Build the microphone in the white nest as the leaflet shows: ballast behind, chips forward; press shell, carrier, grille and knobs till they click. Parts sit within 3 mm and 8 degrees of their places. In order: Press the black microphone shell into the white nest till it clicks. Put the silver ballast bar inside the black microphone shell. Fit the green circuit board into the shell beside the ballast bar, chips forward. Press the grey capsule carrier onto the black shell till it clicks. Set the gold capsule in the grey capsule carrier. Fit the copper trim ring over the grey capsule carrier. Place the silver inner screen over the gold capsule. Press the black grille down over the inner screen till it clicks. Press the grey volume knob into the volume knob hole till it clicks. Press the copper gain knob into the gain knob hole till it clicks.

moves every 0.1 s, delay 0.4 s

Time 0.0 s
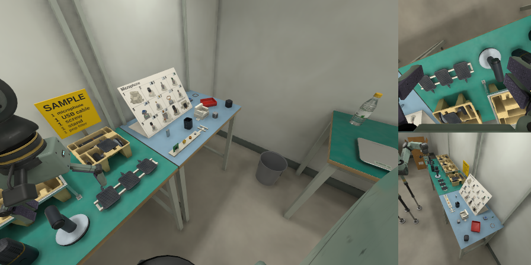C540 R426582292500600500415500448120e415545205

hold
B500499500
B501497501
B502494502
B504490503
B505487503
B506484504
B507481505
B508477506
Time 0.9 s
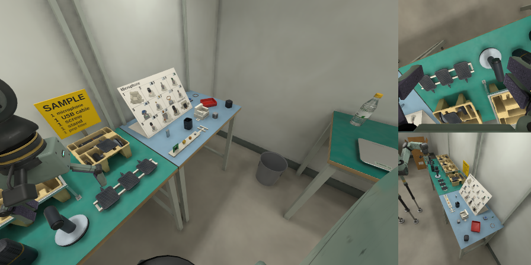C540 R426582292500600500415500448120e416545205

B510474507
B511472508
B512469508
B512467508
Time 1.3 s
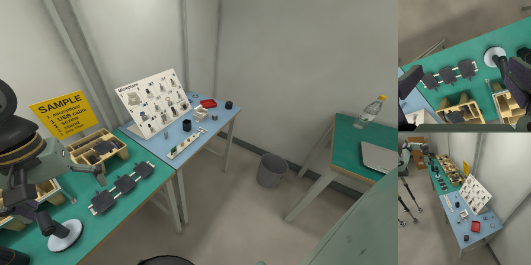C540 R426582292500600500415500448120e416545205

B512466509
B513464510
B515461511
B516459511
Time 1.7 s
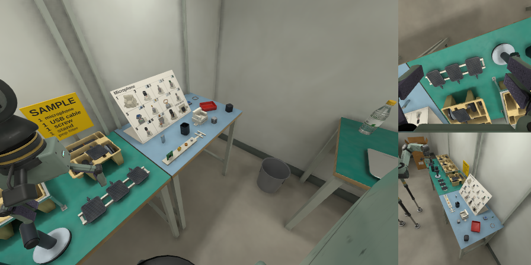C540 R426582292500600500415500448120e416545205

B516458511
B516457511
B517455512
B517454513
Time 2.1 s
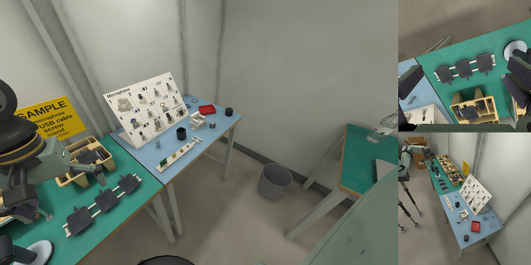C540 R426582292500600500415500448120e416545205

B517454512
B518453512
B518453513
B518453513
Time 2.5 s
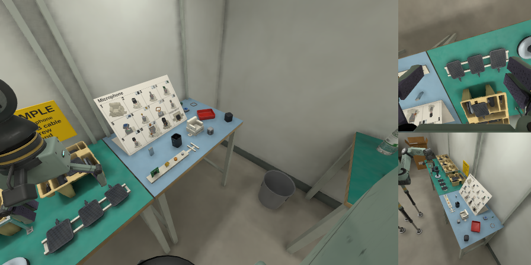C540 R426582292500600500415500448120e416545205

B517454512
B517454512
B517455512
B517457512
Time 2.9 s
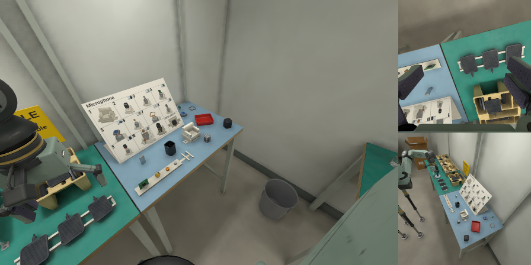C540 R426582292500600500415500448120e415545205

B516457512
B515459511
B514461510
B514462510
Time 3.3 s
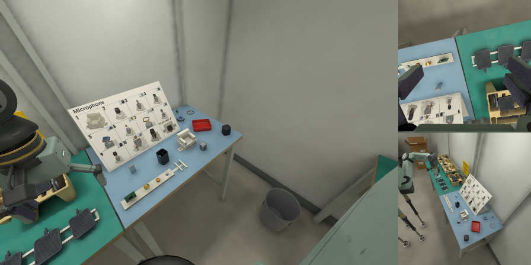C540 R426582292500600500415500448120e415545205

B514464510
B513466509
B511469508
B510472507
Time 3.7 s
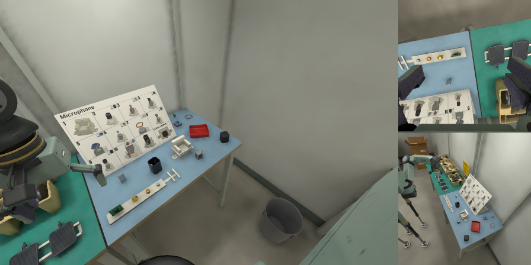C540 R426582292500600500415500448120e417545206

B510475507
B509478506
B507480505
B506483504
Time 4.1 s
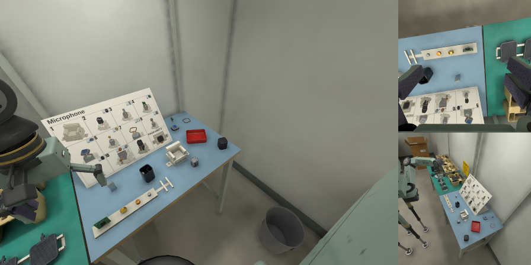C540 R426582292500600500415500448120e415545205

B505486504
B504490503
B502494502
B501497501
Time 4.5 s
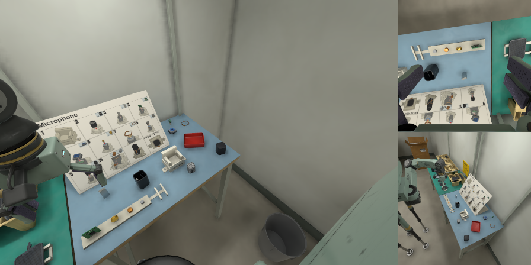C540 R426582292500600500415500448120e416545205

hold
hold
R501494503500499500460
R502490508500499500460
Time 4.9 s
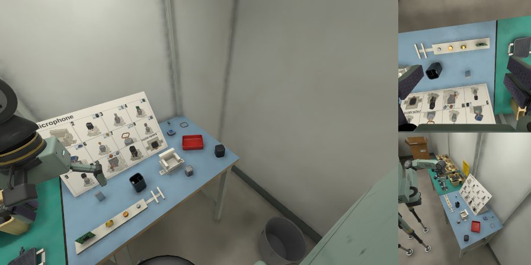C540 R426582292500600500415500448120e416545205

R505495519500497500460e492496521
R508507529500496500460e484504531
R510520537500494500460e483504538
R511529542500492500466e487499539
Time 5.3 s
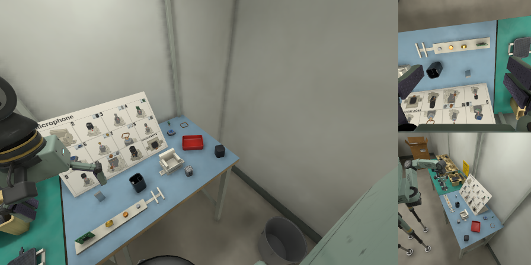C540 R426580292500600500415500447117e416544206

R512534543500491500500e491496540
R512537542501491500500e487509542
R511538539501491500500e485520542
R510541537501491500500e488520540
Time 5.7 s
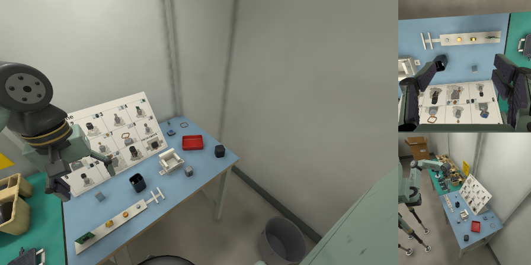C540 R429585305500600500419500442084e411544217

R509542532501491500500
R507539526501493501500
R504529516501496501500
R502521509501497500500
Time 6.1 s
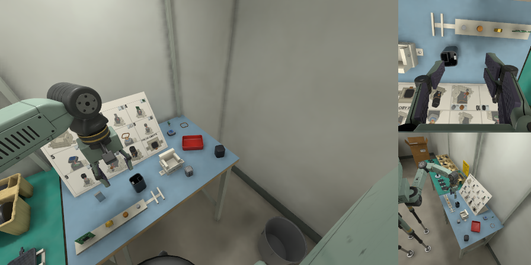C540 R434600322500600499427500431064e405547235

R501513503
R500507501
R500503500
hold
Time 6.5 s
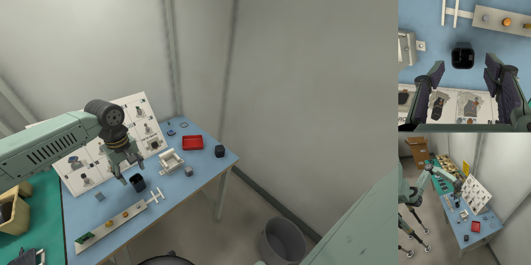C540 R437614331500600499433499426064e403552248

hold
hold
R500508500500501500500
R500515500501502500500
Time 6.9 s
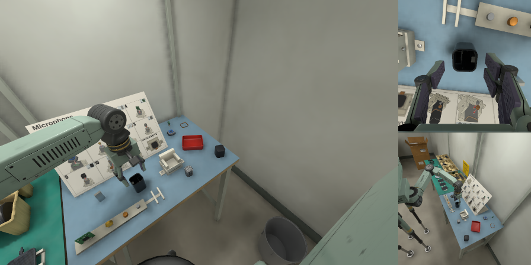C540 R437617332500600500434500425064e403554249

R500516500
R500512499500501500500
R501508499
R500504500
R500502500
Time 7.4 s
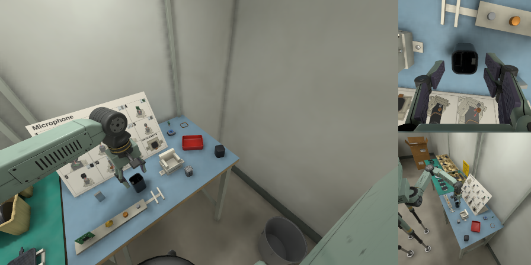C540 R437620332500600500434500425064e402555249

hold
hold
hold
R500500500500500500460
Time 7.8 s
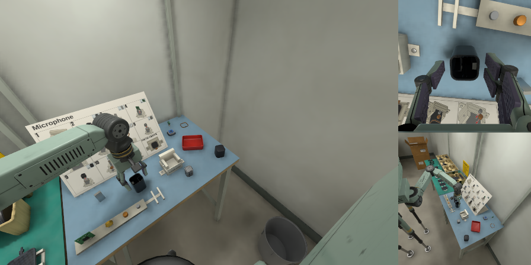C540 R437624332500600500433500426064e402557249

R500500500500500500460
R500500500500500500460
R500500500500500500460
R500500500500500500460
R500500500500500500460
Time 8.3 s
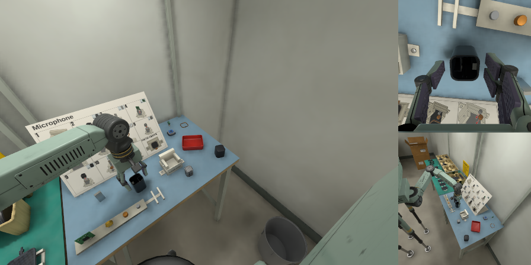C540 R437624332500600500433500426063e402557249

R500500500500500500490
R500500500500500500490
R500500500500500500490
hold
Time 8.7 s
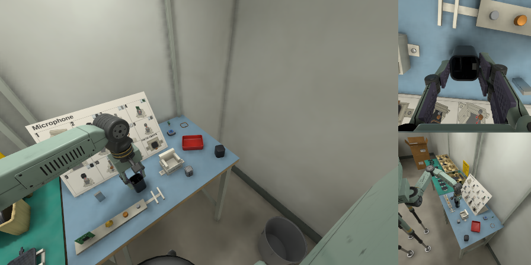C540 R437624332500600500433500426045e402557249

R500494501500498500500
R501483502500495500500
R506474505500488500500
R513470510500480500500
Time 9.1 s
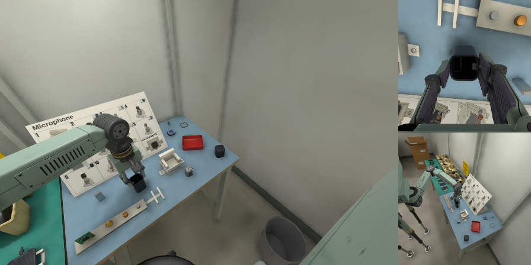C540 R437624332500600500433500426044e402557249

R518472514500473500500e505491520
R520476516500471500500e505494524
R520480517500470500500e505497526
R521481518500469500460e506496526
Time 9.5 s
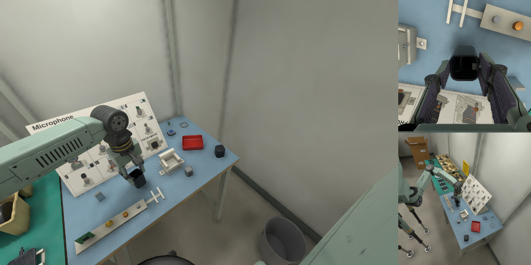C540 R438618333500600501439501421045e403554250

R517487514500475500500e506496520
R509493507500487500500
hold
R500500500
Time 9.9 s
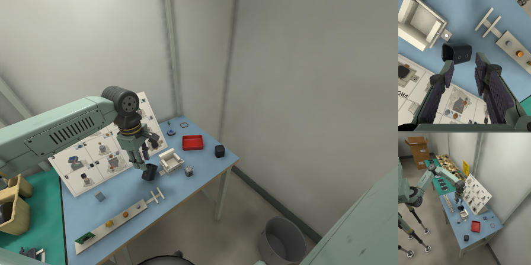C540 R447607340500600500481500402035e405550259

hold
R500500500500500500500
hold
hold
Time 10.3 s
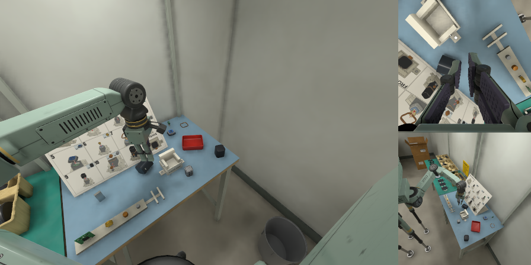C540 R450604343500600500499500400007e407548264

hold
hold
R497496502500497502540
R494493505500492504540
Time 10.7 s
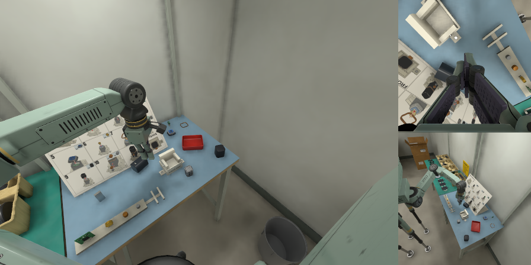C540 R450604343500600500499500400000e407548264

R488496510499486507540e503499512
R483503513499481510540e504503518
R481509515497477512540
R482511514496474513534
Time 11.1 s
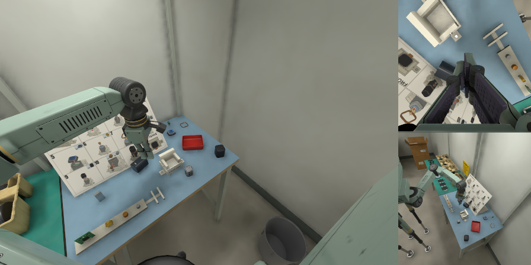C540 R450603343498600500502500400000e407548264

R483511513495474513500
R483512512494474513500
R484514512493474512500
R485515511493474511500
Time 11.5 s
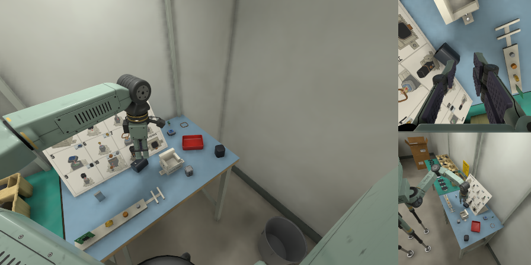C540 R444604348487599496526499403028e410546271

R486516510492476510500
R488517509492479508500e516509530
R492515507494485506500e513507522
R495511504496490504500
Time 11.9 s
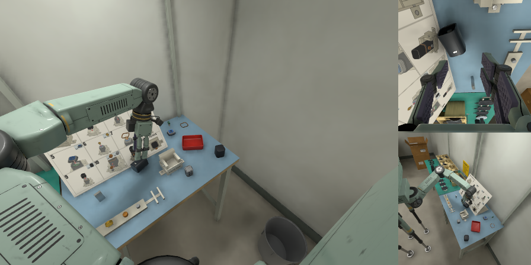C540 R436610354473593476564499423053e416544284

R498507501498495502500
R499505500
R500503500
R500501500
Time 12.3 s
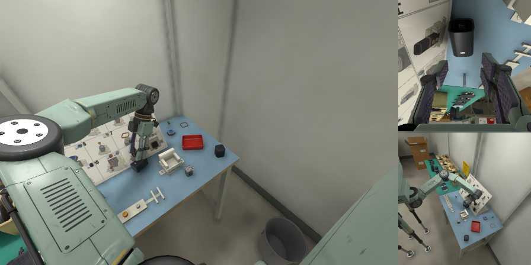C540 R431616357473587460582500443053e423547296

hold
hold
R500506500500499500500
R501513499
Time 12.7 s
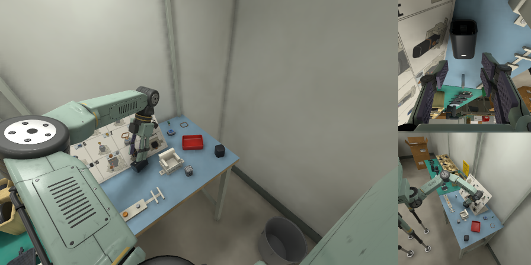C540 R431618357473587458584500446053e423549298

R501517499
R500517500
R500516500
R500516500
R500514500
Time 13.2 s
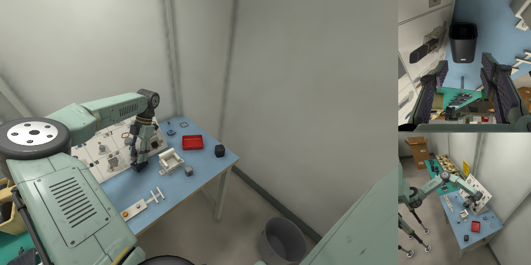C540 R431621357473586457585500447053e423550298

R500512500
R500508500
R500505500
hold
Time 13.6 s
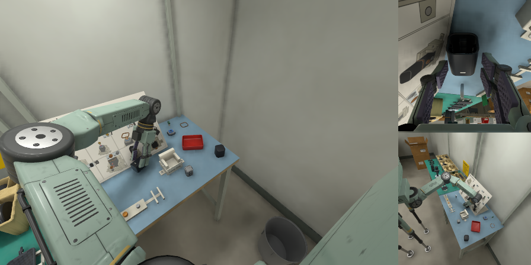C540 R431628357473586457585500447053e422554299

hold
hold
R501500500501500500460
R500500500500500500460
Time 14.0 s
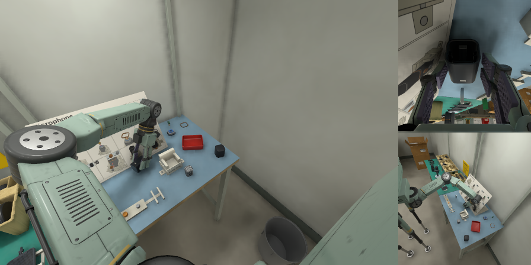C540 R431631357473586457585500447053e422556300

R500500500500500500460
R500500500500500500460
R501500500500500500490
R500500500500500500490
R500500500500499500490
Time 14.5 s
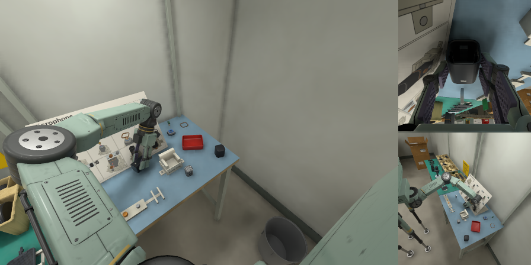C540 R431631357473587458584500447048e422555299

hold
R500497500501500499500
R500490500502501499500
R501486497507501496500
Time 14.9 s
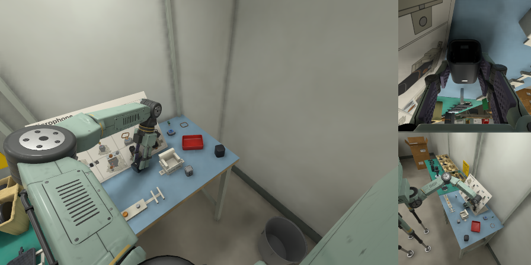C540 R431631357473587458585500447044e422555300

R502486493513500492500
R502488489519500487500
R502491486523501484500
R503493485525502483500
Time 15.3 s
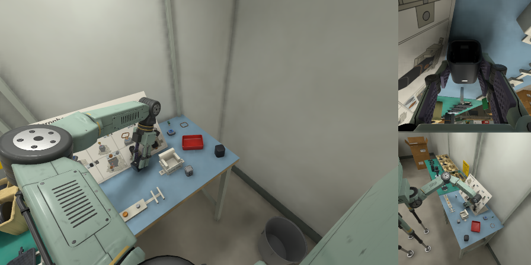C540 R432629357474588460584500446044e422554298

R504494485525501483500
R504495485526501482500
R504495486525502482500
R503496486525502482500
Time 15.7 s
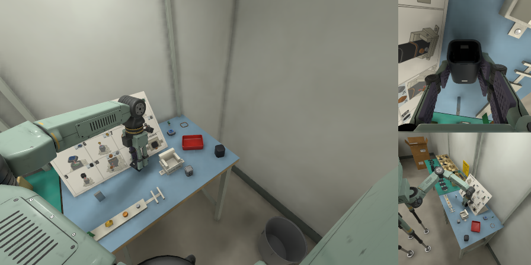C540 R432624352491599487584501445044e411550279

R503497486525501481500
R503498485526501481500
R504498484526502482500
R504499484525502482500
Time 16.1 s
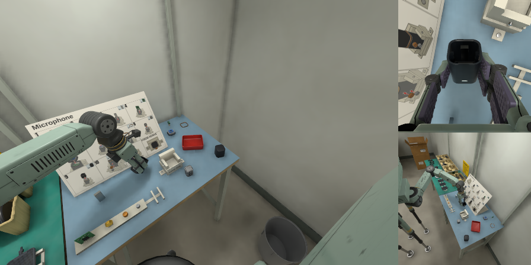C540 R434622347512597520583501444044e401558248

R504502484522501483500
R503506487519501486500
R502510492512501491500
R501513497506501496500
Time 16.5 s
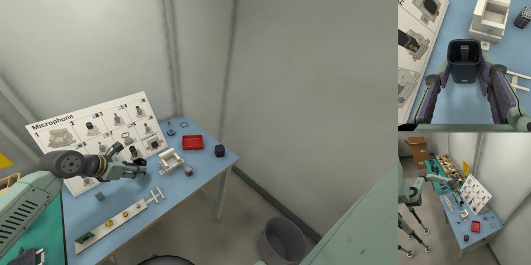C540 R436621340539574555582501442044e402584220

R500517499
R500515500
R500509500
R500504500
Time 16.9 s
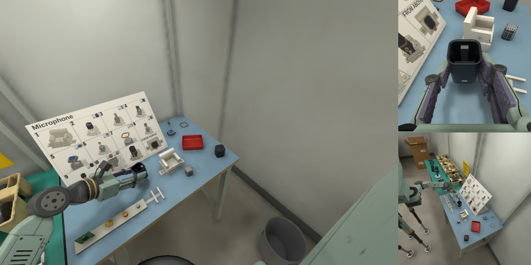C540 R437624335551551570581500441044e413610205

R500502499
hold
R500500500
hold
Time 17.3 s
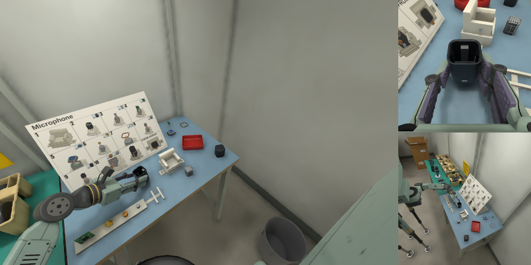C540 R437629335551550570581500441044e415614204

R500500500
R500502500500500499500
R500503500
R500504500
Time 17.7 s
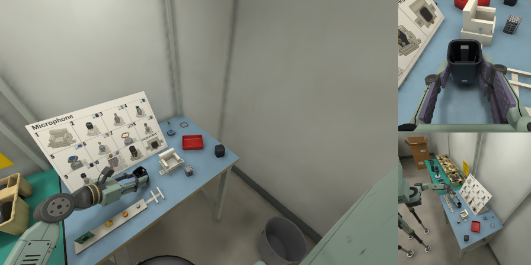C540 R437629335551550570581500441044e415614204

R500504500
R500504500
R500503500
R500502500
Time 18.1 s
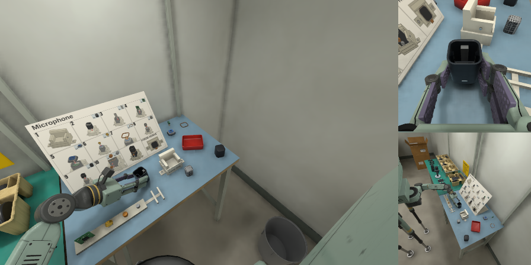C540 R437630335551550570581500441044e415615204

R500502500
R500502500
R500502500
hold
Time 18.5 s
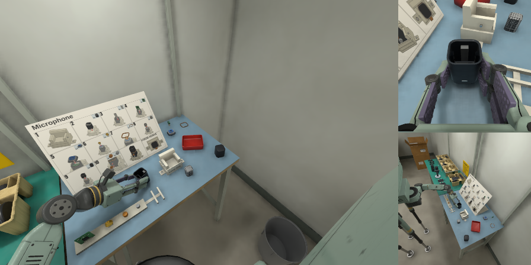C540 R437631335551550570581500441044e416616204

R500500500
hold
hold
hold
hold
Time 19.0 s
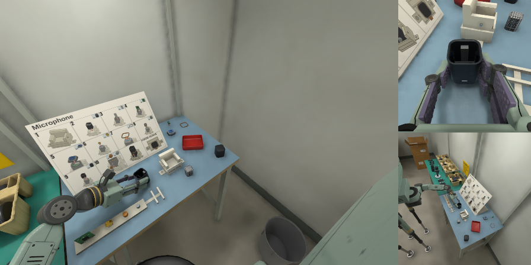C540 R437632335551550570581500441044e416616204

hold
R500500500500500500520
hold
hold
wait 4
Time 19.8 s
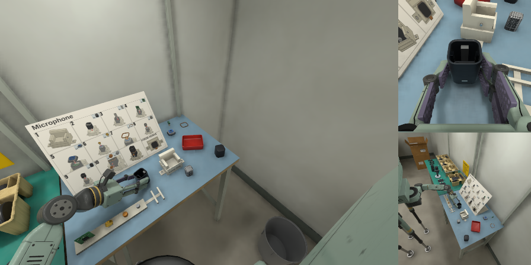C540 R437632335551550570581500441051e416616204

R496499494
R490498487
R486497481498500502500
R484496478494500505500
R485493480489500508500
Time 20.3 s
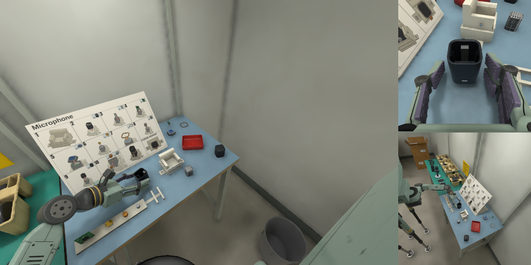C540 R437632335551550570581500441064e416616204

R488489484486500510500
R495485493483500512500
R501483501481500514500
R507482509479500516500
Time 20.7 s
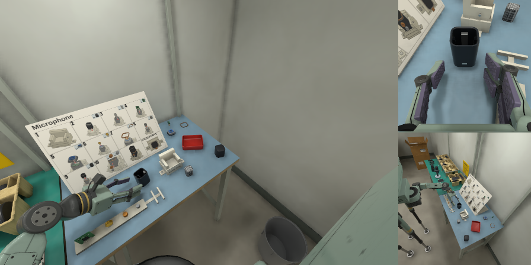C540 R431630327549556567581500441064e417613199

R510482514478500516500
R512484516477500517500
R512486517476500517500
R513488518478500516500
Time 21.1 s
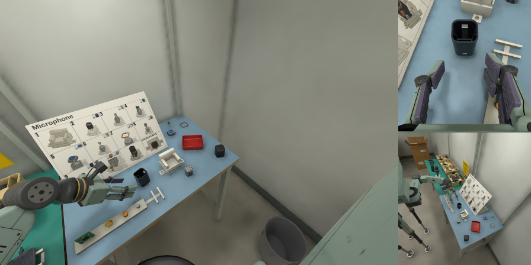C540 R429624325536579550581500441064e409590202

R514490519481500514500e506459570
R511495516486500511500e505483556
R509500512490500508500e502497540
R504504505495500504500e501502521
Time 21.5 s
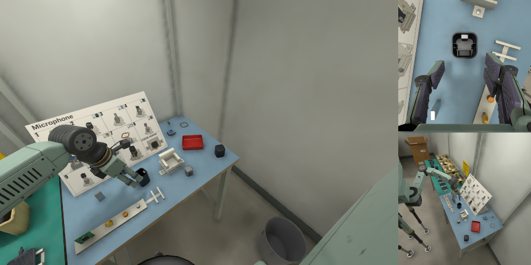C540 R434618331515597520581500441064e402560228

R502504502
R500503500
R500501500500500500500
hold
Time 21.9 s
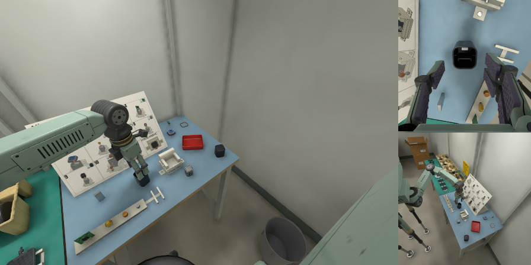C540 R439616337500600501581500441064e404550252

hold
R501510501500501500500
R501519501
R501522501
R500517501
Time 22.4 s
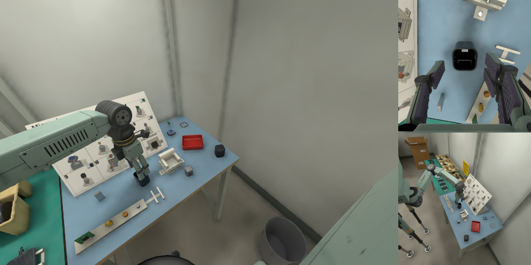C540 R439617338500600500581500441064e404550254

R500511500
R500506500
hold
hold
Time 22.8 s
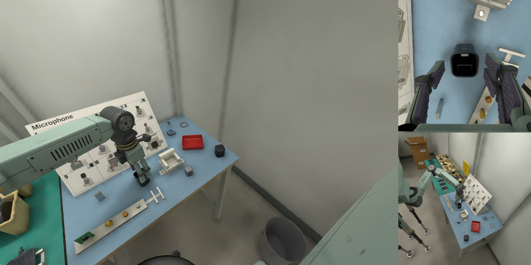C540 R439623338500600500580500440064e403553255

hold
R500500500500500500460
R500500500500500500460
R500500500500500500460
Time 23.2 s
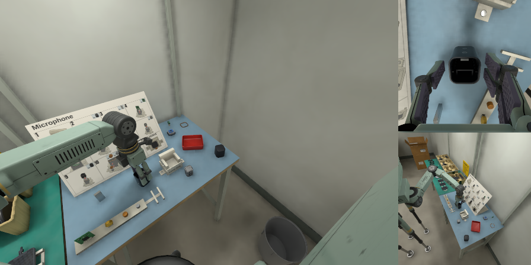C540 R439626338500600500580500441064e403555256

R500500500500500500460
R500500500500500500460
R500500500500500500460
R500500500500500500490
R500500500500500500490
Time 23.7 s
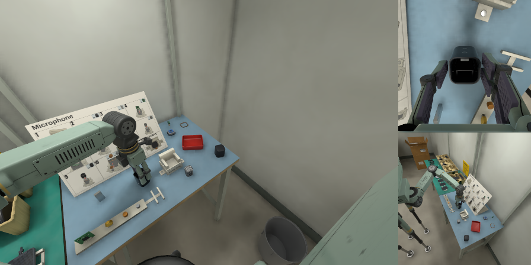C540 R439626338500600500580500441050e403555256

R500500500500500500490
hold
R500496500500502500500
R500488500500504500500
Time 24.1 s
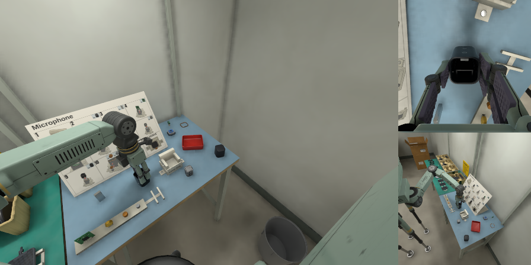C540 R439626338500600500580500441044e403555256

R502481502500509500500
R506477504500517500500
R510478506500523500500
R513479508499528500500
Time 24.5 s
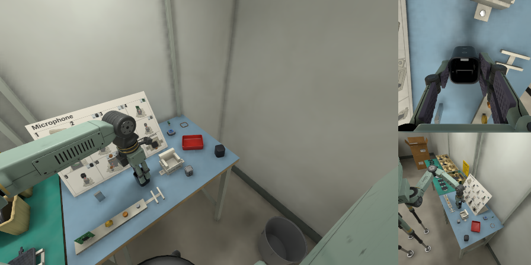C540 R439625338500600500579500439044e403554256

R514481509499530500500
R515483510500530500500
R515485510500530500500
R515486510500530500500
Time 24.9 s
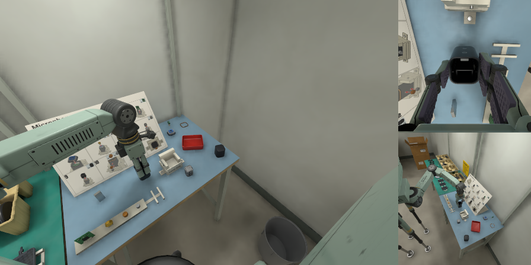C540 R442616340500600500560500420044e404552257

R515488510500530500500
R516488510500531500500
R517489511500530500500
R517490512500530499500
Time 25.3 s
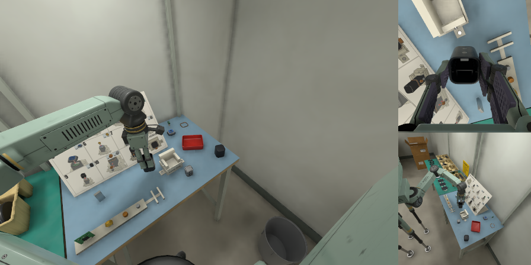C540 R448609344500600500525500403044e405552264

R518491512500530500500
R519492513500530500500
R521496514500529500500
R520502513500527500500
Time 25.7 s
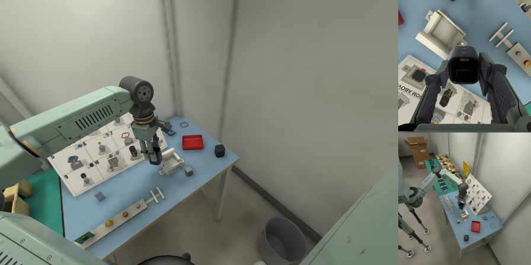C540 R455604348500600500475500403044e407553272

R516509510500522500500
R509514506500516500500
R504518503501509499500
R501518501501504499500
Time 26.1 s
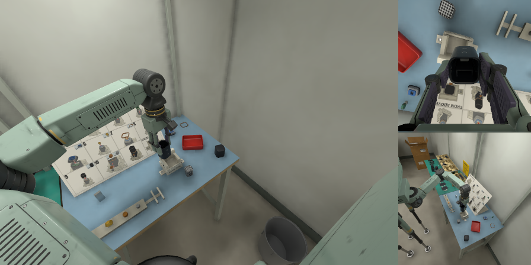C540 R463601354500600500437500422044e410555281

R500514500
R500509500
R500504500
hold
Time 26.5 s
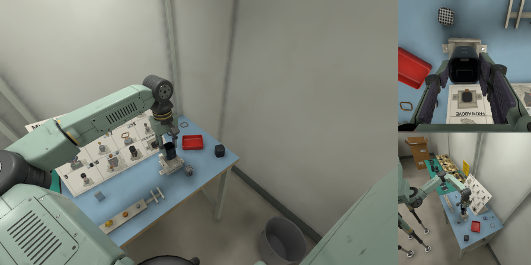C540 R467607356500600500423500437044e412559286

hold
hold
R499500501
R498501502499500501500
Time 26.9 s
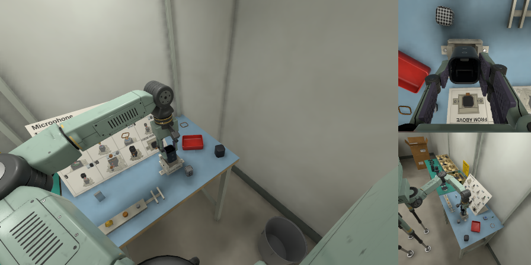C540 R467611356500600500422500438044e411561286

R499503502
R500505501
R500506500
R500506499
R500505499
R500505500
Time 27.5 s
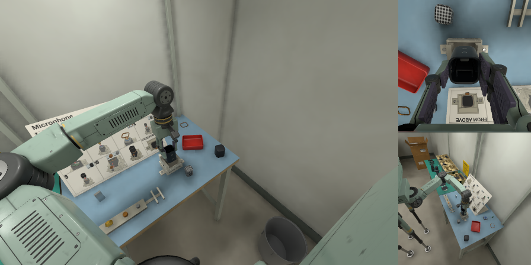C540 R467612357500600499422499437044e412561287

R500505500
R500506500
R500506500
R500506500
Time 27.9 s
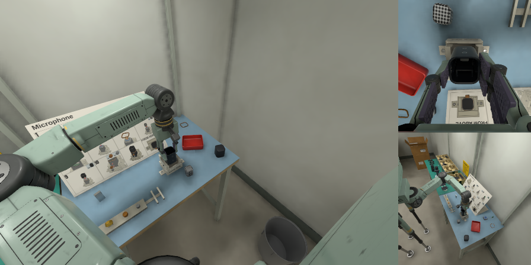C540 R467614357499600499422499438044e411563287

R500506500
R500505500
R500505500
R500504500
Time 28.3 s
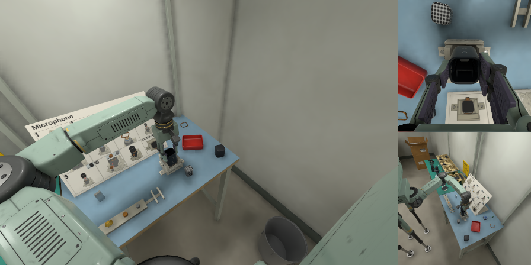C540 R467616357500600499422499437044e411564287

R500505500
R500507500
R500508500
R500510500
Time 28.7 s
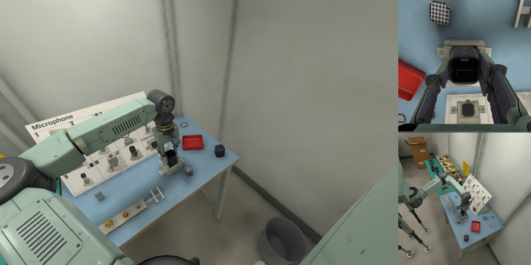C540 R467619357499600499422499437044e411565287

R500501501
R500500500
hold
hold
hold
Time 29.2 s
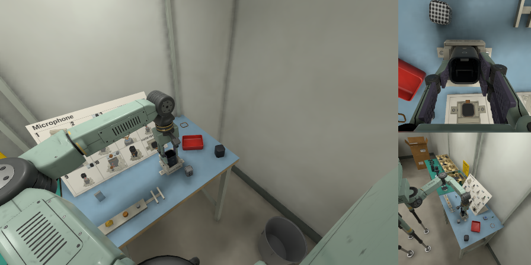C540 R467619357500600500422500437044e411565287

hold
R500499500
R500498500
hold
hold
R500500500
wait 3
R500500500500500500510
hold
hold
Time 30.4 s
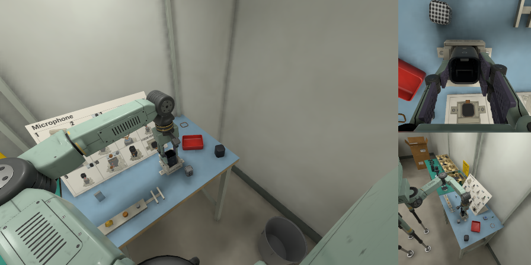C540 R467619357500600500422500437044e411565287

hold
R500496500
R500486500
R499478499499499500500
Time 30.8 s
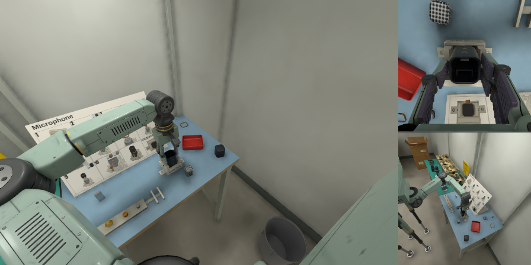C540 R467619357500600500422500437054e411565287

R497477498499497500500
R490480494500493500500
R479484487500486500500
R470488481500480500500
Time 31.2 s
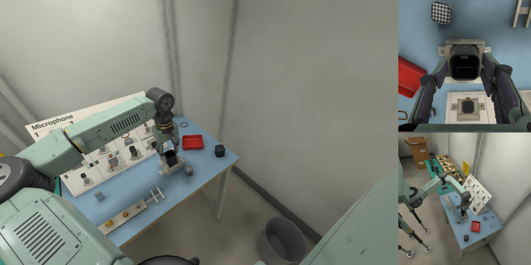C540 R467615357500600500422500437054e411564287

R463492477500475500500
R461496476500473500500
R462499476500471500500
R465501478499471500500
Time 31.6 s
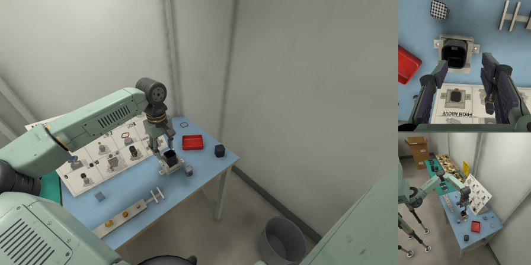C540 R461607353500600500432500426054e410559282

R466503479499471501500
R466504479500472501500
R466504479500472500500
R466505479500471500500
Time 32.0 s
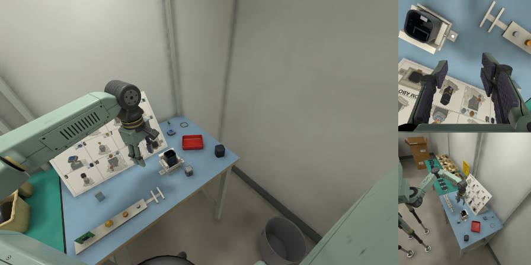C540 R445606343500600500467500406054e404557266

R466507479499471500500
R465509477499472500500
R463512476500471500500
R464514477500473501500
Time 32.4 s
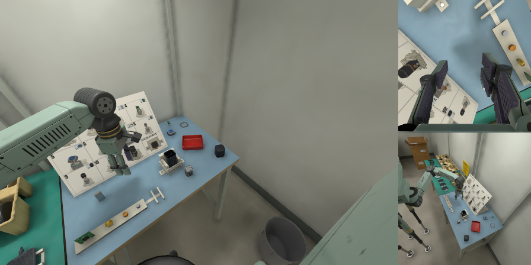C540 R430607334500600500508500400054e402557251

R466518479500476501500
R473518483500481501500
R483516489500487500500
R492512495500493500500
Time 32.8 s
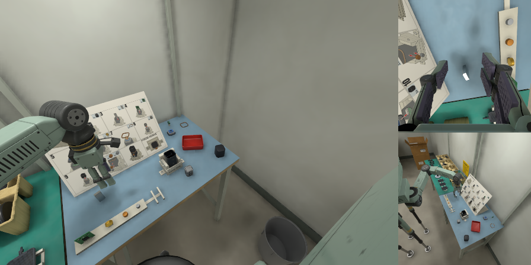C540 R415612325501600500549500413054e402557237

R497508499
R499504500
R500502500
hold
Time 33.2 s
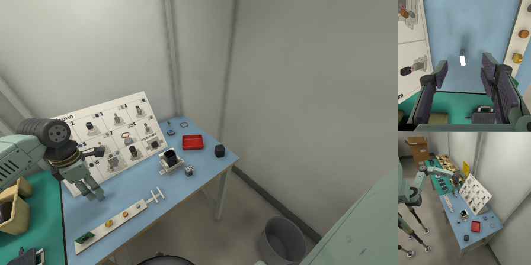C540 R405619318500600500568500427054e402560229

hold
hold
R500504501500493500476
R500509502500487500500
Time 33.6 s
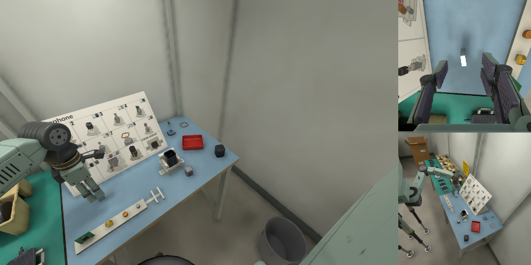C540 R405620318500600500569500428054e402561228

R500512501500489500500
R500511501500495500500
R500508500
R500505500
R500502500
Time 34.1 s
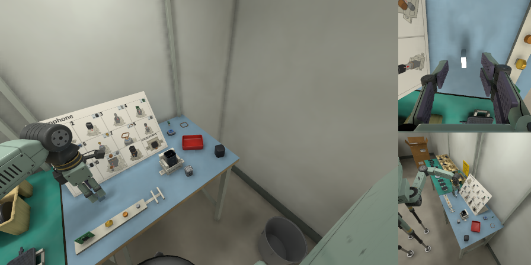C540 R405622319500600500575500434050e402561229

hold
hold
R500500500500500500470
hold
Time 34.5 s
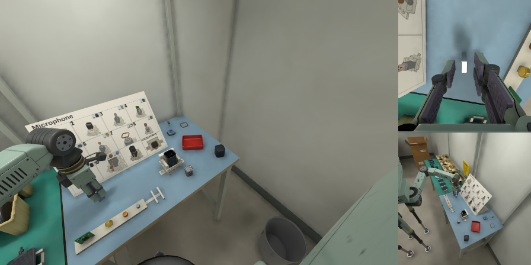C540 R405626319500600500578500438030e401563229

hold
hold
hold
hold
hold
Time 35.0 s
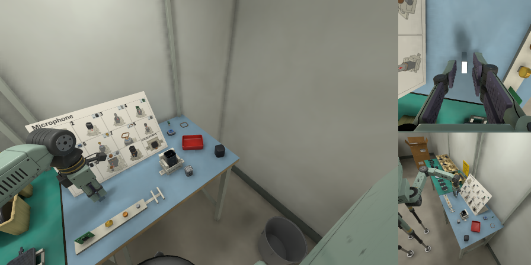C540 R405626319500600500578500438026e401563229

hold
R501495501
R502486501
R508478505
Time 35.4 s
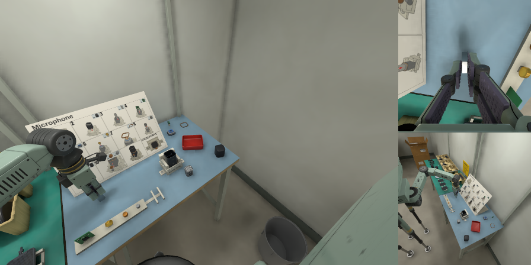C540 R405626319500600500578500438010e401563229

R517473512500502500500
R527472520500503500500
R534474524499504500500
R539476527500504500500
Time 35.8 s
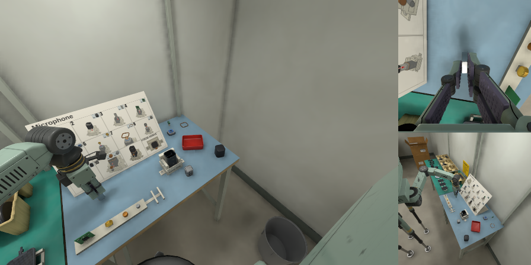C540 R405625319500600500578500438009e402561229

R542477529500505500500
R542481528500505500500
R542482529500505500500
R543484529500505499500
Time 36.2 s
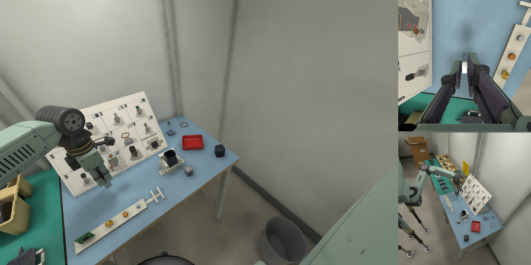C540 R414613325500600500576500436009e402555237

R543486530501505499500
R544488530501505500500
R544490531501505500500e514501547
R541495528500504500500e512511545
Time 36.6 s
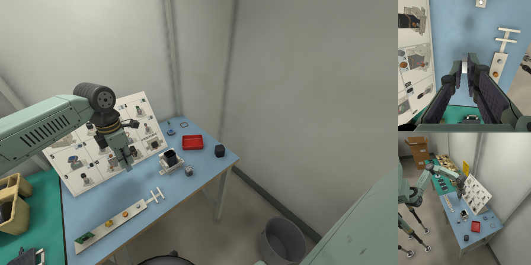C540 R431604337499600499572500430009e405549254

R538501526500503499500
R527506519501502500500
R516509511
R507510504500501500500
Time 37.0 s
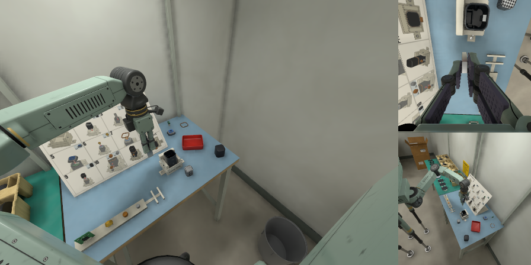C540 R452598351499600500566500425009e410546272

R502507501
R500504500
hold
hold
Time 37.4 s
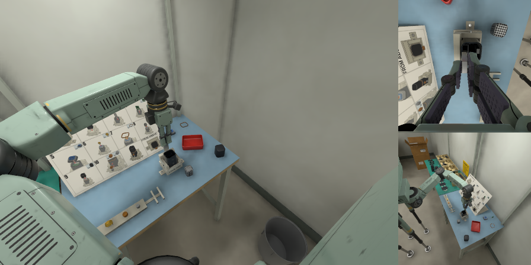C540 R464599359500600500563500422009e415549285

hold
R500500500500500499500
R500501500
R500502500500500499500
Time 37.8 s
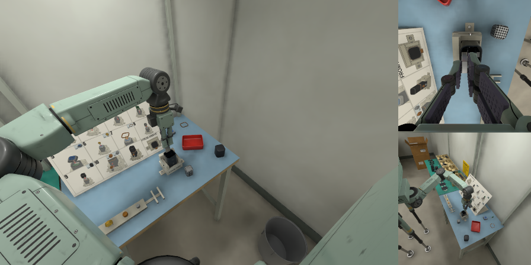C540 R465602360500600499563500422009e415550286

R500504500
R500505500
R500506500
R500505500
R500505500
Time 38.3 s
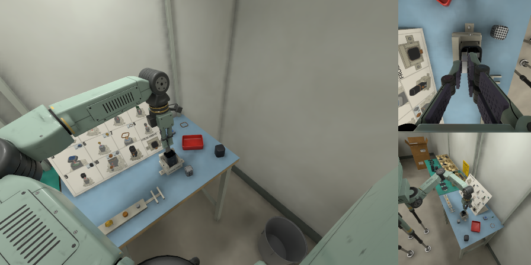C540 R465603360501600499562499422009e414550285

R500505500
R500506500
R500505500
R500505500
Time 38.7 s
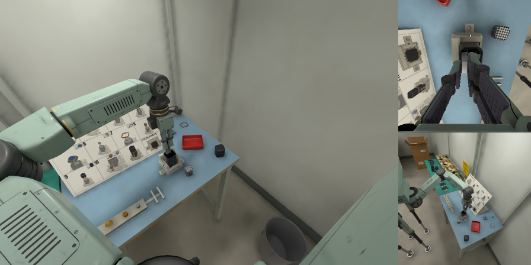C540 R465605360501600499562499422009e414551285

R500505500
R500505500
R500505500
R500505500
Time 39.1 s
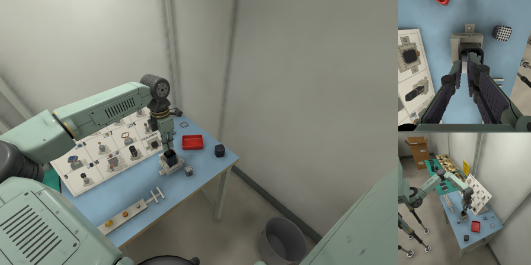C540 R465607360501600499562499422009e414552286

R500506500
R500506500
R500505500
R500505500
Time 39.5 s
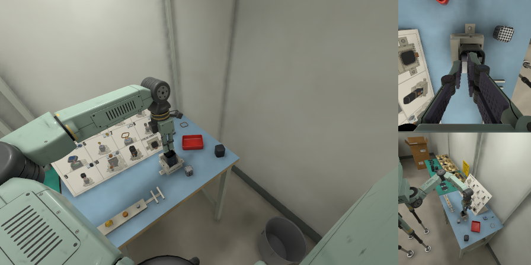C540 R465610360501600499562499422009e413553286

R500504500
hold
hold
hold
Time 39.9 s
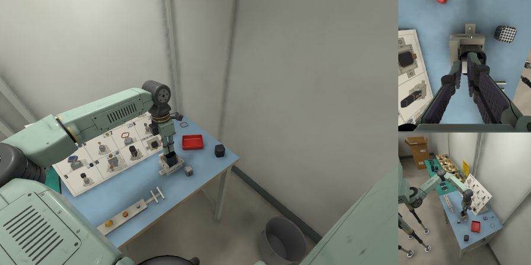C540 R465612360501600499562499422009e413554286

R500500500499500500513
hold
R500500500500500500500
hold
hold
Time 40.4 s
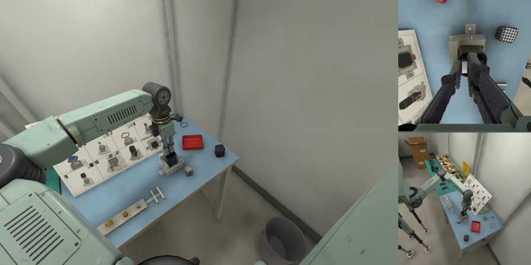C540 R465613360501600499562499422009e413555286

hold
R499496499
R498488497
R493483490
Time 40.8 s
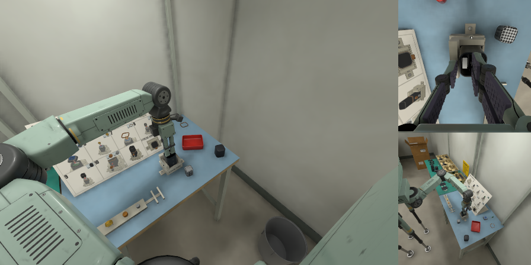C540 R465613360501600499562498422023e413555286

R485483480
R477487468
R471492460
R468496455
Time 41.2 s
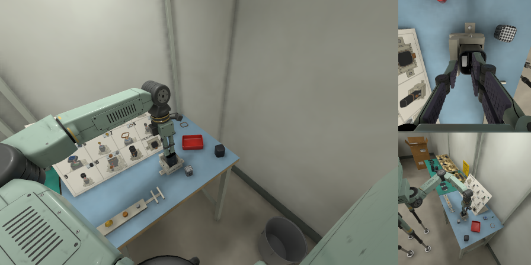C540 R464612359501600499562498422022e413554285

R467498454
R467500454
R466502454
R466505453500500500500
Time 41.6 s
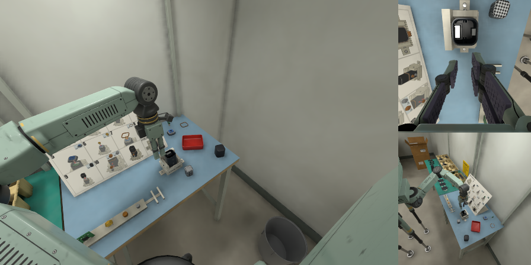C540 R455605347501600499563499422023e407552271

R466506453
R468507455
R468508455
R468510455
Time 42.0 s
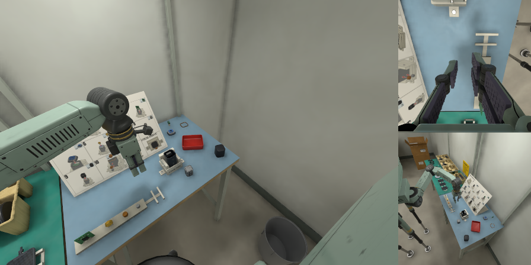C540 R444605331501600500563499422023e402554248

R468512456499500501500e516507447
R469515457e520502449
R473517462e519505457
R479517471
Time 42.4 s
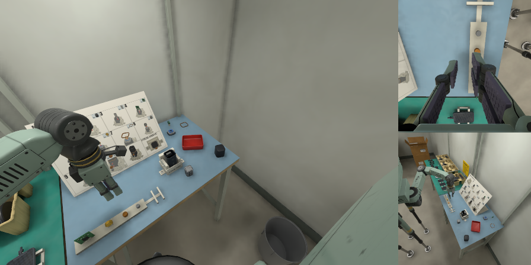C540 R428608309501600500562500422023e403561222

R487516482
R493512492
R498508498
R500504499
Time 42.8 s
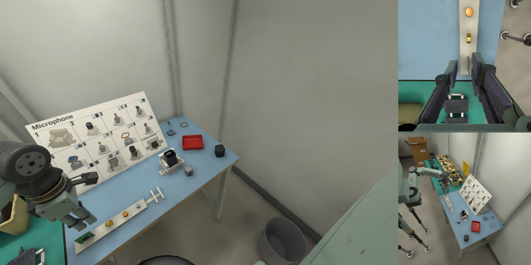C540 R415614291500600500562500422023e410565202

hold
R500500500
hold
hold
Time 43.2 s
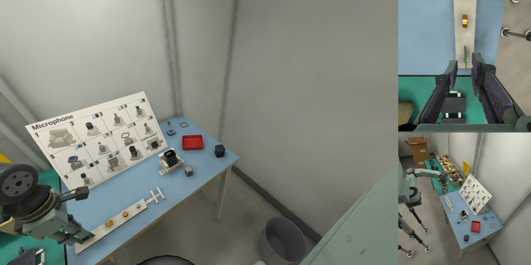C540 R411619286500600500562500422023e413568196

R500507499
R501513498501501500500
R501513498
R500509499
R500506500
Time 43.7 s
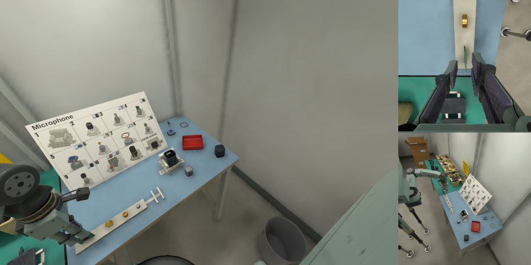C540 R411620286500600500562500422023e413568196

R500503500
R500501500
hold
hold
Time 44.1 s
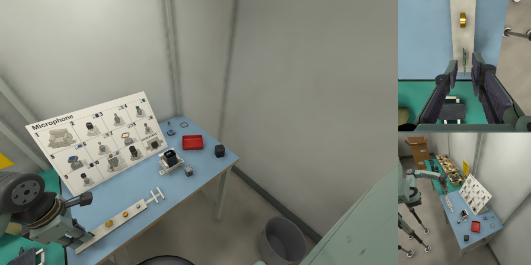C540 R411625285500600500562500421022e413571195

R500500500500500500478
hold
hold
hold
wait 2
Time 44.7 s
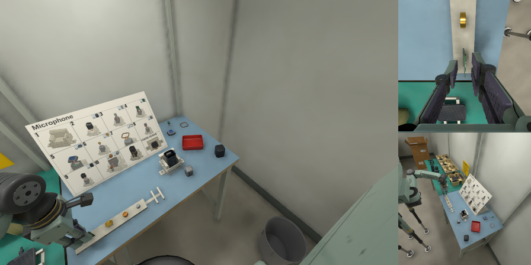C540 R411626285500600500562500421021e413571195

hold
hold
hold
hold
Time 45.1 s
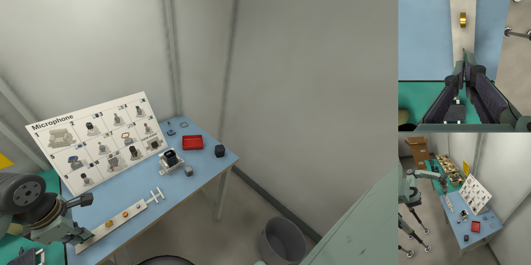C540 R411626285500600500562500421001e413571195

R500495500
R501485500
R504475504
R509470512
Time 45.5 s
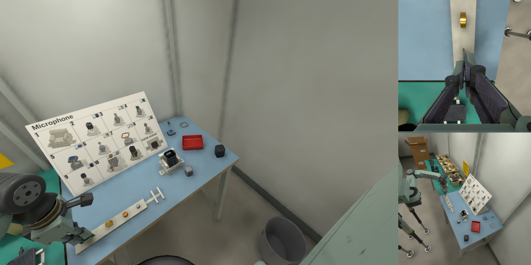C540 R411626285500600501562500421001e413571195

R515470521
R522471530
R527474536
R530478539
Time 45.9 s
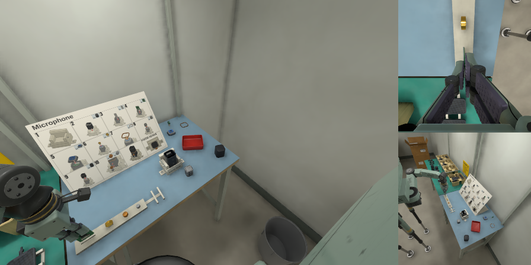C540 R413618287500600501562500421001e413568196

R531482540
R530485540
R531486541
R532488541500499500500
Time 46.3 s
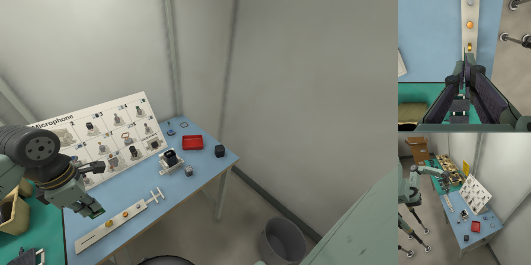C540 R421608297500600500562500421001e408559209

R532490541
R531492541e501495553
R532493542e501504556
R532495542e506502555
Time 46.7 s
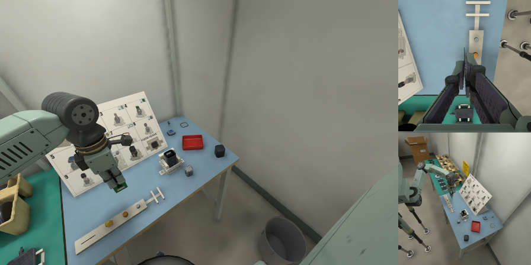C540 R436600317500600500562500421001e405550230

R532497542
R532499541
R530502539
R527507535
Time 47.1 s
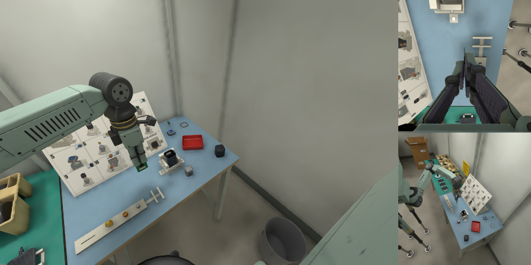C540 R447597332500600499562500422001e405547253

R520510526
R511512515
R504511506
R501507502
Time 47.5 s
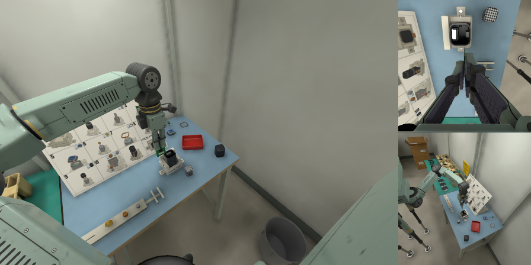C540 R462596351500600499562499422001e412545275

R500504501
hold
hold
hold
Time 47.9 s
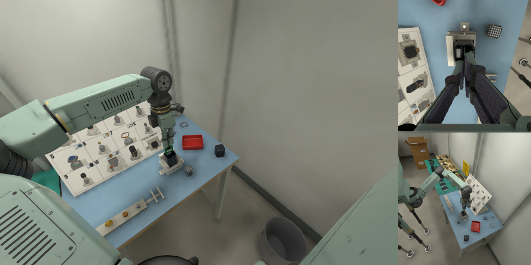C540 R467601357500600500562500422001e415546283

hold
R500501500
R500503500
R500505500
R500505500
R500505500
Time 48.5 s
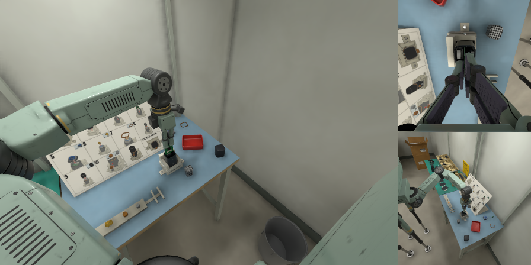C540 R467602357500600500562500422001e415546283

R500505500
R500506500
R500506500
R500505500
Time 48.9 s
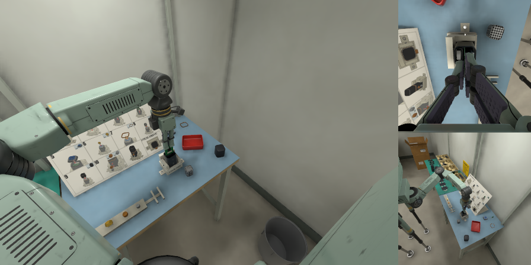C540 R467603357500600500562500422001e415547284

R500505500
R500505500
R500506500
R500506500
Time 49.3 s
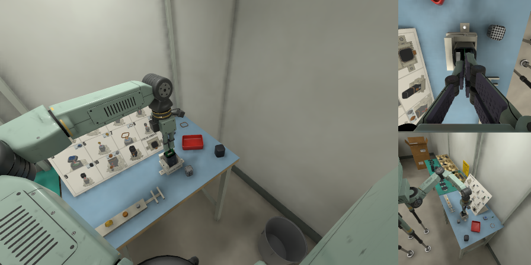C540 R467606357500600500562500422001e414548284

R500506500
R500505500
R500505500
R500505500
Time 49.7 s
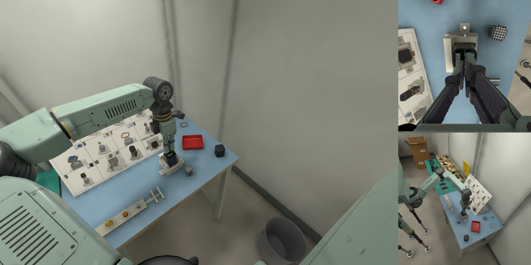C540 R467608357500600500562500422001e414549284

R500506500
R500506500
R500505500
R500505500
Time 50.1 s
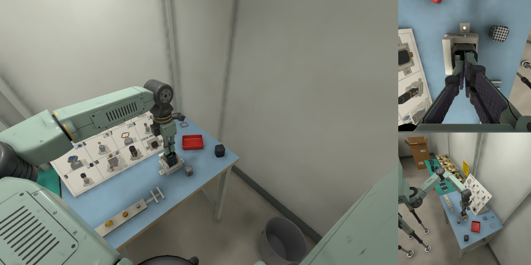C540 R467610357500600500562500422001e414550284

R500504500
hold
hold
hold
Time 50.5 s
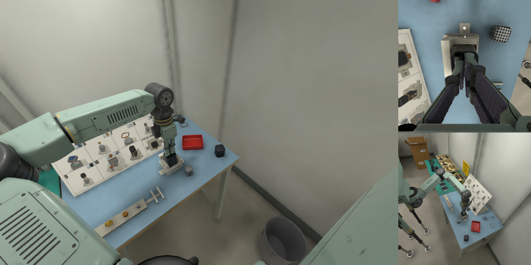C540 R467613357500600500562500422001e413551284

R500500500500500500540
R500500500500500500540
R500500500500500500540
R500501500500501500540
R501501499500501500540
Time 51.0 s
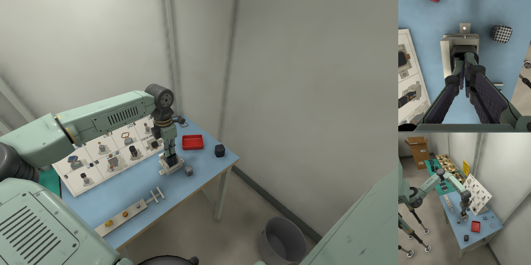C540 R467614357500600500562500422001e413552284

R501502499500500500533
hold
hold
hold
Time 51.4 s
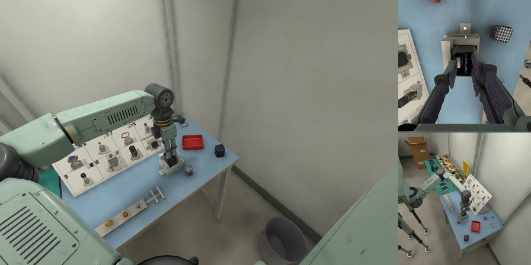C540 R467613357500600500562500421029e413552284

hold
R500495501
R499487503
R498483511
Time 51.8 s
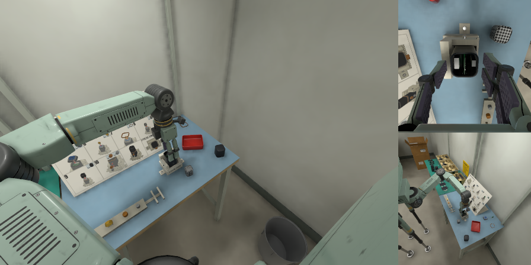C540 R467614357500600500562500422058e413552284

R497486522500501500500
R495492535500502500500
R493498545500502500500
R491503552500502500500
R491508553500503500500
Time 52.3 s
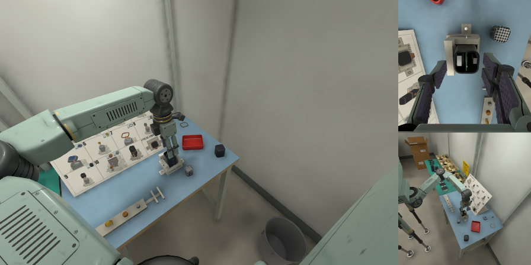C540 R466609359500600500562500422058e414550285

R492512554501503500500
R492515554501503501500
R492517552
R492519552502502501500
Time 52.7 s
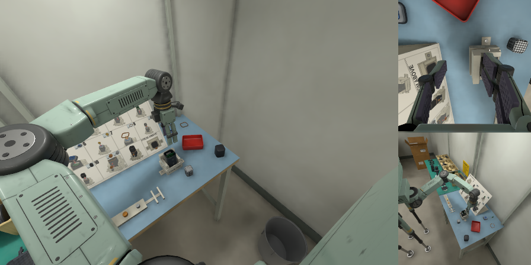C540 R464607374501600500560499420058e421552297

R492522548502503501500
R493525542
R495524530501501501500
R497520517
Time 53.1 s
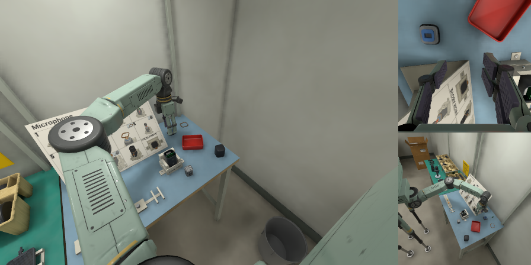C540 R461612396501600499557498418058e435559313

R498514508
R499508503
R500504502501501500500
R500502501
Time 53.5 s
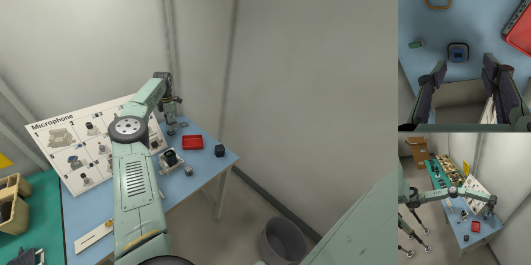C540 R458623415501600499554498416058e454568326

hold
hold
hold
R500508500
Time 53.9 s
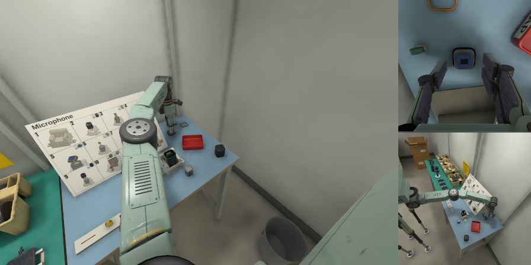C540 R457627418500600500554499416058e456570328

R499515499500499500500
R499517499
R499512500
R500507500
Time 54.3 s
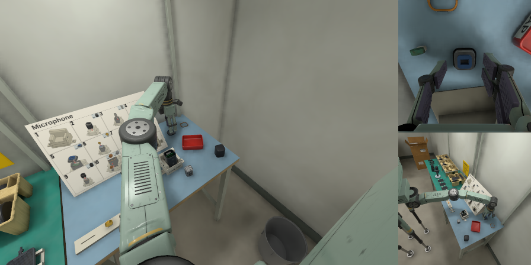C540 R457627418500600500554500416058e456570328

R500504500
hold
hold
hold
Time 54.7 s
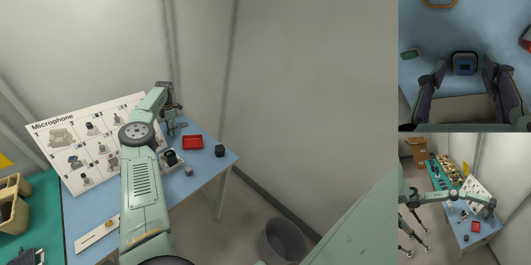C540 R457633418500600500554500416058e455573327

R500500500500500500460
R500500500500500500460
R500500500500500500460
R500500500500500500460
R500500500500500500460
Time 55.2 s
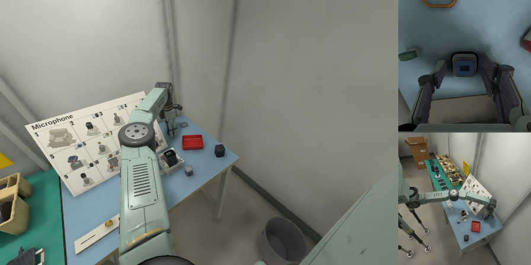C540 R457634418500600500554500416058e455574327

R500500500500500500490
R500500500500500500490
R500500500500500500490
R500495499500501500500
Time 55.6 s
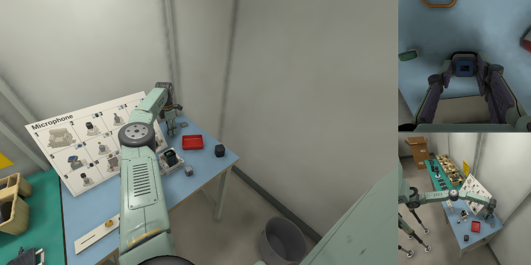C540 R457634418500600500554500416038e455574327

R501486498500503500500
R502475490500509500500
R504470478500516500500
R504469467500523500500
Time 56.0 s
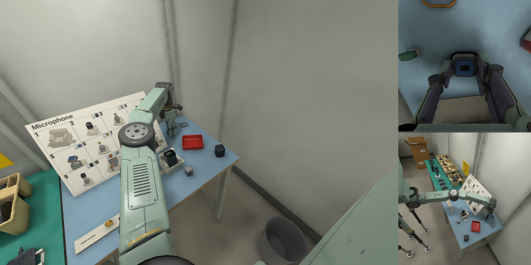C540 R457634418500600500554500416037e455574327

R505472461500527500500
R506475459499530499500
R507479459498531499500
R507482461498530499500
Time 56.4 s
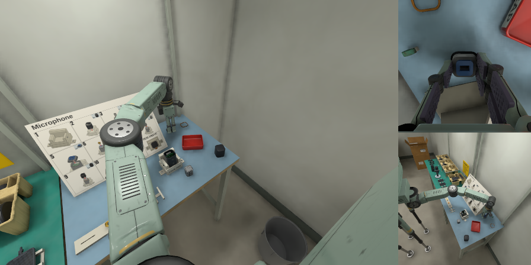C540 R458623412500600501540501408037e447568323

R506484461499530500500
R506484459499531500500
R507486459499530499500
R507488458499530499500
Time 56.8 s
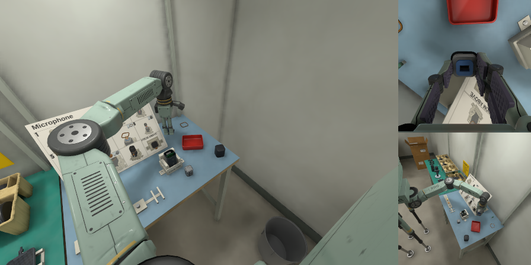C540 R461614395500600501498501400037e432560311

R507490455499530500500
R507494455499528500500
R507500458499523500500
R505506470498516500500
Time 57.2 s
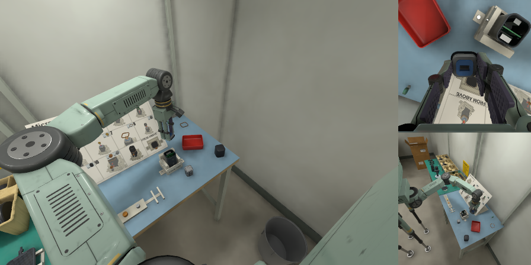C540 R463607378500600501455501411037e422556300

R503511483499510499500
R501511493499505499500
R500508498
R500504500
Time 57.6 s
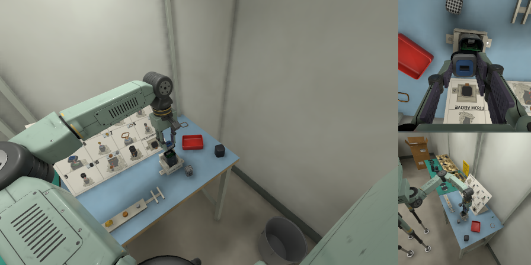C540 R466606360499600501426500433037e414556288

hold
hold
hold
hold
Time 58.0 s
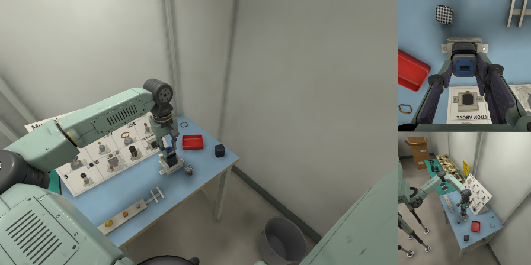C540 R467609357500600500422500438037e412558286

R500501500
R500503499
R500504499
R500504500
R500504501
R500504500
R500504500
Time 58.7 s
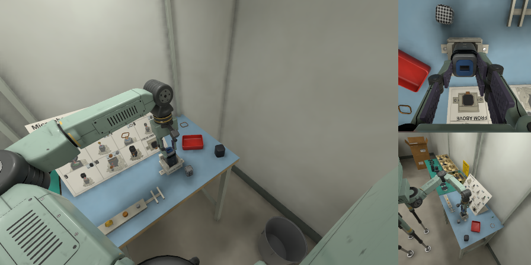C540 R467610357500600500422500438037e412559286

R500506500
R500507500
R500509500
R500511500
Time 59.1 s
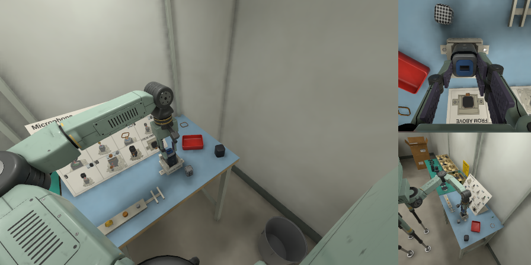C540 R467612357500600500422500438037e412560286

R500513500
R500500501500500500500
hold
hold
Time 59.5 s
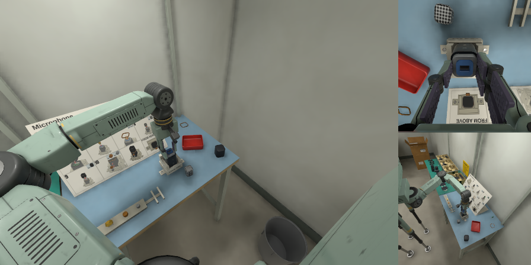C540 R467612357500600500422500438037e411560286

hold
hold
hold
R500499500
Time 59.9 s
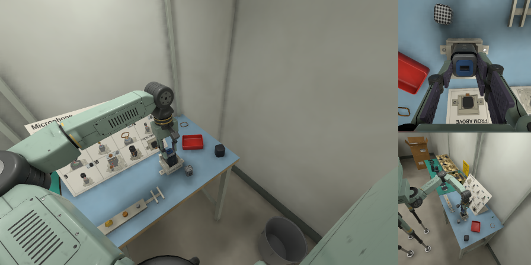C540 R467612357500600500422500438037e412559286

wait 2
R501498500500501500511
hold
R500498500500500500500
hold
R500501500
hold
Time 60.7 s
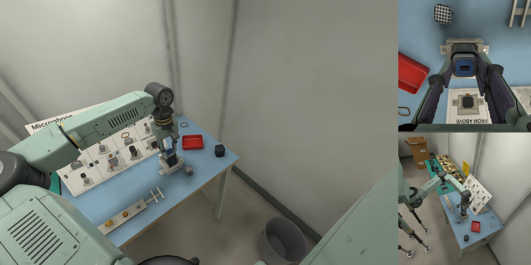C540 R467612357500600500422500438038e412560286

R500495500
R500486500
R497480496500497500500
R492482489500493500500
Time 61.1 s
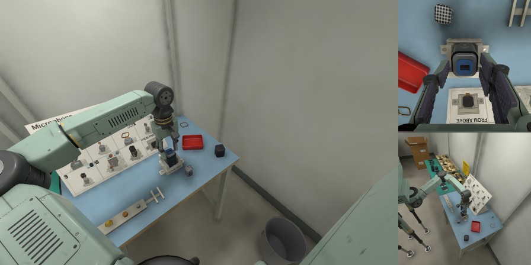C540 R467612357500600500422500438048e412559286

R484487478500487500500
R477493467500480500500
R472498461500475500500
R470501458500472500500
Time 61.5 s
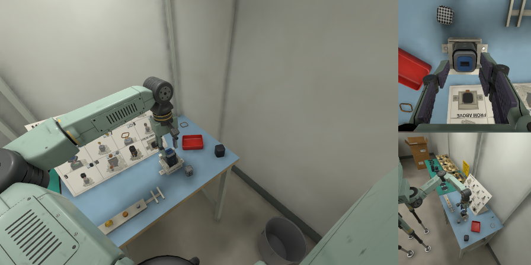C540 R466607356500600500423500437048e412557285

R472505460499471500500
R473507461499470500500
R473509462499469500500
R473509463500469500500
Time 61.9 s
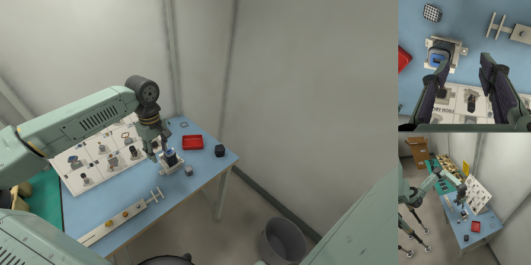C540 R458603344500600501442500419048e406554270

R474511463500470500500
R474512463499471500500
R473514463499470500500
R472517461499470500500
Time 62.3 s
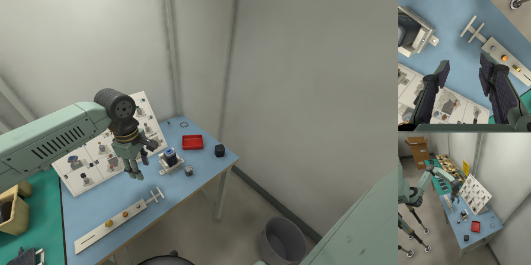C540 R446606328500600501482500402048e403554249

R474520462500472500500
R476522466500476500500
R482521475499483500500
R489518485499489500500
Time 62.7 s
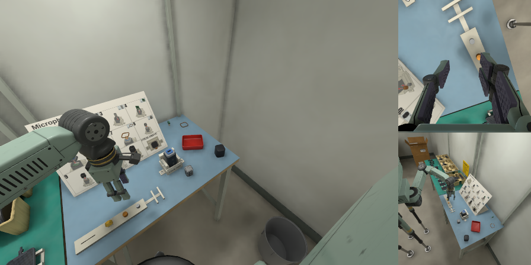C540 R435611312500600500526500403048e404555227

R495512493500494500500
R498508497
R500504500
hold
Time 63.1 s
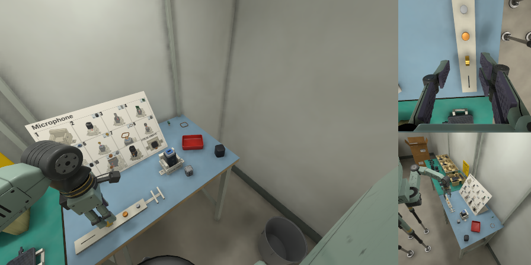C540 R425620298500600500557500418048e408559209

hold
hold
R501509500500500500480
R502518501
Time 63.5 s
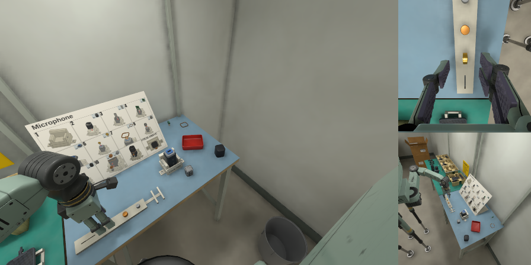C540 R424624296500600500562500421048e409560207

R501519501
R500514500
R500509500
R500505500
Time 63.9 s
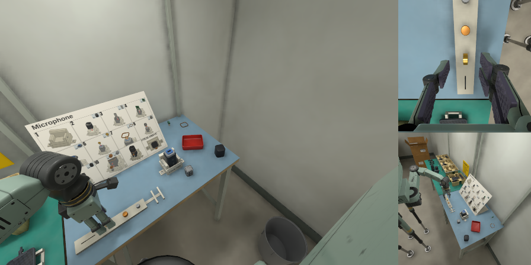C540 R424624296500600500562500421049e409561207

R500502500500499500500
hold
hold
R500500500500500500472
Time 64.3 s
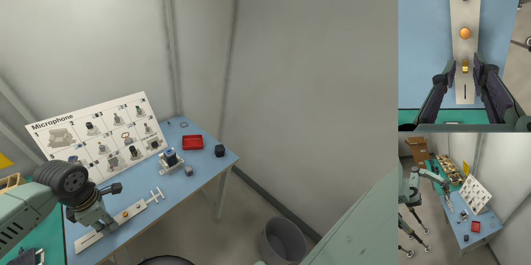C540 R424632296500600500562500421028e408563208

hold
hold
hold
hold
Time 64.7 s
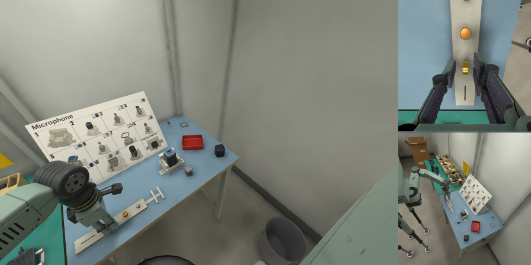C540 R424632296500600500562500422028e408564208

hold
hold
hold
R500498500
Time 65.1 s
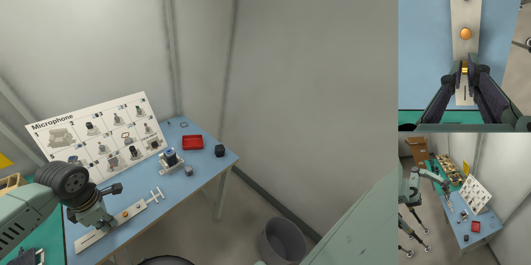C540 R424632296500600500562500422008e408564208

R500490500
R501481502
R507475510
R514473519
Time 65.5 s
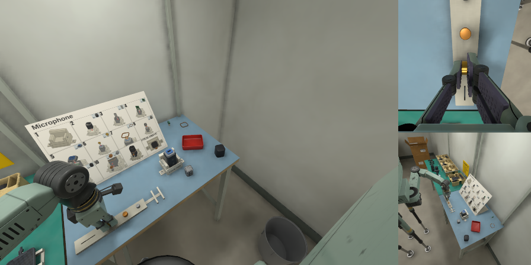C540 R424632296500600500562500422007e408564208

R520471528
R524472534
R527475538
R528476541
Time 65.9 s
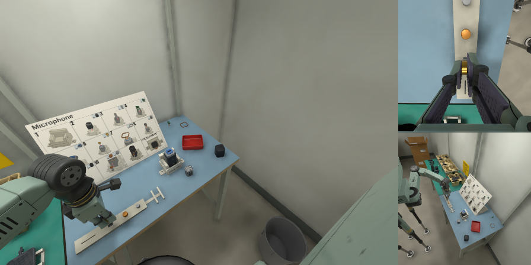C540 R425625298500600501562500422007e408560209

R529478541e494496554
R529479540e497500555
R529482541
R529483542
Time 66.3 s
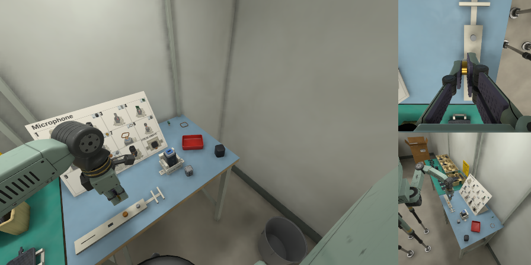C540 R435614311500600500562500422007e405552226

R529485542e510496554
R530486543e510505555
R530490543e514504553
R529495540
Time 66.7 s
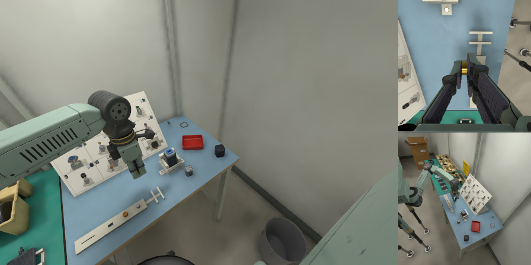C540 R447605329500600500562500422007e404549250

R522502531
R515508522
R507512512
R503513504
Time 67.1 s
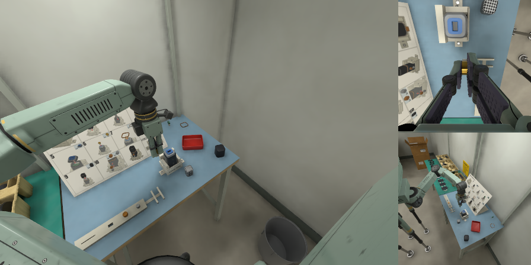C540 R458599345500600500562499422007e410548273

R500510500
R499506500
hold
R500501500
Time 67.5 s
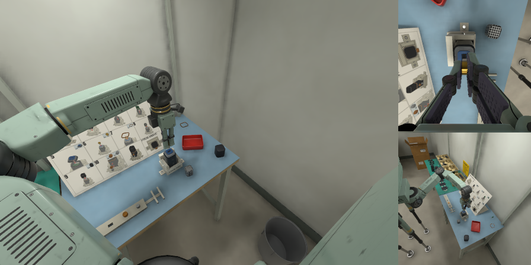C540 R467601357500600500562500422007e414549284

hold
hold
hold
R500501500
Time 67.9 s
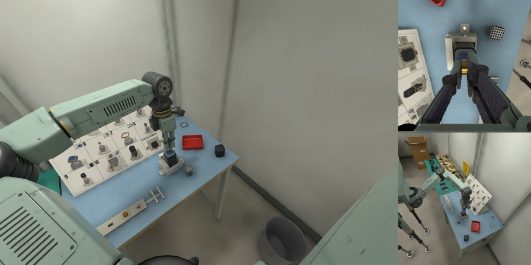C540 R467604357500600500562500422007e414550284

R500503499
R500505499
R500505500
R500505500
R500505500
R500505500
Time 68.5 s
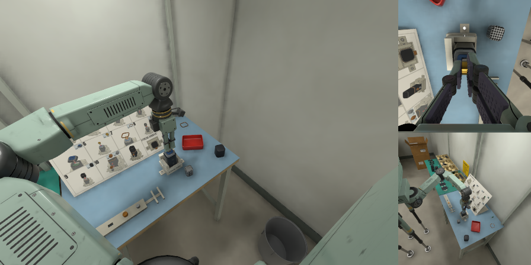C540 R467605357500600500562500422007e414550284

R500504500
hold
R500501500
hold
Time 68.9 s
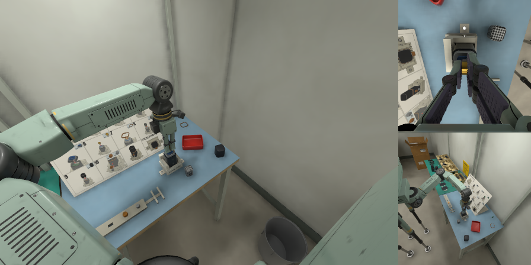C540 R467607357500600500562500422007e413551284

hold
R500500500500500500511
hold
hold
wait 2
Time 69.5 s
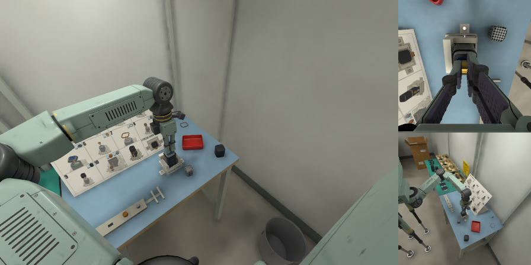C540 R467608357500600500562500422007e413552284

hold
R500495500
R501486500
R500481500
R500483500
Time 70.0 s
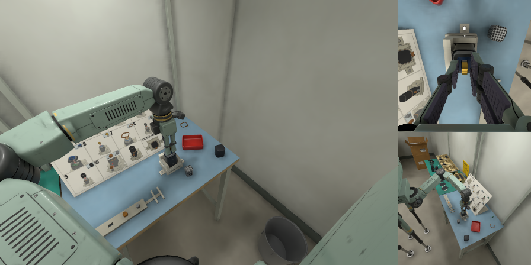C540 R467608357500600500562500422018e413552284

R500488500
R500493500
R500497500
hold
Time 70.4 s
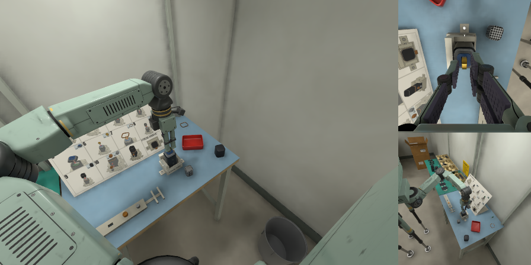C540 R467603357500600500562500422018e414550284

hold
B504499500
B516497500
B532493500
B544491500
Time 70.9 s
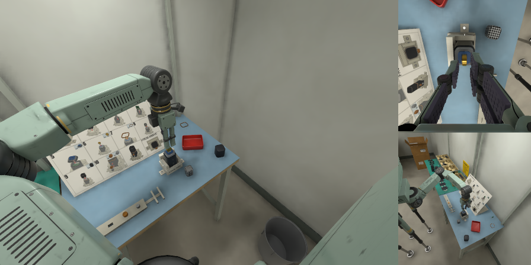C540 R467600357500600500562500422018e414548284

B547490500
B542491500
B528494500
B511498500
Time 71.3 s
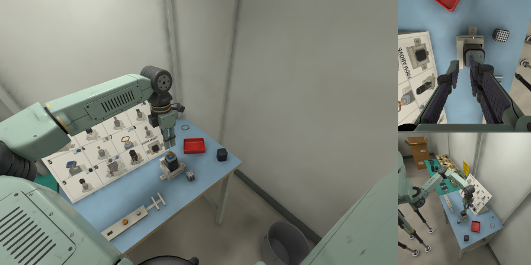C540 R467600357500600501562500422018e415548282

hold
hold
hold
hold
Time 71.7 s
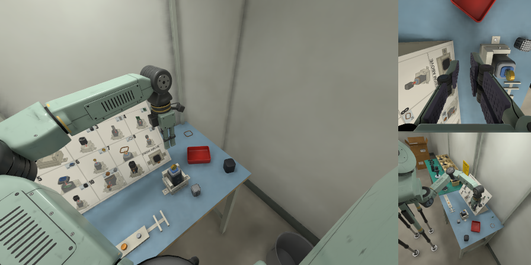C540 R467600357500600500562500422018e415548283

hold
R500499500500500500540
R501494504500500500540
R503489510500500500540
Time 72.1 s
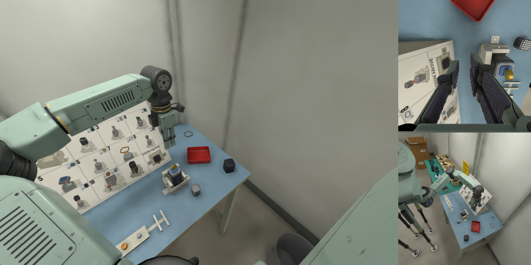C540 R467600357500600500562500422018e414548284

R506493522500501500538
R509501535
R511511544500501500500
R513516549500502500500
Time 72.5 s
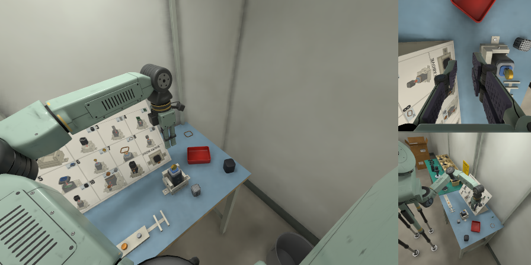C540 R467598358500600500562500422028e415548284

R514521551
R514524551501502501500
R512527549501502501500
R512528547502502500500
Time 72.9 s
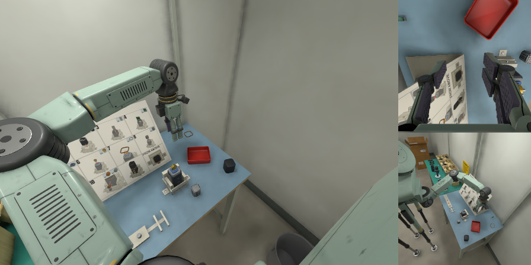C540 R471600373501600500561499421063e422548295

R512531547502502500500
R512532545
R510534540501502501500
R508533533
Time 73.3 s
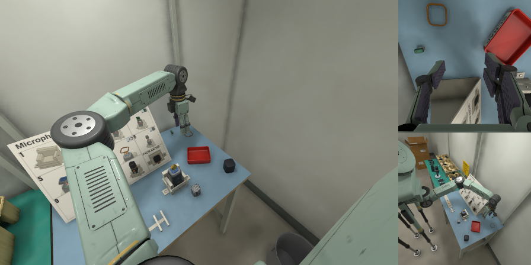C540 R477610394500600499559499419063e435555312

R505527522
R503520513
R501512505
R501507502
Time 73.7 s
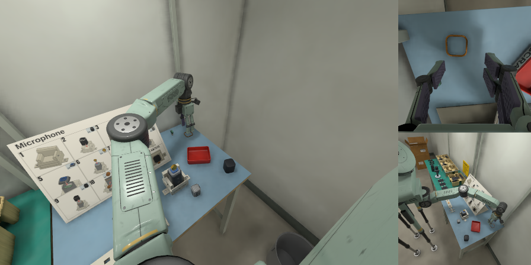C540 R481623411500600499557499418063e452565325

hold
hold
hold
R499506499500502500500
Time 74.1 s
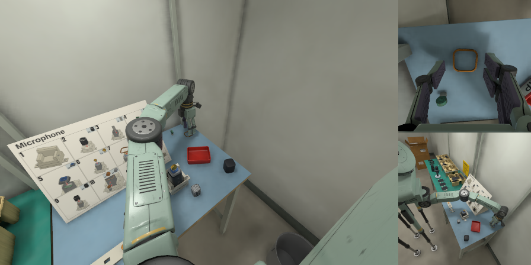C540 R483630416500600500557500418063e460571329

R499512498500504500500
R499513498
R500508499
R500505500
R500504500
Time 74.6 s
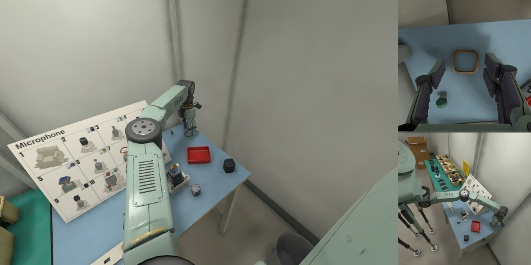C540 R482631416500600500556500417063e459571329

hold
hold
hold
R499500500500500500460
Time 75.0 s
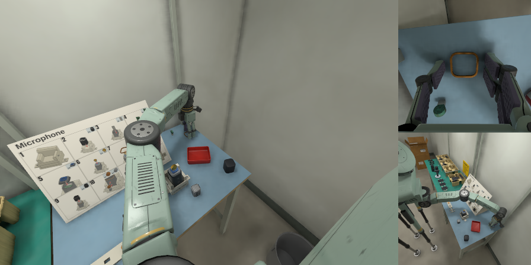C540 R482636416500600500554500416063e458573329

R499500500500500500460
R500500500500500500460
R500501500500500500460
R500501500500500500490
R500502500500500500460
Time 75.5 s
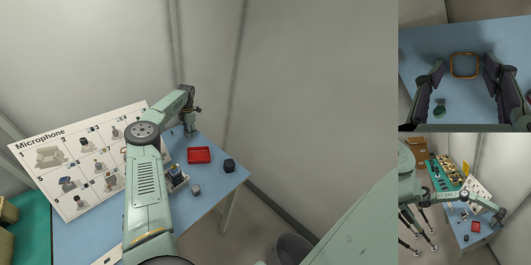C540 R482636416500600500554500416061e458573329

R500502500500500500490
R500502500500500500490
R500502500500500500490
hold
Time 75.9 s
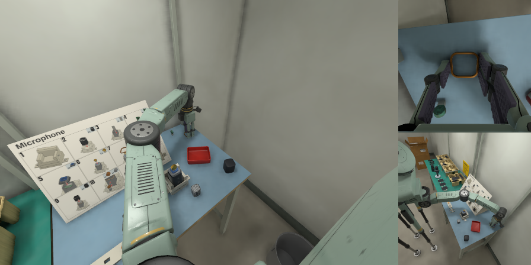C540 R482636416500600500554500416045e458573329

R500497500500501500500
R500488498500502500500
R499477490500506500500
R498470478500511500500
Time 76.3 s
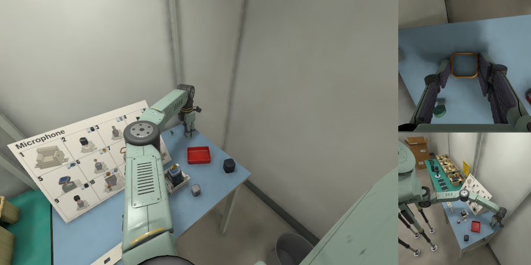C540 R482636416500600500554500416045e458573329

R497470466499517500500
R496470457499522500500
R495472452499525499500
R495474450499527499500
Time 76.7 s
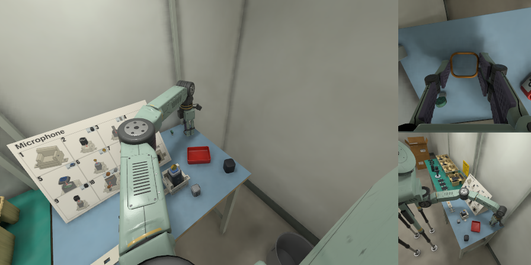C540 R482631414500600500550500413045e455570327

R495475449498529500500
R495477449498530500500
R496479448498530500500
R495480448498530500500
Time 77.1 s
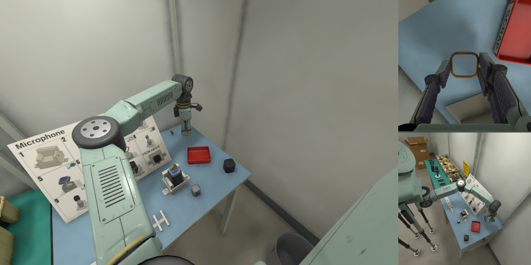C540 R481619398499600501523501403045e439562317

R495481447498530500500
R495482446499529499500
R495485446499528499500
R495488446498526500500
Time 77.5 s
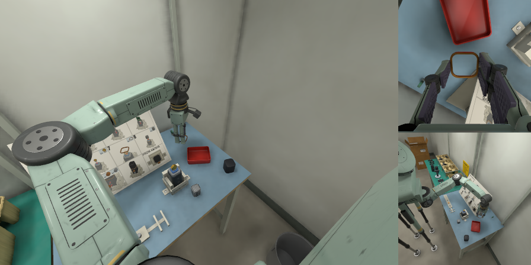C540 R478608373499600501476501403045e425556303

R496492449498522500500
R496498457498517500500
R497507469499512500500
R499515483499507500500
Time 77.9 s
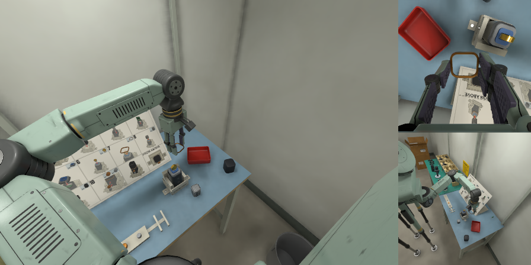C540 R476601351500600502439501421045e415554289

R500519494
R500518499499501499500
R500514500
R500509500
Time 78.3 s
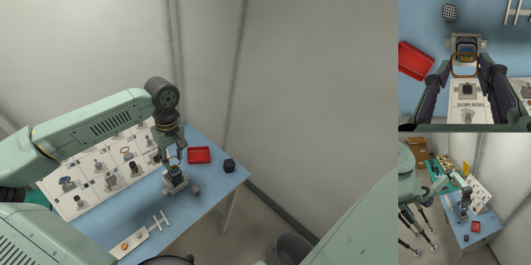C540 R475601336500600501424500435045e408557277

R500505500
hold
hold
hold
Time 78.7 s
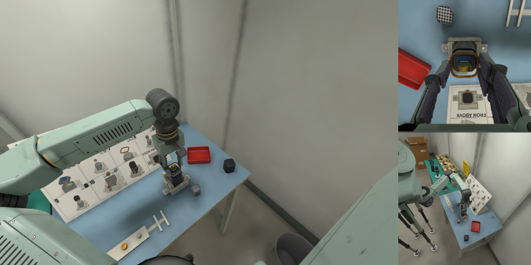C540 R475608334500600500422500438045e407561276

hold
R500501500
R500503500
R500504500
R500505500
R500505500
R500505500
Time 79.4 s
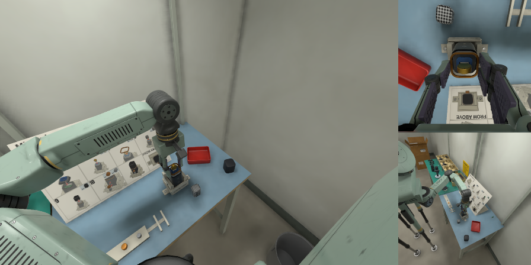C540 R475609334500600500422500438045e406562276

R500505500
R500504500
R500503500
hold
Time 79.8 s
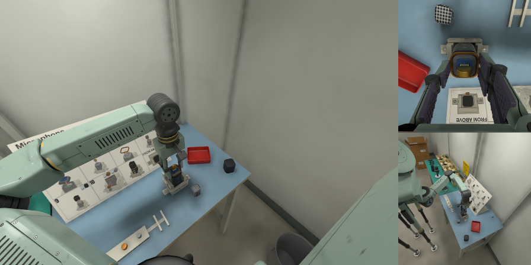C540 R475611334500600500422500438045e406563276

hold
R500500500
hold
hold
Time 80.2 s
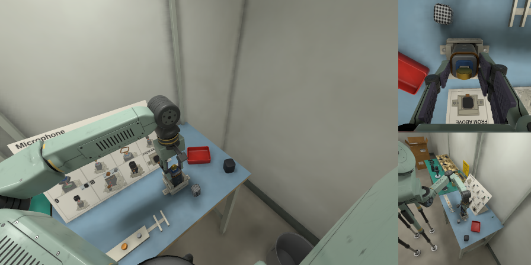C540 R475613334500600500422500438045e406564276

hold
R500500500500500500510
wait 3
R500497500
R500488500
R500479500
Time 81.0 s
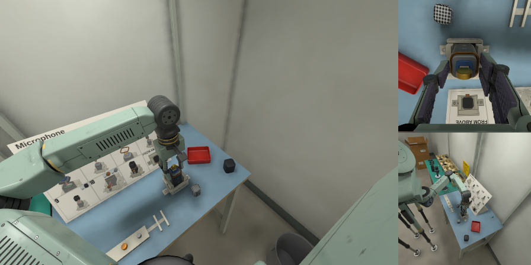C540 R475613334500600500422500438052e406563276

R500473500
R503474499500501501500
R507476497500502501500
R514484494500503500500
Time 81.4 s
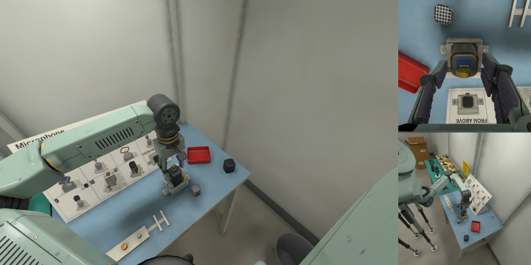C540 R475611334500600500422500438055e406562276

R523496490500504500500
R530511488500505500500
R534527486499507500500
R530539487499508500500
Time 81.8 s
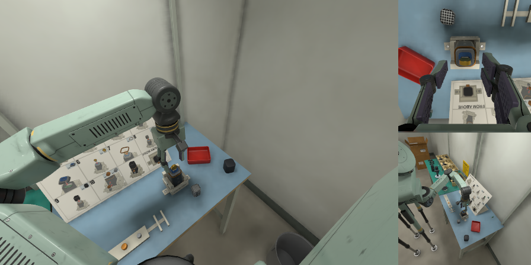C540 R476600333500600500421500439055e408557277

R523545490500508499500
R514540494500506499500
R507530496500504499500
R503519499
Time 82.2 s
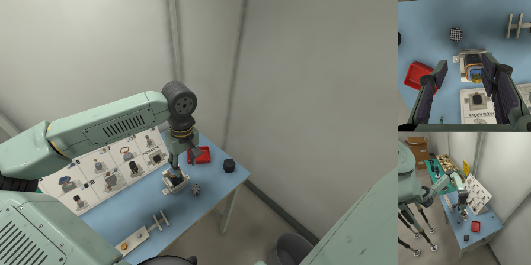C540 R487603329499600500417499445055e411556283

R500511500
R500506500
hold
hold
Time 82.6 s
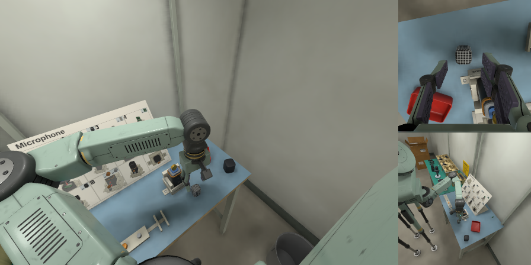C540 R494619326499600500412499452055e412563289

R501508500500500500496
R501517500
R501518499
R500514499
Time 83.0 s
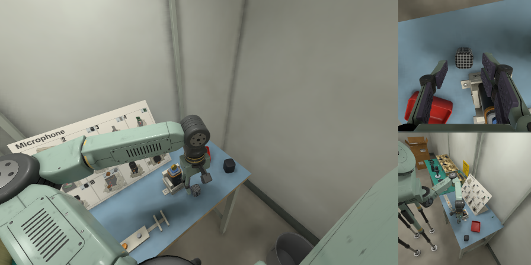C540 R495623326500600500412500453055e412565289

R500508500
R500505500
hold
hold
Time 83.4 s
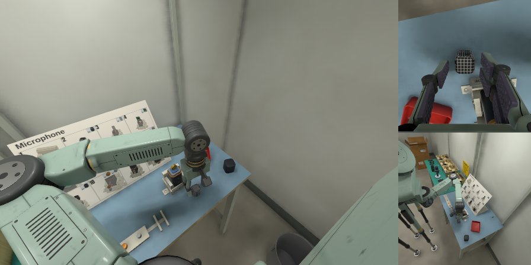C540 R495628326500600500412500453051e412567290

hold
R500500500500499500460
R500500500500499500460
R500500500500500500460
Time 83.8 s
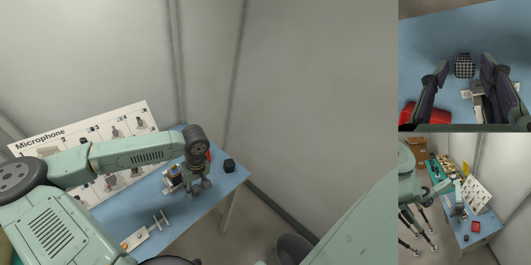C540 R495631325500600500412500453051e412568290

R500500500500500500460
R500500500500500500463
hold
hold
hold
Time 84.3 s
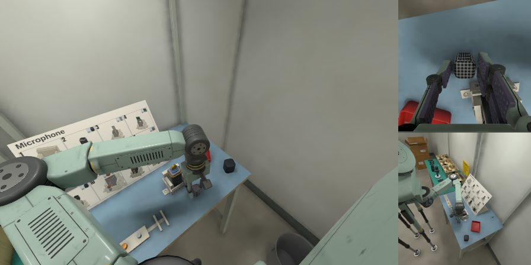C540 R495631325500600500412500452037e412568290

R499494500
R499484500
R499472501500498500500
R497461502500496500500
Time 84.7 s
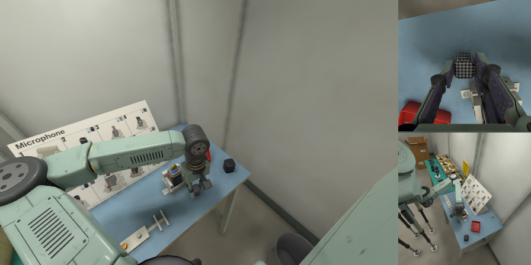C540 R495631325500600500412500452032e412568290

R493455503500495500500
R488452505500495500500
R482453508500494500500
R476455510499493500500
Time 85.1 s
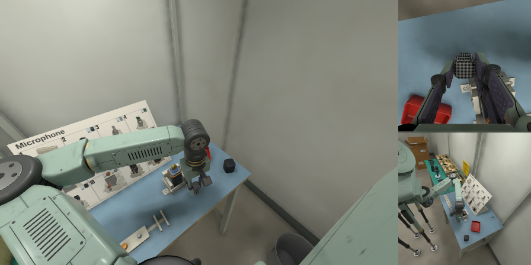C540 R495624325500600500413500451032e412565289

R472463512499494501500
R470473513500495501500
R472485512
R479498509500498500500
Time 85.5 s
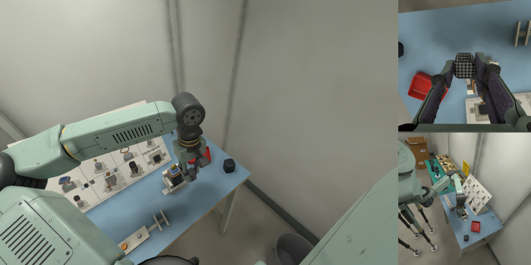C540 R491607327500600501416501446032e411557284

R488507505
R495511502
R499511501
R500508500
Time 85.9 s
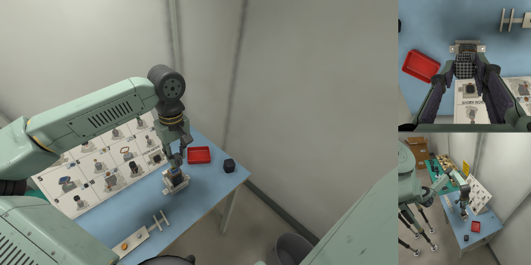C540 R478593332500600500421500439032e409554278

R500504500
hold
R500500500
hold
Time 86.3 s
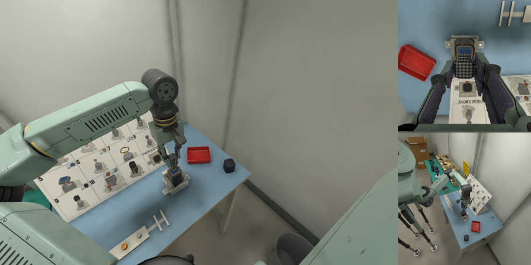C540 R475596334500600500421500438032e408556277

hold
R500501500
hold
R500503500
R500504500
R500505500
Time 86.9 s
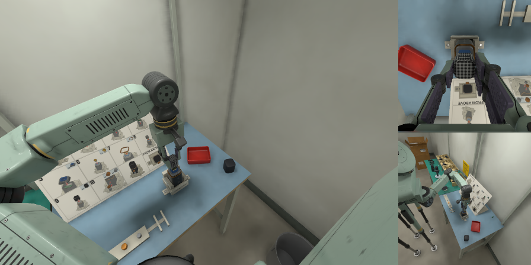C540 R475597334500600500421500438032e408557277

R500505500500499500500
R500505500
R500505500
R500505500
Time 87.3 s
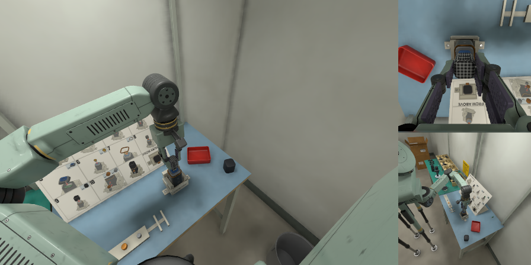C540 R475599334500600500421500438032e408557277

R500505500
R500505500
R500505500
R500505500
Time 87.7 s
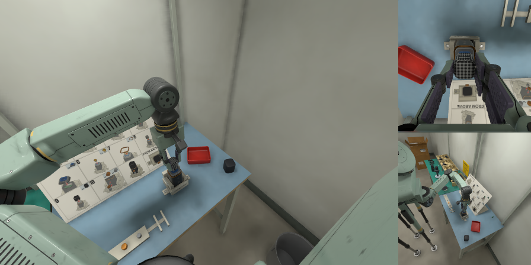C540 R475601334500600500422500437032e408558277

R500505500
R500505500
R500505500
R500504500
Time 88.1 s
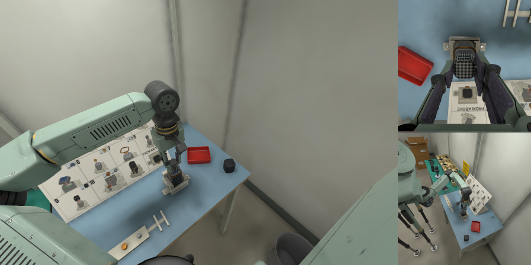C540 R475603334500600500422500437032e407559277

hold
R500501500
hold
hold
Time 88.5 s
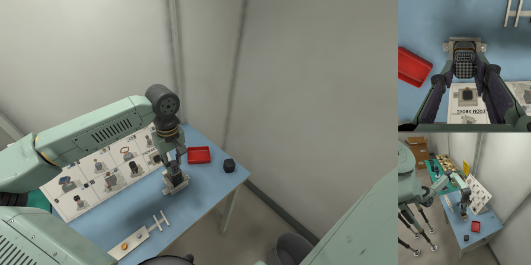C540 R475605334500600500422500438032e407560277

R500501500500500500531
hold
hold
hold
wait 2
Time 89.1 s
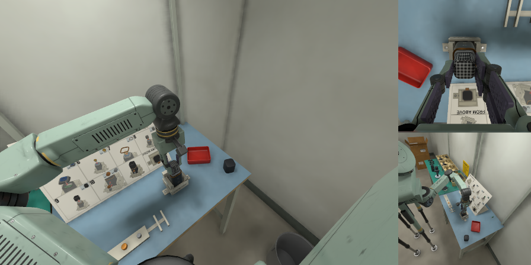C540 R475606334500600500422500437036e407560277

hold
hold
R500495500
R500485500
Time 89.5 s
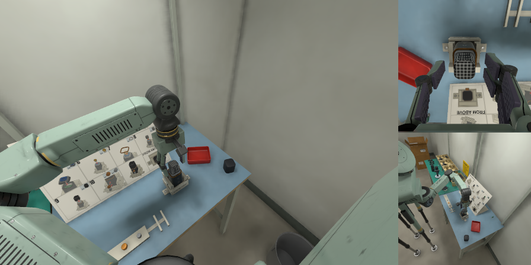C540 R475606334500600500422500437063e407561277

R503479501500499500500
R509479503500496500500
R518486506500491500500
R528493510500486501500
R535499512500484500500
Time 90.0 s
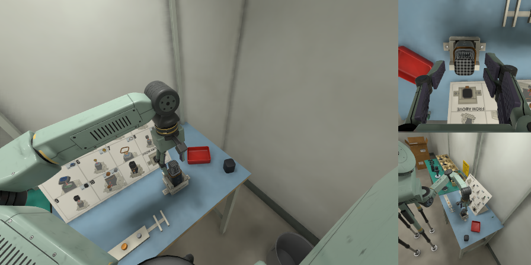C540 R475603334500600500422500437063e407559277

R536503513500482500500
R533505512500481500500
R532507512500481500500
R531508511501482499500e518503526
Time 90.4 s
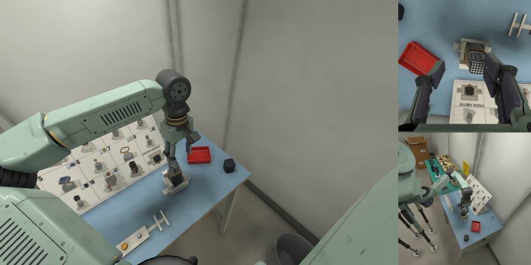C540 R482597336500600500430500429063e412553282

R530509511501482499500e517508526
R529510510501481500500e519502523
R529511510500481500500e520499521
R529512510500481500500e520510525
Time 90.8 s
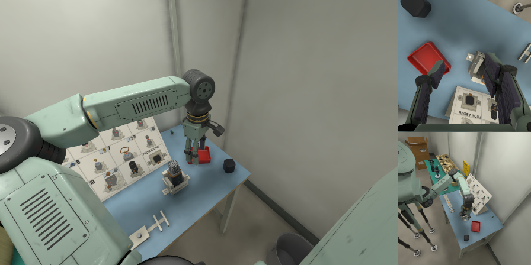C540 R498599342499600499455499411063e421546294

R528513511501482499500e520512524
R530515511501482499500e523507522
R531516511501482500500
R530519510500482500500
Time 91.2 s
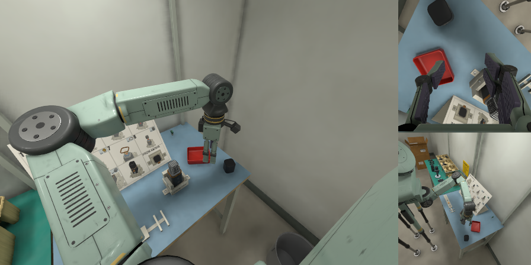C540 R511603347499600499481499402063e430548304

R528522510501483500500
R522522508501486500500
R514518505501491499500
R507514502500495499500
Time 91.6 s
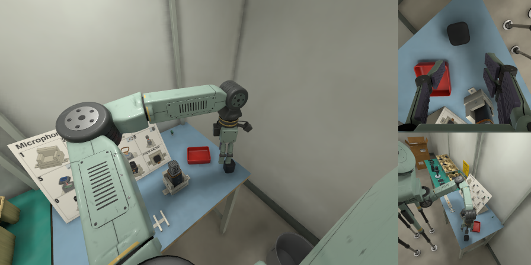C540 R523610351499600500508500400063e440551314

R502508501
R500504500
R500501500
hold
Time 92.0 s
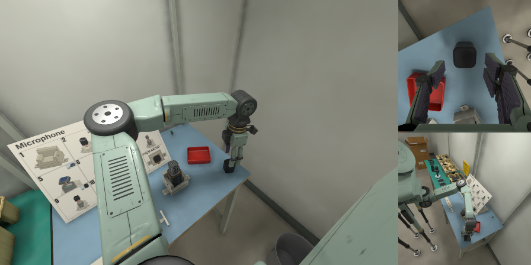C540 R532619354500600500525500403063e448553320

hold
R500509500
R499518499
R500521499
R500517499
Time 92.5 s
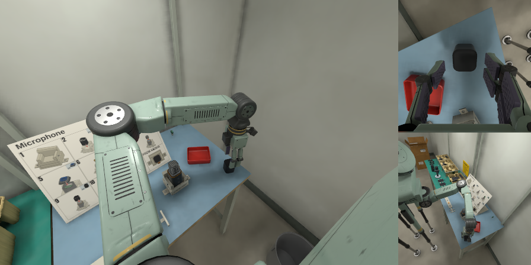C540 R532620354500600500526500403063e448554320

R500510500
R500506500
R500502500
hold
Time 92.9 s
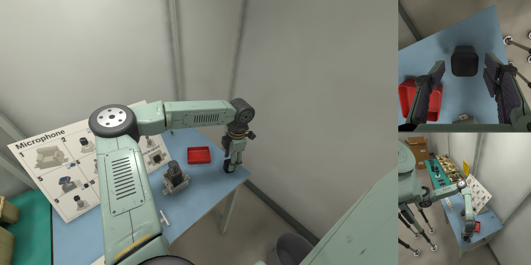C540 R532625354500600500526500403063e448557321

hold
R500500500500500500460
R500500500500500500460
R500500500500500500460
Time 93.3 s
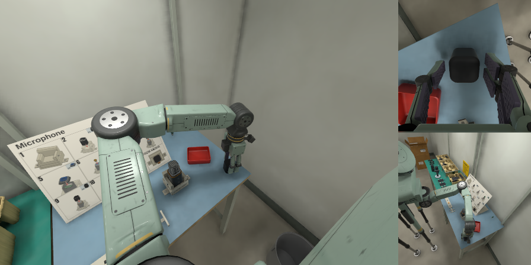C540 R532629354500600500526500403063e448558322

R500500500500500500460
R500500500500500500460
R500500500500500500490
R500500500500500500490
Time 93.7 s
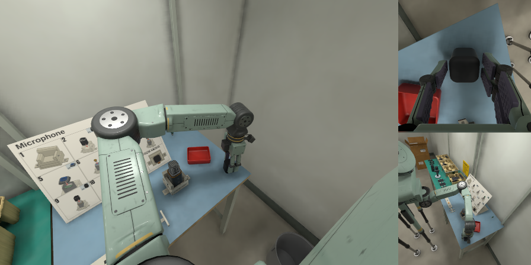C540 R532629354500600500526500403055e448558321

R500500500500500500490
R499495500
R498485499500499500500
R491474497500497500500
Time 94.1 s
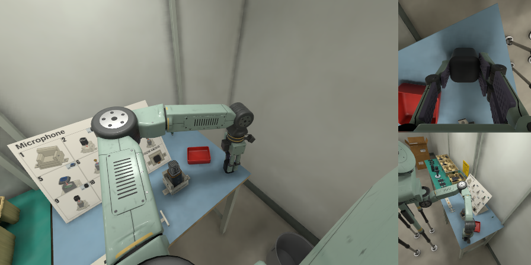C540 R532629354500600500526500403043e448558321

R480465493501495500500
R469462490500493500500
R463463487500492500500e469492475
R460466486499491500500e467502475
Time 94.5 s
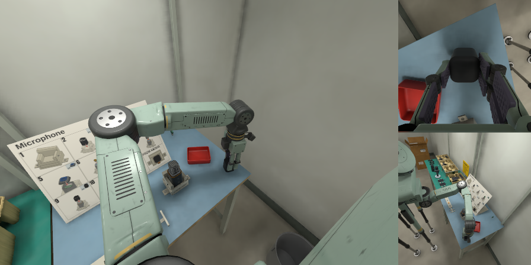C540 R531626354500600500526500404043e448557321

R457466485499490501500e467498471
R456468485499490501500
R455470484499490501500
R453472484499490500500
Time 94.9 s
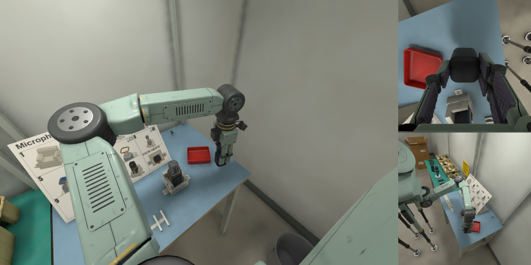C540 R518609349501600501537501407043e438550312

R453474484499490500500
R454478484499491501500
R454482484499492501500
R462491487499494500500e484497464
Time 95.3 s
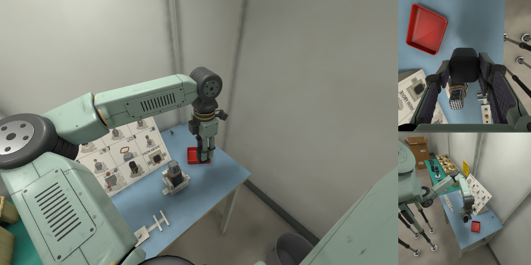C540 R499596343500600501550500413043e424548298

R474502491500496500500e489499474
R485510495
R494515498
R498514500
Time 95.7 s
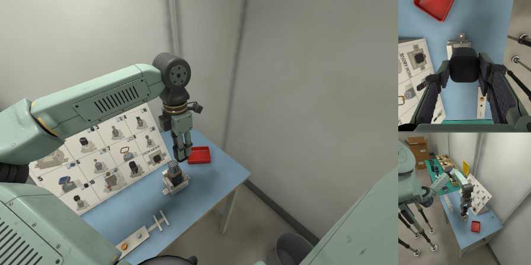C540 R480587336500600501560500420043e414546281

R500509500
R500504500
hold
hold
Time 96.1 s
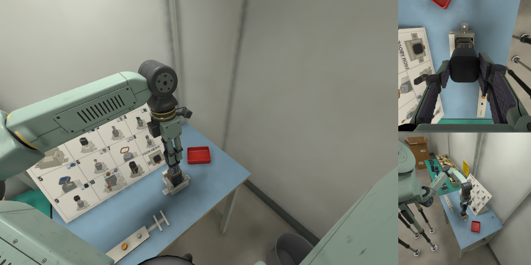C540 R475592334500600500562500422043e410548273

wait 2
R500501500499500500500
R500503500
R500505500
R500506500
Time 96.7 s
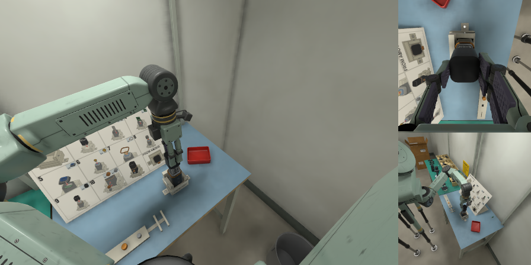C540 R475593334500600501562500422043e409549274

R500506500
R500506500
R500506500
R500506500
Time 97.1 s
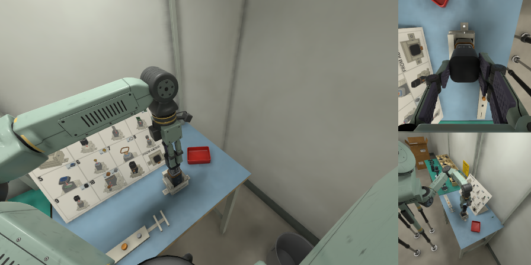C540 R475595334500600500562500422043e409549274

R500505500
R500505500
R500506500
R500506500
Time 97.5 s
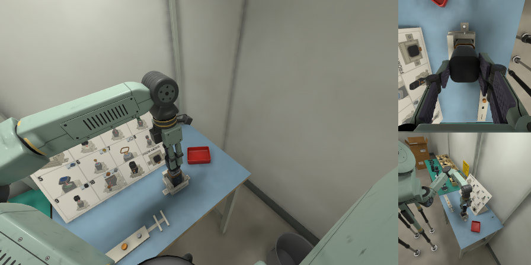C540 R475597334500600500562500422043e409550274

R500506500
R500505500
R500505500
R500506500
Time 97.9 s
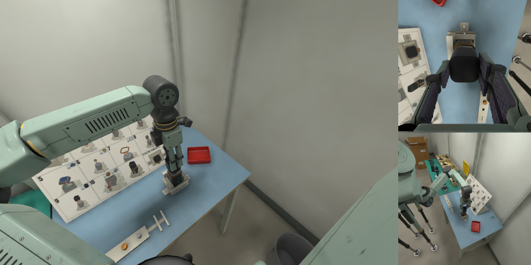C540 R475600334500600500562500422043e409551274

R500506500
R500506500
R500505500
R500505500
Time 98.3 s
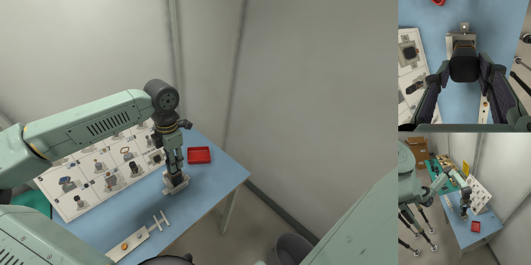C540 R475602334500600500562500422043e408552274

R500505500
R500506500
R500507500
R500509500
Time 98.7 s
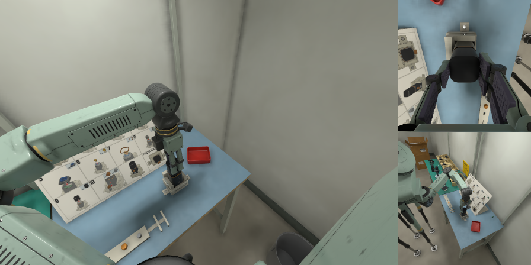C540 R475605334500600500562500422043e408553274

R500511500
R500501501
hold
R500500500
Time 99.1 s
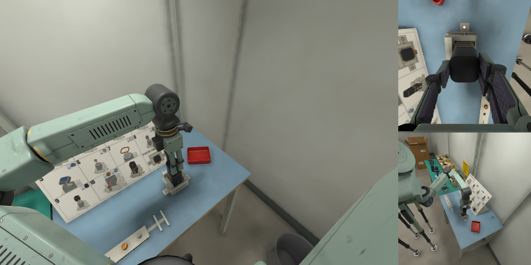C540 R475605334500600500562500422043e408554275

hold
hold
hold
hold
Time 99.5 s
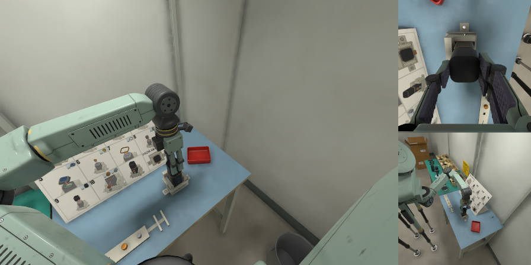C540 R475605334500600499562499422043e408554275

R500499500
hold
hold
R500498500500500500511
hold
R500499500
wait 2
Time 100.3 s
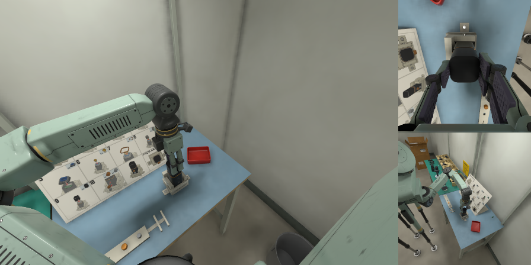C540 R475605334500600500562500422043e408554274

hold
R500494500
R500484500
R500479500
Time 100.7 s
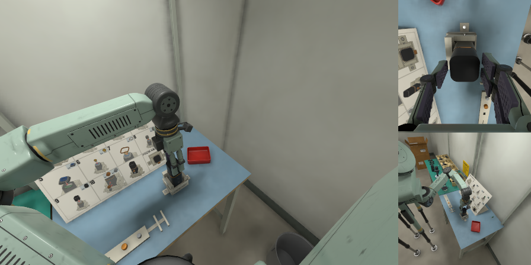C540 R475605334500600500562500422054e408553274

R500482500
R500487500
R500493500
R500496500
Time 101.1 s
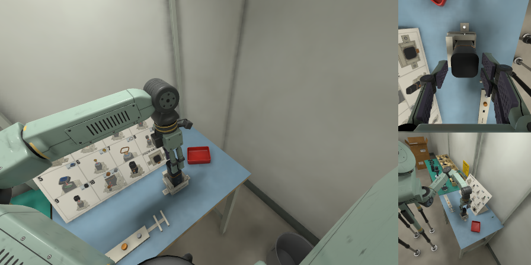C540 R475600334500600500562500422054e408552274

R500499500
hold
hold
B498502500
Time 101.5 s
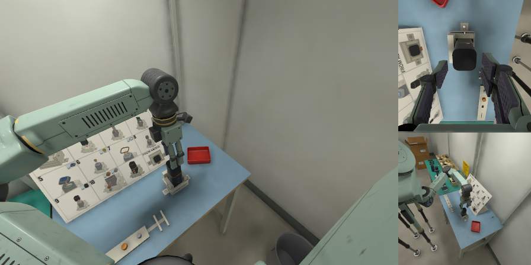C540 R475595334500600500562500422054e409549274

B492506500
B482513500
B472521500
B464527500
B457532500
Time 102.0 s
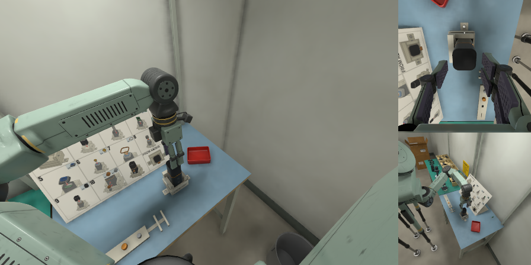C540 R475595334500600499562500422054e409549274

B452536500
B449539500
B447540500
B447540500
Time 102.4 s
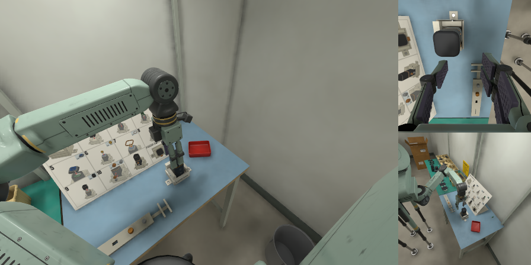C540 R475595334500600499562499422054e409549274

B448540500
B451537500
B456533500
B462528500
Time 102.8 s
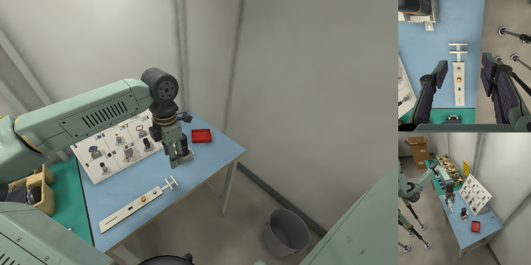C540 R475595334500600500562500422054e410549274

B470523500
B477517500
B487510500
hold
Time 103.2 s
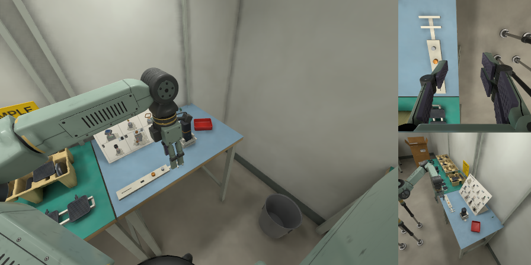C540 R475595334500600500562500422054e409549271

hold
hold
hold
hold
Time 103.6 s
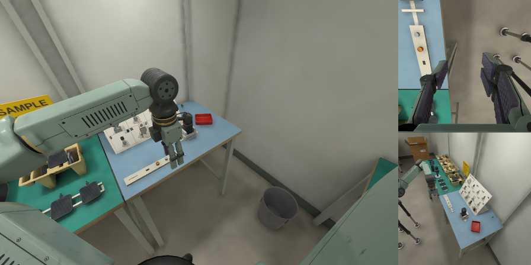C540 R475595334500600500562500422054e409549274

hold
R498498504500499500475
R496496508500498501500
R492502517499495501500
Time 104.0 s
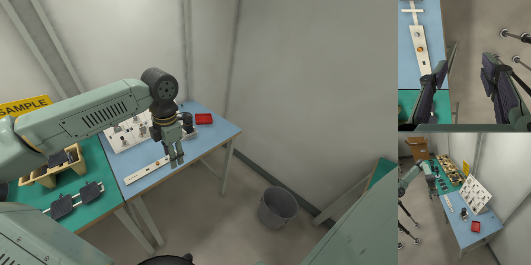C540 R475595334500600500562500422054e409549274

R488512525498492502500
R484521532497488503500
R483526535497486504500
R483528535497484504500
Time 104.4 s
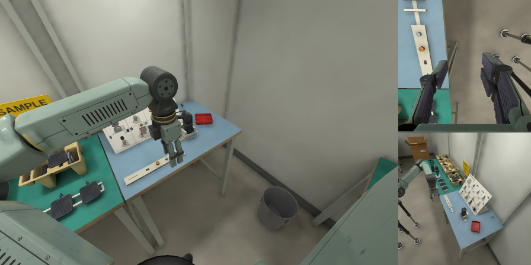C540 R474594336500600500563500422054e410549275

R484530533497484504500
R484534532497484504500
R485535530497485503500
R488535525497487502500
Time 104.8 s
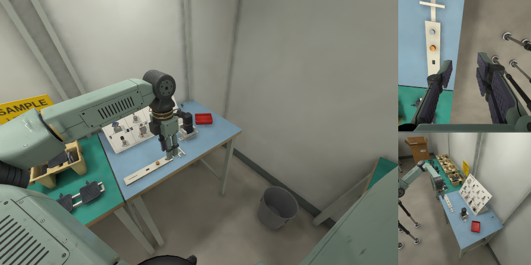C540 R468602348497600494575499434036e413550282

R491531518498490502500
R495525511499493502500
R498516505500496501500
R500509501500498500500
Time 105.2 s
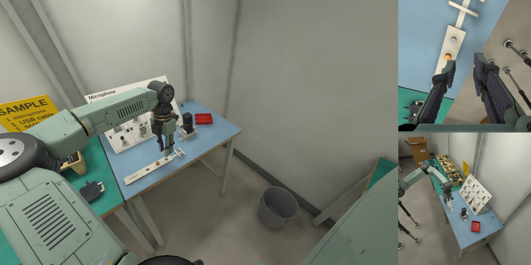C540 R462614360494599488587499450029e417555293

R500505500
hold
R500501500
hold
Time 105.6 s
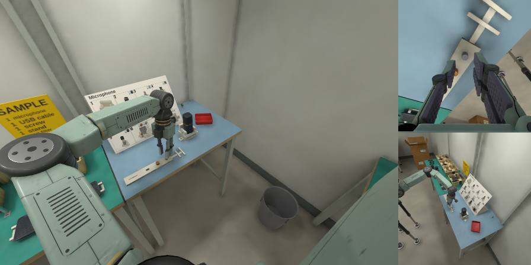C540 R459626367493598484593500462029e419560298

hold
R500506501
R501511501
R501512500
R500509500
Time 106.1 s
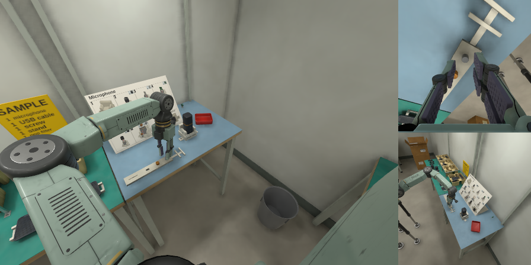C540 R459628367494598484593500463029e419561298

R499506500
R500503500
hold
hold
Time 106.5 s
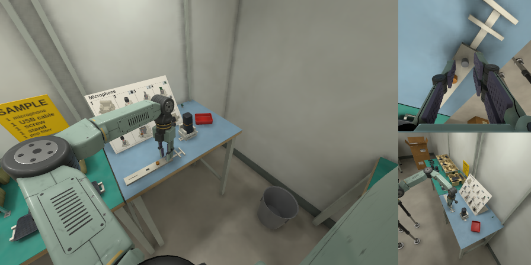C540 R459631367494598484593500463029e419562299

R500500500501500500471
hold
hold
hold
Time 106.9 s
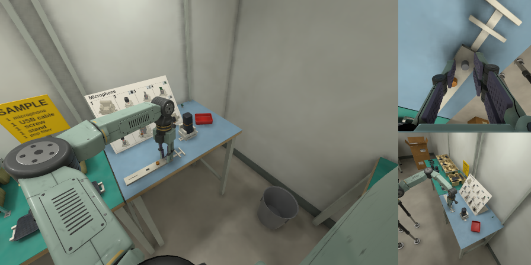C540 R459633367494598484593500463029e419563299

hold
hold
hold
hold
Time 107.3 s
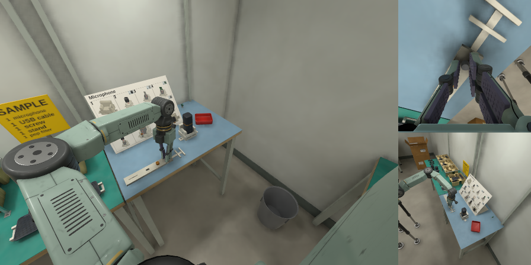C540 R459633367494599484593500463011e419563298

R500499500
R500491501501499500500
R501483502503497499500
R505481509509494497500
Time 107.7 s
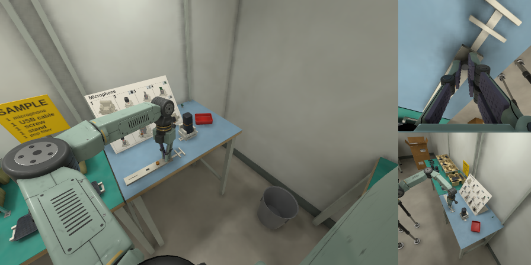C540 R459633367494599484593500463010e419563298

R509484516515490495500
R513489523520486494500
R516494525523484495500
R518497525525484496500
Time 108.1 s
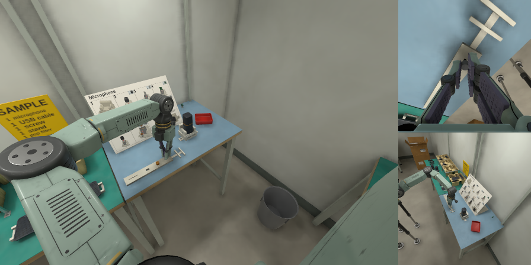C540 R459628368495599487594500466010e419561298

R518499523526484497500e491503487
R517501520526484499500e494503492
R518502518526483500500e499502499
R520502516526483502500e504503508
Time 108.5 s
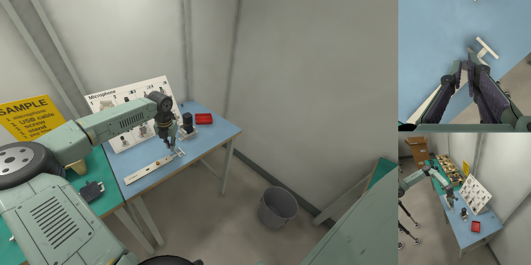C540 R465624378502599517599501486010e415560292

R520502514526484504500
R521502513526484505500
R522503512525483506500
R523503511524483508500
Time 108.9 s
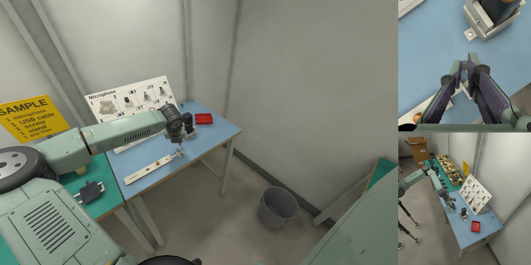C540 R472624386494586551599501510010e413561290

R525503510524483510500
R526504509523483512500e561506554
R526505509522483513500e575492553
R521502511518486511500e568493540
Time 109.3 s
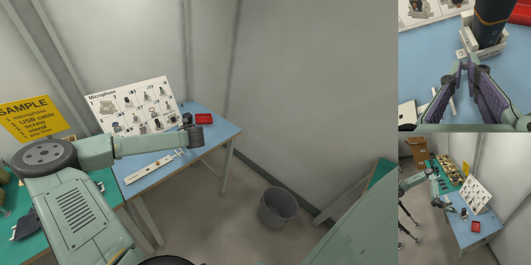C540 R481625391474562574594500534010e419565300

R515502513513489509500e555497527
R504502513508493506500e536497515
R497500511505496504500e520496507
R494499508e508495502
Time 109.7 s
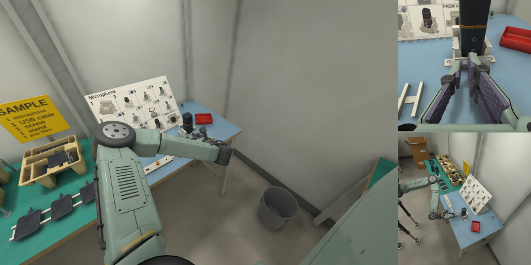C540 R491627395448530580584500554010e442568320

R496500505e504493500
R498500502
hold
hold
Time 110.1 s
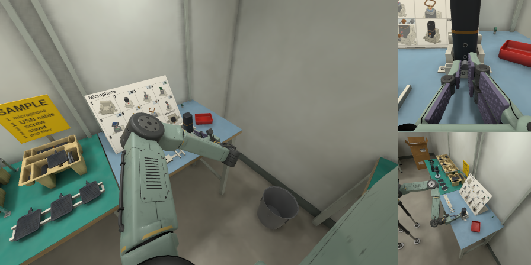C540 R492627400439517577578500562010e459566328

hold
R499499501501501501500
R498499502
R497500503501500501500
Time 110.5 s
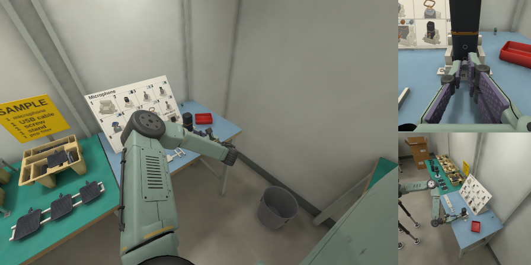C540 R492627401439517577578500562010e460564328

R497500504
R497500504
R497500504
R497500504
R497500503
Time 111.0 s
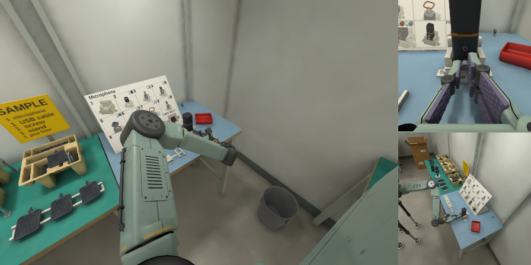C540 R491627402439516578579500562010e460564328

R497500503
R497500503
R497500504
R500500500
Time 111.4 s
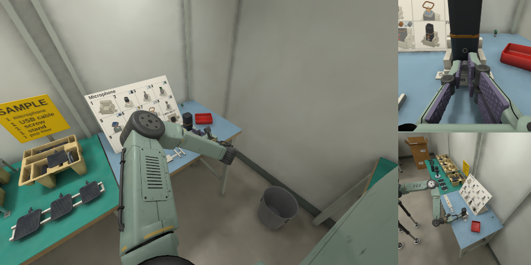C540 R490627404439516578579500562010e460565328

hold
hold
hold
hold
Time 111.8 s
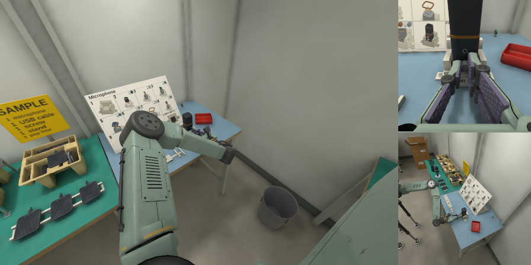C540 R489627404439516578579500562010e459565328

hold
R500500500
R501500499
hold
hold
R501500498
R502500498
hold
hold
R500500500
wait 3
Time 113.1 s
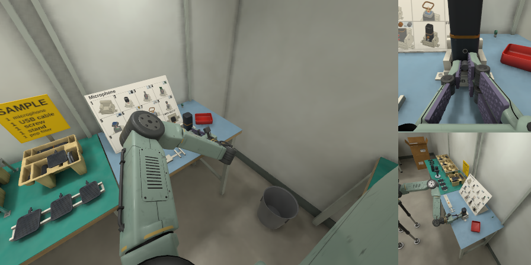C540 R490627404439515578579500562010e459565328

R500500500500500500510
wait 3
R503500496499500499500
R509499487497500498500e505492500
R510499479494500496500e499487497
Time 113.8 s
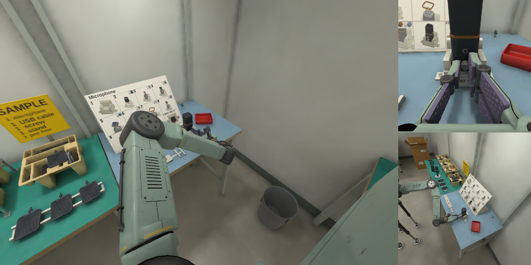C540 R490627404439515578579500562015e459565328

R502497475491500493500e486483491
R488496475487500490500
R475495478482499486500
R467495479478499483500
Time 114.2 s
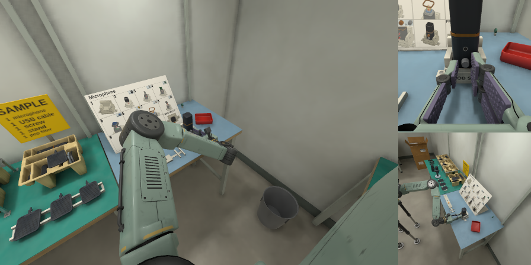C540 R490627403439517578579500562020e460564328

R464495480476500481500e440487455
R465495480475500480500e439507454
R466495481475500480500e448515457
R467496480475500480500e459512460
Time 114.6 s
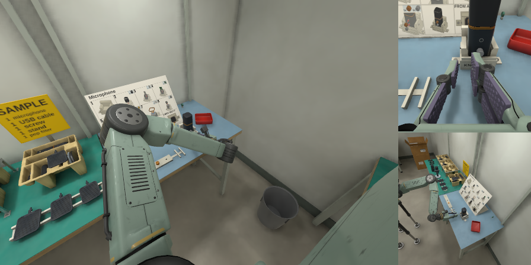C540 R487626391443540572579500562020e449556321

R468496478475500480500
R469496476475499480500
R470497473475499480500
R471500470476500481500
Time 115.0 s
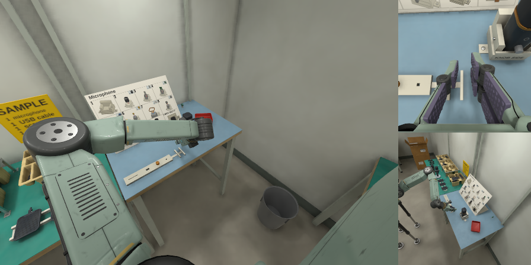C540 R473623383459575552579500562020e425555303

R471504467477500482500e486510480
R477507470481500485500
R484511478485500489500
R491512488491500493500
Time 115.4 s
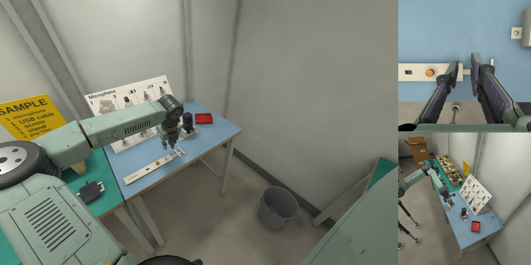C540 R460622373484597520578500562020e414559290

R497510496496500497500
R499505499
R500502500499500500500
hold
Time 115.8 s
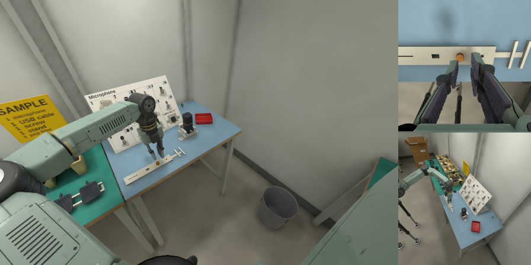C540 R451624361504600495579500562020e409564283

hold
hold
R499506500500500500512
R499512501
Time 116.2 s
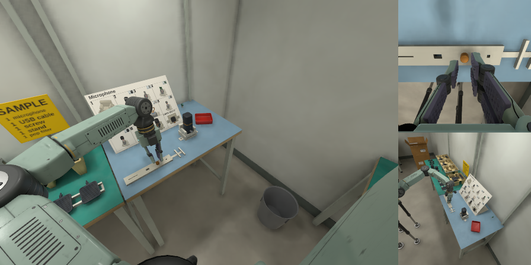C540 R450627360509599489579500562020e409566283

R499513501
R500510500
R500506500
R500503500
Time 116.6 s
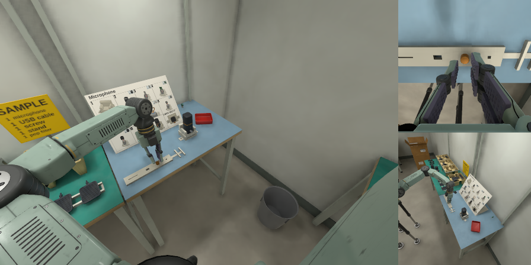C540 R450628360509599489579500562020e409567284

hold
hold
hold
R500500500500500500468
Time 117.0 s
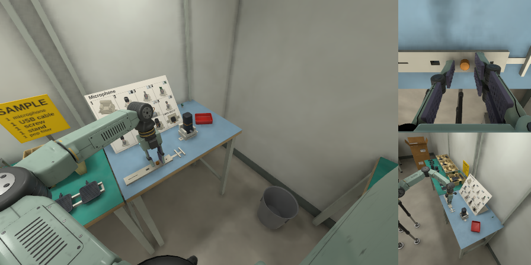C540 R450632360509599489579500562032e408569284

hold
hold
hold
hold
hold
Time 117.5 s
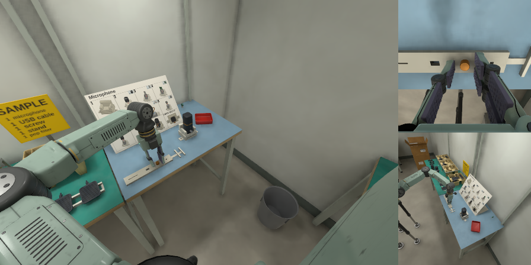C540 R450632360509599489579500562029e408569284

hold
hold
R500495500501500501500
R500486501502500501500
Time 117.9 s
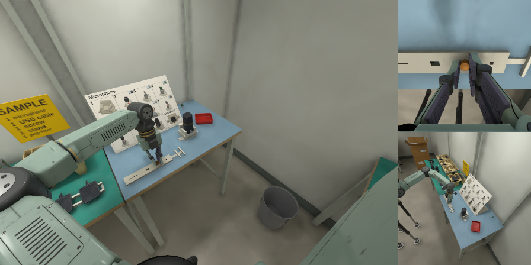C540 R450632360509599489579500562014e408569284

R504480506506500503500
R509480515510500506500
R515485524516500510500
R521488531522499513500
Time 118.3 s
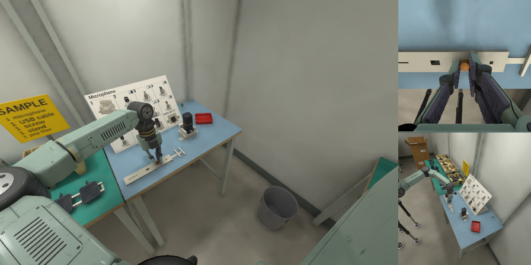C540 R450632360508599489579500562013e409568284

R523493532525499515500
R525495531526499516500e512485514
R525497527526498515500e514490518
R527498525526498515500e518491523
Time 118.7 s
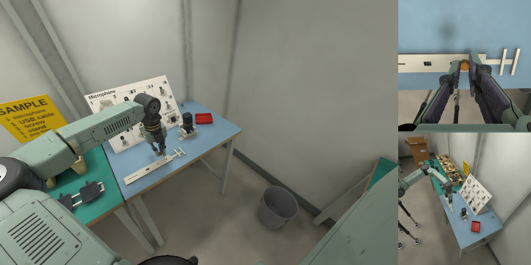C540 R453624366500600504579498562013e410562284

R529498523527498516500e522495529
R530499520527497516500e527500535
R531499518526496516500e536503542
R532500517526496516500
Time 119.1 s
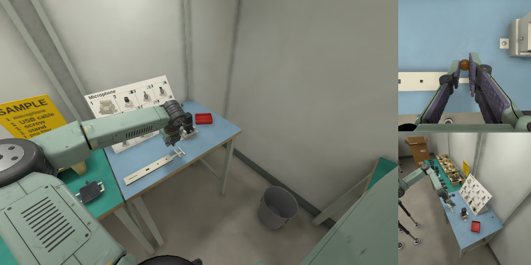C540 R464622380475587542578493562013e415556290

R535500517526496515500
R537501517525496515500e557517546
R534501517522496513500e562510540
R526501516517497510500e552506528
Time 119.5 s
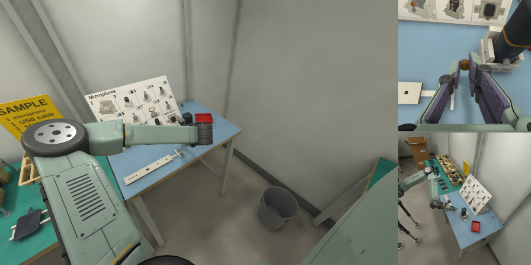C540 R477621388456558568578487562013e427555304

R513500515511498507500
R501500513506499504500
R496500511
R495501506
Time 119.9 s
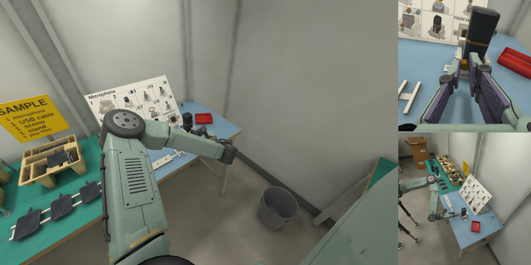C540 R491621395443523579577482561013e449560323

R497500503500500500500
R499500501
hold
hold
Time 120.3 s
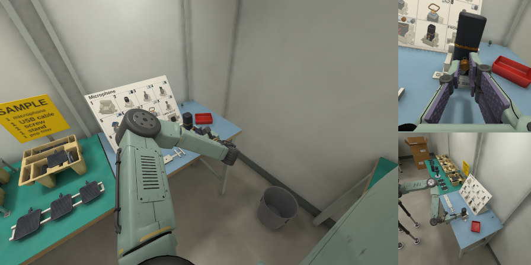C540 R492621401441514580577481560013e458563327

R500500500
R499500501501500501500
R498500502
R498500503
R498500503
R497500503
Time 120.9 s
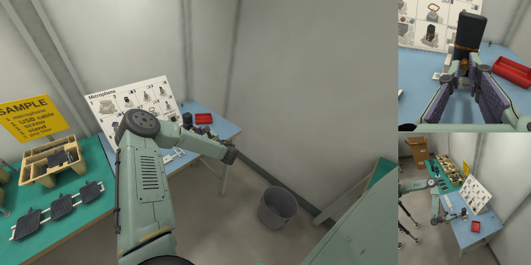C540 R492621401441514580577481560013e457563327

R497500503
R497500503
R497499504
R500500500
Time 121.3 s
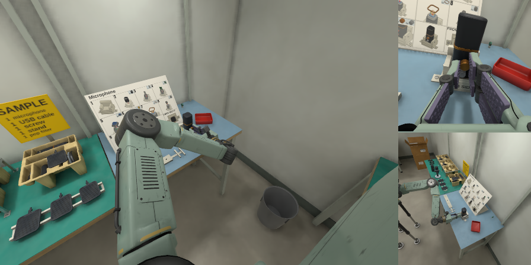C540 R491621402441512580578481560013e457563327

hold
hold
hold
hold
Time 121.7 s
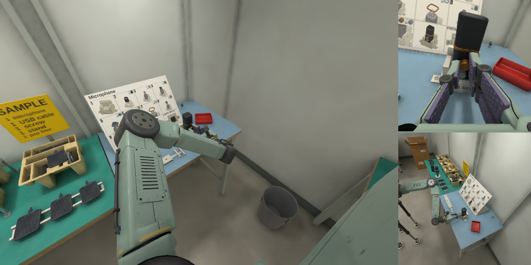C540 R490621403441513580577481560013e457563327

hold
R501499499
R501499498
hold
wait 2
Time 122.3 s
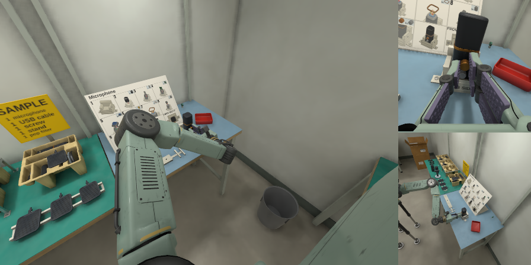C540 R490621403441512580578481560013e457563327

R500500501
R499500502
R498500503
R497500503
hold
R498499502
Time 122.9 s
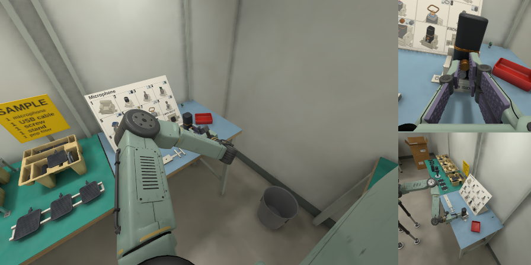C540 R491621402441512580577481560013e457563327

R499499501
R499499502
R498499502
hold
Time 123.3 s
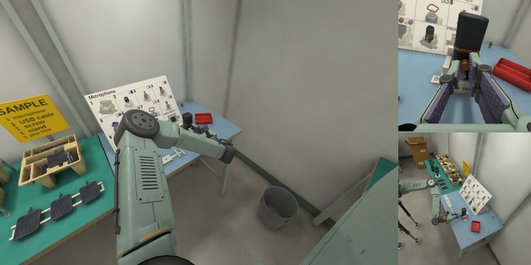C540 R490621403441513580578481560013e457563326

hold
R498499502
R498500502500500500500
R498500503
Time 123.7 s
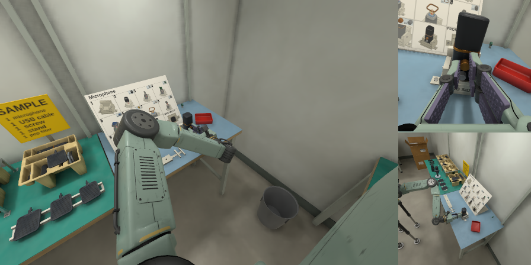C540 R490621404441513580577481560013e456563326

hold
R497500503
R497500503500499500500
hold
R497501503
R500500500
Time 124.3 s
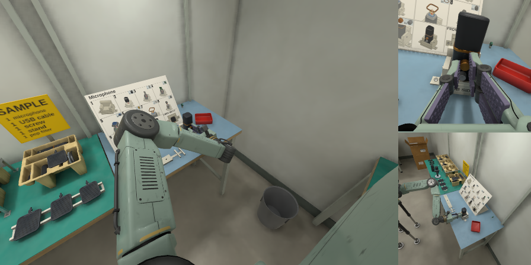C540 R489622404441513580577481560013e456563327

hold
hold
hold
hold
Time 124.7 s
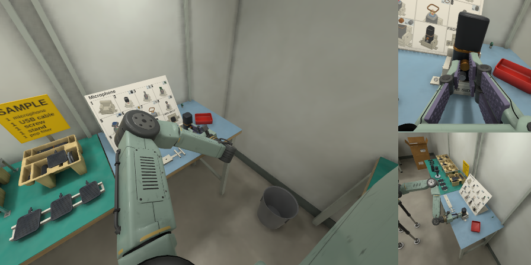C540 R489622404440513579577481561013e457564327

hold
R500500500
R501500499
hold
hold
R501500498
hold
hold
R500500500500500500500
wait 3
R500500500500500500532
hold
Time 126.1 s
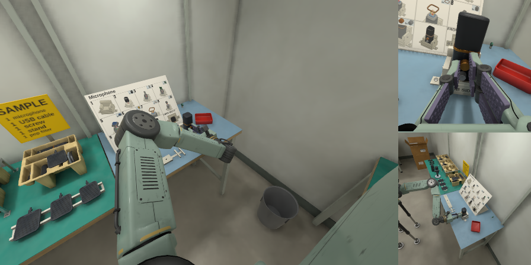C540 R490622404440512579577481561013e457564327

hold
hold
hold
hold
hold
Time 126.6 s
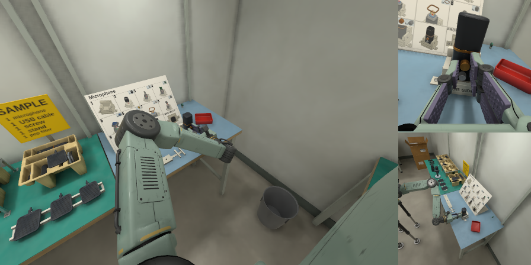C540 R490622404440512579577481561021e457564327

hold
R502500497499500500500
R507500491498500499500e506489500
R511500487496501498500e510483500
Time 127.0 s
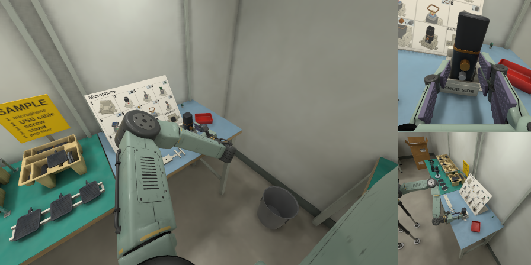C540 R490622404440512579577481561045e457564327

R512499486492501497500e503483497
R510498487488502496500
R509494489485502495500
R508491490483502494500
R508489490481502494500e482490489
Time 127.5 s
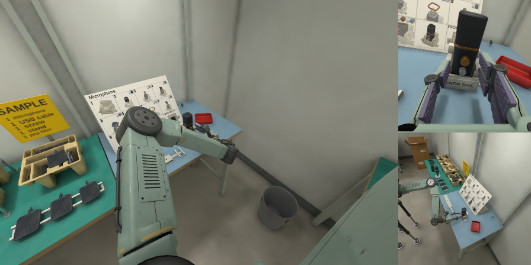C540 R491622401441514579577482561046e459560327

R507489490482501494500e485493491
R507489491483501494500
R507489492486501495500
R505491493490500496500
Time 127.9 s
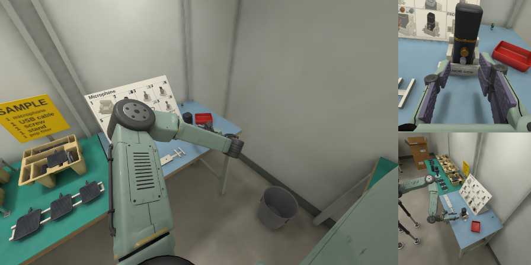C540 R496620396444532577578488562045e456553323

R504494495494500498500
R503496497497500499500
R501498498
R500499499
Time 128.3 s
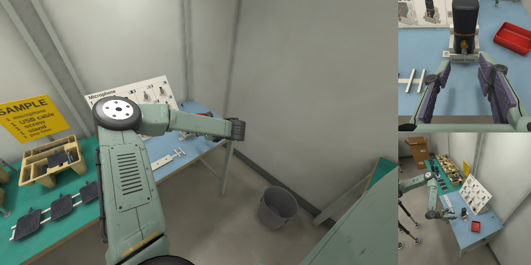C540 R499615392450555567579497562045e450550320

hold
hold
R500500500499500500500
hold
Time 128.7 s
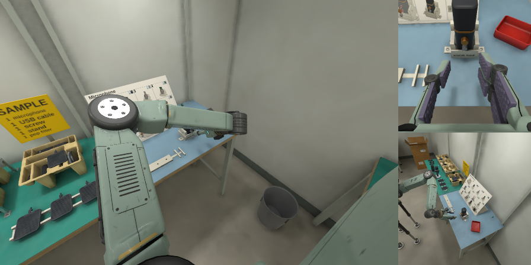C540 R500613390452562562579500562045e450549319

R500500500500500500500
hold
hold
hold
hold
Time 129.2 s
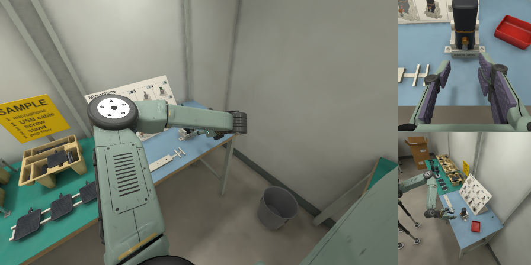C540 R500613390452562562579500562045e450549319

hold
hold
hold
hold
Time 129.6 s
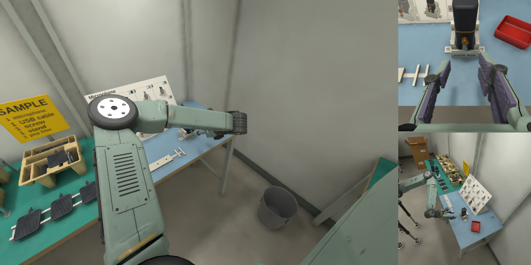C540 R500613390451562562579500562045e450549319

hold
hold
hold
hold
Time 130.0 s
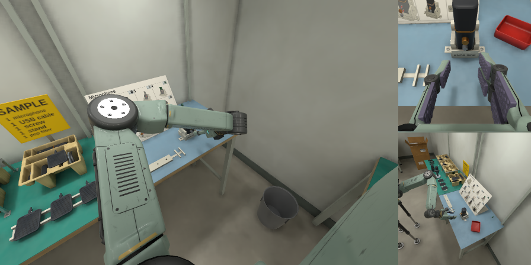C540 R500613390451562562579500562045e450549319

done
